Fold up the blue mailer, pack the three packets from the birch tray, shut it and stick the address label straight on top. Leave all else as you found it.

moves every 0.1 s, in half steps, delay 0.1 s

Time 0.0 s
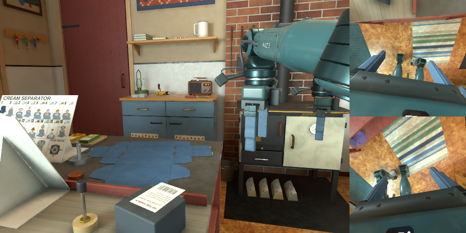C511 R619555443500600500552500585110e683510480 L547540384500600500552500585110e548497309

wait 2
B501498501
B501496501
B502494502
B503492503
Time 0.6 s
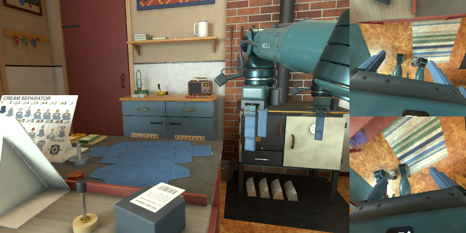C511 R619555444500600500552500585110e683510481 L547541384500600500552500585110e548497309

B504490504
B504488504
B505486505
B506484506
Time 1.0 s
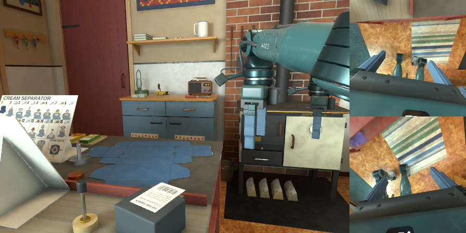C511 R619554449500600500551500586110e682510487 L548540388500600500551500586110e550497313

B507482506
B507480506
B507478507
B508477508
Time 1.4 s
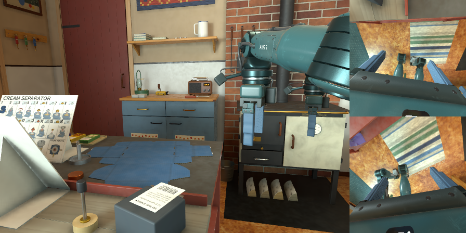C511 R619555455500600500550500587110e682510493 L549540394500600500549500587110e551497318

B509475509
B510474510
B510472510
B511470510
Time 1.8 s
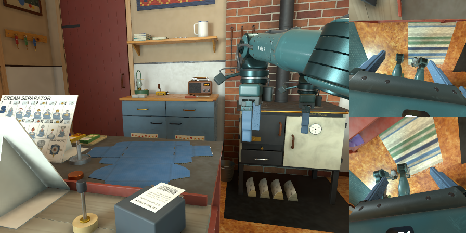C511 R618555465500600500547500588110e680510504 L550540402500600500547500588110e554497326

B511469511
B512468511
B512466512
B513465512
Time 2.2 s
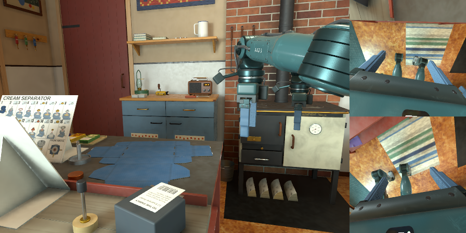C511 R617554478500600500544500590110e678510518 L551540412500600500544500590110e557497336

B513464513
B514463513
B514462513
B514461513
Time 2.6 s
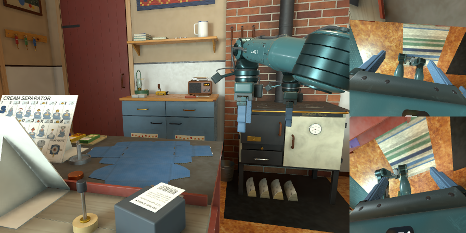C511 R615555494500600500541500591110e673510539 L551540425500600500540500591110e562497351

B514460514
B515460515
B515459515
B515459514
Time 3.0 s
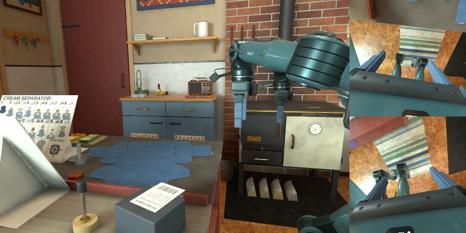C511 R613555507500600500537500593110e670510552 L552540437500600500537500593110e564497361

B515458514
B516458515
B516458515
B516458515
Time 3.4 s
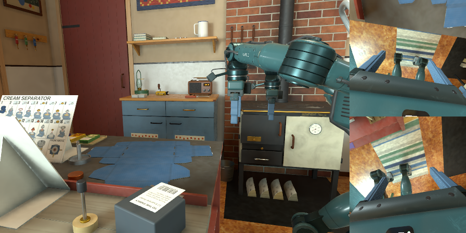C511 R609555523500600500533500594110e665510570 L551540450500600500533500594110e567497375

B515457515
B515458515
B515458514
B515458514
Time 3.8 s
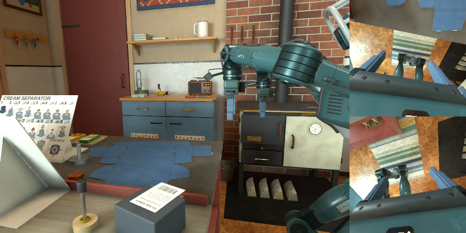C511 R605555542500600500529500596110e657510593 L550540465500600500528500596110e570497393

B515458515
B515459515
B515460514
B515461513
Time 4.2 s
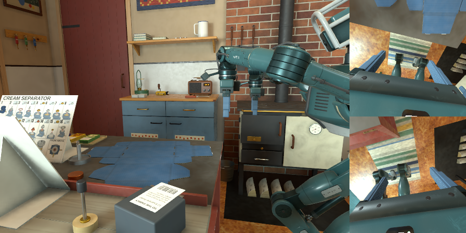C511 R600555555500600500525500597110e652510607 L549540477500600500525500597110e571497404

B515461513
B514462514
B513463514
B513464513
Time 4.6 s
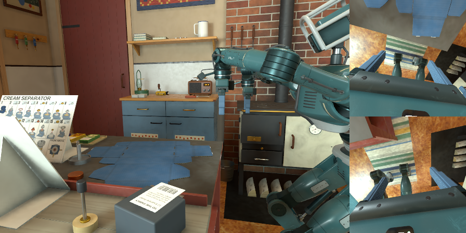C511 R595555570500600500521500598110e644510623 L547540490500600500521500598110e572497417

B513465512
B512466511
B512468511
B511469511
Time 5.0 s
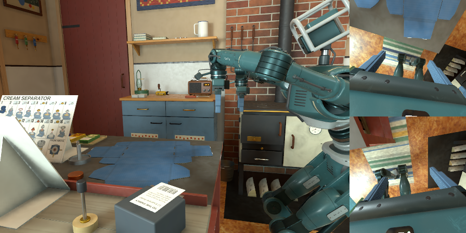C511 R590555582500600500518500598110e637510638 L545540501500600500518500598110e572497430

B511471511
B510472510
B510473509
B509475508
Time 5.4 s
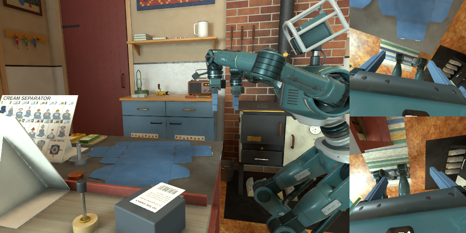C511 R586555593500600500515500599110e631510650 L543540510500600500515500599110e573497440

B508477508
B507479508
B507480507
B507482506
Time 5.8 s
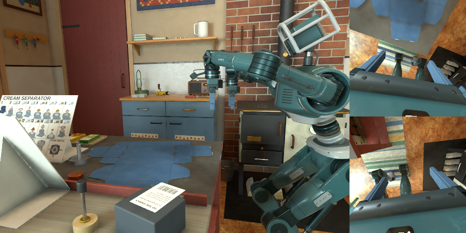C511 R582555601500600500512500599110e626510660 L541540517500600500512500599110e572497448

B506484505
B505486505
B504488504
B503490504
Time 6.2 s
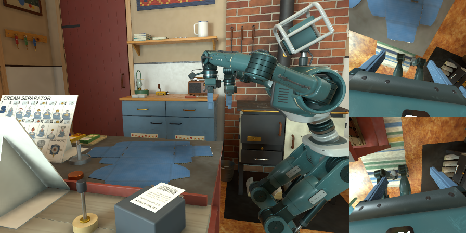C511 R579555606500600500511500599110e622510666 L540540522500600500511500599110e572497454

B503492503
B502494502
B502496501
hold
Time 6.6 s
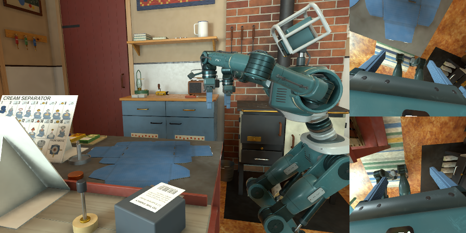C511 R578555609500600500510500599110e620510669 L539540524500600500510500599110e572497457

B500498502
B501496504
B502493507
B503490511
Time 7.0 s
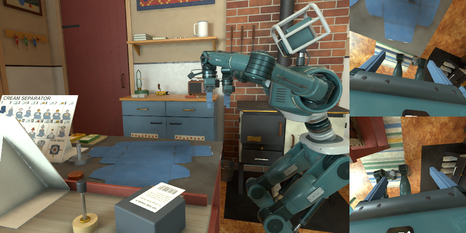C511 R577554609500600500509500600110e619510670 L539540524499600500509500600110e572497457

B503487515
B504484519
B506480522
B507477525
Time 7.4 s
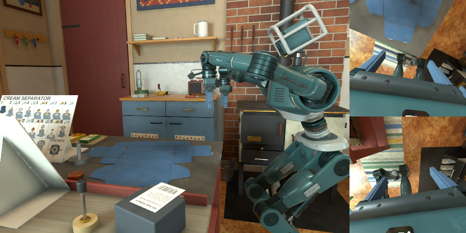C511 R573554612500600500505500600110e613510674 L539540525499600500505500600110e575497459

B507475528
B508473531
B509471534
B510468536
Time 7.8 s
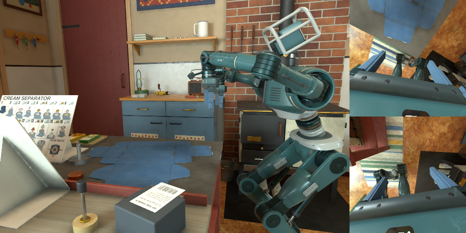C511 R565554615500600500496500600110e600510680 L538540526499600500496500600110e579497463

B510466538
B511464540
B511463543
B512462544
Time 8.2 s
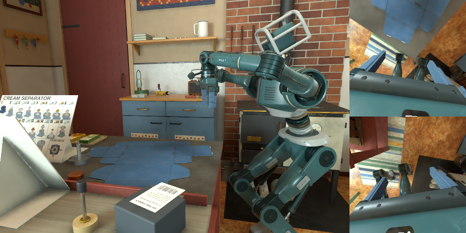C511 R554555619500600500485500599110e582510687 L538540527499600500485500599110e585497469

B512461545
B512460545
B512460546
B513459546
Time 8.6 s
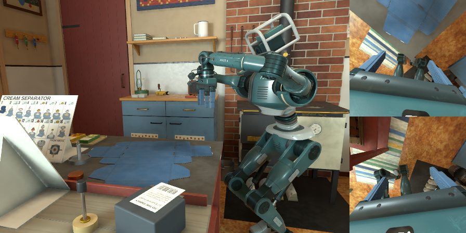C511 R541555622500600500472500596110e560510693 L537540528499600500472500596110e592497477

B513459546
B513460546
B512461545
B512461544
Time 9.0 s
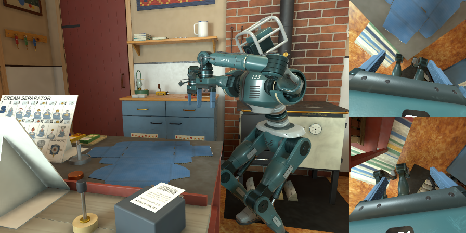C511 R527555622500600500460500591110e536510696 L535540529499600500459500591110e597497486

B511462543
B511464541
B511466539
B510467537
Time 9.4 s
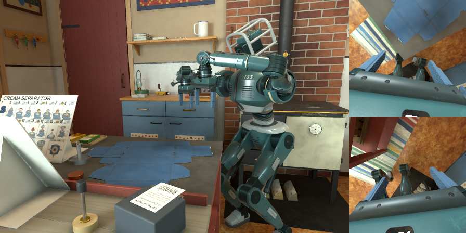C511 R515555622500600500449500586110e514510695 L534540530499600500448500586110e600497495

B509469535
B508471533
B508474530
B507477527
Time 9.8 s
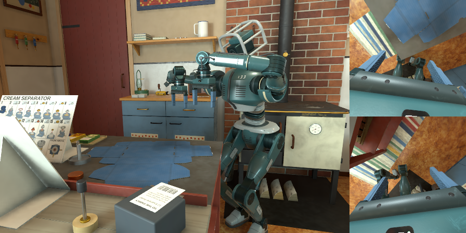C511 R504555620500600500440500580110e496510693 L533540531500600500440500580110e602497503

B506479523
B505482520
B504485517
B503489513
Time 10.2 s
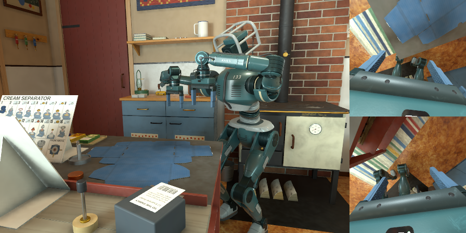C511 R498555618500600500435500576110e484510690 L532540531500600500435500576110e603497508

B502492510
B501495506
B501497503
B501497502
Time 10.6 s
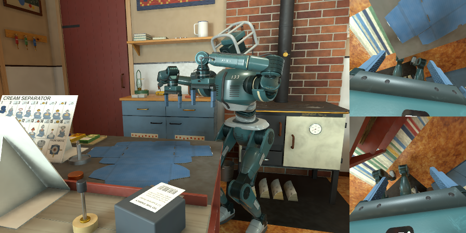C511 R495555617500600500433500574110e479510689 L532540531500600500433500574110e604497510

B502495504
B503492507
B505488511
B506485514
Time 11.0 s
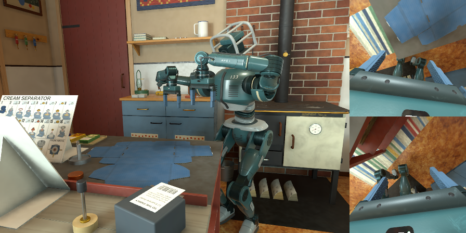C511 R493554617500600500432500573110e474510688 L531540531500600500432500573110e603497512

B507481517
B508478519
B510475522
B511473524
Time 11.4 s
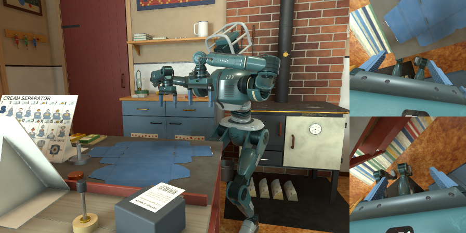C511 R486554615500600500428500570110e466510686 L529540532500600500428500570110e602497515

B512471527
B512469529
B513466531
B514464532
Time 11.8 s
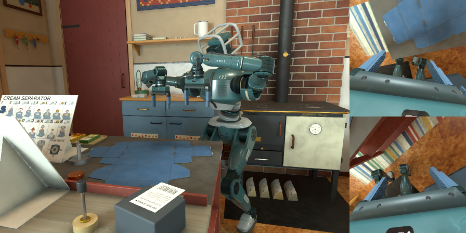C511 R476555612500600500423500564110e451510681 L524540532500600500423500564110e599497521

B515463534
B516462535
B516461536
B516460537
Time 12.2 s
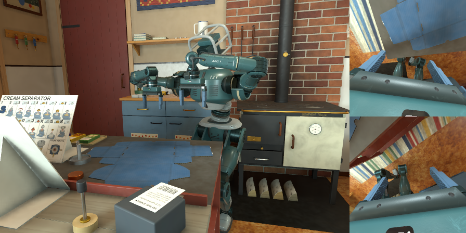C511 R463555607500600500417500556110e432510674 L519540532500600500417500556110e595497529

B516460537
B517460537
B517460537
B516460536
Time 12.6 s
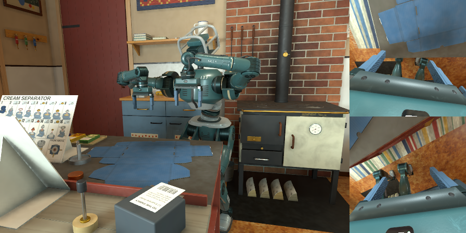C511 R450555600500600500412500547110e411510663 L514540532500600500411500547110e589497536

B516461535
B515462535
B515463534
B514465532
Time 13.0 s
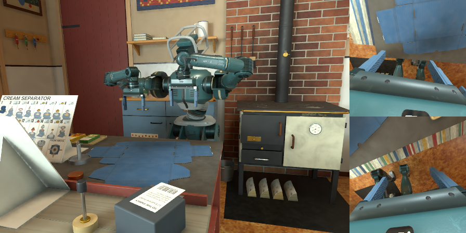C511 R438555592500600500407500537110e393510650 L508541531500600500407500537110e583497543

B513467530
B512469528
B511471526
B511474524
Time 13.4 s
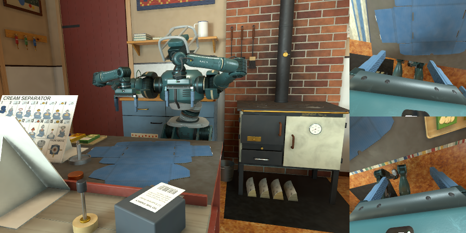C511 R428555584500600500404500529110e378510638 L504540530500600500404500529110e577497548

B509477521
B508480519
B507483516
B506486513
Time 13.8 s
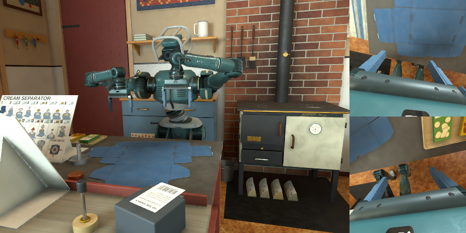C511 R422555578500600500403500523110e368510629 L501540528500600500403500523110e573497552

B504489510
B502492507
hold
hold
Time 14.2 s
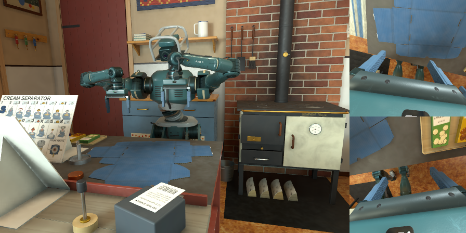C511 R420555576500600500402500521110e364510624 L500540528500600500402500521110e570497553

hold
hold
hold
L517536485500496500500
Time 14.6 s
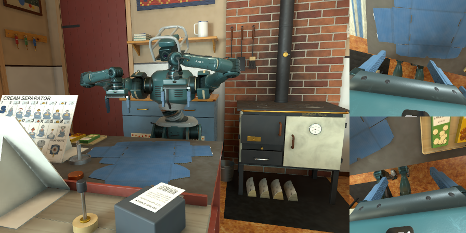C511 R420555576500600500402500521110e364510624 L500540528500600500402500521110e570497553

L536572469500490500500
L546592461500488500500
L545590462500488500500
L544588461500488500500e523536501
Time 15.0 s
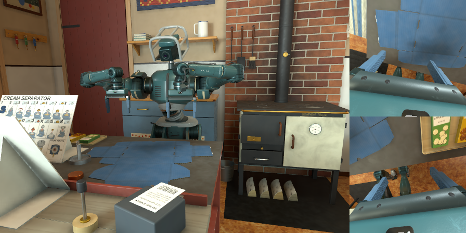C511 R420555576500600500402500521110e364510624 L507555522500600500401500514110e575504553

L546588461500488500500
L545588462500488500500
L541582465500490500500
L526552478500494500500
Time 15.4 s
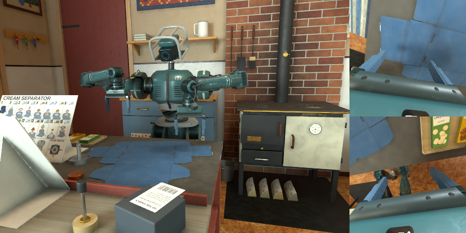C511 R420555576500600500402500521110e364510624 L516573514500600500400500506110e580512553

L510518492
L501500498
hold
hold
R503500499
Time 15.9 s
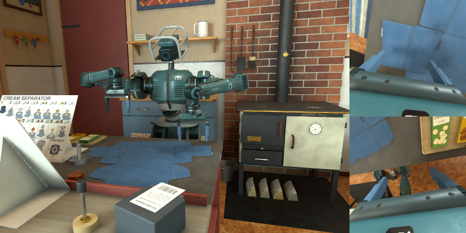C511 R420555576500600500402500521110e364510624 L518577512500600500400500504110e581516553

R507502500500504496500
R516504501501508491500
R522506502501514487500
R531506503502518482500
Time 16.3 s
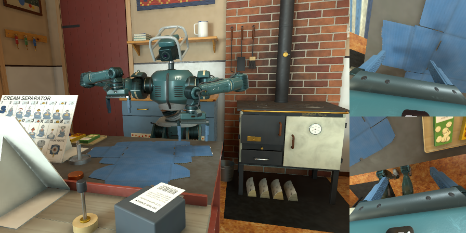C511 R422555576504600500403503525110e364511624 L518577512500600500400500504110e581515553

R540506504502524478500
R547506504504528474500e498500506
R556504505507532471500
R562500504510538466500
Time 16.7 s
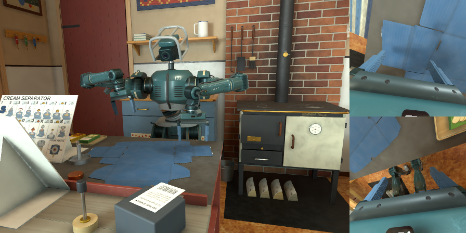C511 R431556577520598501411518542110e363512624 L518577512500600500400500504110e581515553

R568496505515544462500
R572490503520548458500e494508510
R574484502524552454500e496506510
R575476501529558450500e496508514
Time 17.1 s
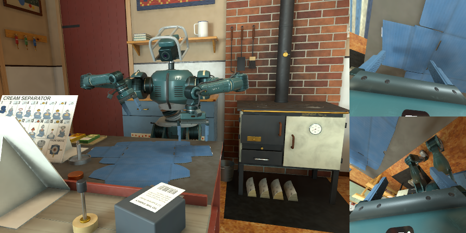C511 R445555577547588501437533570110e363513625 L518577512500600500400500504110e581515553

R573468497538562448500
R570458490544564445500
R565450484553566443500
R557446477559566440500
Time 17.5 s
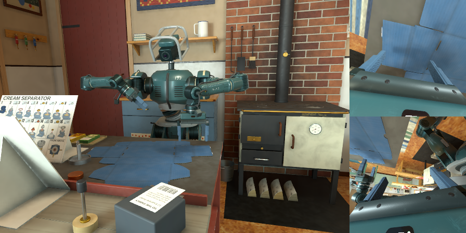C511 R460548576575566495487523596110e362515627 L518577512500600500400500504110e581515553

R546442468567568436500
R533438455573570430500
R519436444579568427500
R503440428583566425500
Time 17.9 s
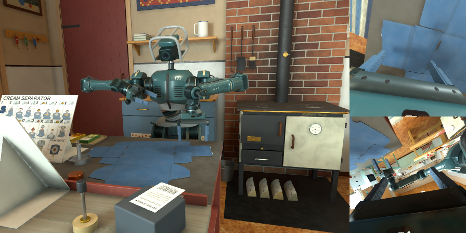C511 R469536569592532477534469589110e362518629 L518577512500600500400500504110e581515553

R487448412585566422500
R473462393586566420500
R463480379584564420500
R458502372577560431500e517508447
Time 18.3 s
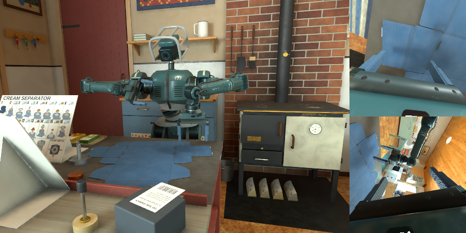C511 R466526549583506445527409532110e362519627 L518577512500600500400500504110e581515553

R462524374570556442500e526506433
R471542382564552455500e529504428 Le502498501
R478554393560548465500e534506424
R480566404559546471500e539504428 Le500500500
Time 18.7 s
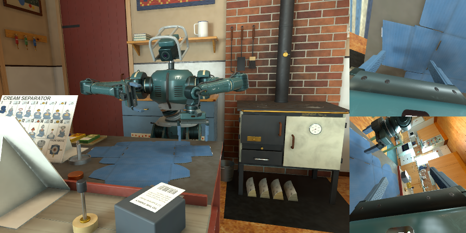C511 R459532524559512420490403479110e366521615 L518577512500600500400500504110e581515553

R480572419559546474500e539502430
R478580434563546476500e540502438
R473582450564548477500e541502443 L500500500
R467584467564552477500e539502449
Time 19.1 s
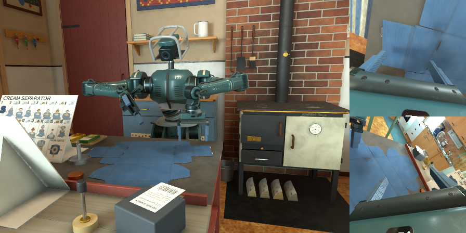C511 R454547507535540415460425448110e375521601 L518577512500600500400500504110e581515553

R463582484564556477500e538500455
R461578499564560477500e535500460
R461570513563560479500e530500467
R462560526559560481500e527500472
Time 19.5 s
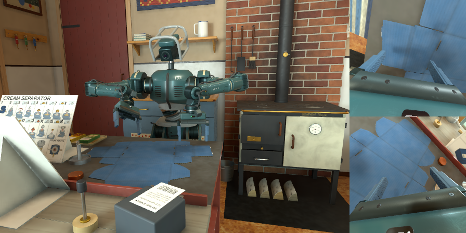C511 R446564505513572432427461444110e382522592 L518578512500600500400500504110e581515553

R469548535556556483500e525498476
R474538541554554487500
R479528544549550491500
R487520544543544492500
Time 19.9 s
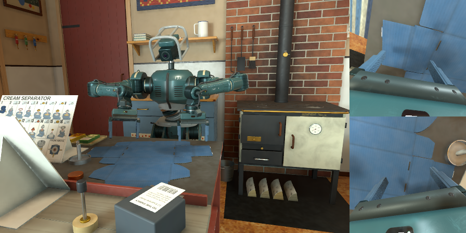C511 R440574512501593463405489469110e387522587 L518577512500600500400500504110e581515553

R490514541538538493500
R495508537534532495500
R497502531528526497500
R498500525523520498500
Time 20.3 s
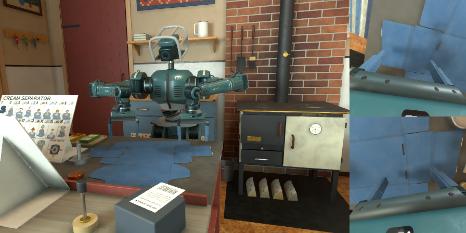C511 R438576520499599489400498494110e391522584 L518577512500600500400500504110e581515553

R499500521515514498500
R500500512510508499500
R501500506506504499500
hold
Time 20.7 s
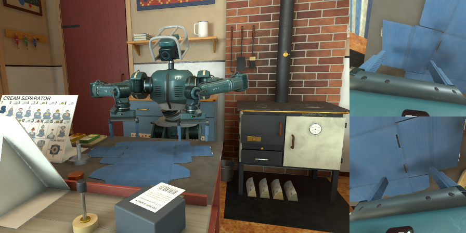C511 R438576524500600500400500503110e392523583 L518577512500600500400500504110e581515553

hold
R500538500e500508500 L498534499
R503572499 L498564499498498499500
R503572499 L500566500
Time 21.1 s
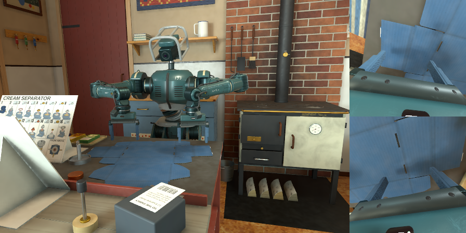C511 R438581524500600500400500504110e393523583 L518582512500600500400500504110e581516553

R503546499 L501542498500500500500
R502522501 L500522500
R500508500 L500510500
hold
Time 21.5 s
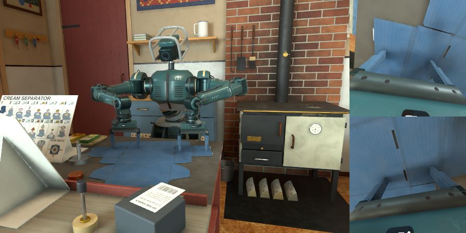C511 R439589524500600500400500503110e393528583 L518589511500600500400500503109e580521553

hold
R505504508500502500500 L504508505
R508504517 L508506510501502498500
R513504527502504501500 L512506515501506498500
R516504534502508501500 L515506514501508498500
R520504536500510500500 L516506515501510498500e516496508
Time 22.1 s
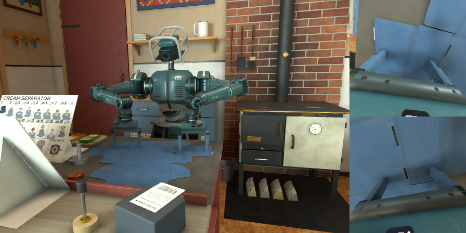C511 R440589527500600500400500505110e392528584 L519589513500600499400500505110e582521553

R519506538500508500500 L516506512501510498500e516496508
R520504536502508501500e496498502 L514506511501510498500e511496505
R520504536503510499500 L513506506501512498500
R518504535502512501500 L511506505501514498500
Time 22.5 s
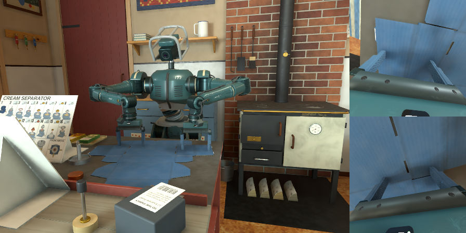C511 R444589534500600499401500512110e390527585 L522589515500600499401500511110e585520555

R518504535502512501500 L512506503501514498500
R520504536502512501500 L512506503501512498500
R518504535502512501500 L511506502501512498500
R515504529502510501500 L511506502501510498500
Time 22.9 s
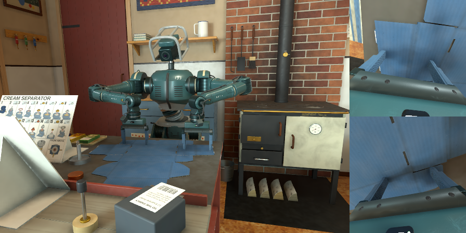C511 R448589542500600500402500521110e389528586 L524589515500600500402500520110e586520556

R512504522502506501500 L508506503501508498500
R507504511502504501500
R502502504 L504504500
R497484501 L504488500
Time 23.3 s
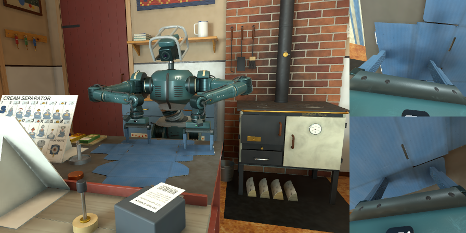C511 R450589546500600500404500527110e388528587 L525589516500600500403500525110e587520556

R487464499500498500500 L507470500
R454456494 L513458494499500502500
R422462493499500497500 L523462493501500503500
R403470493500500496500 L530470490502500504500
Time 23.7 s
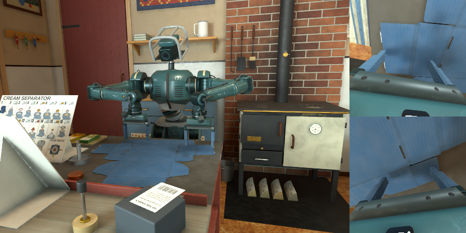C511 R444583546500600500403500526110e382525592 L527583515499600500403499525110e590518558

R397472494499500494500e447484561 L531472492501500506500e514496509
R397472494499500494500e453482560 L531472492501500506500e524486518
R406474495 L531474492501500506500
R440482497498500499500 L520482494
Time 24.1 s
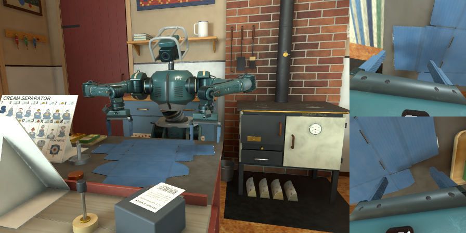C511 R426578545504600499404504526110e374523601 L533578514496600501403496526110e593516560

R477494499
R498500499500500500500
hold
R502504494502498501500
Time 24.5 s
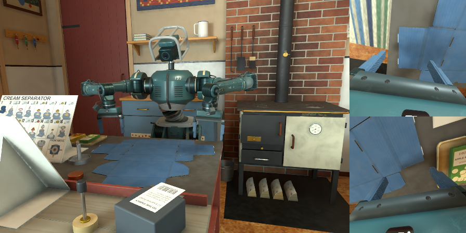C511 R418575544505600498404505526110e371522605 L535575513495600501403495526110e595515562

R508522469501492503500
R517540440501484506500
R521550426500480507500
R520550427500480507500
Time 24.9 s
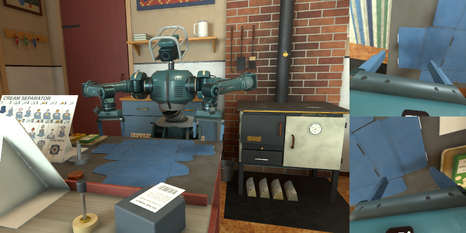C511 R420581536502600500402502518110e378525596 L535575513495600501403495526110e595515562

R512544451500486504500
R507538478
R500522496
R500508500
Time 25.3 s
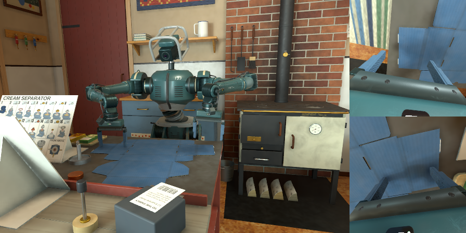C511 R422589528500600500401500510110e383528591 L535576513495600501403495526110e595515562

hold
hold
R501504506500502500500
R504504512500504500500
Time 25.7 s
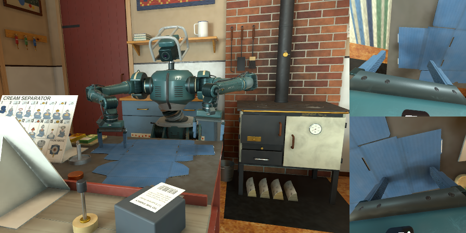C511 R422589528500600500401500510110e383528591 L535575513495600501403495526110e595515562

R508504521502506501500
R511504528502508501500e488492511
R511504531502510501500e487492513
R511504531502508501500
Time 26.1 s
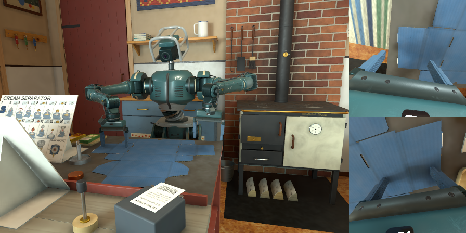C511 R424589532500600499401500515110e382528592 L535576513495600501403495526110e595516562

R510504530500508500500
R510504530502508501500
R512504529502508501500
R512504529502508501500
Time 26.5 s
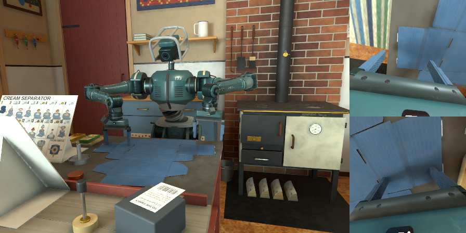C511 R426589538500600500402500522110e379527595 L535575513495600501403495526110e595515562

R509504527502508501500
R509504523502506501500
R506504513
R503504507
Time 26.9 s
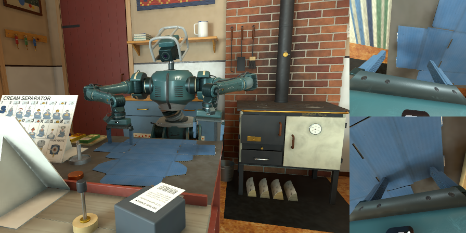C511 R428589542500600500404500527110e378528597 L535575513495600501403495526110e595515562

hold
hold
R497484501
R494464498
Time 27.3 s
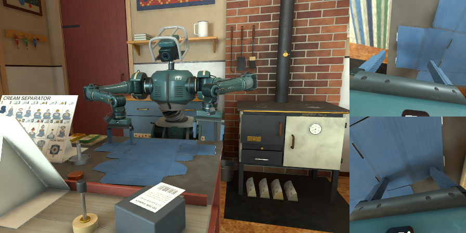C511 R428589543500600500404500527110e378527597 L535576513495600501403495526110e595516562

R472450480499494497500 L497500501500496500500
R451452464499490494500 L496500500500490500500
R433456453498486492500 L493500500500486500500
R433460453497486493500 L494500501500486500500
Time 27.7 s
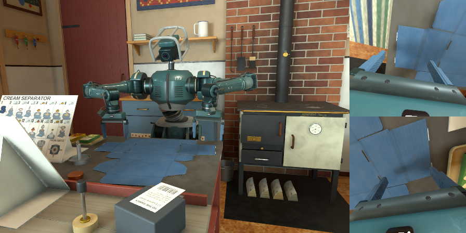C511 R422580538502600500402502522110e376525598 L535575513495600501402495521110e595515562

R455474469498490496500 L496500502
R483490489
hold
hold
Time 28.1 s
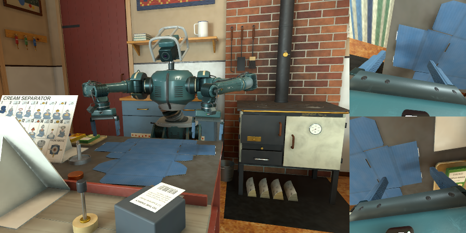C511 R414575533505600499401505516110e376523599 L534575513495600501401495516110e595515561

R506528499 L494528501
R509554496e506516494 L489554502
R512562496e507520493 L487562501
R509550496e506518494 L490548501
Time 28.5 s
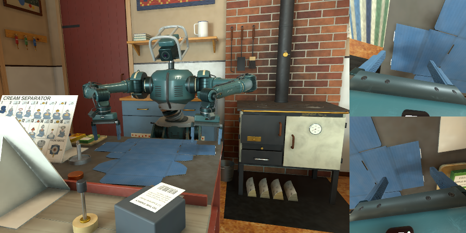C511 R415582533505600499401505516110e376525599 L533582513495600501401495516110e594517561

R506540499e504518498 L494538501
R504524498e503506495 L496524502
R503514499e502504497 L497516501
L499510502
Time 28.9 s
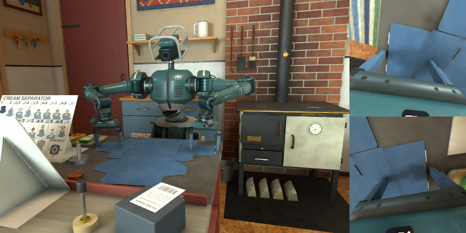C511 R416589532505600499401505516110e377528598 L531589514495600500401495516110e592520559

hold
hold
R502502501 L499504502
R504502500 L496502502
R513500499 L489502502
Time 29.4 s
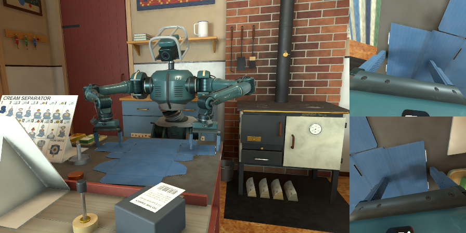C511 R416589532504600499401504516110e377528598 L531589514496600500401496516110e592520559

R518500497 L481500504
R514496497 L481496504
R507490497 L489490502
R510480499 L490480501
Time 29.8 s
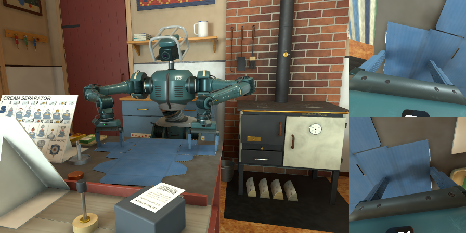C511 R418589532504600499401504516110e378528597 L530589514496600501401496516110e591520558

R513472499 L489472502
R515468498 L483466504
R521464497 L479462503
R528460497 L473462504
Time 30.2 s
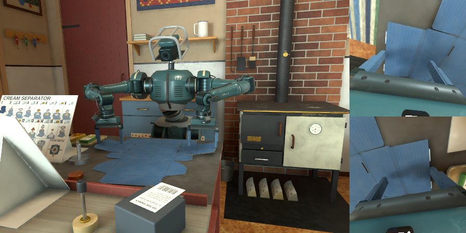C511 R418584532503600499401503517110e378526596 L529584514497600501401496516110e591519559

R534462495 L468462506
R538466493 L462466507
R542472494 L458470506
R542478494 L455476507e480486490
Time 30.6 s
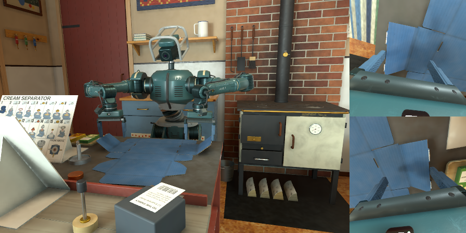C511 R423576531503600499401503517110e380523594 L525576515497600500401497516110e588516557

R539484494 L461484506e484488492
R510492499 L490492501e500496500
R476498504 L524500496e521504511
R452502508500500496500 L548502492e537504521
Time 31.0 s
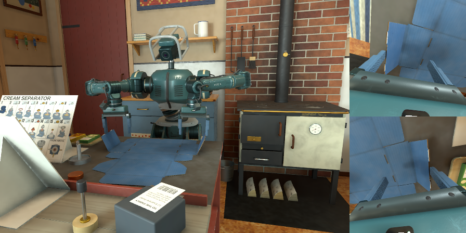C511 R428572530503600499401503516110e383521591 L519571516497600501401497516110e585513556

R448504514501500498486 L553502495501500503486
R471504531501500498500 L537504521
R500504552499500497477e470498536 L517504548499500502475
R517502563e472496537 L504502564499500502500
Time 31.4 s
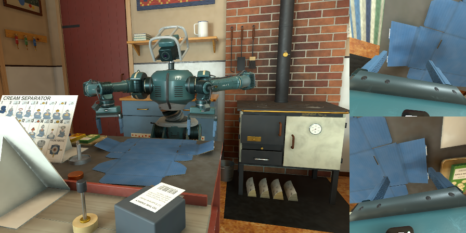C511 R420573534505600499401505516097e377522597 L529572516495600501401495516098e593514560

R522504562499500497481e477498533 L499504566501500503479
R531516555 L488516564
R542526550499500497481 L478526562502500504481
R549534545500500496500 L467534560502500504500
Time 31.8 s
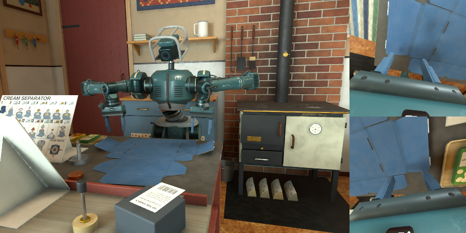C511 R424574546507600499402507516069e372522604 L528574530493600501402493516068e599515564

R553536540500500496500 L465534556502500504500
R533524526 L475522536
L491510514
R502500501
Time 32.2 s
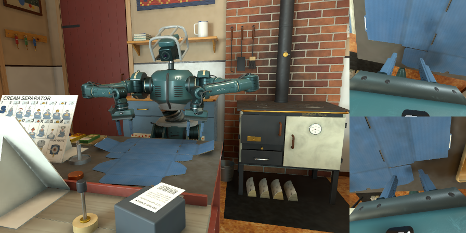C511 R434581554509600498402509516055e372525604 L522580540491600502402491516055e598517564

hold
hold
hold
R508524498 L491524504
R515546498 L482546505
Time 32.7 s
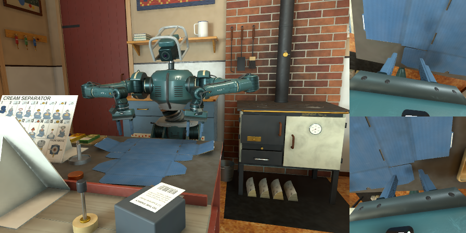C511 R434581555509600498402509516055e372525604 L522580540491600502402491516055e598517564

R514550500 L483550504
R507536500 L493534500e493510493
R503520499 L497518501e497498498
Le498498499
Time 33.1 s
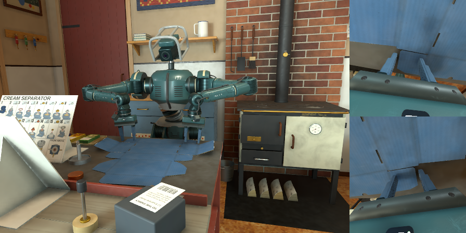C511 R436589554509600499402509516055e374529602 L519589541491600502402491516055e595521561

hold
L500508500
R500506500
R503504499 L497504501
R508502498 L493502500
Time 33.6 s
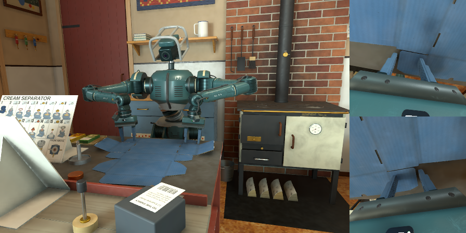C511 R436589554508600498402508516055e374529602 L519589541492600501402492516055e595520561

R513500499 L487500501
R515500498 L483500504
R510494499 L489496502
R508488498 L492488502
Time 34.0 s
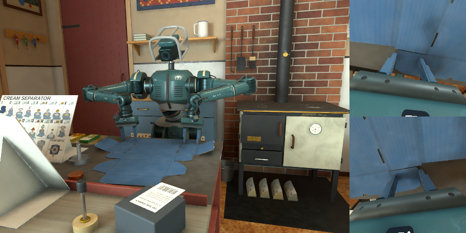C511 R438589554508600499402508516056e375530601 L518589541492600502402492516056e594520560

R508478498 L490478501
R511472498e504482493 L487470501
R518464497 L482464503
R525458497 L476460504
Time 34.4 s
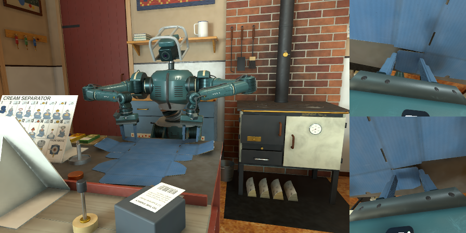C511 R438586554508600499402508517057e375528600 L517585541492600502402492516057e593518560

R537456495 L465456506
R539458494 L461458506
R510478499 L489476502
R475500506499500494500 L524498496500500507500
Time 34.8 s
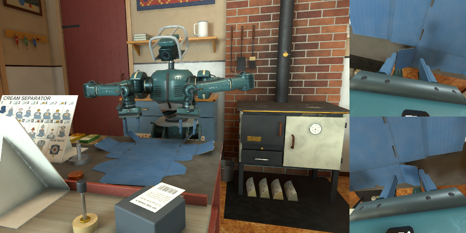C511 R443576553507600499402507517056e378523596 L512576542493600502402493516056e590515558

R458520506499500494500 L542520494
R462534507 L539534494
R479548503499500497500 L521548497
R497546501499500497500 L503548499501500503500
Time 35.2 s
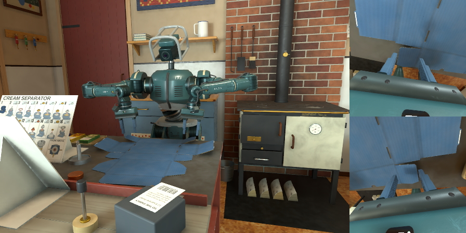C511 R437580554510599498402510516055e374526602 L518579541490599502402489516055e596517562

R511528498500500496500 L489530502501500506500e495508497
R519506496499500494500e504500493 L482506503501500506500
R524486496499500494500 L476482504501500506500
R527472496498500492500 L473470504500500507500
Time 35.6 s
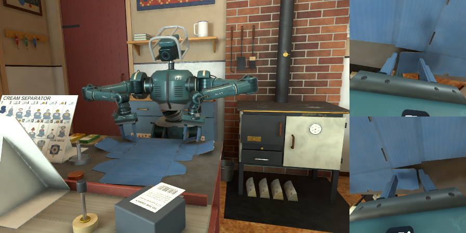C511 R438586554513599498402513516055e374528603 L517585541487599502402487516055e596519562

R537464495498500489500 L463464505501500510500
R546464494497500486500 L452466508503502514500
R556472490498500485500 L445472508502500515500
R561482489498500485500 L440482509502500515500
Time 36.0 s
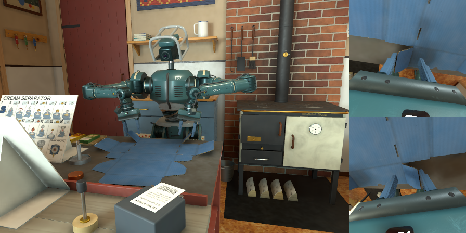C511 R445579553519598496403520516055e375527600 L510579543481598504403481516055e594518560

R567492488497500482500 L434492510504500517500
R567502488496500481500 L434504510504500519500
R559520490496500481500 L441520510503500521500e483516489
R548532492497500482500e509524494 L452532508503500518500e488522490
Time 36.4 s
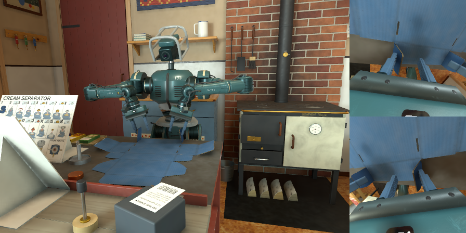C511 R458577551531595495406531516055e379529595 L497577545470595506406469516055e588519557

R532538494498500485500 L468538506503500514500
R518536497499500490500 L481536504502500511500
R507524500499500494500 L493524503
R500504500500500500500 L500504500
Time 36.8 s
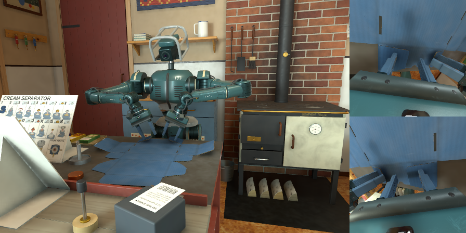C511 R466584549540591493410541515055e381534594 L490583546460591507410459515055e586524556

R489468502502500508500 L511470498498500492500
R477432502503500518500 L524434496497500482500
R463410503504500527500 L534410491494500472500
R453418496506500532500 L543416480494500468500e485434498
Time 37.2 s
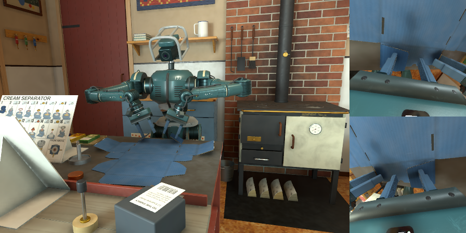C511 R463578550535593494408536515055e381530593 L492578545464593506408464515055e586521556

R442446468506500525500 L544444450497500475500e487452499
R436476440504500517500 L540476421498500485500
R433498419504500509500 L538498403499500490500
R435508412500498507500 L535508397498500492500
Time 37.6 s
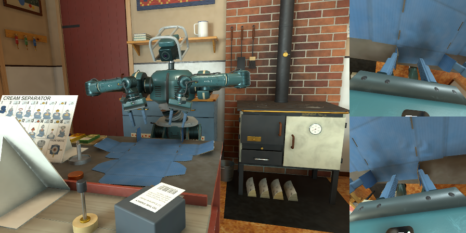C511 R452566544519598497403519517055e383521591 L501566536481598503403480516055e584512555

R435514412500500507500e521498482 L534514394498500492500
R435522412500500507500e527500477 L531522394498500492500
R440534412500500507500e535508470 L529534398
R445550415500500507500e541512469 L526548403499500494500
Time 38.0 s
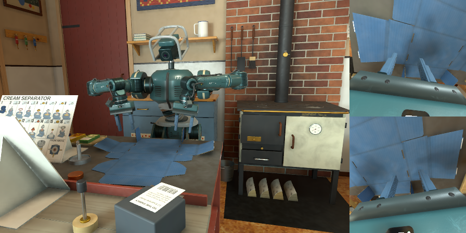C511 R438568525514599498402514516055e388521587 L508568514486599503402486516055e579513553

R447558416 L526556403497500493500
R449554423500500504500 L522554410497500493500
R467536451500500504500 L515536443
R488514481
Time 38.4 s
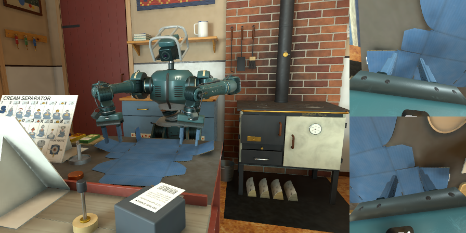C511 R427579508511599499402511517055e398524580 L513578495490599503402490516055e569519549

hold
L498500499
hold
hold
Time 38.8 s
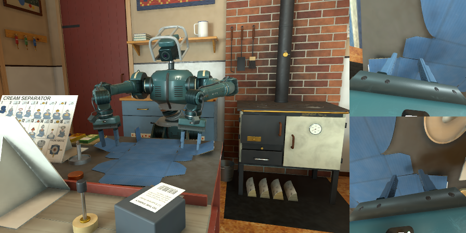C511 R426580506509600499402509516055e400525579 L514580492491600502402491516055e567520548

R508524495 L488524500
R513548491 L479548499
R511554493 L482554498e482516498
R506538499 L494538498e489510498
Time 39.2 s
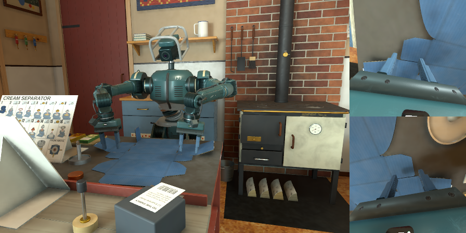C511 R427585505509600499402509516055e402527578 L511585492491600502402491516055e565523548

R502518501 L498516499
hold
hold
R504506500 L497506501
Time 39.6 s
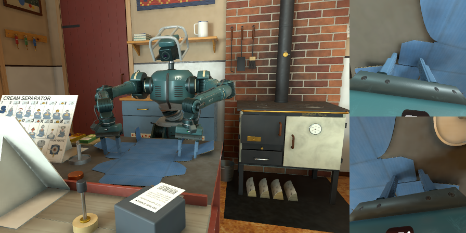C511 R427589505509600498402509516055e403529578 L510589491491600501402491516055e563523548

R507502500 L494502501
R513500499 L487502501
R518498497 L482500503
R513494499 L483494504
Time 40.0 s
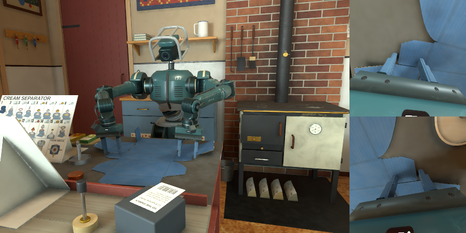C511 R428589505508600499402508516055e403529577 L510589491492600502402492516055e563523548

R506488499 L489488502
R508478498 L489478502
R513470499 L489470502
R518464497 L483464504
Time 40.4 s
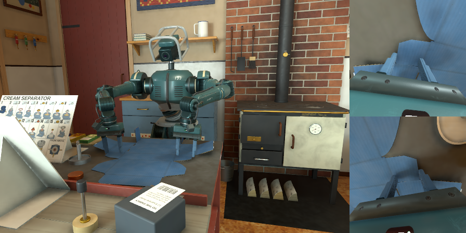C511 R429587505508600499402508517056e404528577 L509587492492600502402492516056e562523547

R525460497 L475460506
R537454495 L462456507
R539458494 L460458508
R513476499e500482500 L488476504
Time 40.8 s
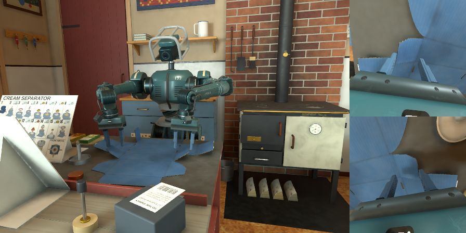C511 R432579504508600499402508517057e405525576 L506578492492600501402492516057e560519547

R476500504499500494500 L524498496501500506500
R455520507 L545520493
R462534507 L539534494e528510504
R479546503499498497500 L521548497501500503500
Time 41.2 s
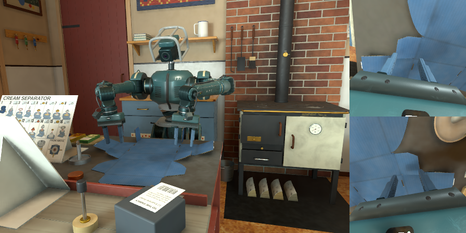C511 R430577505510599498402510517055e403523577 L508577492490599502402490516055e563519548

R496548500499500497500 L504548498
R511530498500500496500 L489530502500500504500
R521506497499500494500 L479506503500500504500
R524482496499500494500 L476484504501500506500
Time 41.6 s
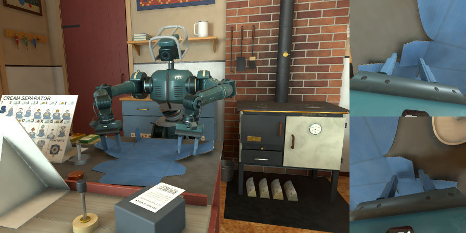C511 R428586505512599498402512516055e402528578 L510585492488599502402488516055e565523548

R525472497500500493500 L473470504502500508500
R535464494498500489500 L465462506502500511500
R548466492497500486500 L452464508503502514500
R556472490497500486500 L444474510503502514500
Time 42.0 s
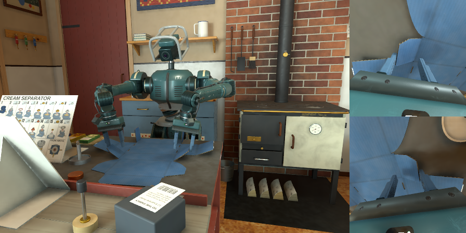C511 R433581504517598497403517517056e403526577 L505580492483599503403483515055e563521548

R563480490497500486500 L436482511502500515500
R569492489497498482500 L433492512503500518500
R567504488498500480500 L433504512504500519500e478510498
R557520489498500480500 L441522510504500519500
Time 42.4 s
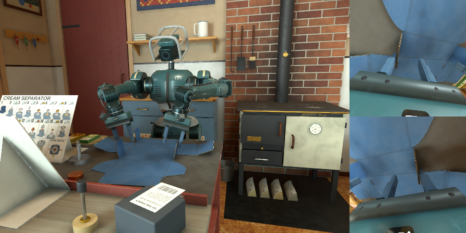C511 R446576502528596495405528516055e407527575 L492576495472596505405472516055e559522547

R548532492497500482500 L452530508503500518500
R531538496497500486500e504522500 L469538504500500514500
R518538497496500491500 L482538503501500510500
R508524498499500494500 L492524502
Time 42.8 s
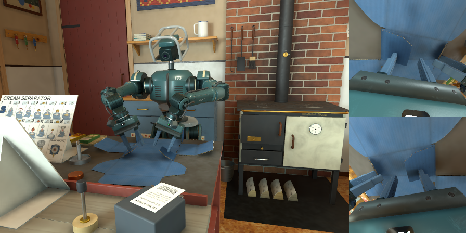C511 R456582500539592494409540515055e410532575 L482581496461592507409460515055e556527547

R500504500 L500504500
R490470501502500508500 L508472498500500493500
R479436503503500518500 L521436497499500483500
R467412507504500527500 L532412494494500475500
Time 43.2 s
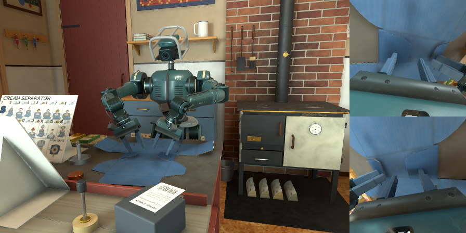C511 R456582500539592494410540515055e410532575 L482582496461592507410460515055e556527547

R462416511505498529504 L537416497495502471503
R464438520501488524500 L530440505493512477500e493450500
R474462531496476517504 L516464515494522487500e505468503
R481482538494468510500 L507486523493530496500e513482501
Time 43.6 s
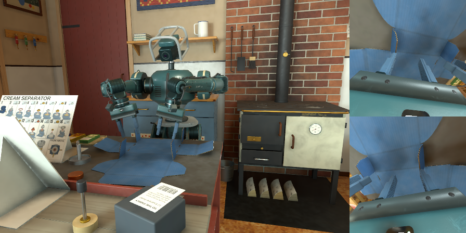C511 R449566503522597496403522513059e410520574 L488566496478597504405477519058e554516547

R489492540493466507505 L497496527494534498503e515496502
R489494543493466507500 L495500530494536498500e513500501
R489494543493464507505 L495498530493538500500e512496500
R489496543493464507500e463492521 L496500528493536500500
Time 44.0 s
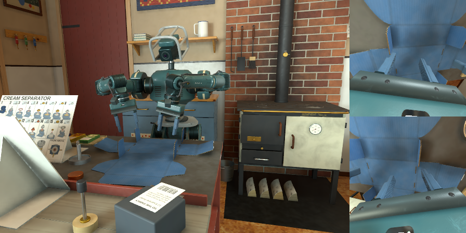C511 R446563511516599495402516488068e401519578 L489564502481598504411481542061e557514547

R489496543494464506504 L493500529494536501504
R489494543494464506500 L493500529496536500500
R489496543494464506505 L495502527496536500500
R492496542493464507500 L493502526493536500500
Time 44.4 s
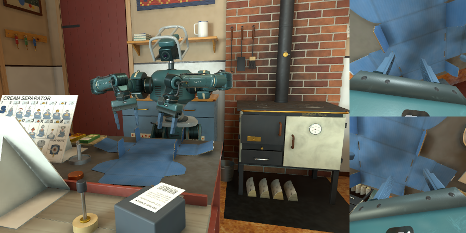C511 R444562520513599494408510462077e393518583 L487564508482598504426484565065e560513548

R495498542493464507505 L491506525493536500503
R499500542493464507500 L488508523496536500500
R501502543494464506504 L485510519496536500500
R505506544494464506500 L484512518493536500500
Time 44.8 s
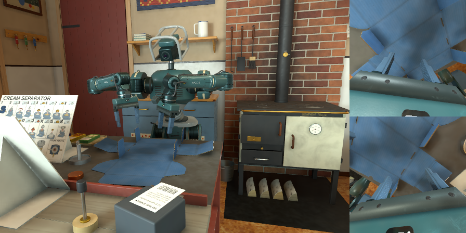C511 R443562529509599491421502439087e387518587 L486565513483599504445487583068e561514548

R508508543494464506505 L482514517493536500504
R511508542493464507500e482498517 L482516517494534501500
R509508541493466507505e481492519 L480516516496534500500
R509508541493466507500e486496515 L481516514494536498500
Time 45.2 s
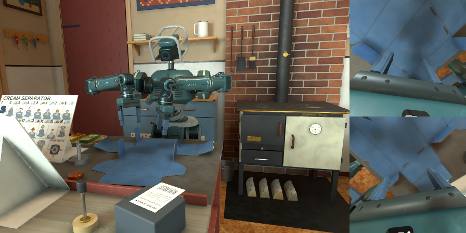C511 R445563539507599488442494419100e382518592 L482568517484599504471492595072e558516547

R508508543494464506504 L480518513493536500504
R508508543494464506500 L481518514493536500500
R508508543493464507505 L481518514493536500500e487500499
R509508541493464507500 L479516515493536500500
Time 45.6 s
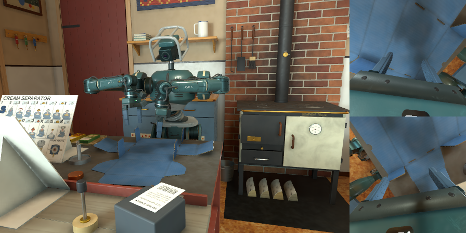C511 R446565547506599485462488408105e380518595 L478571519486599503494496600076e556518547

R509508539494466506500 L481514514496532500500
R506504525496480502500 L489510510497520501500
L496504502499508502503
R501500503500500500500 L498500499500500500500
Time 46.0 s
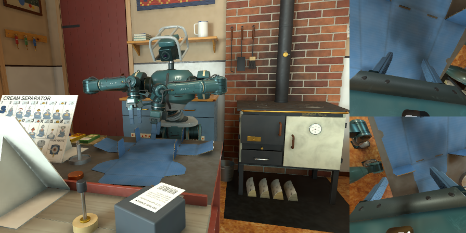C511 R448566554506598481483482403110e378519597 L474574522486599502516500599076e553518546

hold
hold
hold
R501522498 L502530501
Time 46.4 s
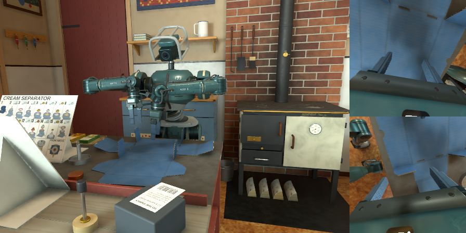C511 R448566555506598481484482403110e377519597 L474574522486599502516500599079e553518546

R499544497 L501558503500502500500
R500550496 L502570504
R500538493 L501558503
R500526493 L502546501
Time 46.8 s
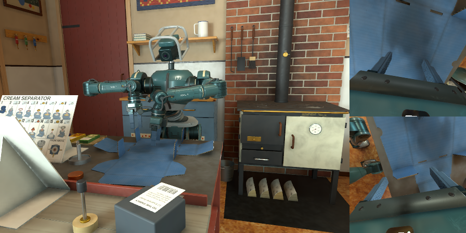C511 R448573554506598481483482403110e378522597 L474584522486599503517500599079e553523546

R499514490 L500536500
R497504486 L500522500
R496498481
R497488479
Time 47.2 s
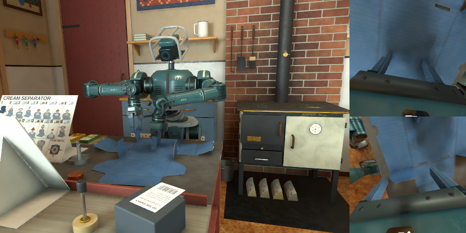C511 R448576552506598481483482403110e378524596 L474588522486599502517501599078e553526547

R497480479
R495472471
R494470461
R492470452
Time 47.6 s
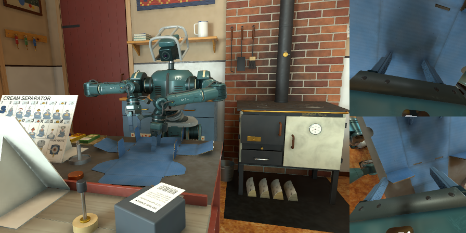C511 R447573548506598482484483403110e379522595 L474588522486599502517500599078e553526547

R491474447
R490482444e514488485
R489490439497500501500e518486483
R489500439 Le500504500
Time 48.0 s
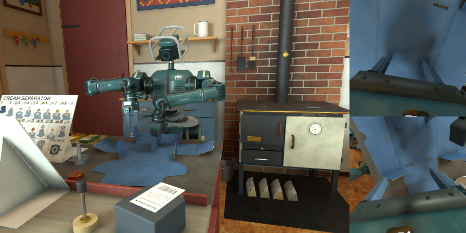C511 R446567539506598482484484403110e382520592 L474588522486599502516501599078e552526546

R488510440
R488520440
R489528443
R490534449
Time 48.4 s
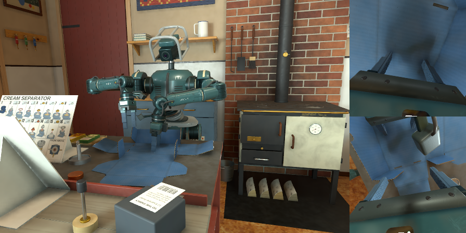C511 R444565528506598483484484403110e386518588 L474588522486599502516501599078e552525546

R491536459
R493532474
R495522492
R501496517
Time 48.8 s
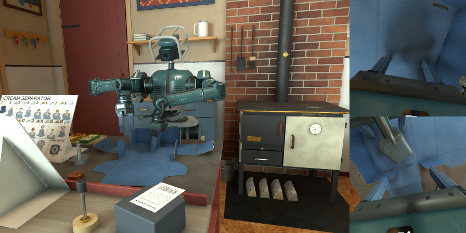C511 R442568520506598483483484403109e390520585 L474588522486599502516501599078e552525546

R503472533
R500468514500500500500
R496478483507500500500
R491500447514500497500
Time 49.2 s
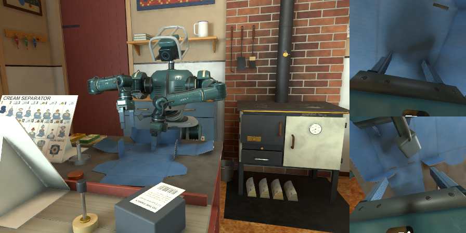C511 R443563524506598482483484403110e388518587 L474588522486599502516501599078e552525546

R487514423517498496500
R486526418518500497500
R488532421515500498500
R491550440510500499500
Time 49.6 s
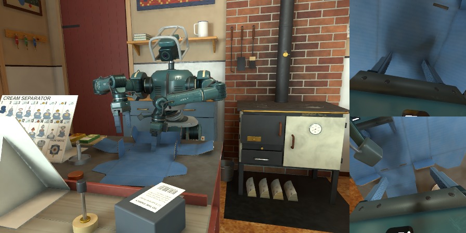C511 R440565510508599494483495401110e400519578 L474588522486599502516501599078e552525546

R492564460
R495550478
hold
hold
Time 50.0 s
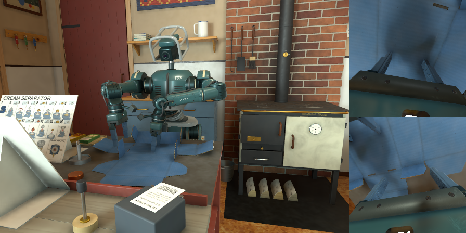C511 R439575501508600499483500401110e412523573 L474588522486599502516501599078e552525546

hold
hold
hold
R499504497
R500504496
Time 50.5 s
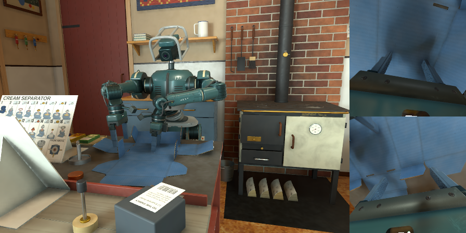C511 R439575501508600498483499401110e412523573 L474588522486599502516501599078e552525546

hold
hold
hold
R502518501501498498500
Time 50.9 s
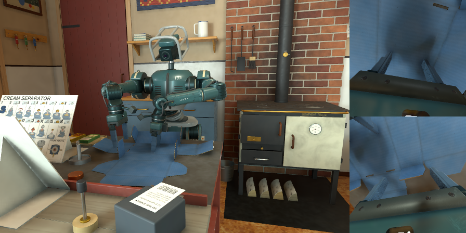C511 R439575501508600498483499401110e412523573 L474588522486599502516501599078e552525546

R504530505501494498500
R504524509
R503502514e477492509
R503486518e471484512
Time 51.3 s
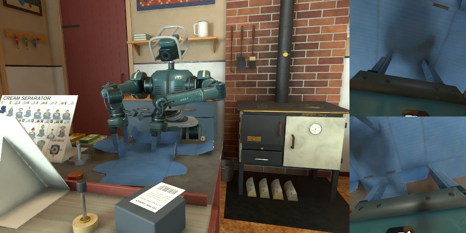C511 R440579502509600499486500401110e411525574 L474588522486599502516500599078e552525546

R501478524e470486510
R505472534504500500500
R505466544507500500500
R507468549513500499500
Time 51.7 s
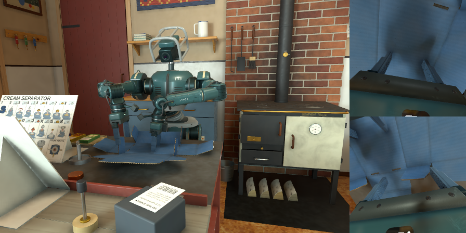C511 R440572509509600498486500401110e404521577 L474588522486599502517500599078e553526546

R508476555518500497500
R509490560523498498500
R510496563525498497500
R509506565528500497500
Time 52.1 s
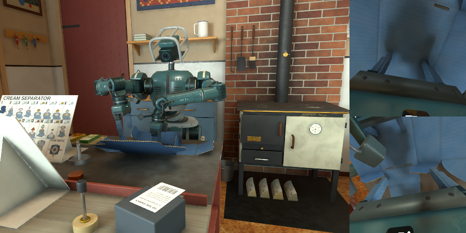C511 R442566518510599506486507401110e400519579 L474588522486599502517500599078e553526546

R508514562528500497500
R507522559528500497500
R506528551527500496500
R502528534521500497500
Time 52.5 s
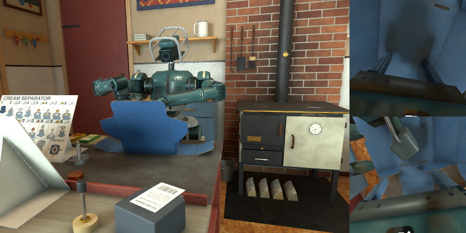C511 R444565529512598518486520403109e397520580 L474588522486599502517501599078e553526546

hold
hold
R497522501
hold
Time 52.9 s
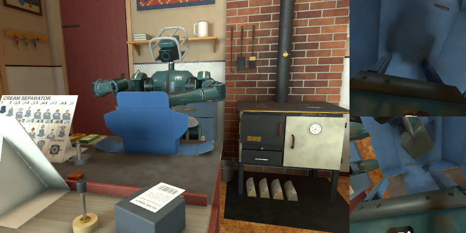C511 R444566532513597522487524404108e396522581 L474588522486599502517501599078e553526546

R498518506512502500500
R500516512514504500500
R500516514515504498500
R501518517513504499500
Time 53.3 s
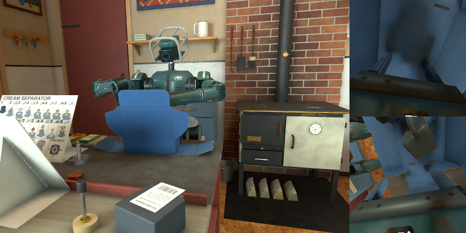C511 R444566534513596525486527405109e396522581 L474588522486599502517500599078e553526546

R501522517
R500522514507502500500
R498518506
hold
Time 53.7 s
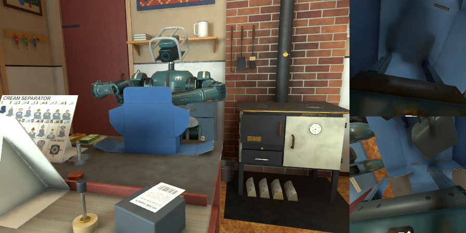C511 R445568537514595529485531406109e394523582 L474588522486599502517500599078e553526546

hold
R499514497494500501500
R498518499483500504500
R498520499476500504500
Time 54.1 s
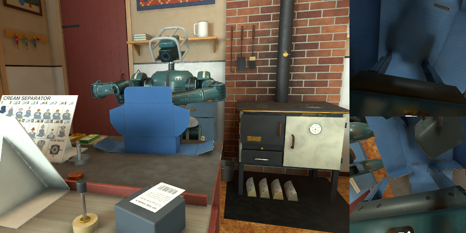C511 R445569538513596525485527405109e394524582 L474588522486599502517500599078e553526546

R499520497479500503486
R499514490493500500500
R498508485506500499475
R497512479510502499500
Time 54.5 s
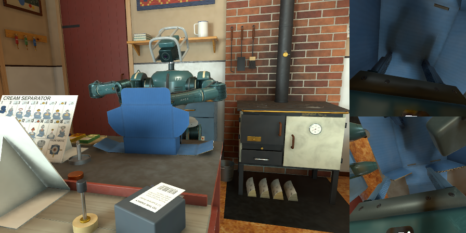C511 R445570537512598515485517403092e390524585 L474588522486599502517500599078e553526546

R497514479510502499479
R496514481
R496514481503500499480
R496516481499500502500
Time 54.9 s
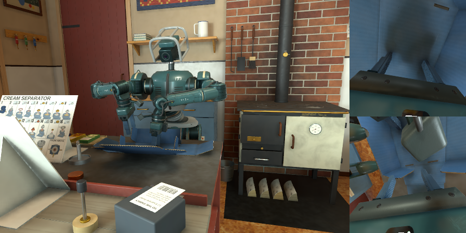C511 R444570534513597521484523404063e394524582 L474588522486599502517500599078e553526546

R496516481494500501479
R497516482489500502500
R497516482485500502480
R496518481475500506500e479494515
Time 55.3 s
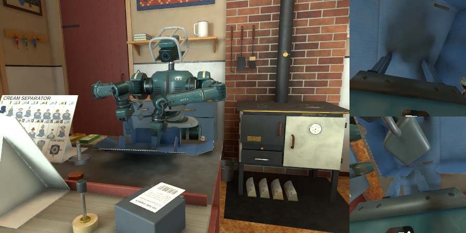C511 R444571530512598517484519403033e395524582 L474588522486599502517500599078e553526546

R496516481470500507500
R498512489478500505500
R499510494490500501500
hold
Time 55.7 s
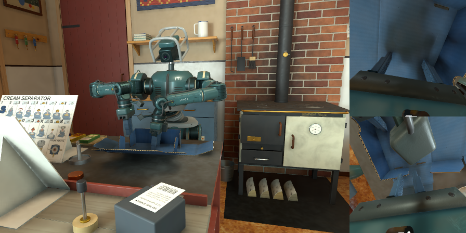C511 R443572528509600501484503401024e391523584 L474588522486599502517500599078e553526546

hold
R501496498490500501513
R502478501483500504528
R501466503486500503500
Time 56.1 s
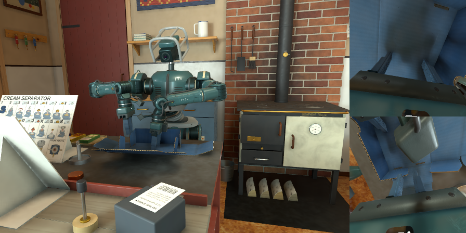C511 R444571528509600497484499401031e390523585 L474588522486599502517500599078e553526546

R501466503493500500532
R499468497
R498472489500500500530
R494484465504500500500
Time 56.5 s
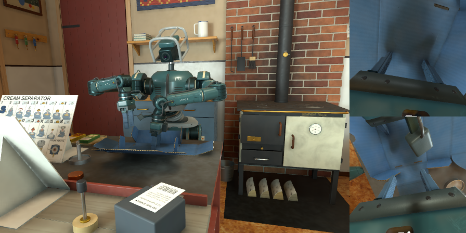C511 R444564529508599492484493401067e388520587 L474588522486599502517500599078e553526546

R491494440506500499527
R489500427506500499500
R488502426506500499521
R487508430504500500500
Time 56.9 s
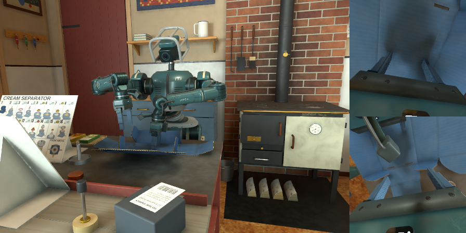C511 R442562517508600496484497401102e395519582 L474588522486599502517500599078e553526546

R489518439504500500500
R493542455
R496560473e522520488
R496546488
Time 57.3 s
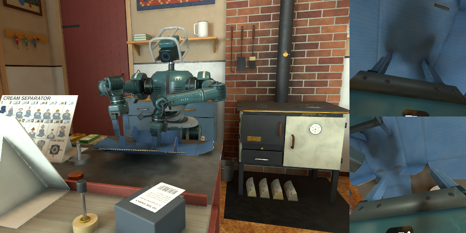C511 R440567506509600499484500401110e406520576 L474588522486599502517500599078e553526546

R499518494
hold
hold
R500512507
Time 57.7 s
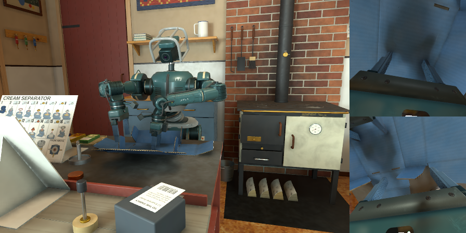C511 R440571506508600498484500401110e407522575 L474588522486599502517500599078e553526546

R502518515
R500514519
R503504518503500499500
R504492524506500499500
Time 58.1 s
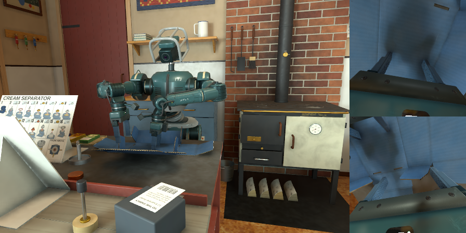C511 R440573509508600498484500401110e404523577 L474588522486599502517500599078e553526546

R507484530511500498500
R506482539514500497500
R507484545517500496500
R507488549518500497500
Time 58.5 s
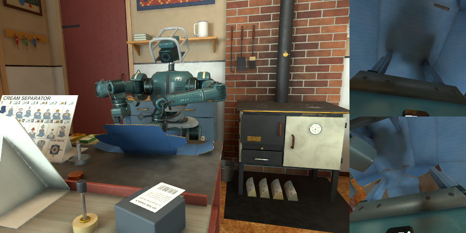C511 R441569515510599504484506401110e401522578 L474588522486599502517500599078e553526546

R507494552520500498500
R507500552521500497500
R508506550521498497500e489504507
R508512548521498497500e490506505
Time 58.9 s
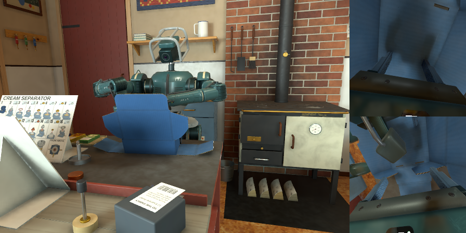C511 R443567526512598516484517403110e398522580 L474588522486599502517500599078e553526546

R506514542518500497500e491506504
R504514527513500499500
hold
hold
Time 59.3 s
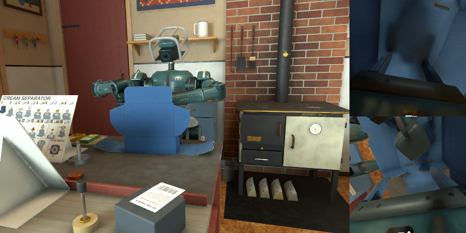C511 R444567532513597523484525404110e396522581 L474588522486599502517500599078e553526546

R501518510492500502500
R502524511479500503484
R500520504485500502500
R498514492500500500469
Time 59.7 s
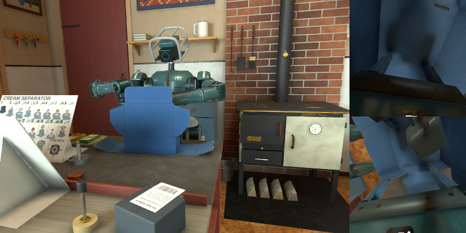C511 R444569533511599512484513402110e392523584 L474588522486599502517500599078e553526546

R497514482
R496516481504500500460
R494522480502500501460
R496524481497500501460
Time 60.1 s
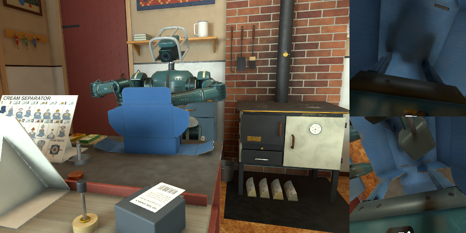C511 R444569530511599512484514402096e393523583 L474588522486599502517500599078e553526546

R497526482491500504460
R496526483483500504460
R496528483473500504461
R497526486468500506500
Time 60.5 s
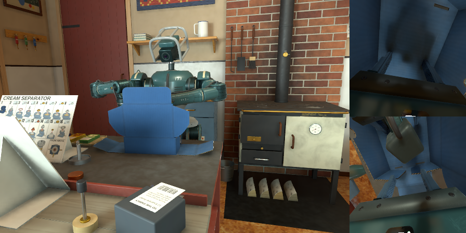C511 R443570527510600502483504401060e393523583 L474588522486599502517500599078e553526546

R499522494478498505500
R498518499
hold
hold
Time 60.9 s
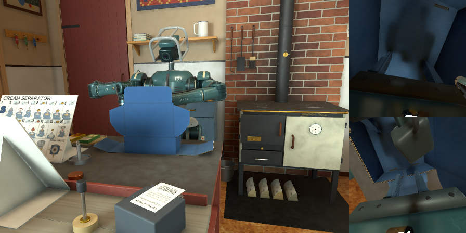C511 R443572525507599489484490402034e389524586 L474588522486599502517500599078e553526546

L504498500502496501497
L507470500504490500490
R500512500 L510436499506480502500
L512418500510470504492
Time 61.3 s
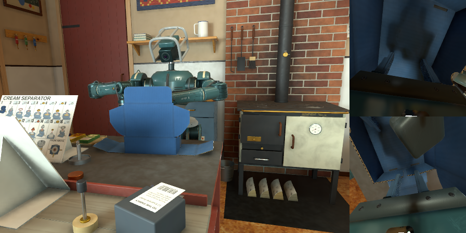C511 R443572525507599489484490402034e389524586 L475584523486599503512499599068e554525546

L520420498513464506500
L529428499514462504492e535466505
L542442498514462504500e547472508
L556456498514464504492e561484512
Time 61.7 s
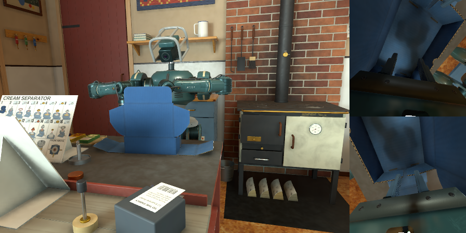C511 R443572525507599489484490402034e389524586 L480568523481598507487490599053e559518547

L570474497513464506500e570492516
L580484497514464504492
L584492494514462504500
L586494491514462504492
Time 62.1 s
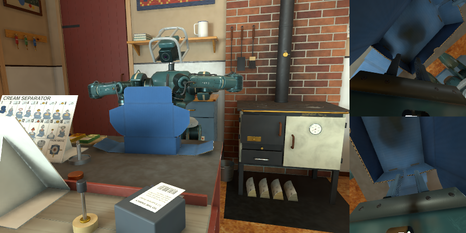C511 R443572525507599489484490402034e389524586 L495563522475596511462480590037e574516551

L587500489514464504500
L586506488514464504492
L585512485514464504500
L584514483512464503492e558504539
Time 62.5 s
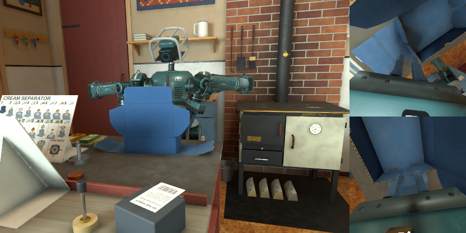C511 R443572525507599489484490402034e389524586 L513563520468594512440470575021e589518558

Re500498500 L584518483512464503500
L583518481514464504494
L583518481514464504500
L583520481512464503495
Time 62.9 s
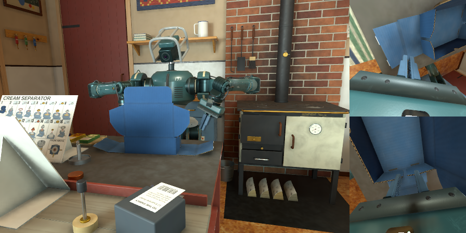C511 R443572525507599489484490402034e389523586 L531566516462592512425462553004e600520566

L575528483512462503500
L562542485513462506500
L544562487513464506500
L528570489512466503500
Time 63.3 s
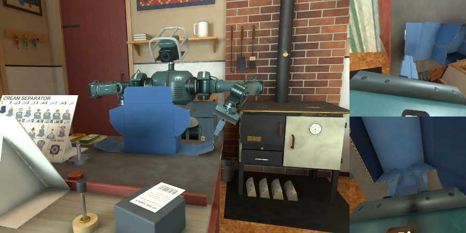C511 R443572525507599489484490402034e389523586 L546573513456589509415455528000e608523573

L513550494507478500500
hold
hold
hold
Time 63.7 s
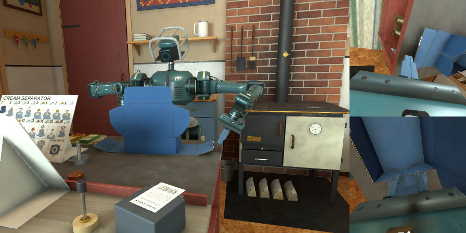C511 R443572525507599489484490402034e389523586 L548581512454589507413454514000e609526574

L489516498501500506500
L479530499502500508500
L465526504502502511500
L456506505502502511516
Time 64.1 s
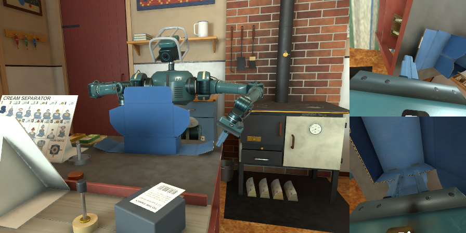C511 R443572525507599489484490402034e389523586 L545585512451587508414450514000e608528574

L451482507501500513500
L451464507499500516527e498492496
L448460507498500515500
L448466507496500514524
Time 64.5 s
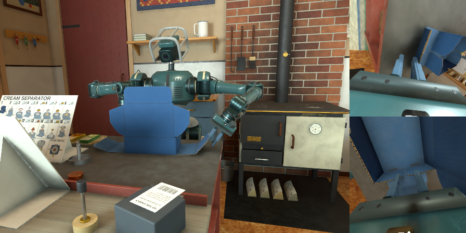C511 R443572525507599489484490402034e389523586 L536580514442581509420442514026e607528573

L441472507492500516500
L436478507488502516522
L432482507485502512500
L429482507483502508512
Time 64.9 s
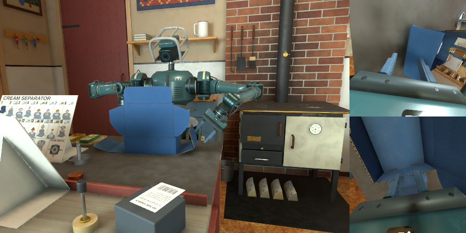C511 R443572525507599489484490402034e389523586 L524574515434575504426435519059e607528572

L429484507482500505500
L434484508483500501493e485490483
L436486504483498494500e479478477
L440490502481496488488
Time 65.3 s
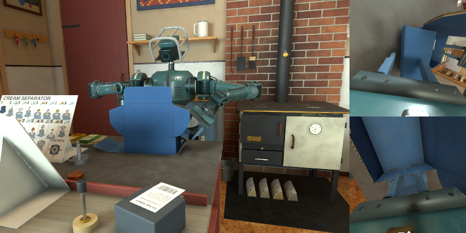C511 R443572525507599489484490402034e389523586 L509570517432574494428436527059e605528570

L445498501483494482500
L453504496483492478500
L468512491483490470500
L483518489485488467500
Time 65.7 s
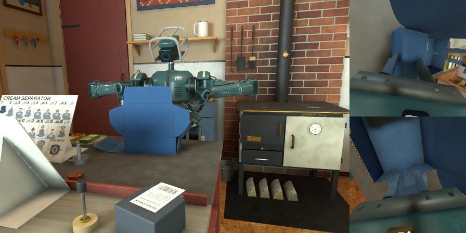C511 R443572525507599489484490402034e389523586 L499570517444581481419450531049e598523563

L493524489486486465503
L496526488489486465500
L497532486490486463500
L499538483492486464496
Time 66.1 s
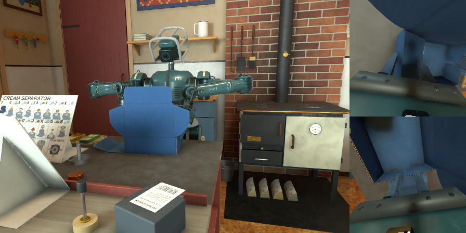C511 R443572525507599489484490402034e389523586 L497574515467589469407475526052e588518557

L500544481494486465500e433492472
L504546479496486469483e437494476
L506534483498492480500
L511522486498496492478
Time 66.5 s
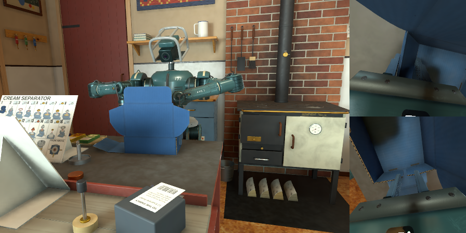C511 R443572525507599489484490402034e389523586 L497582511492593464401498517036e574516551

L515516488499498494500
L516514489498496492500
L511510490498496492500
hold
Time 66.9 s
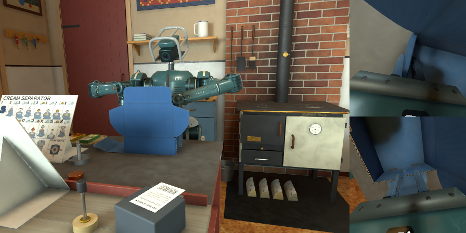C511 R443572525507599489484490402035e389523586 L500584510497593463401503515020e572516550

L505506496
hold
L504504498499500497497
hold
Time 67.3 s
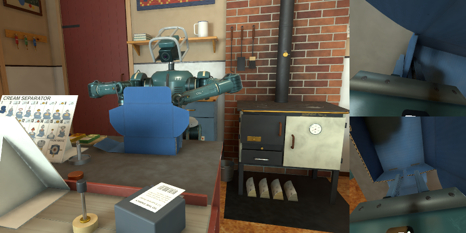C511 R443572525507599489484490402035e389523586 L500584509498593463401503515019e572516550

hold
L504504498501500498497
hold
L502504497499498497497
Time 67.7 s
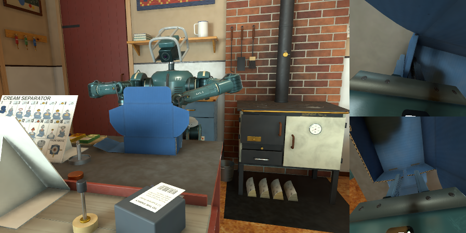C511 R443572525507599489484490402035e389523586 L500585509498593463401504515017e572516550

hold
L501502498500500500497
L501502498500500500500
L501502498499498497497
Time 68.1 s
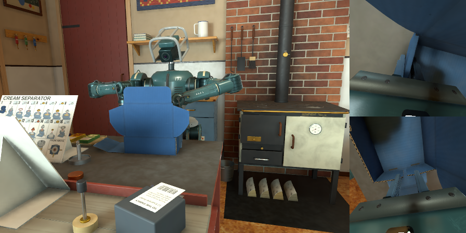C511 R443572525507599489484490402035e389523586 L500585509497593463401503515016e572517550

L501502498499498497500
L501502498499500497497
hold
hold
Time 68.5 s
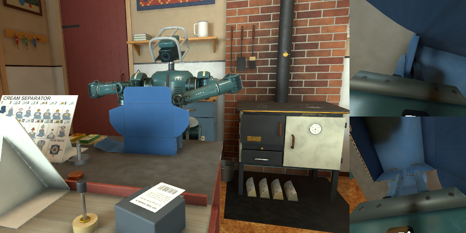C511 R443572525507599489484490402035e389523586 L500585509498593463401504515015e572517550

L501502498498498499497
hold
hold
L498502499499498497497
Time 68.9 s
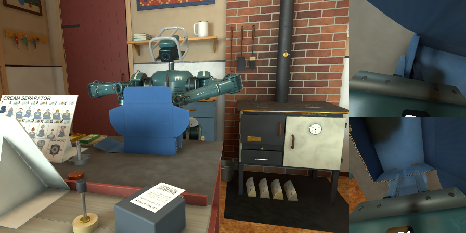C511 R443572525507599489484490402035e389523586 L500585509498593462401504515014e572517550

L498502499499498497495
hold
hold
hold
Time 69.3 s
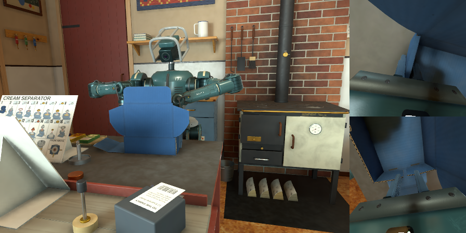C511 R443572525507599489484490402034e389523586 L500585509497593462401503515012e573517550

L498502499499498497495
hold
hold
hold
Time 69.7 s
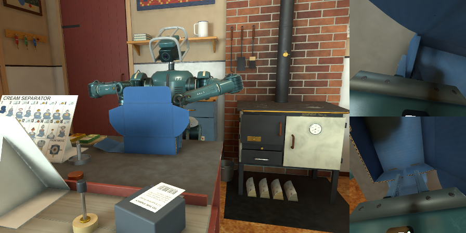C511 R443572525507599489484490402034e389523586 L500584509496593463401502516010e573517550

L498504499499498494496
hold
L498506499
L498512499
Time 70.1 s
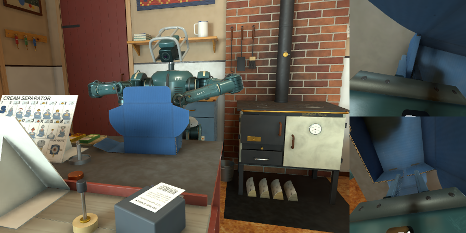C511 R443572525507599489484490402034e389523586 L500584509496593463401502516010e573517550

L498518499
L498524499
L498532499
L500540500
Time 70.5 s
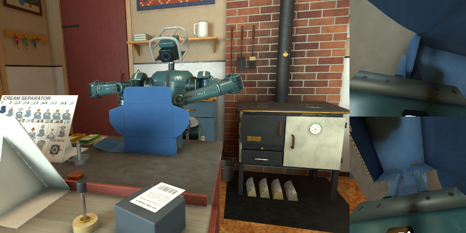C511 R443572525507599488484490402034e389523586 L500585509495593462401502516010e573517550

L500544500
L502540501
R498512499
hold
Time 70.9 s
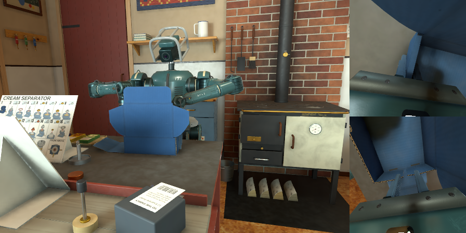C511 R443572525507599488484490402034e389523586 L500586509495592462401501517010e573518550

hold
L500538500501496491510
L500536500501496491506
L500534500
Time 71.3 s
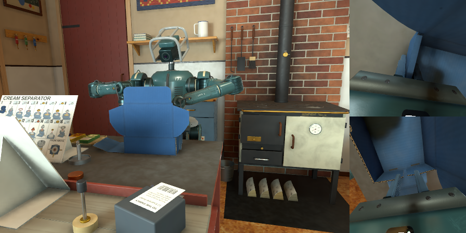C511 R443572525507599489484490402034e389524586 L500587509496593463401502516017e573519550

hold
hold
hold
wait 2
R498492503505514496497 L497530498
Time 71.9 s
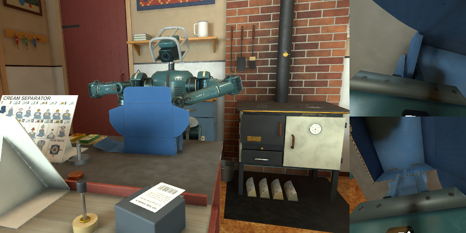C511 R443572525507599489484490402034e389523586 L501587509497593464401503516016e572519550

R496474507510528492494 L497534498
R489464510512534489500
R478468512512536489496
R466480516512536489500
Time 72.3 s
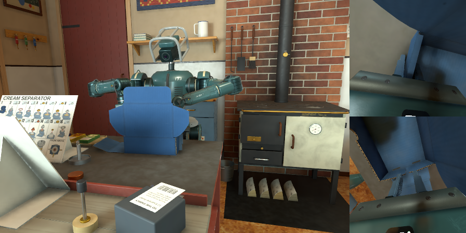C511 R442567527510599492469496405028e388522587 L501587509497593464401503516016e572519550

R459488516512534489496
R455494519512534489500 L498530496
R454496520511534490497 L498524496
R452496519511534490500 L498520496
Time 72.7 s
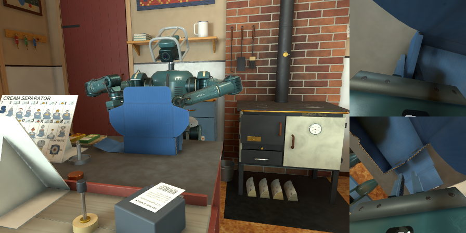C511 R433563532518598497443508418017e380522594 L501587509497593464401503516016e572519550

R452498517511534490496 L498518496
R453502515512534489500e471500534 L499518497
R454506513512534489497e473500535
R451510509511534490500
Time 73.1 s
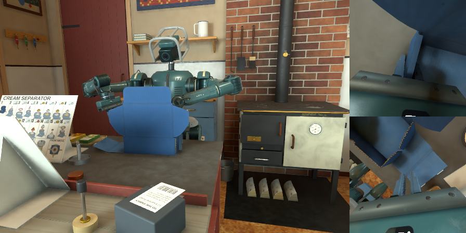C511 R425563536524597499428517433013e375523600 L500587509498593464401504516016e572518550

R451514507511534490500
R451516507509534489500
R451518507509534489496
R452518505511534490500
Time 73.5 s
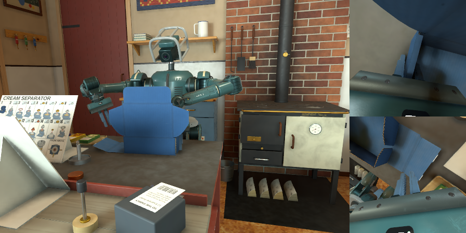C511 R414565538531595499415527454010e370524607 L500587509498593463401504516016e572518550

R453522503512534489495
R460526503512534489500
R466532502511534490500
R473538502511534490500
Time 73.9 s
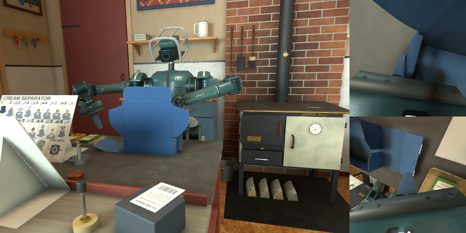C511 R405569539539592498410537479000e368527612 L500587509498593463401504515016e572518550

R479544499509536489500
R485550498509536489500
R488550497511532490500
R491532499507520493500e496502510
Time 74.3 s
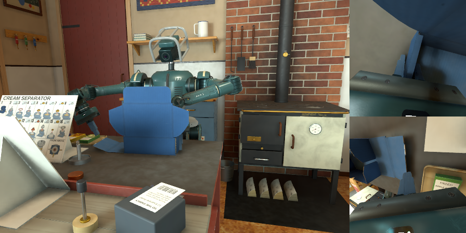C511 R400577539544589494411545505000e366530616 L500587509498593463401504515016e572518550

Re498496503
hold
R501502498
R501506498
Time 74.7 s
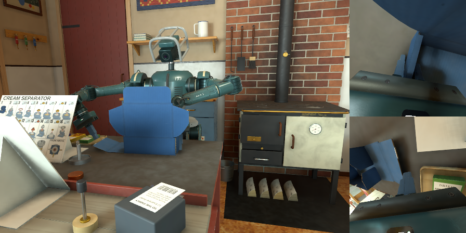C511 R399581539547588492413547514000e366531618 L500587509498593463401504515016e572518550

R507520500501502498500
R514532500500504496500
R527528498498504492500
R539510491498502489515
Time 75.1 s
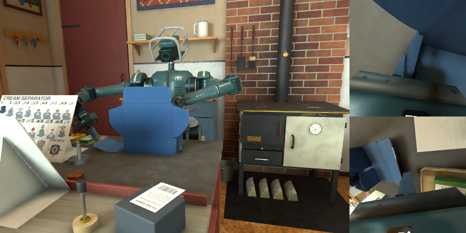C511 R401585539548587491414549516000e366533618 L500587509498593463401504515016e572518550

R545484488497500486500
R548464483495500485527
R548460483494500487500
R550464482491500487524
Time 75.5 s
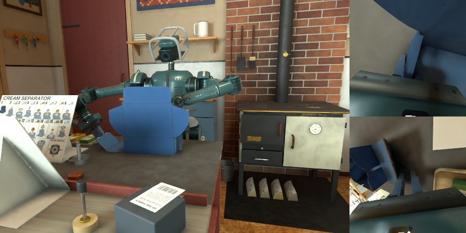C511 R409582538555583489419556515022e366534617 L500587509498593463401504515016e572518550

R555472480488498490500
R561476479483498489522
R567482476481500493500e504498490
R565484475482500495512
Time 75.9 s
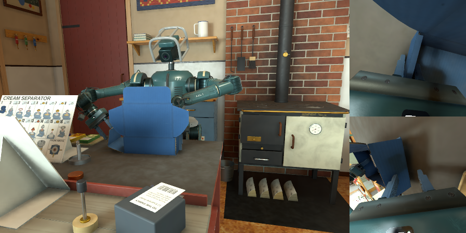C511 R420575534562577483423563509054e367534615 L500587509498593463401504515016e572518550

R565484475483500501500
R564484474484500506494
R561488475485502512500
R557492474487504518486
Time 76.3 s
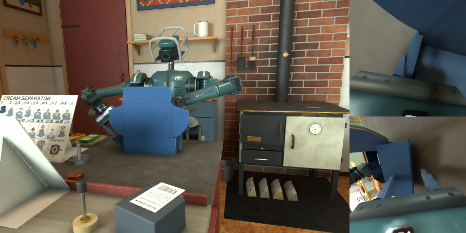C511 R434571529562574473423564500063e369534611 L500587509498593463401504515016e572519550

R550498477491508522500
R544504478492510528500
R528514482494510532500
R512520484496512536503
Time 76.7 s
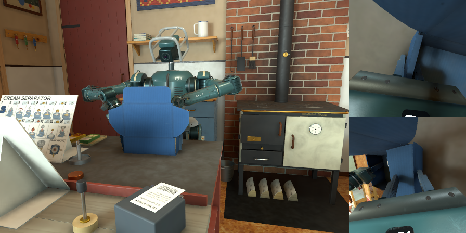C511 R445570525548580464414551499049e373530603 L500587509498593463401504515016e572518550

R502524485500514538500
R501526484501514539500e535472456
R496532483503514537500
R494538484505514537496
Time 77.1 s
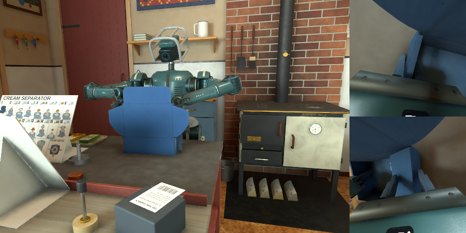C511 R447574522523589460404528507052e380526594 L500587509498593463401504515016e572518550

R494546484507514533500
R490550482508514531482
R486538484503508521500
R485522490501504510478
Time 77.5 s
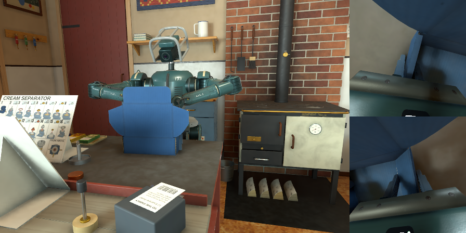C511 R446582519497593463402504517040e390524585 L500587509498593463401504515016e572518550

R481516493500504507500
R480514494504504509500 L500518500
R487512494
R490508496501502506500
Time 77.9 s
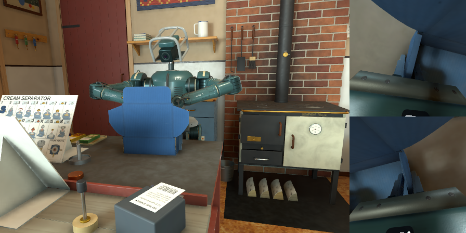C511 R443585518490593464402497520020e391525584 L500587509498593463401504515016e571518550

hold
hold
R495506497501502503493
hold
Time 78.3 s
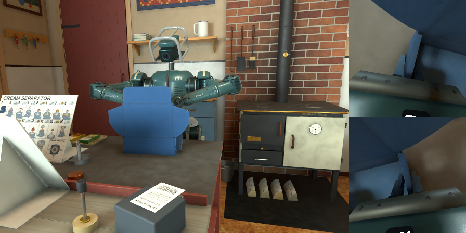C511 R442585518488593465402495520019e391525584 L500587509499593463401504515016e571518550

R495506497500500500493
hold
R497504498501502503494
hold
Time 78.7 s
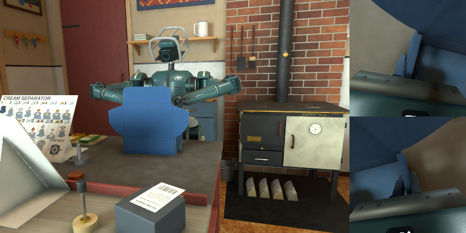C511 R442585518489593464402496520015e391525584 L500587509499593463401504515016e571518550

R498504496500502504495
hold
R498502496500502504504
hold
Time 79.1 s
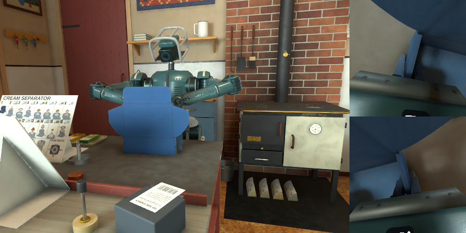C511 R442585518489593465402496520013e391525584 L500587509499593463401504515016e571518550

R499502497500502504504
hold
hold
hold
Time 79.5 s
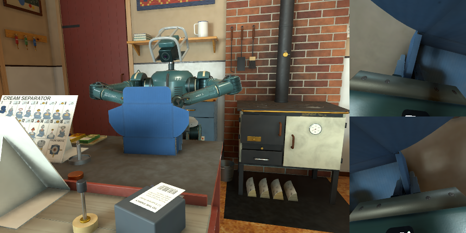C511 R442585518489593465402496519012e391525584 L500587509499593463401504515016e571518550

R499502497501502503504
hold
hold
R499502497500504504490
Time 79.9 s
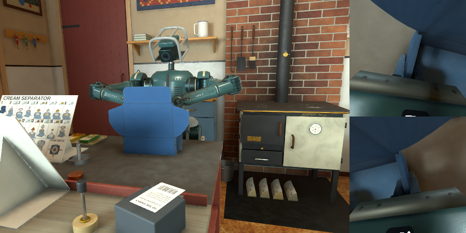C511 R442585518490593464402497519011e391525585 L500587509499593463401504515016e571518550

hold
hold
hold
R499512497
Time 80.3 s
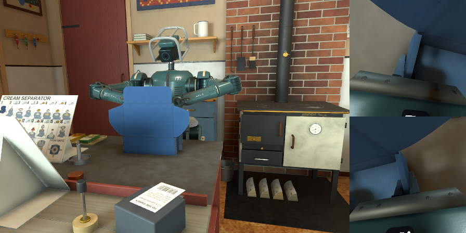C511 R442585518491593464402498519009e390525585 L500587509498593463401504515016e572518550

R499518497
R499524497
R498532499
R498540499
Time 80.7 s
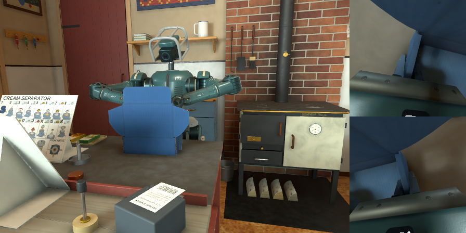C511 R442586518492593464402499519009e390526585 L500587509499593463401504515016e571518550

R498548499
hold
R497544501
hold
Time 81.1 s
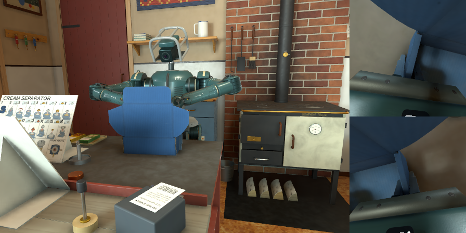C511 R442587517492592462402499518009e390526585 L500587509499593463401504515016e571519550

hold
R499542502506506509510
R499542502506506509507
R498538499
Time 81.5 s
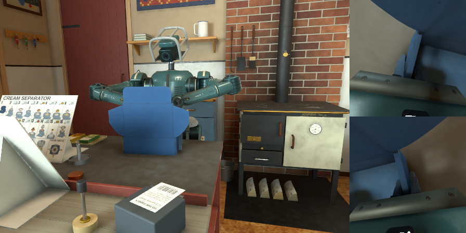C511 R442588518491593464402498519017e390527585 L500587509499593463401504515016e571519550

hold
hold
R502534497
R502536497
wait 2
R502530497
R500526496e509502494
R502520494497502505500
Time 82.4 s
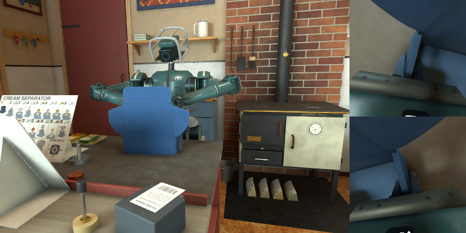C511 R441588518490593466402496520017e391527584 L500587509499593463401504515016e571519550

R502516494497502505495
hold
R499518497497504505496
hold
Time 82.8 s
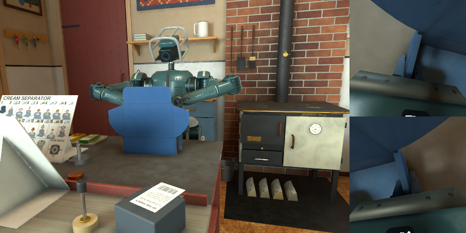C511 R442587518490593465402496519013e391526584 L500587509499593463401504515016e571518550

hold
R499518497500502504497
R499518497500502504497
R499518497500502504497
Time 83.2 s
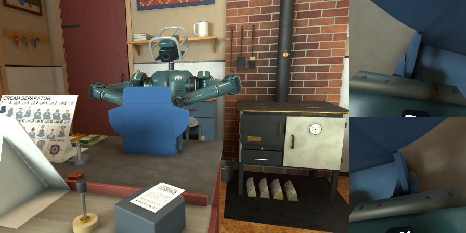C511 R442587518489593465402496520012e391526584 L500587509499593463401504515016e571518550

R499518497498502503497
R499518497498502503497
R499518497500502504497
R499518497500502504497
R499518497500500504504
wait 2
R499524497
R499530497
R499536497
R499540497
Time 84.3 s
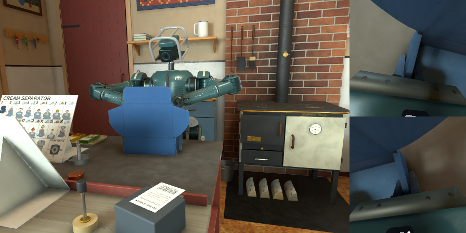C511 R442587518490593465402497520012e391526584 L500587509499593463401504515016e571518550

R499542497
hold
hold
R499540497500502507510
R499540497500502507505
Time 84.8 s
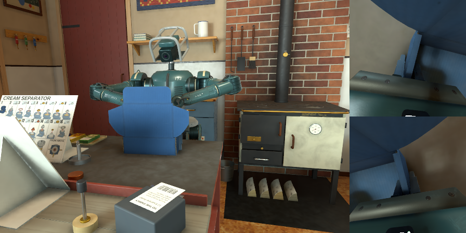C511 R442588518490593465402497520011e391526585 L500587509499593463401504515016e571518550

hold
hold
hold
hold
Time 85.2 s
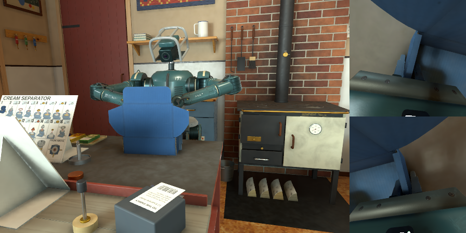C511 R441588518489593466402496520016e391526584 L500587509499593463401504515016e571518550

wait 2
R502526494 L499510497
R500514493 L499504494
R501500491496500502500 L498496489497502501500
R498492492496500502496 L498492489497502501496
R497492493 L498492492
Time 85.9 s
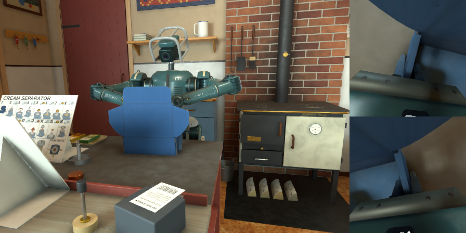C511 R442588518489593466402495519016e392526584 L500587508499593463401505515016e571518550

R499494497497500501497 L498494496497500501496
L498498499500500500497
R500500500499500502497
R502502501499500502497 L499502502501500498497
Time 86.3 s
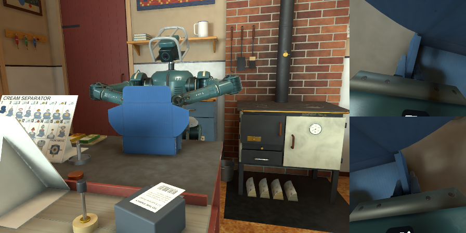C511 R441586517489593465402496519012e391525584 L500585507498593463401504516012e572518550

R500502500501500503497 L499502502499498497497
L502502501499498497497e496490500
R503500502500502504497 L502500501e496490500
R510496506 L510498504
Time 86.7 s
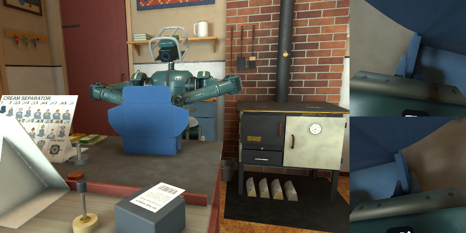C511 R441587517490593465402496518011e391526585 L500586508497593463401503516011e572517550

R517494511500504504500 L516496508500500496497
R530496517e519486486 L529496511
R537498521500506504500e521492485 L535498515500502496500
R540500523501506506500e525498483 L540500516
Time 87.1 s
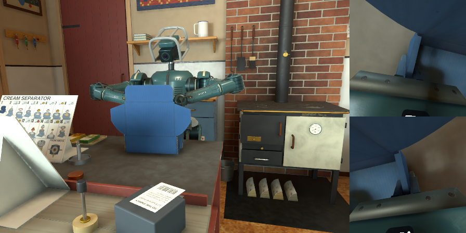C511 R445586519490593464402497519011e392525584 L503585509496593463402502518010e576517551

R539500525501506506500e529496480 L540500516499502494500
R541502526501506506500 L540502516
R539500525501506506500 L538502515499502494500
R532502520 L532504513
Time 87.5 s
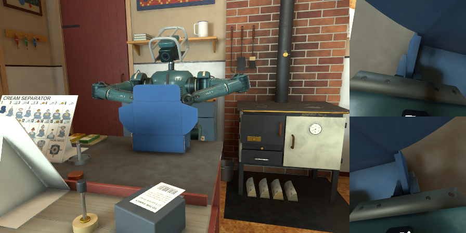C511 R453586524489593464403496522011e396525581 L511585512494593463402502520010e584516555

R524506515502504504509 L522508509499500494510
R512506508 L513506506
hold
R500502500
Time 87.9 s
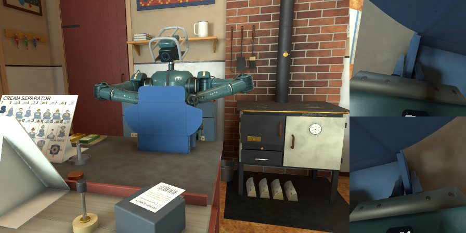C511 R458586527487593465403496524020e399525579 L516586514495592462402503522020e589517557

hold
L500500500501500498500
hold
hold
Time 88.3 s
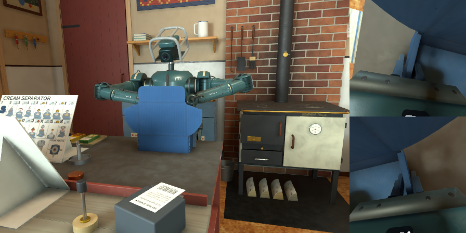C511 R458587527486593466403495524020e400525579 L516586514496593462402504521020e588517557

hold
hold
L500502500
R501498503
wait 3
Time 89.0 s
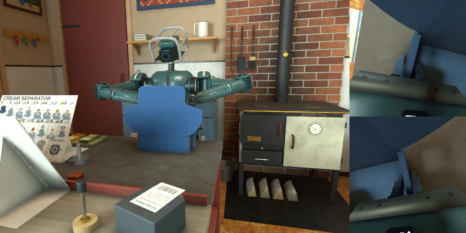C511 R458586527486593466403495524020e400525579 L516586514496593463402505521020e588517557

R500502500498500499506 L500500500501500503506
R501496503499500497508 L502496501501500503508
R501468513499498497500 L504466512501502503500
R504436524498498496500 L506434525500502504500
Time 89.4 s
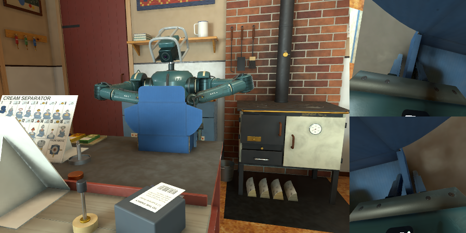C511 R458586527487593465403496524028e399525579 L516585515495593463402503522028e589517557

R507418530498498496500 L508416529501502506500e524462522
R503420533500498496505 L508420529502502504500
R487430535e473460521 L513430520501510503500
R465442540504500498506 L522444514500518504500
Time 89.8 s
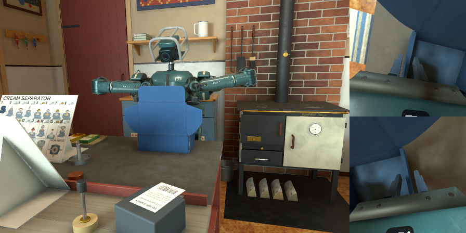C511 R459569534491593464403499523033e396518581 L518569521491593464403500524028e594510562

R441458545507500497500 L528458504498526506500
R421474547508500498507 L533468497496534507497
R408490544510500499500 L535472494496538507500
R405504537510500499506 L536474492496536507500
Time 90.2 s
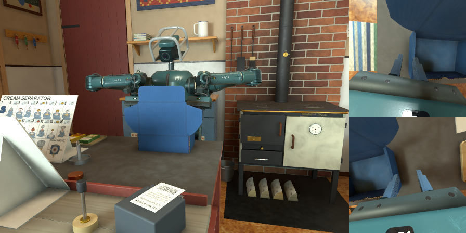C511 R446561543492594468403500523046e384514591 L524560521480591465410497544025e603510569

R400516531511500498500 L536474492497536505500
R399522528511500498506e443514582 L536476492497538505500
R398524526510500499500e449512584 L536476492496538507500
R400524524507500500506e457514582 L535476489496536507496
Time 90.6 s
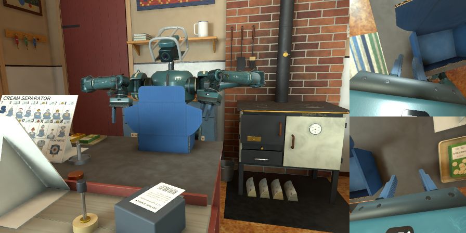C511 R425565550494597475403500522058e371517607 L531554520467589469425495566025e611513578

R400526524508500498500e468514577 L530476486496536507500
R398526526510500499506 L527480479497538505500
R400524527510500499500 L524484473497538505500
R400522527508502498506 L519482467496538507497
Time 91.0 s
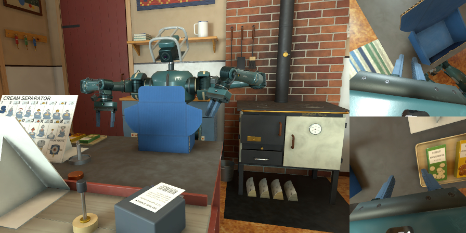C511 R404570555495598481402499522070e363520624 L538550516456587478445494584021e614515582

R401524525508502498500 L513486465496536507500
R405522523508500498500 L509490460496536507500
R439514514 L501492461497538505500
R477506507 L494496461497538505497e465492459
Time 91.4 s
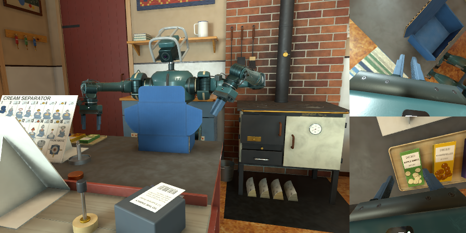C511 R384574560497599486403500522076e360522637 L540547508447584488470494595018e611515578

R500500500502500501500 L488498459494536506500
L484500459494536506500
L480502461497536505500
L477502462497538505497
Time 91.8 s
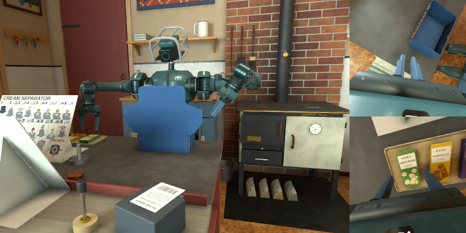C511 R383575560497599487403500522076e360522638 L538546500442581501497496600015e603514568

L475500461496536507500
L478500464496534507500
L486502477497522505500
hold
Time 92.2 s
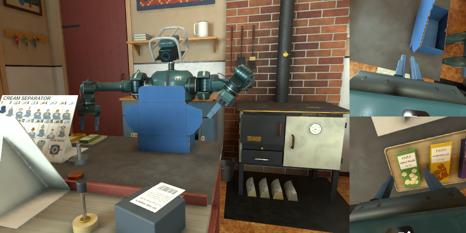C511 R383575560497599487403499522076e360522638 L533546493440579515522499598012e588515557

L501500498
hold
R498504499
R497522501
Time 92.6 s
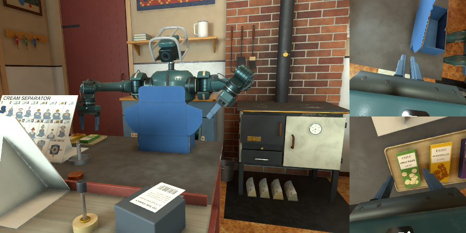C511 R383575560497599487403500522076e360522638 L533547492440579515523499597012e586515556

R495540504
R495548504
R497544501
R500538500
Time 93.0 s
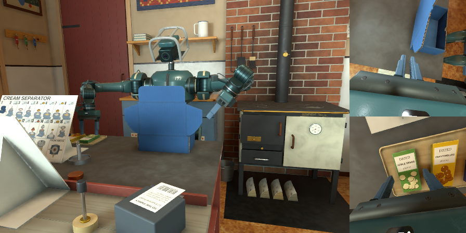C511 R382582561497599487403499522076e360524638 L533547492440579515523499597012e586515556

R500532500
R500520500
hold
hold
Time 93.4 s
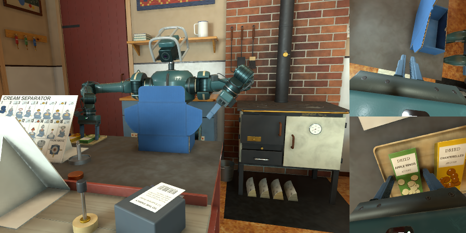C511 R382588560497599487403499522076e360525638 L533547492440579515523499597012e586515556

R500500500500500500472
hold
hold
hold
hold
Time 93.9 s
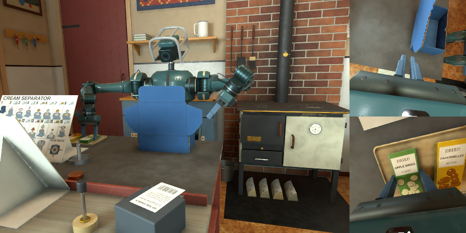C511 R382588560497599487403499522057e360525638 L533547492440579515523499597012e586515556

hold
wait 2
R508470498
R519442496
R545430486e503480473 Le500502500
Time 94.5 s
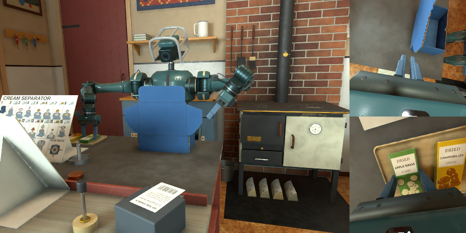C511 R383586560497599487403500522056e360525638 L533547492440579515523499597012e586515556

R571438478e509480449
R589446471e513482435
R596454471e518482426 Le501492503
R599460471
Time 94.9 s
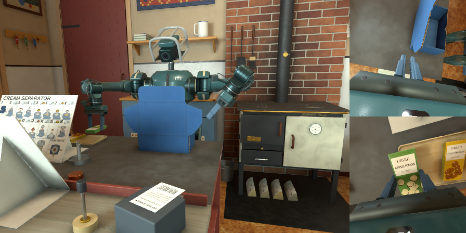C511 R396573556496599487403499522056e362521629 L533547492440579515523499597012e586515556

R602464470
R602466470500502500500
R603466468
R602466470e550474421
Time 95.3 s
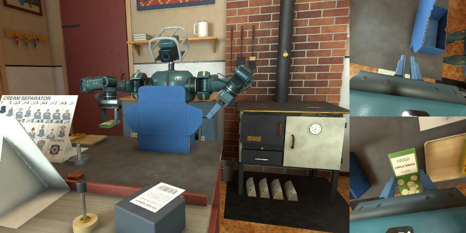C511 R417565550496599487403499523056e368517611 L533547492440579515523499597012e586514556

R602468470e559472422
R605476469e564478425
R607486469e573484426
R607496469
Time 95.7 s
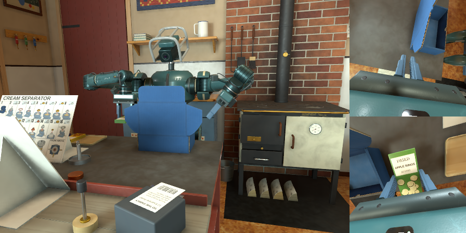C511 R438559544496599487403499523056e381512594 L533547492440579515523499597012e586514556

R607500469
R607502469
R607502469
R607502469e597492455
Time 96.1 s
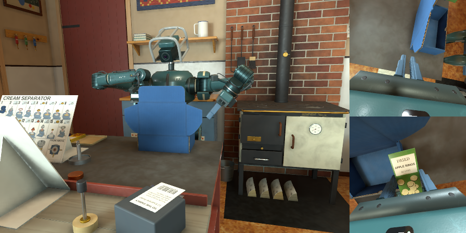C511 R461558537496599488403499523056e398511581 L533547492440579515523499597012e586514556

R607502469
R607502469
R602506470
R585522474
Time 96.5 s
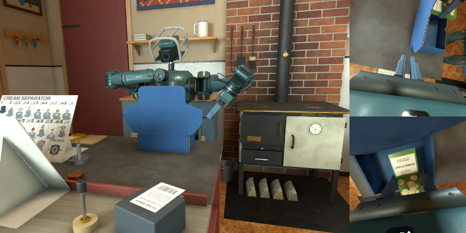C511 R483558531496599488403499523056e420510572 L533547492440579515523499597012e586514556

R566540478
R537566483e537528495
R514586490
R500594493
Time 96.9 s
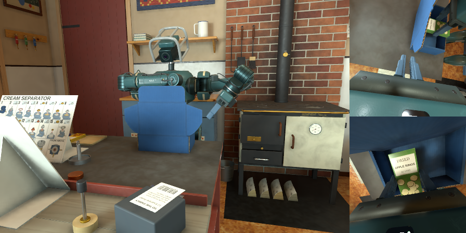C511 R498566526496599487403499523056e435514570 L533547492440579515523499597012e586514556

R496588495
R498572496
R498556499500500500512
R500530500
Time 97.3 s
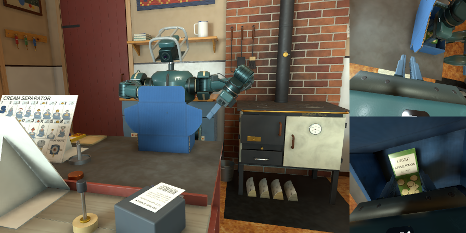C511 R498584525496599487403499523056e435524569 L533547492440579515523499597012e586514556

R500510500
hold
hold
hold
R501456503
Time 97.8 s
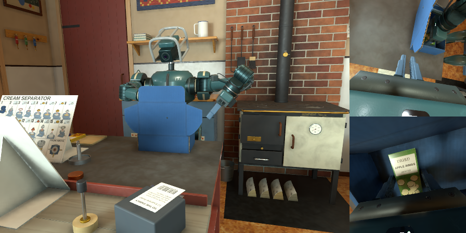C511 R498588525496599487403499523068e436526569 L533547492440579515523499597012e586514556

R500412504e492446502
R498390506
R492398509
R471420512
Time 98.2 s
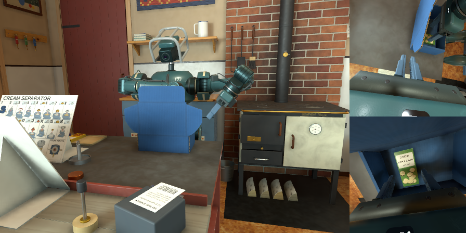C511 R498571526496599487403499523068e435518569 L533547492440579515523499597012e586515556

R446446518
R418472524500502500500
R402488528e402490521
R395496531e396494529
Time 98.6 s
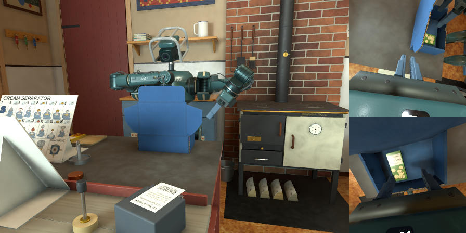C511 R485561530496599487403500524068e423512571 L533547492440579515523499597012e586515556

R394498532500502500503e399500536
R393500531e405504542
R393500531502502501500e407504550
R393500531e410506556
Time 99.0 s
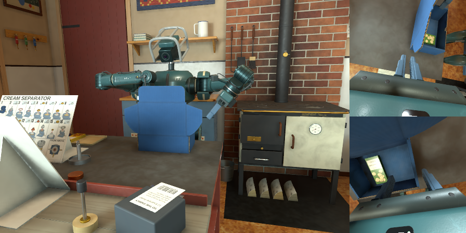C511 R463560537496599486403500525071e402511579 L533547492440579515523499597012e586514556

R393502531e416506561
R394506530e419510567
R395510531502502501500e427512570
R395514531e434512574
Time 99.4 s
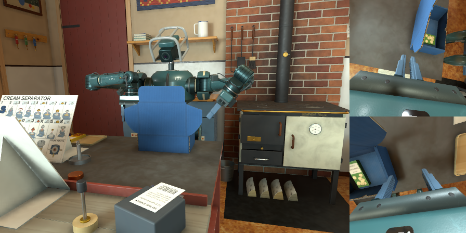C511 R441561543496599487403500525071e384513591 L533547492440579515523499597012e586514556

R395516531
R394516530500502500500
R395518531500502500503
R396518529
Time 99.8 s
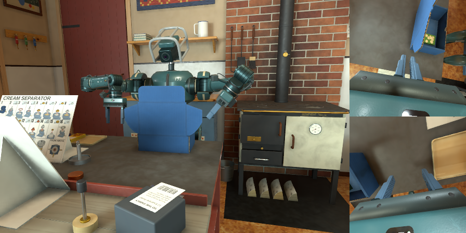C511 R419564550496599487404500527071e370516608 L533547492440579515523499597012e586514556

R395518531502502501500
R395518531
R395518531
R396518529500502500500e484506573
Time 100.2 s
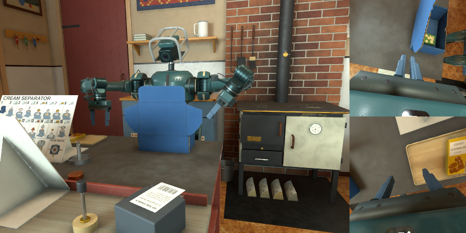C511 R397568556496599487404500527074e362520626 L533547492440579515523499597012e586514556

R396516529e489502569
R395518531
R396518529500502500503
R396518529
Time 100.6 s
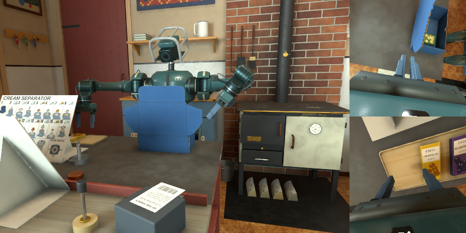C511 R375572562496599487404500528075e360521640 L533547492440579515523499597012e586514556

R402516528
R436510519
R477504507
hold
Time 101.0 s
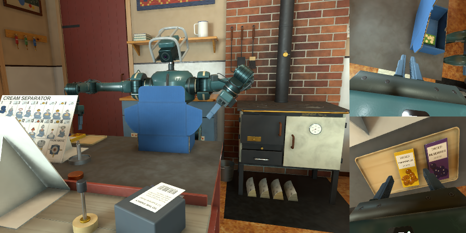C511 R358575567496599487404500529077e359523649 L533547492440579515523499597012e586514556

hold
R500500500
hold
R500512500500502500500
R500532500
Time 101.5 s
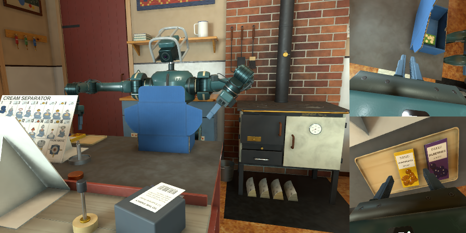C511 R359575567496599487404500529077e359523649 L533547492440579515523499597012e586514556

R500546500500504500500
R500544500
R500540500
R500536500
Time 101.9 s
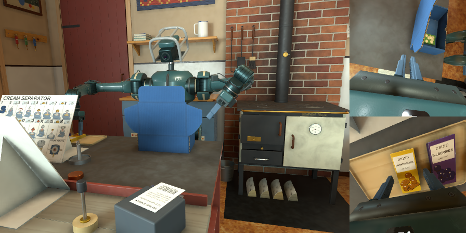C511 R359584567496599487405500531077e359524648 L533547492440579515523499597012e586514556

R500528500
hold
hold
hold
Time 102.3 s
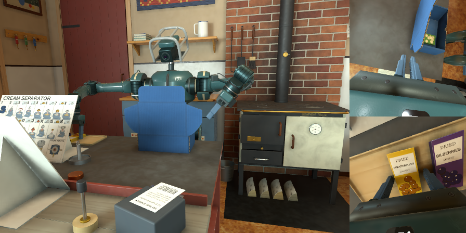C511 R358588567496599487405500531077e359524648 L533547492440579515523499597012e586514556

R500500500500500500471
hold
R500500500
hold
hold
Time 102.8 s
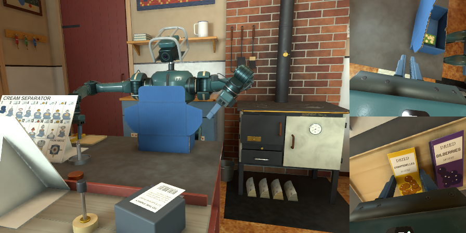C511 R358588567496599487405500531058e359524648 L533547492440579515523499597012e586514556

hold
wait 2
R509470496
R521442492
R547430485499498502500
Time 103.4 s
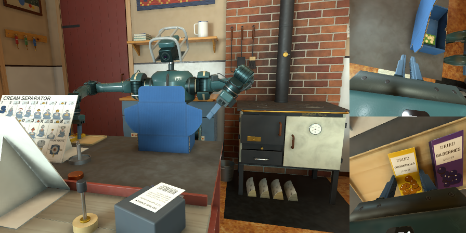C511 R359586567496599487405500531056e359524648 L533547492440579515523499597012e586514556

R573438478
R593450473502496501500e503486454
R599462471e505484444
R605472469501496498500e507484440
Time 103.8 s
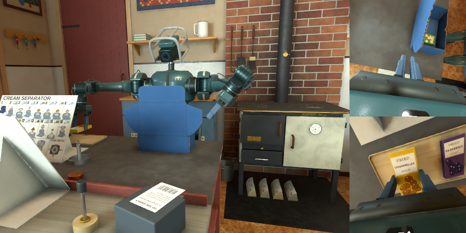C511 R373573563495599487404499530056e359522643 L533547492440579515523499597012e586514556

R606476470
R607474469500496500500
R610474468
R609476470500496500500
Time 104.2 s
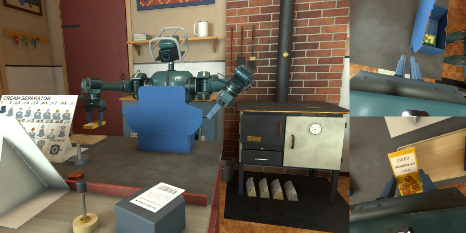C511 R395567556495599487404499527056e362519628 L533547492440579515523499597012e586514556

R607476469
R606476470498496499500e541476417
R607476469
R607478469
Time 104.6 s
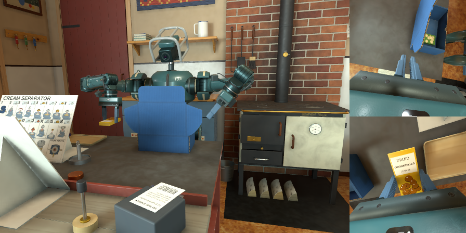C511 R418562550495599487403499525056e369516610 L533547492440579515523499597012e586514556

R607482469501498498500
R607486469
R609492467e574482428
R609500467498498499500
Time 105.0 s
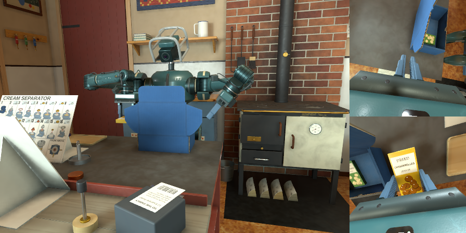C511 R440558543496599488403499524056e382512593 L533547492440579515523499597012e586514556

R610502465
R610504465
R605506465
R590520470
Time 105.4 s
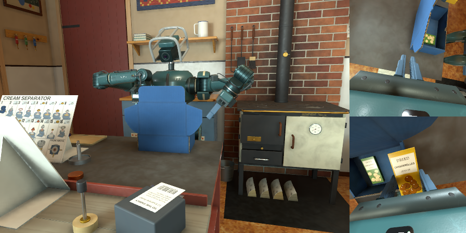C511 R463558536496599487403499523056e400510580 L533547492440579515523499597012e586514556

R570538476
R538564484e537526483
R515586488e515536491
R500594493
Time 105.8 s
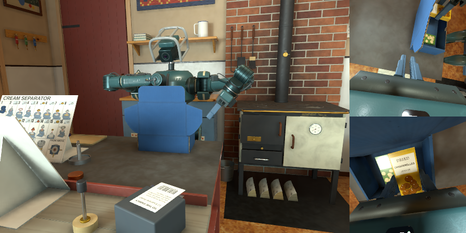C511 R478566531496599487403499523056e414514573 L533547492440579515523499597012e586514556

R499590494
R499574497
R500558500500500500512
R500530500
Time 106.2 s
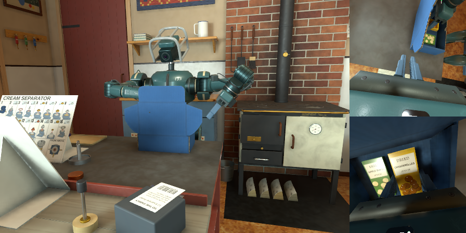C511 R478584530496599487403499523056e415523572 L533547492440579515523499597012e586514556

R500510500
hold
hold
hold
R501454503
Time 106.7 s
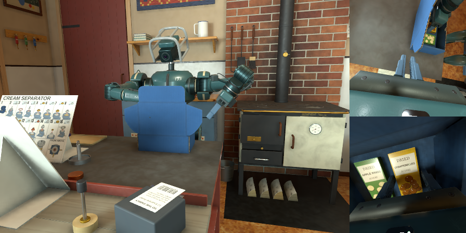C511 R478588530496599487403499523068e415525572 L533547492440579515523499597012e586514556

R500408504e493448503
R498388506e495436504
R492398509
R469420516
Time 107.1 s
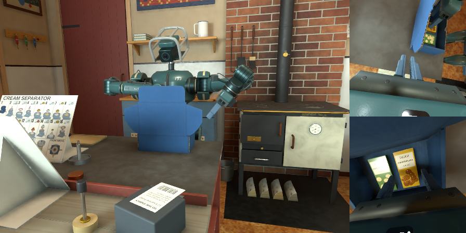C511 R478574530496599487403500523068e414517573 L533547492440579515523499597012e586514556

R444446521
R418472528
R401488532
R393496534e408498555
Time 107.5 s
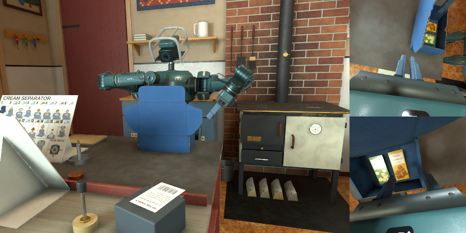C511 R468561535497599487403500523068e404512577 L533547492440579515523499597012e586514556

R393500534500500500503e410498564
R394502532
R391506533
R393510531
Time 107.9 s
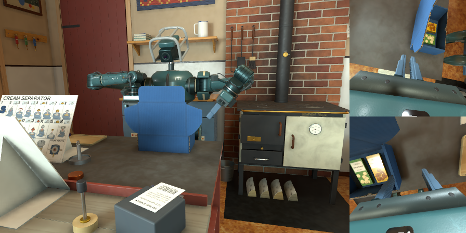C511 R445560542497599486403500523071e385512590 L533547492440579515523499597012e586514556

R393512531
R394514530
R392514529
R394514530e458506585
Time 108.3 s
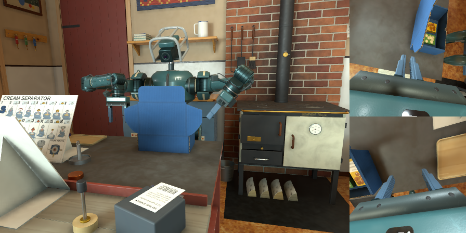C511 R423563548497599486403500523071e371516607 L533547492440579515523499597012e586514556

R394514530
R393514531
R394516530502502501503
R394514530
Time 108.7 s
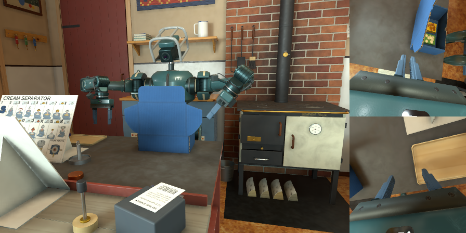C511 R400566555497599486403500523071e363518625 L533547492440579515523499597012e586514556

R392514529
R391514530
R394514530
R394514530
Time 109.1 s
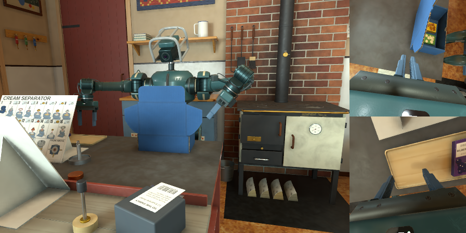C511 R378569561497599487403500524074e360521640 L533547492440579515523499597012e586514556

R394514530
R394516530
R394514530500500500503
R394514530
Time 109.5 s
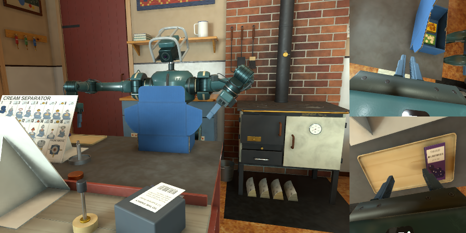C511 R355572567497599487403500524074e359522649 L533547492440579515523499597012e586514556

R400512527
R437510517
R477504507
hold
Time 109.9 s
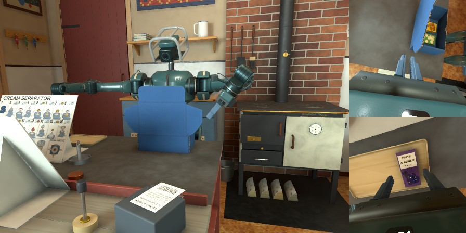C511 R336575573497599487403500524077e359523651 L533547492440579515523499597012e586514556

hold
hold
hold
R500522500
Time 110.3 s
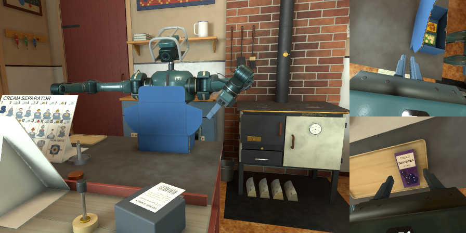C511 R336575573496599487403500524077e359523651 L533547492440579515523499597012e586514556

R500542500
R499550502
R500542500
R500538500
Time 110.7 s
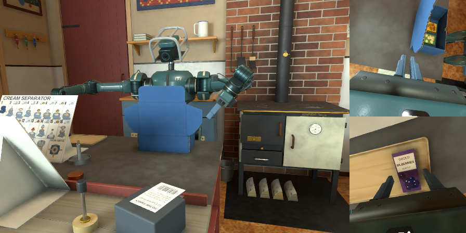C511 R336583573496599487403499524077e359524651 L533547492440579515523499597012e586514556

R500532500
R500520500
hold
hold
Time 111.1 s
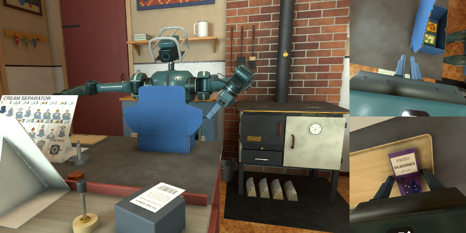C511 R336588573496599487403499524077e359524651 L533547492440579515523499597012e586514556

R501500498500500500471
hold
hold
hold
hold
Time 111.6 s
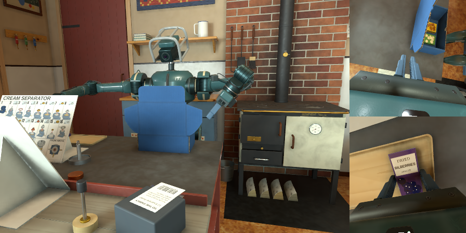C511 R336588573496599487403499524059e359524650 L533547492440579515523499597012e586514556

hold
hold
hold
R508470498500500500490
R523442493
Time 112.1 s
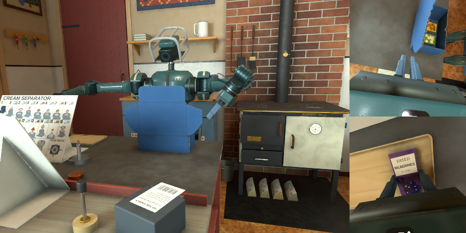C511 R336588573496599487403499524056e359524650 L533547492440579515523499597012e586514556

R552432486
R579444477
R596456471e500488486 Le499500502
R604464471
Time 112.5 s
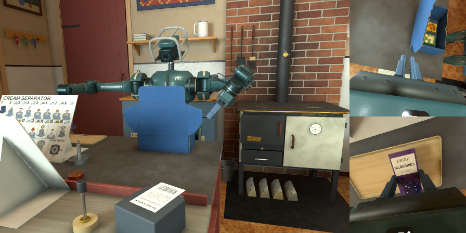C511 R348575569496599487403499524056e359523651 L533547492440579515523499597012e586514556

R607470469
R609480470
R612482469500498500500
R612480469
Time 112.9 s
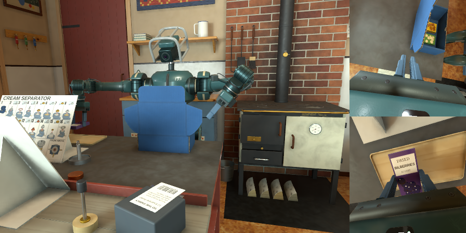C511 R371569563496599487403499524056e359521644 L533547492440579515523499597012e586514556

R612480469
R612482469
R612482469e518482424
R609480470e524476421
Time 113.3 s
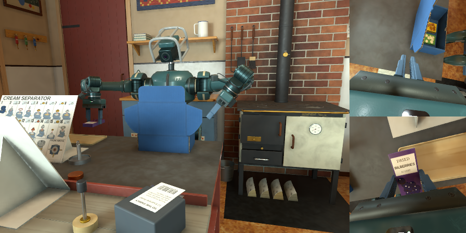C511 R394565556496599487403499523056e361520631 L533547492440579515523499597012e586514556

R609480470
R610480468
R610480468
R612480469
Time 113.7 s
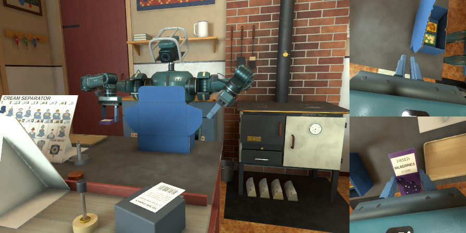C511 R417561550496599487403499523056e368515613 L533547492440579515523499597012e586515556

R612484469
R610486468
R611492466e575480422
R611498466
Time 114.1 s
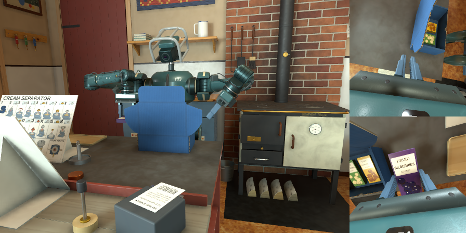C511 R441558543496599488403499523056e380512595 L533547492440579515523499597012e586515556

R611502466
R611504466
R611502466
R610504468e600494454
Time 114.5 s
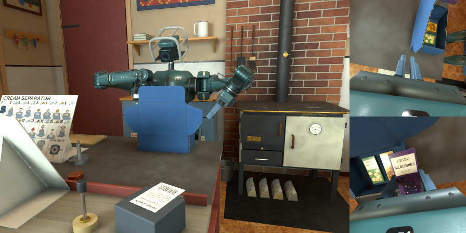C511 R464558536496599488403499523056e399510580 L533547492440579515523499597012e586514556

R606508468e599494463
R595518470
R567542476
R537568483
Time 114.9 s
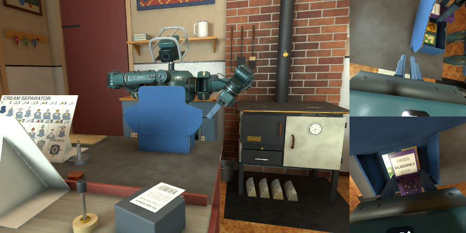C511 R485561530496599487403499523056e420510572 L533547492440579515523499597012e586514556

R513586487
R503588492
R499578497
R498558499500500500512
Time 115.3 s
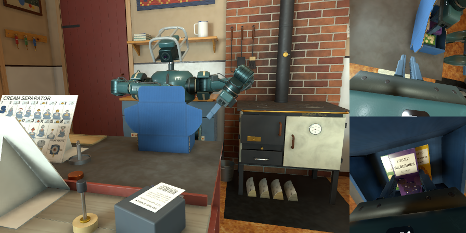C511 R488578528496599487403499523056e425519570 L533547492440579515523499597012e586514556

R498532499
Re498500499
hold
hold
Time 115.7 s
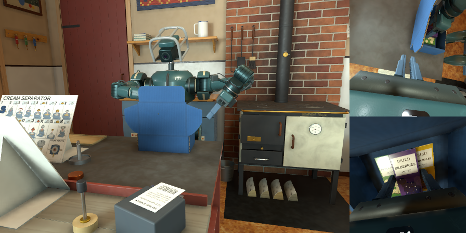C511 R488584527496599487403499523068e425523570 L533547492440579515523499597012e586514556

hold
hold
hold
R501456503
R500414504
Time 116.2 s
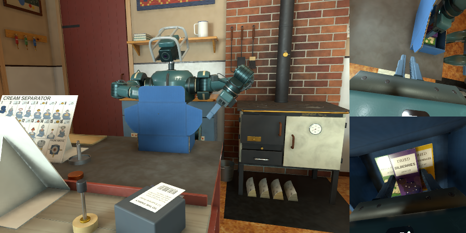C511 R488584528496599487403499523068e425523570 L533547492440579515523499597012e586514556

R497396508e491442506
R491408511498498499496
R478432512495486497500
R464456515490474494494
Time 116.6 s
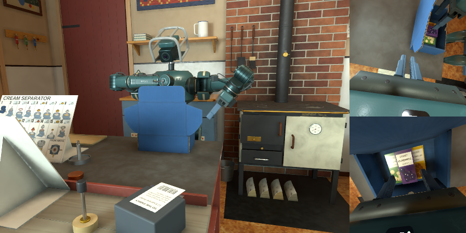C511 R487563529497599486402500522064e423513571 L533547492440579515523499597012e586514556

R454474516488466492500
R450480518488464492497
R449484517488466492500
R448484519488466492496
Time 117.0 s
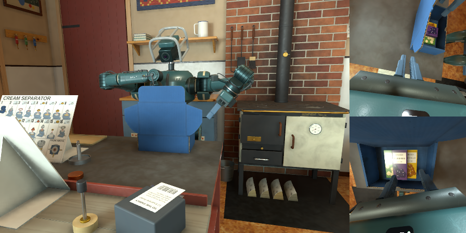C511 R477558533507597478400506497058e408511576 L533547492440579515523499597012e586514556

R448484519488466492500
R448484519488464492497e424504549
R448484519488466492500e430508550
R449484517488466492496e432512554
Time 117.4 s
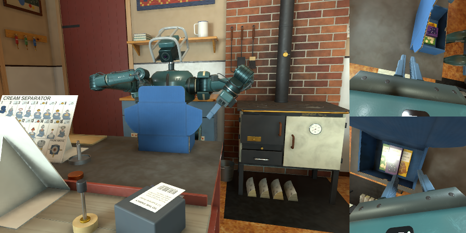C511 R466554537518594472405510471051e392513584 L533547492440579515523499597012e586514556

R448484514488466492500e440518554
R448486512488466492496
R448486507488466492500
R450486501488464492497
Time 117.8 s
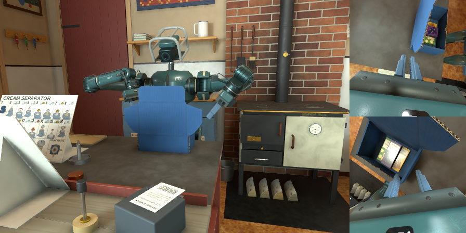C511 R455551540531590469415511448043e379516596 L533547492440579515523499597012e586514556

R449488491486464491500
R448488486486466491496
R448490481488466492500
R450490478488464492497
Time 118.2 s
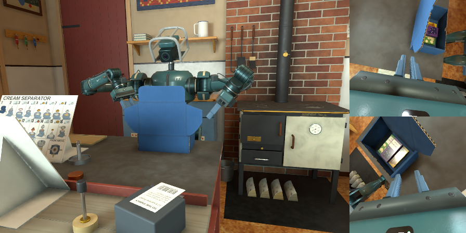C511 R444548538544585471432510428036e371521606 L533547492440579515523499597012e586514556

R454492471486464491500
R461492468486466491496
R474496462488466492500
R487500454488464492496e519510470
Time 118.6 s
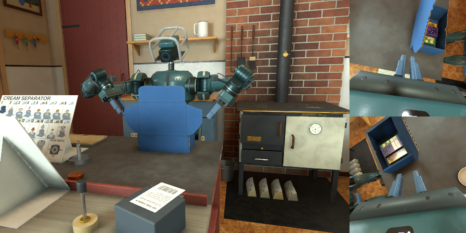C511 R435547532555580476452506412029e370524608 L533547492440579515523499597012e586514556

R494502446485464493500e529504454
R498502447485468493500
R500500467490480496500
hold
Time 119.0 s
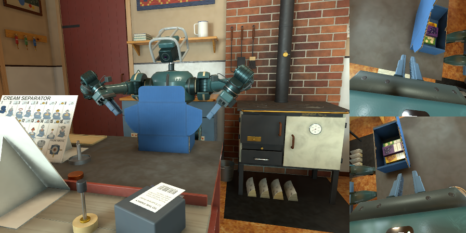C511 R434547521564575483475500403025e375526600 L533547492440579515523499597012e586515556

R500500500
R500500500500500500500
hold
hold
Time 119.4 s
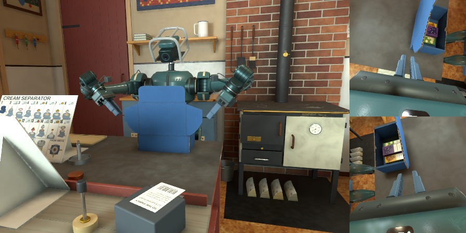C511 R434547521565575484477499403025e376526598 L533547492440579515523499597012e586514556

R537500490499500497497 L487500501
R575500479499500494496 L474500500498500499500
R594500475497500493500 L468500501
R592500475498502492500 L468498501
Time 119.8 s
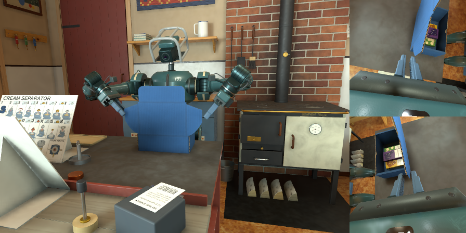C511 R444547518567573484477499403021e379527595 L529547492440579514523500597012e585514556

R592500478498500492500e539504465 L468498501
R585500478497500493500e538498467 L471500501499502502500
R555498485 L483500501
R520500494499500497497
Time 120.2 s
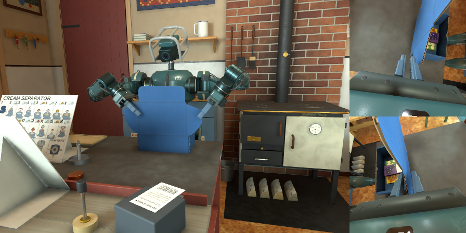C511 R462547514570569482477499403021e388528587 L523546493440579514524500597012e583514554

hold
R499500502498500499482
hold
hold
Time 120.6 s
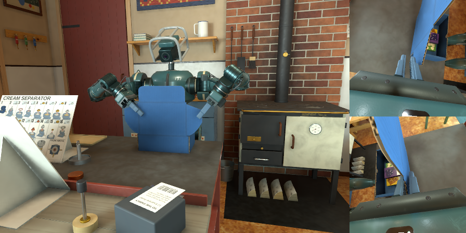C511 R463547513571568482477498403005e389528586 L523546492440579514524501597012e583514554

hold
L501500503500500500507
L502500515
L501500529499500502520
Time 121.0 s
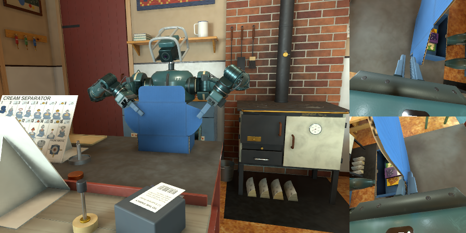C511 R463547513571568482477498403003e389528586 L523546493440579514524501597018e583514554

L497500534501500506500
L491500532503500507521
L482502529504500509500
L473502528503500514516
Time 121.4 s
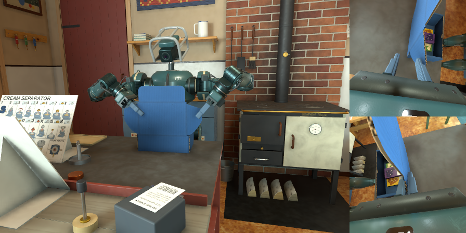C511 R463547514571568483478498402003e389528586 L522546499437577515524501597046e589515558

R501500498500504500500 L462502526505500518500
L456500524506500520500
L448500522506500525500e503518499
L446500518506500525486e502518501
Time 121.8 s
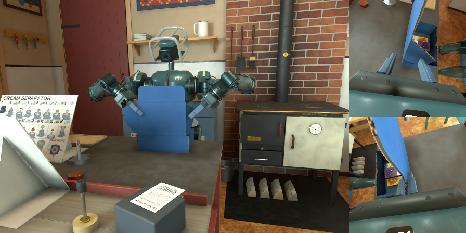C511 R463547514571568482477499403003e388528586 L515547505428567517524500597058e592519560

L453500510505500522500
L461502506504500517472
L472502499502498511500
L480502494503498507475
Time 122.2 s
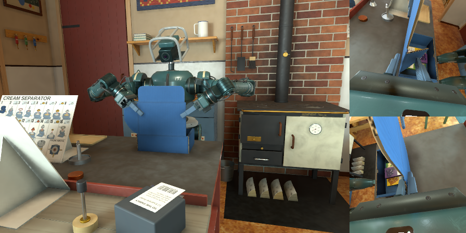C511 R463547513571568482476499403003e388528586 L506547507420556520524501597035e592523559

L488500490501500506500
L491500492501500503478
L494500494
L498500496
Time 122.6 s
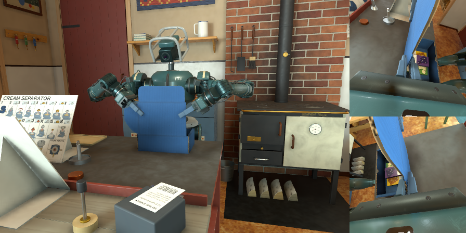C511 R463547514571568482477499403003e388528586 L504547505418554520524501597007e590524558

L499500494
hold
hold
hold
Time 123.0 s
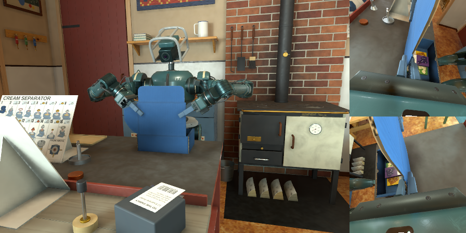C511 R463547513571568482476499403003e388528586 L503547505418554521525501597006e589524557

R502500501500500500511
R493500503501500503513
R462502511504500509500
R428504520504500517500
R411506524504500519500
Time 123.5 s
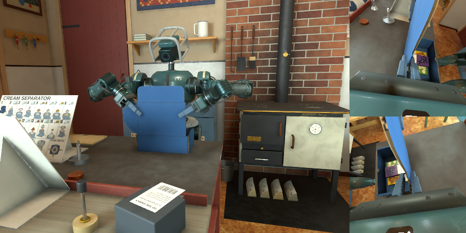C511 R460547514569571483476499403016e387528587 L503547505418553520524500597006e589524557

R417506526507500519512e468482532
R453504537504500512500e470482528
R494500546501500506506e473492528
R522502547 Le502498501
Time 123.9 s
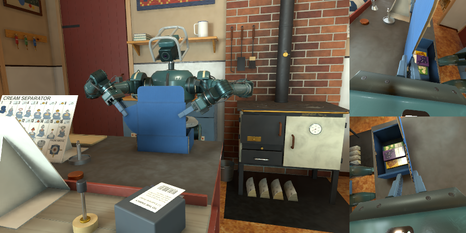C511 R445548520560579484476499403028e380524594 L503547504418553520524501597006e589524557

R534500540 L501500498500498500500
R543500532
R552502523 L497502498
R556500509
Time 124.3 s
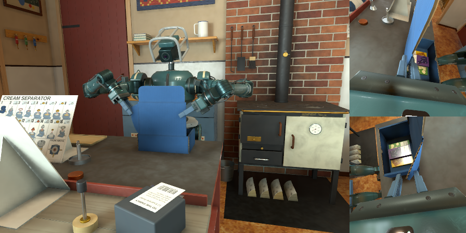C511 R450548529559579484475499403031e377524597 L504547505418553521525501597006e589524557

R554502501 L497502501497496501500
R538506507499498502500 L499502509486498503500
R519512519498500506500 L503504521474498507500
R508518524497500508500 L504506527466498509500
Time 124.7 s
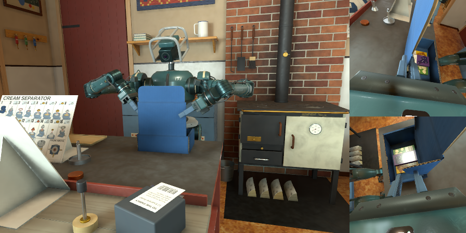C511 R460549530559579485476499403031e380524594 L504547505417553518524505597006e591524558

R507520523497500508500 L504508527466500509500
R507524523498500506500 L504510527466500509500
R505526522498500506500 L504512527466500509500
R506526520498500506500 L506516525469500508500
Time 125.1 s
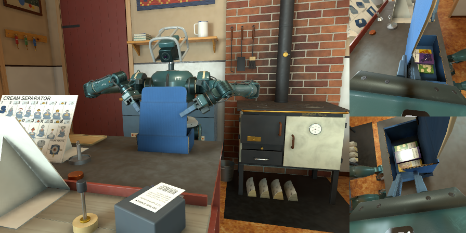C511 R462552536554582483476495403031e379524595 L505548511414551505523530593006e601527566

R505526518498500506500 L506516525469500508500
R505528518498498506500 L506520525466500509500e535506539
R505530515498498506500 L505522522466500509500e528510534
R503530514497500508500 L506522520469500508500e525510532
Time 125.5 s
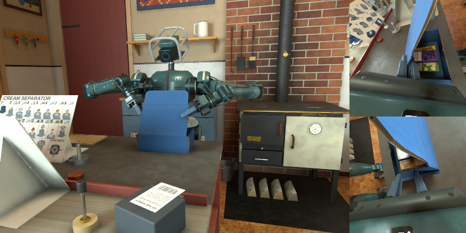C511 R462558540550584481476493403031e378525596 L506550516411545492520554582006e608529574

R501524513497500508510 L504524519470500507500e521512530
R484484514502500508500 L505522515472500506500
R469436516505500510519 L503520514478500505500
R477406514506500513500 L502520511481500504500
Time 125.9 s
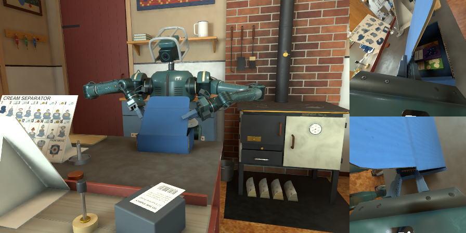C511 R462561543546587481476491403039e377525597 L507554520409537483516572567006e613531580

R498400511508500514509 L502520508483500504500
R517404506509502513500e536434469 L502514504489500502500
R529416502509502513508e546434465 L502510501
R554440489508500514500e566442452
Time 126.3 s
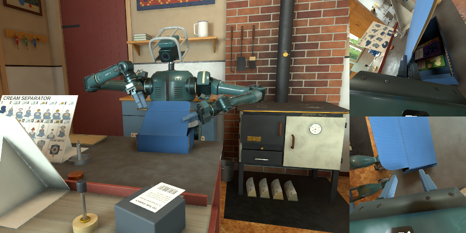C511 R460541545537591485476493403057e381513594 L507556522408532478514581557006e615533584

R578464478506500513509
R591480472506500513500
R593488469507500511508
R593504462507500511500
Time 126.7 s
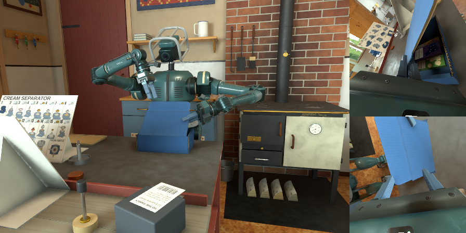C511 R475531542528595489477496403074e398503583 L507556522408531478514581557006e615533584

R589518457506500513508e612482462
R585528452506502513500
R578530452505502510500
R548522469503500507500
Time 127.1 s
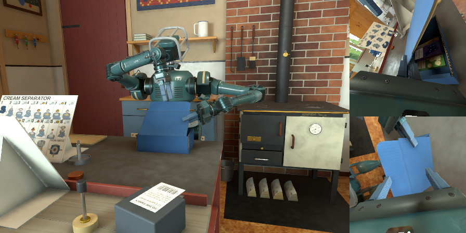C511 R493534534519598495476499403090e421499575 L507557522408531478514581557006e615533584

R517508487
hold
hold
hold
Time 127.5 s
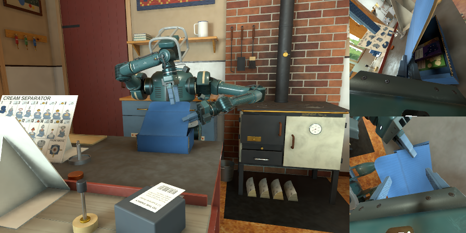C511 R500536530516599496477500403090e431500573 L507557522408531478514581557006e615533584

hold
R499502497
hold
hold
R501500498
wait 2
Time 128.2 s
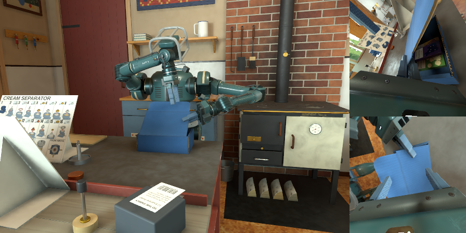C511 R500536529516599496476500403090e431500573 L507557522408531478514581557006e615533584

R500514507500498500500
R502528515500496500500
R503540521497496501500
R505546522494498501497
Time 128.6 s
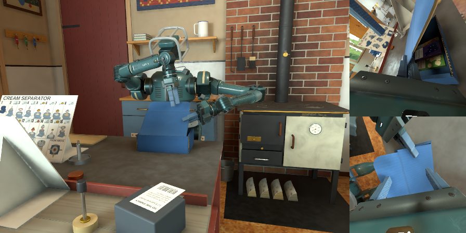C511 R500540531516599496478499402090e429502573 L507557522408531478514581557006e615533584

R502552515492500502500
R500556507489500502487e485514498
R498556496483500504500e487512499
R496554488478500505472e488508500
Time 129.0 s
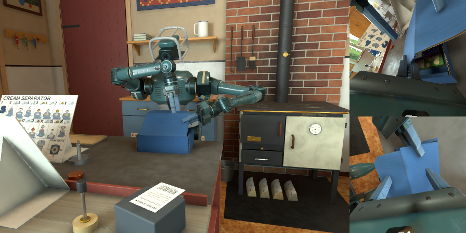C511 R501549534516598489478493403090e426505572 L508558522408532478515581556007e615533584

R496542483474500507500
R496528483469500508464
R496516483466500509500
R495514485466500509500
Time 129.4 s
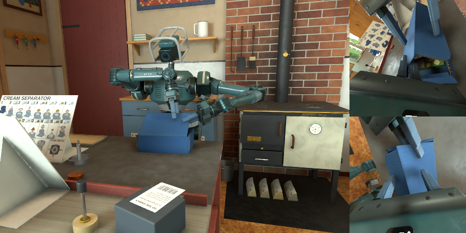C511 R500556532511595471479474406062e424505572 L508557521408532477514581557006e615533584

R496516491470500507500 L500506507495502504500
R500524500475500506500 L501512510485502505500
R500526504478500505500 L500516512481502507500
R501528506481500504503 L500518512480502506500
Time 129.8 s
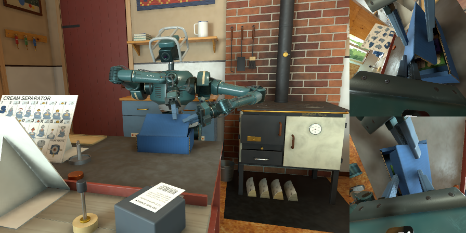C511 R500559531507588453481454413050e423503573 L508559522407528475513586550006e615535585

R501528506483500504500 L500518512481502504500
R501526506486500503500 L501518510482502505500e501534517
R501518503 L500512507491502504500e502530515
L500508507497502501500e500514507
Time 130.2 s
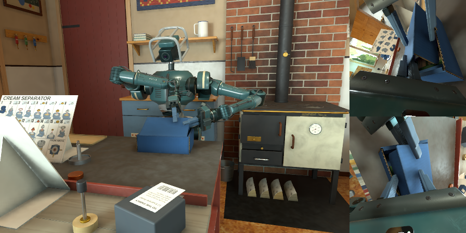C511 R500564533505582443482444419054e425504573 L508562523406521471509593536006e616540588

L500504504
R498504499
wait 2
L502502504502502501510
L507502504502502501511
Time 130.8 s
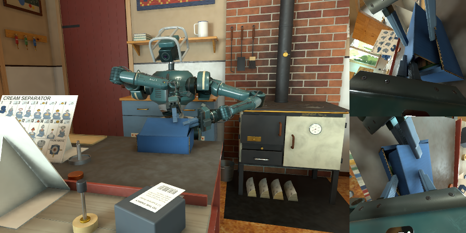C511 R500564533505582442482444419054e425504573 L508562523407521471509593536006e616541589

L526500504
R498504499503500499510 L543496503503502499503e515496529
R500508504515498498500 L556494502e520494539
R499510509529498495513 L561494501500500500511e519490538
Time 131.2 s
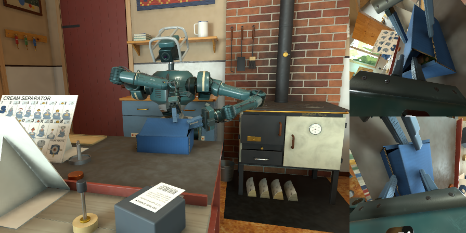C511 R500564533506583444482445418064e425504573 L514561524406521472510593537020e618541592

R498510515538498493500 L569490489e516486534
R496510517540498492505 L573486478500500500516e512490526
R496512517540498492500 L578484471e507496519
R498514515540500492500 L574484469e503508514
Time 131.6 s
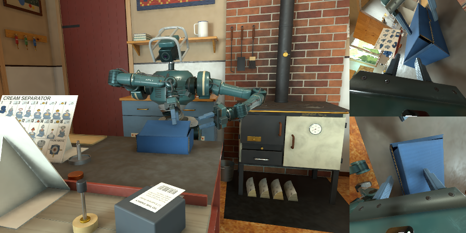C511 R500566536511594467482469407078e422507572 L529559522406521472509593536044e621538599

R499516513540500492500 L546490480e500510507
R501516510540500492500 L517496492
R500520507535500494500
R502520504527500496503
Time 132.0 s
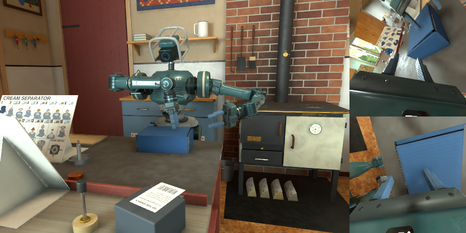C511 R500569538516598494481497402078e422513571 L538557518406521472509593536044e622539601

R501514503515500498500
hold
hold
R500514500503500499500
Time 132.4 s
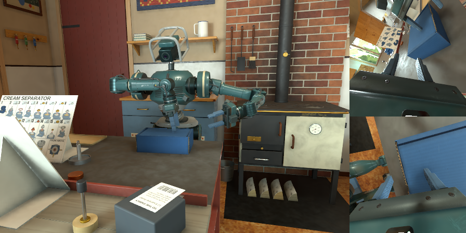C511 R500570539518598502481505402081e423516571 L537557518406520472509593536044e622539601

hold
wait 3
L499502497
hold
hold
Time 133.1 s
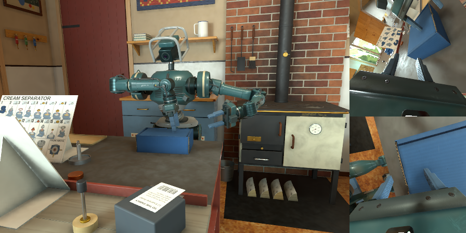C511 R500570539518598501481505402081e423516571 L537557518406520472509593536044e622539601

L501502498
hold
R500508500504500500487 L502498497503500499497
R500482500 L507486497514494497497
R500450500503500499476e503472502 L514474497525490497500e510462506
R500428500501500498500e502460504 L518466502533486497500e511458509
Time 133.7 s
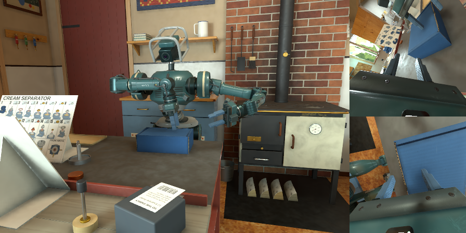C511 R500567539517598503481506402065e423516571 L538556518407524471509590543041e622538601

R497432498498498499491e500462504 L518470505534486495496e512450510
R490452496489492498500 L520474510534486495500
R483470496478484498495 L519478519532488494497
R479482496472480496500 L519484526532488494500e500400519
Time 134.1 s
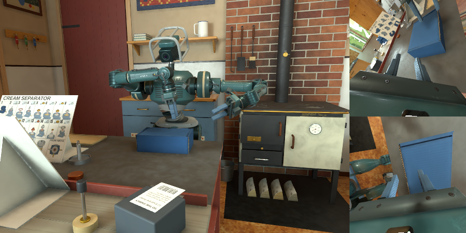C511 R498555538519598498485501401047e422509572 L543549519411533469506577564034e624526603

R477488492470478495496 L520486529531486496500e499426528
R478490491470480495500 L524486529533486497500e499442532
R478490493472480496496 L523488531533486497495e495448527
R478492493472478496500 L523490531534486495500e493452529
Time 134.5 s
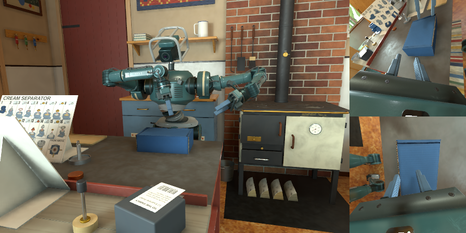C511 R494552537523595480499480402039e413507575 L547546525415543469501559580030e624508608

R477490492470478495496 L521488530532486494500e493458526
R477490492470480495500 L520488532532488494500e491460525
R477490492471480498496 L520488532531488496495e489462524
R478492493471480498500 L521488530533488497500e491466522
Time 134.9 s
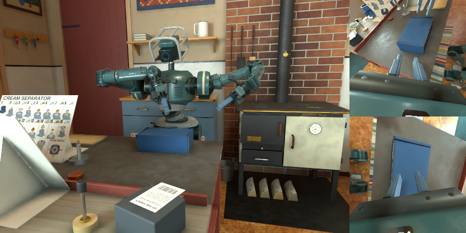C511 R489550535530588464513459410031e403507579 L551544532420553473494539592025e622498615

R478490493472480496496 L521486530533486497500e489468521
R475490494472480496500 L521488530534486495500e488470519
R477490492470478495496 L520488532534488495496e488472519
R478490493470478495500 L520486529532488494500e489476517
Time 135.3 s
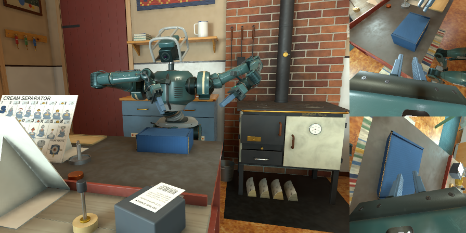C511 R484548534538579452525441423023e394510584 L556541538424561479486516598021e620491620

R478492493472480496500 L518488528529488495500e490480515
R486496496482488498500 L513494517518492497500
L506498506507498500500
L502502501
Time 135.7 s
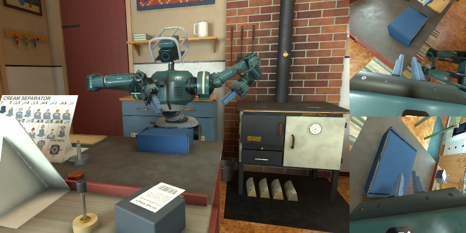C511 R481546533546569444531429437022e386513589 L559539543426566484479500598020e618487623

R500500500
hold
B500502499
B500506498
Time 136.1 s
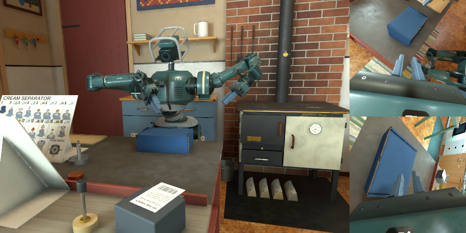C511 R481546533546569444531429437022e385514590 L559539543426566484479500598020e618487623

B499510497
B499514496
B499517495
B499521494
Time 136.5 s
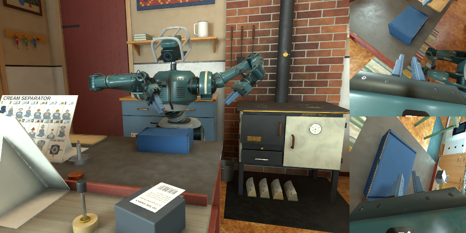C511 R484546533545569444530429437022e389514590 L562539542426566485480500598020e622487621

B499524493
B499527492
B499530491
B498533490
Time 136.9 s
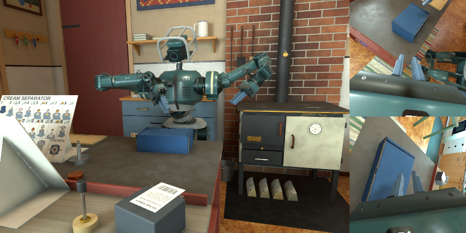C511 R492546531544569443529429436022e397514590 L570539539426566487483500598020e631487617

B498535489
B498537489
B499538488
B499540488
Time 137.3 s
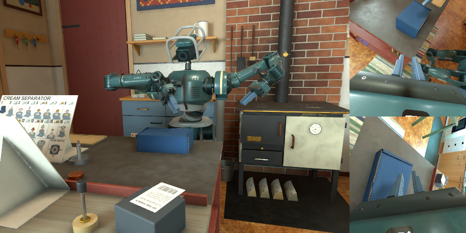C511 R503546529542569442527429435022e410514591 L581539534425566489486500599020e644487611

B498540488
B498540488
B498540488
B498539488
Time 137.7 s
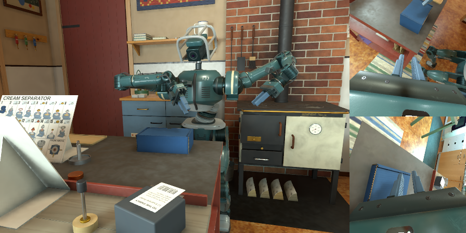C511 R515546526540569440525429434022e424514592 L594539528425566492489500599020e659487603

B498538489
B498537489
B499535489
B499533490
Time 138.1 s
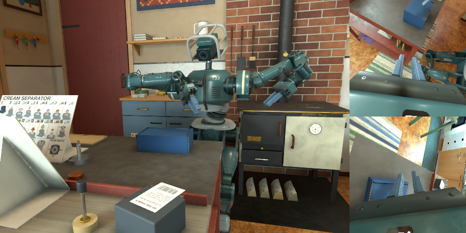C511 R527546523538569439523429433022e438514591 L606540523425566494493500600020e673487595

B499530491
B498527492
B499524493
B499521494
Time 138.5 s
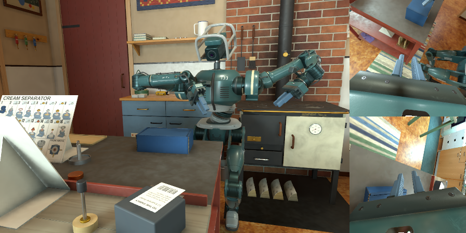C511 R536546520537569438521429433022e450514591 L615540518425566496495500600020e684487588

B499517494
B499514495
B500510497
B500505499
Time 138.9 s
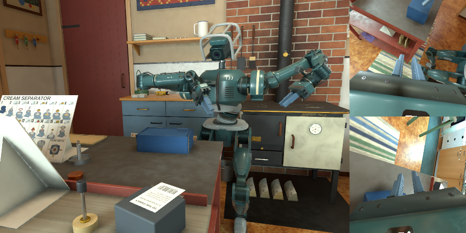C511 R541546519536569437520429433022e456514591 L619539515425566497497500600020e691487584

B500502499
B500503498
B501507495
B502512492
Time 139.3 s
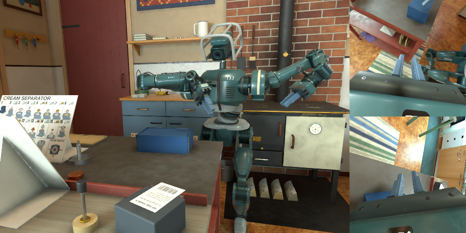C511 R541546518535569437519429433022e458514590 L620539514425566498497500600020e692487582

B503516489
B503520486
B504523483
B505527481
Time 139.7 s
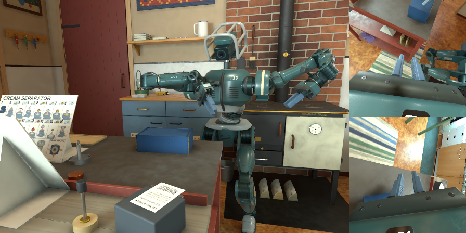C511 R544546516533569436517429432022e462514591 L622539509425566500501500600020e696487576

B505530479
B506532477
B506534475
B507537473
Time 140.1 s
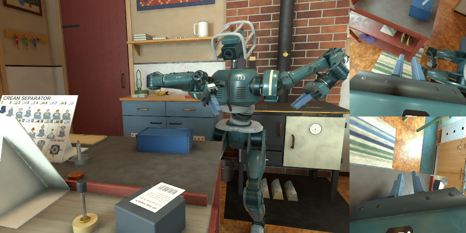C511 R547546511529569434513429431022e470514591 L625539499425566505507500600020e703487562

B507539472
B507539472
B507539472
B507539472
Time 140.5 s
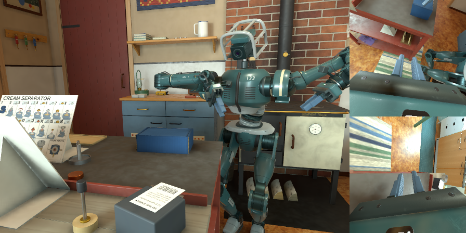C511 R552546505524569432507429430022e481514591 L629540487425566511515500599020e711487543

B507539472
B507538472
B507537473
B507536475
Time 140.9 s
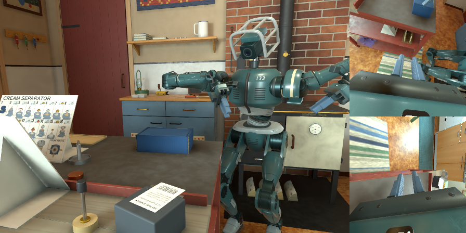C511 R556546498518569430501429430022e492514590 L631539474427566517523500597020e718487524

B506533477
B505530478
B504527480
B504524482
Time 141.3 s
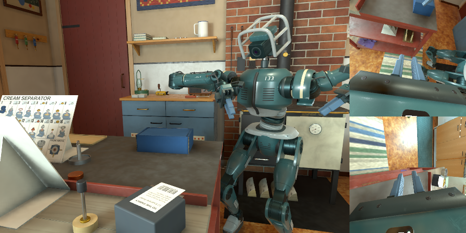C511 R559546493513569429497429430022e502514588 L632540463428566522530500596020e722487506

B504521485
B503517488
B502513491
B501508494
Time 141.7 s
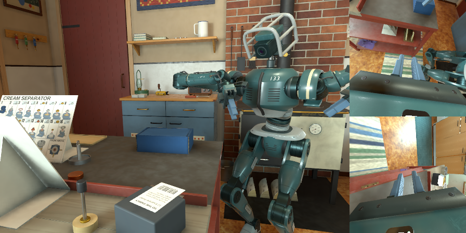C511 R560547489510569429494429430022e508514587 L632540457429566525533500594020e724487495

B501504497
B502502498
B504505495
B508510490
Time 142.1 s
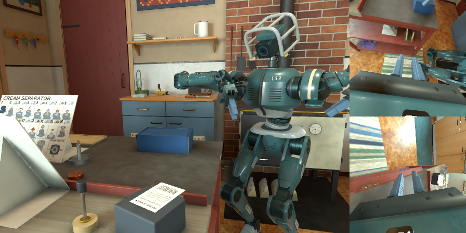C511 R560546488509569428493429430022e509514586 L632539455429566526534500594020e724487492

B513515484
B517519479
B521523474
B524526470
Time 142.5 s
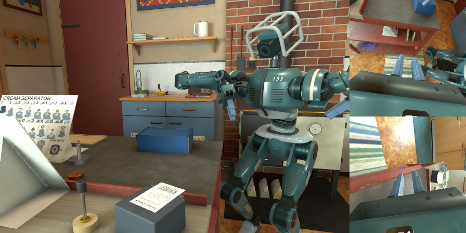C511 R556546483506569428490429431022e510514584 L626539447431566529539500592020e721487481

B527529467
B530532464
B532534462
B534536459
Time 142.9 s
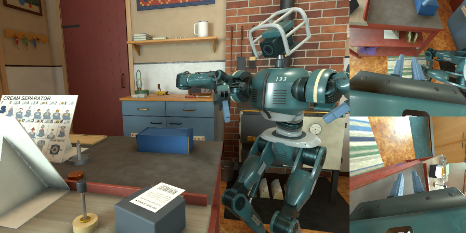C511 R548546474499569428483429432022e512514580 L614539431434566536548500588020e713487457

B535537458
B535538457
B535538457
B535537457
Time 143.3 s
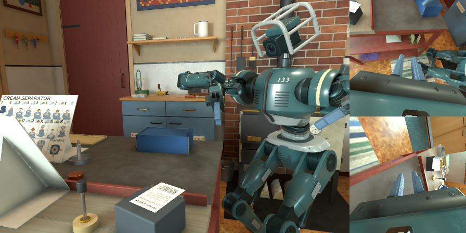C511 R537546464490569429475429435022e514514573 L597540413439566544558500581020e698487427

B535536458
B533535460
B531533463
B528530466
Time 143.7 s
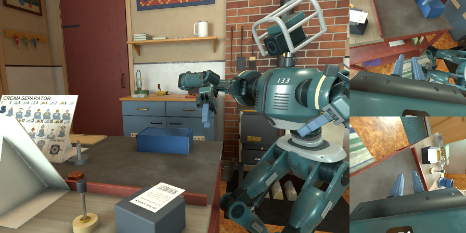C511 R525547456481569430467429438022e515514567 L578540398445566551568500574020e680487399

B525527469
B522524472
B519521477
B515516482
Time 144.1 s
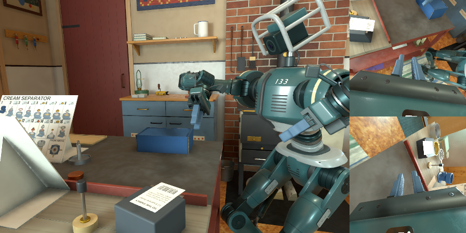C511 R515546451475569432462429441022e516514562 L564540389449566556574500567020e664487380

B511512487
B506507492
hold
hold
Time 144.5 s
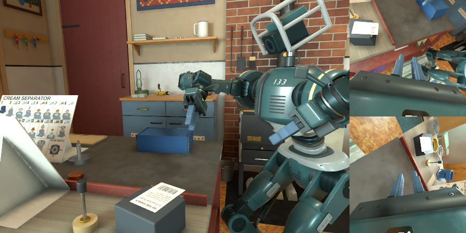C511 R511547449473569433460429442022e516514560 L557540385451566558576500565020e656487371

hold
hold
R500500493
R492504460
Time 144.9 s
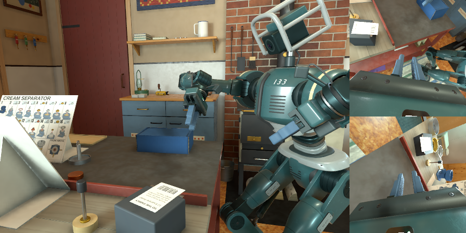C511 R512546449473569433460429442022e516514560 L558540385451566557576500565020e656487371

R485508422
R485512400
R486510399
R485508400500500500500
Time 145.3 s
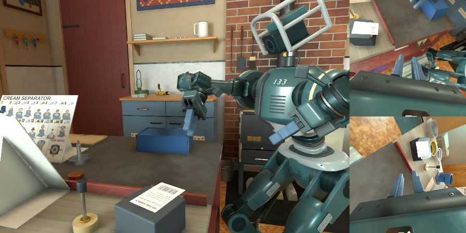C511 R509548433473570433459429442022e514514546 L558540385451566557576500565020e656487371

R482510401
R481518410e512506410
R480526419498500499500e514510421
R478534429
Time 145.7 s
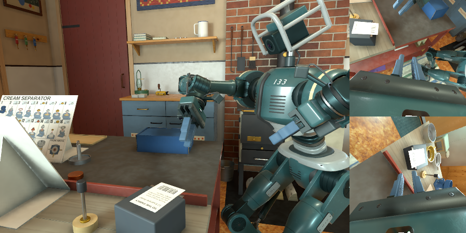C511 R505551414474570434459430442022e515516527 L558540385451566557576500565020e656487371

R475542439
R475546446
R476546452
R484530469
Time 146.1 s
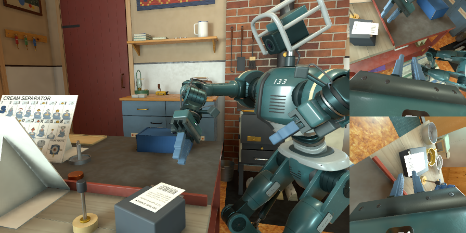C511 R500560401474570433459430442022e518521514 L558540385451566557576500565020e656487371

R493512489
hold
hold
hold
hold
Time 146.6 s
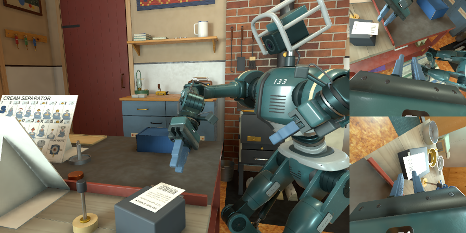C511 R499563398474570433459429442022e520523509 L558540385451566557576500565020e656487371

hold
R502500501
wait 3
R498522489
R498544477
R494546472
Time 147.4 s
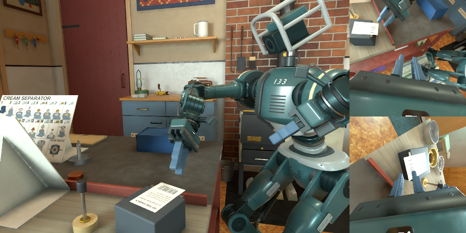C511 R499565397474570433459429442022e520524509 L558539385451566557576500565020e656487371

R488528471
R482512472
R482502472500500500495
R486490481
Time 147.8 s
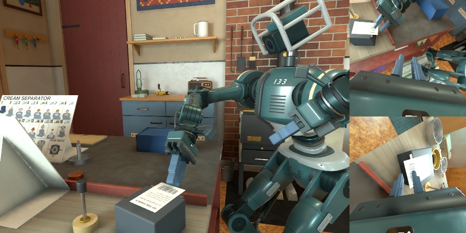C511 R496571391474570433459429442022e524529502 L558540385451566557576500565020e656487371

R493484489500500500493
R494480494
R498482496
R498486499
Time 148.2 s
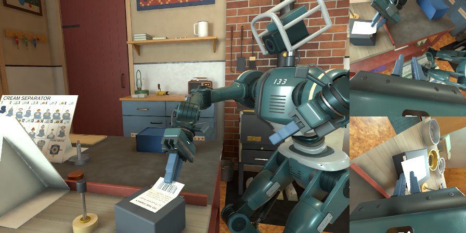C511 R494568389474570433459429442012e527528498 L558540385451566557576500565020e656487371

hold
hold
R500502500500500500488
hold
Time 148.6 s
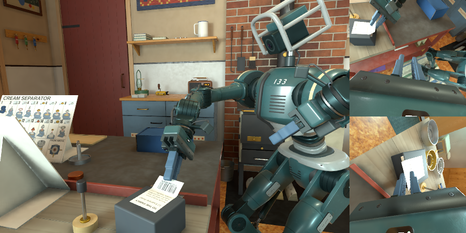C511 R494566389474570433459429442012e527527498 L558540385451566557576500565020e656487371

hold
hold
hold
hold
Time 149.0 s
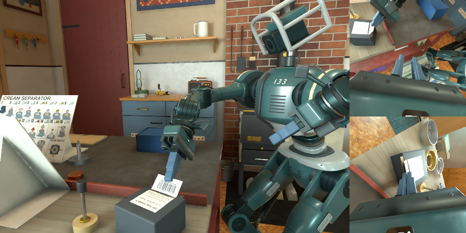C511 R494566388474569433459429443000e527527498 L558540385451566557576500565020e656487371

R498484499
R498466496
R498448496
R499446497
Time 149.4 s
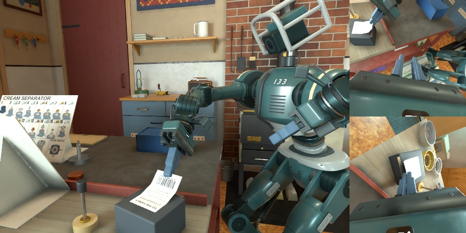C511 R494562388474570433459429442000e527526497 L558540385451566557576500565020e656487371

R500442500e502464501
R504440505
R513442517
R520448532
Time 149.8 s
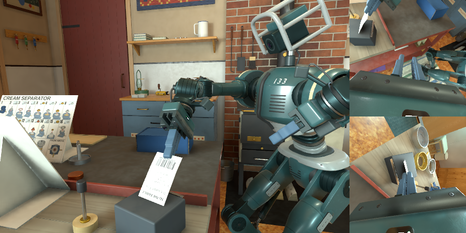C511 R494550389474570433459429442000e527519497 L558539385451566557576500565020e656487371

R525452547
R525460558
R514476575500496500500e466480580
R503490589500492500500
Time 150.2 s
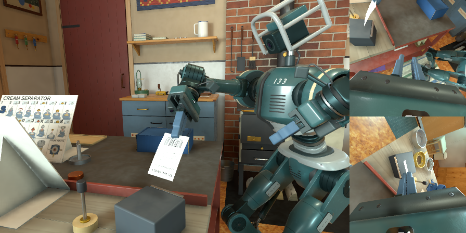C511 R500540399474569433459429442000e522513507 L558540385451566557576500565020e656487371

R493502600501490498500
R490506602501490498500
R490508602501490498500
R491506596500490500500e489510595
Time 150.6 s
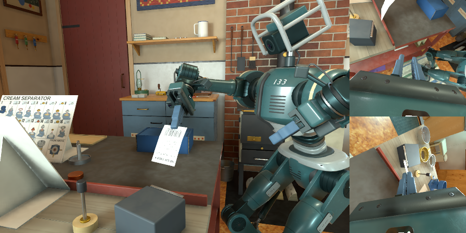C511 R498540419478570432463429440000e515513528 L558539385451566557576500565020e656487371

R494504562 Le505520492
Le511536486
Le511544483
Le511548483
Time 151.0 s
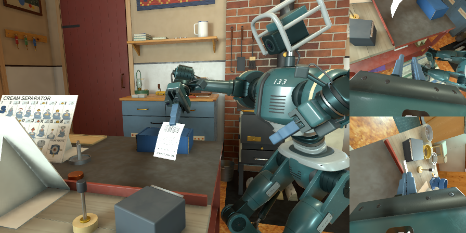C511 R497541430480569431465429439000e513515542 L558540385451566557576500565020e657491370

Le508548484
Le507548485
Le503544488
Le502540489
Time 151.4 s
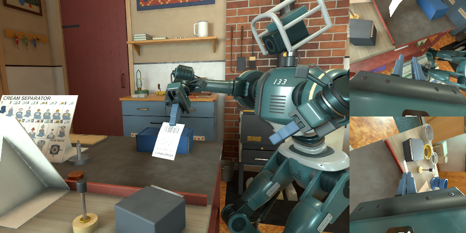C511 R497541430481570431465429439000e513515542 L558539385451566557576500565020e659501367

R499500516500498500500 L495502516e496540488
R493502555500494500500 L477506554e483538482
R488506590500492500500 L463510592
R487506603500490500500 L456512607
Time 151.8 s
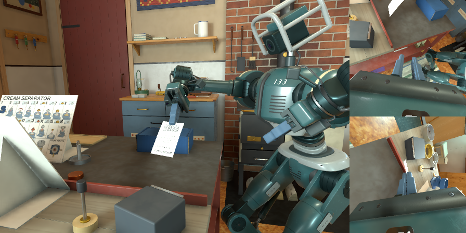C511 R496541440483569430467429438000e514516551 L553541396451566557576500565020e655511362

R490506602500490500500 L459514606
R491506601501490498500 L459514606
R490506602501490498500 L457512605
R490504602500490500500 L457510605
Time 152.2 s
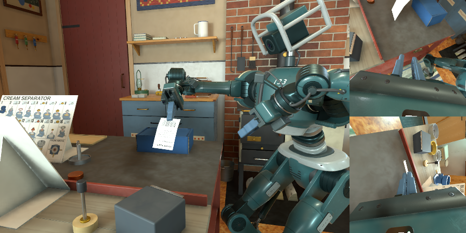C511 R494542459487570429471429436000e517520566 L546543415451566557576500564020e644520357

R490506602500490500500 L458510604
R490506602500490500500e543506577 L457510605
R490506602501490498500e545500571 L456512607
R490504602501490498500 L457512605
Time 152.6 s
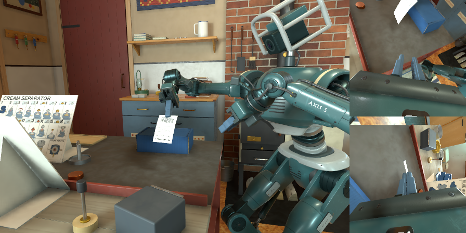C511 R492543480492569428476429434000e525523584 L537545437451566557576500565020e617538357

R490504602500490500500 L458512604
R490506602500490500500 L458512604
R490506602500490500500 L459512606
R488506601500490500500 L457512605
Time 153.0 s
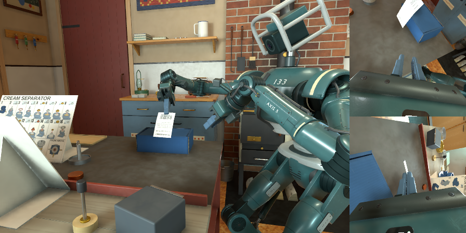C511 R490545502497569428480429432000e535525597 L528548459451566557576500565020e590546367

R490506602500490500500 L458514604
R490506602501490498500 L456520603
R490504586500492500500 L456524603
R496502547 L455526601
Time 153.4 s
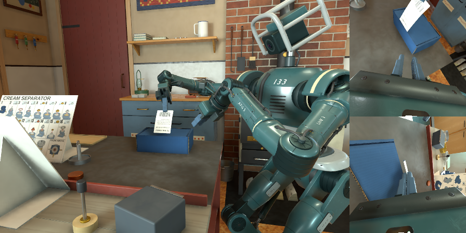C511 R487546525502569428485429431000e546525605 L518552484451566557576500565020e566549388

L454528599
L454530599
R498500499 L454530599
L453530600
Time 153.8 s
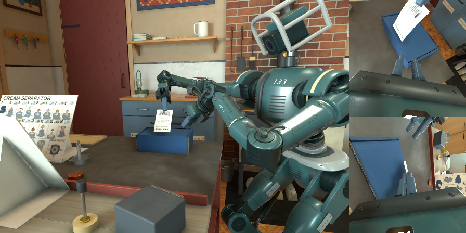C511 R487546527503569428486429431000e547525606 L510557503452566557576500565020e558550402

L461526584
L478516545
L491506511
hold
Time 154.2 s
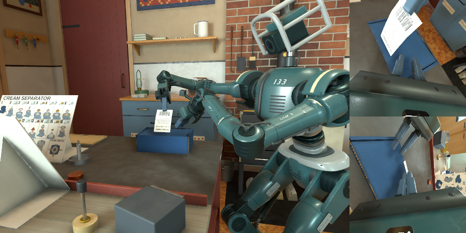C511 R487546527502569428486429431000e547525606 L503560517451566557576500565020e553551418

hold
R501518503
R500534507
R502540515
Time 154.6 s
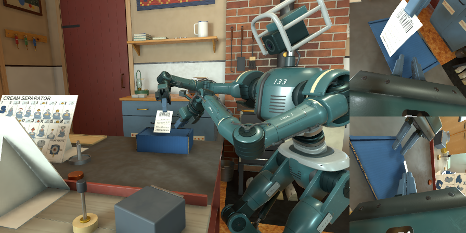C511 R487548527503570428486429431000e547526606 L503561516451566557576500565020e553551418

R504536519
R505534522
R504534524 L497502501
R505536522 L474508507
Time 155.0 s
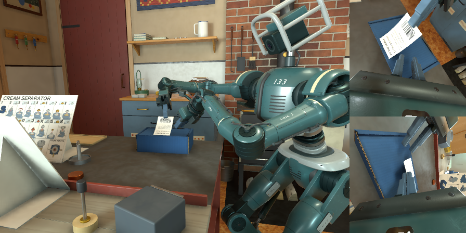C511 R488555531502569428486429431000e550527608 L503561516451566558576500565020e553551418

R504536519 L451516514
R504538517 L441522515
R502538511 L448524512
R501526506 L467526507
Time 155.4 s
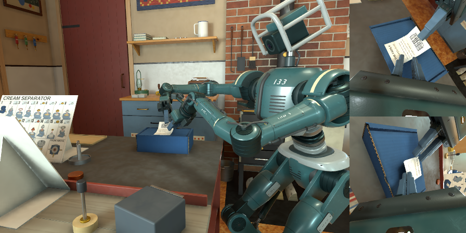C511 R489564535502569428486429431000e553527610 L492565519452566558576500565020e552550423

L486530503
L497520501
hold
hold
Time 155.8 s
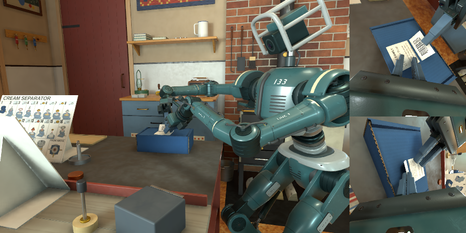C511 R489565535502569428485429431000e553527610 L490567520451565558577500564020e552552424

L499514497
R500500500500500500514
hold
hold
hold
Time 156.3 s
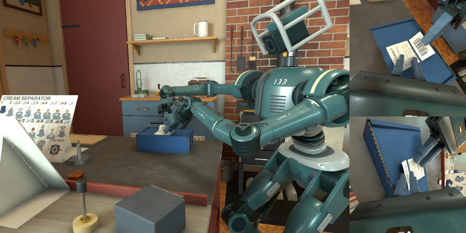C511 R489565535502569428485429431014e553527610 L490567520451564558577500564020e553552424

hold
R499498502
R500496504503500499503
R503492518508500498500
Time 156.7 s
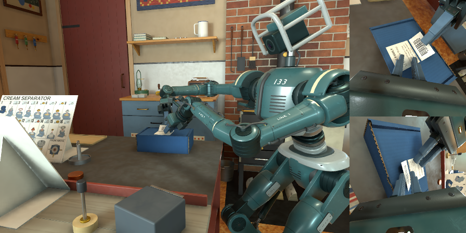C511 R489565535502570428485429431014e553527610 L490567520451565558577501564020e553552424

R504486531513500499505
R498480537514500497500
R483476534517500496510e485492493
R448474526520498494500e447494471
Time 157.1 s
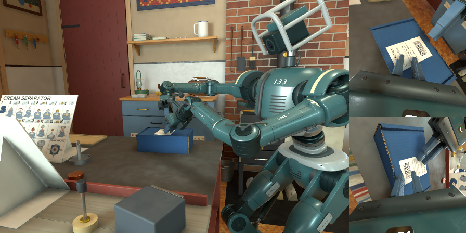C511 R489562542504576435484436425024e554526610 L490567520451565558577501564020e553552424

R416470517522500495512
R395468512525500494500
R394468511525500494512
R400472508522500495500
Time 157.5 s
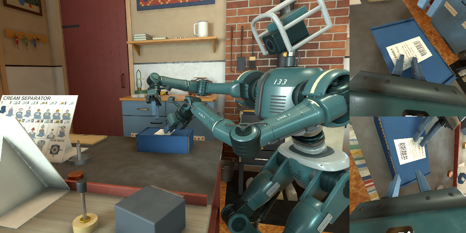C511 R472555546507585448482449416045e540525601 L490567520451565558576501564020e553552424

R409474509521500497500
R432480507515500498500
hold
R490500501
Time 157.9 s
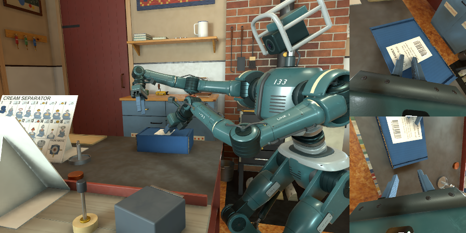C511 R456550547510590458481460410050e523519581 L490567520450564558576501564020e553552424

R497502501502500501500
hold
hold
hold
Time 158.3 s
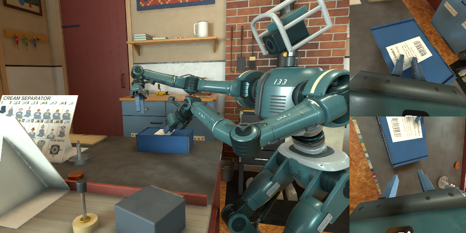C511 R456550547509591459481461410050e523519579 L490567520451565558577501564020e553552424

hold
R497504501
hold
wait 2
L499494497e496486495
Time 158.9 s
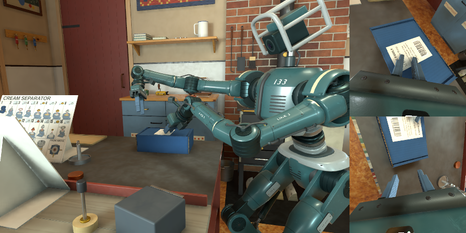C511 R456550547509591459481461410050e522519579 L490567520451565558577501564020e553552424

L500478500
L501470517
L504478535
L505490553
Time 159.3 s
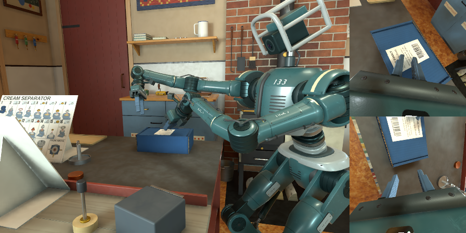C511 R455550547509591459481461410050e522519579 L491563522451566558576500565020e551549425

L505500560
L506512546
L504520527
L501528510
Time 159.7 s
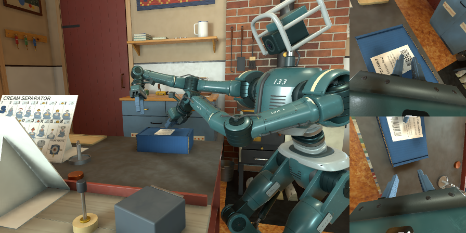C511 R455550547509591459481461410050e522519579 L491564532452566557576500565020e550547435

L501528503
L500520500
hold
hold
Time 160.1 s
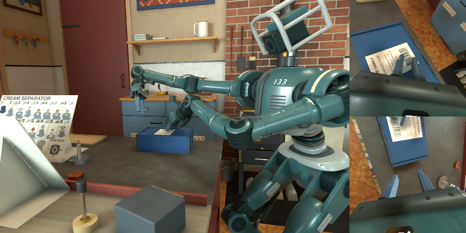C511 R456550547509591459481461410050e522519579 L492567533451565558576500564020e551549436

hold
L505484489
L511458479498500499506
L519444460
L524452440500500500511
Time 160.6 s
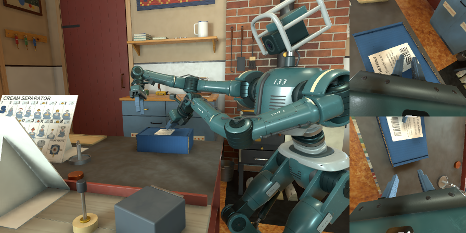C511 R455551547509591459481461410050e522519579 L493564531451566558576500565023e551548434

R500500500 L526460422
L529464414501500498508e508492417
L529464409
L530464408500500500508
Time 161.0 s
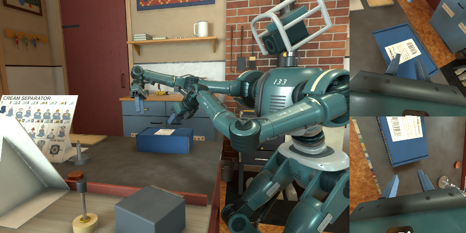C511 R455550547509591459481461410050e522519579 L498555517451565558576500565042e551547419

L530464408
L529468414
L518480445
hold
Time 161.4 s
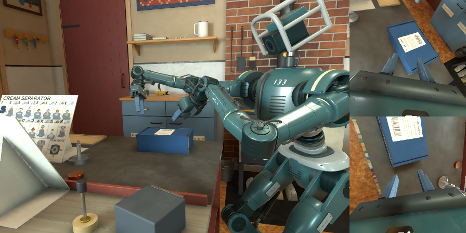C511 R455550547509591459481461410050e522519579 L504547498451565558576500565050e556546403

hold
hold
hold
hold
hold
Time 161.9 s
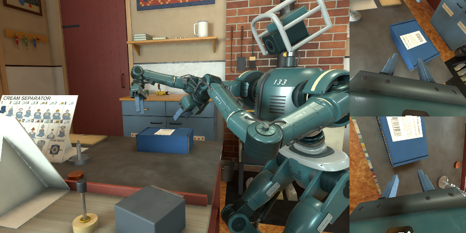C511 R455550547509591459481461410050e522519579 L505547495451565558576500565050e557545401

L500498500
hold
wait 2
R516508475503500499489
R535518449508500498479e516512524
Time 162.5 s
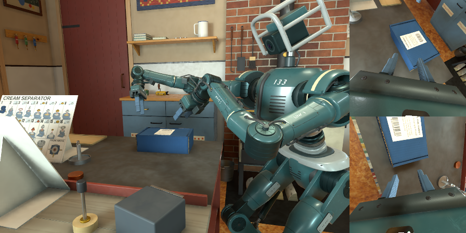C511 R455550547509591459481461410050e522519579 L505546495451565558576500565050e557545401

R547522437510500499500e513508527
R548522436508500498481
R545520436508500498500
R545524436509500496489
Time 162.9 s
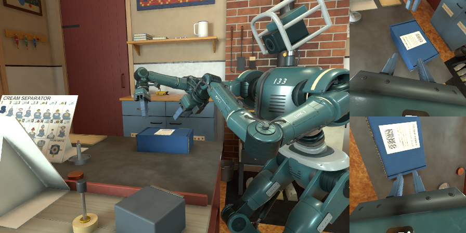C511 R464554535510593464481467408021e525521584 L505546495451565558576500565050e557544401

R543520435509500496500
R544522438508500498497
R540528445508500498500
R532534457e496504495
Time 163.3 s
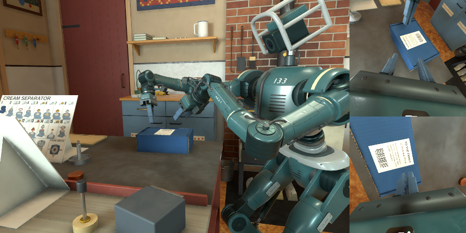C511 R473559522511595471480473406005e525523583 L505546495451565558576500565050e557545401

R522538469e496506495
R512540484
R507538493500500500500
R501530498
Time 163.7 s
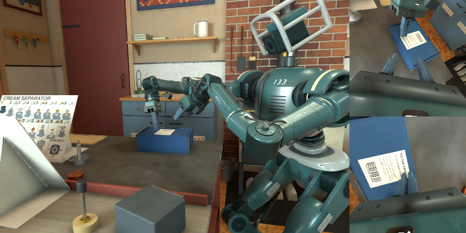C511 R478567515512596473480476405005e524525582 L505546495451565558576500565050e557545401

R500518500
hold
hold
hold
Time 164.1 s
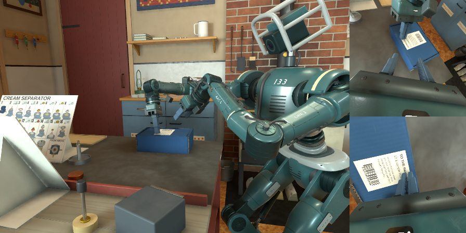C511 R478569515511596473480475405005e524526582 L505546495451565558576500565050e557545401

R500488500501500498504
R501462506501500498509
R503444521497500501500
R508444540494500501512
R511452564493500500500
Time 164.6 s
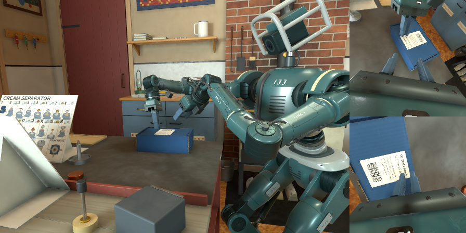C511 R479561518511595472480475405018e526523585 L505546495451565558576500565050e557545401

R513458580493500500515
R515462588492500502500
R517464589490498501514
R517464589490498501500e552490549
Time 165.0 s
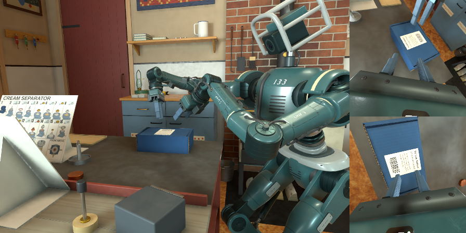C511 R481554532511594468480470407037e533522593 L505546495451565558576500565050e557545401

R517464589492500502514e548490544
R515462588492500502500e549492538
R514466582492500502500
R510478551
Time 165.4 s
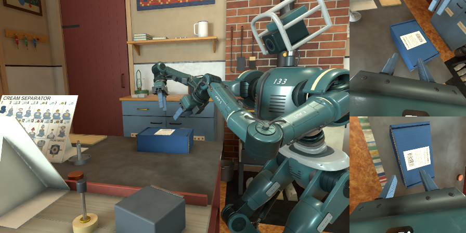C511 R485546551509592461481463409060e543521603 L505546495451565558576500565050e557545401

R504492519
hold
hold
hold
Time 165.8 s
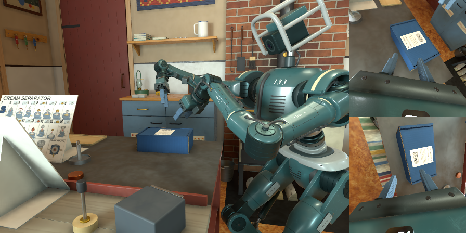C511 R486543557509591459481461410060e546520605 L505546495451565558576500565050e557545401

R500500500498500499500
hold
R500500500500500500500
hold
hold
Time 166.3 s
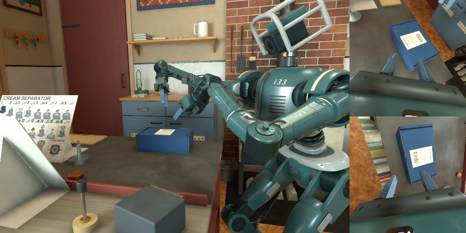C511 R486543557509591459481461410060e546520605 L505546495451565558576500565050e557545401

hold
hold
hold
hold
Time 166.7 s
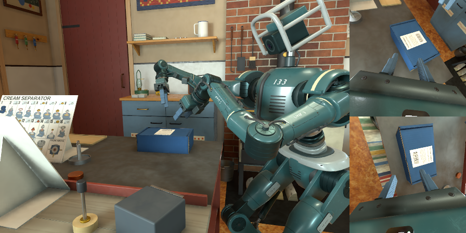C511 R486543557509591459481461410060e546520605 L505546495451565558576500565050e557545401

hold
hold
hold
hold
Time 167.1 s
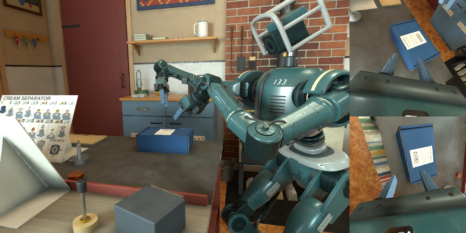C511 R486543557509591459481461410060e546520605 L505546495451565558576500565050e557545401

done
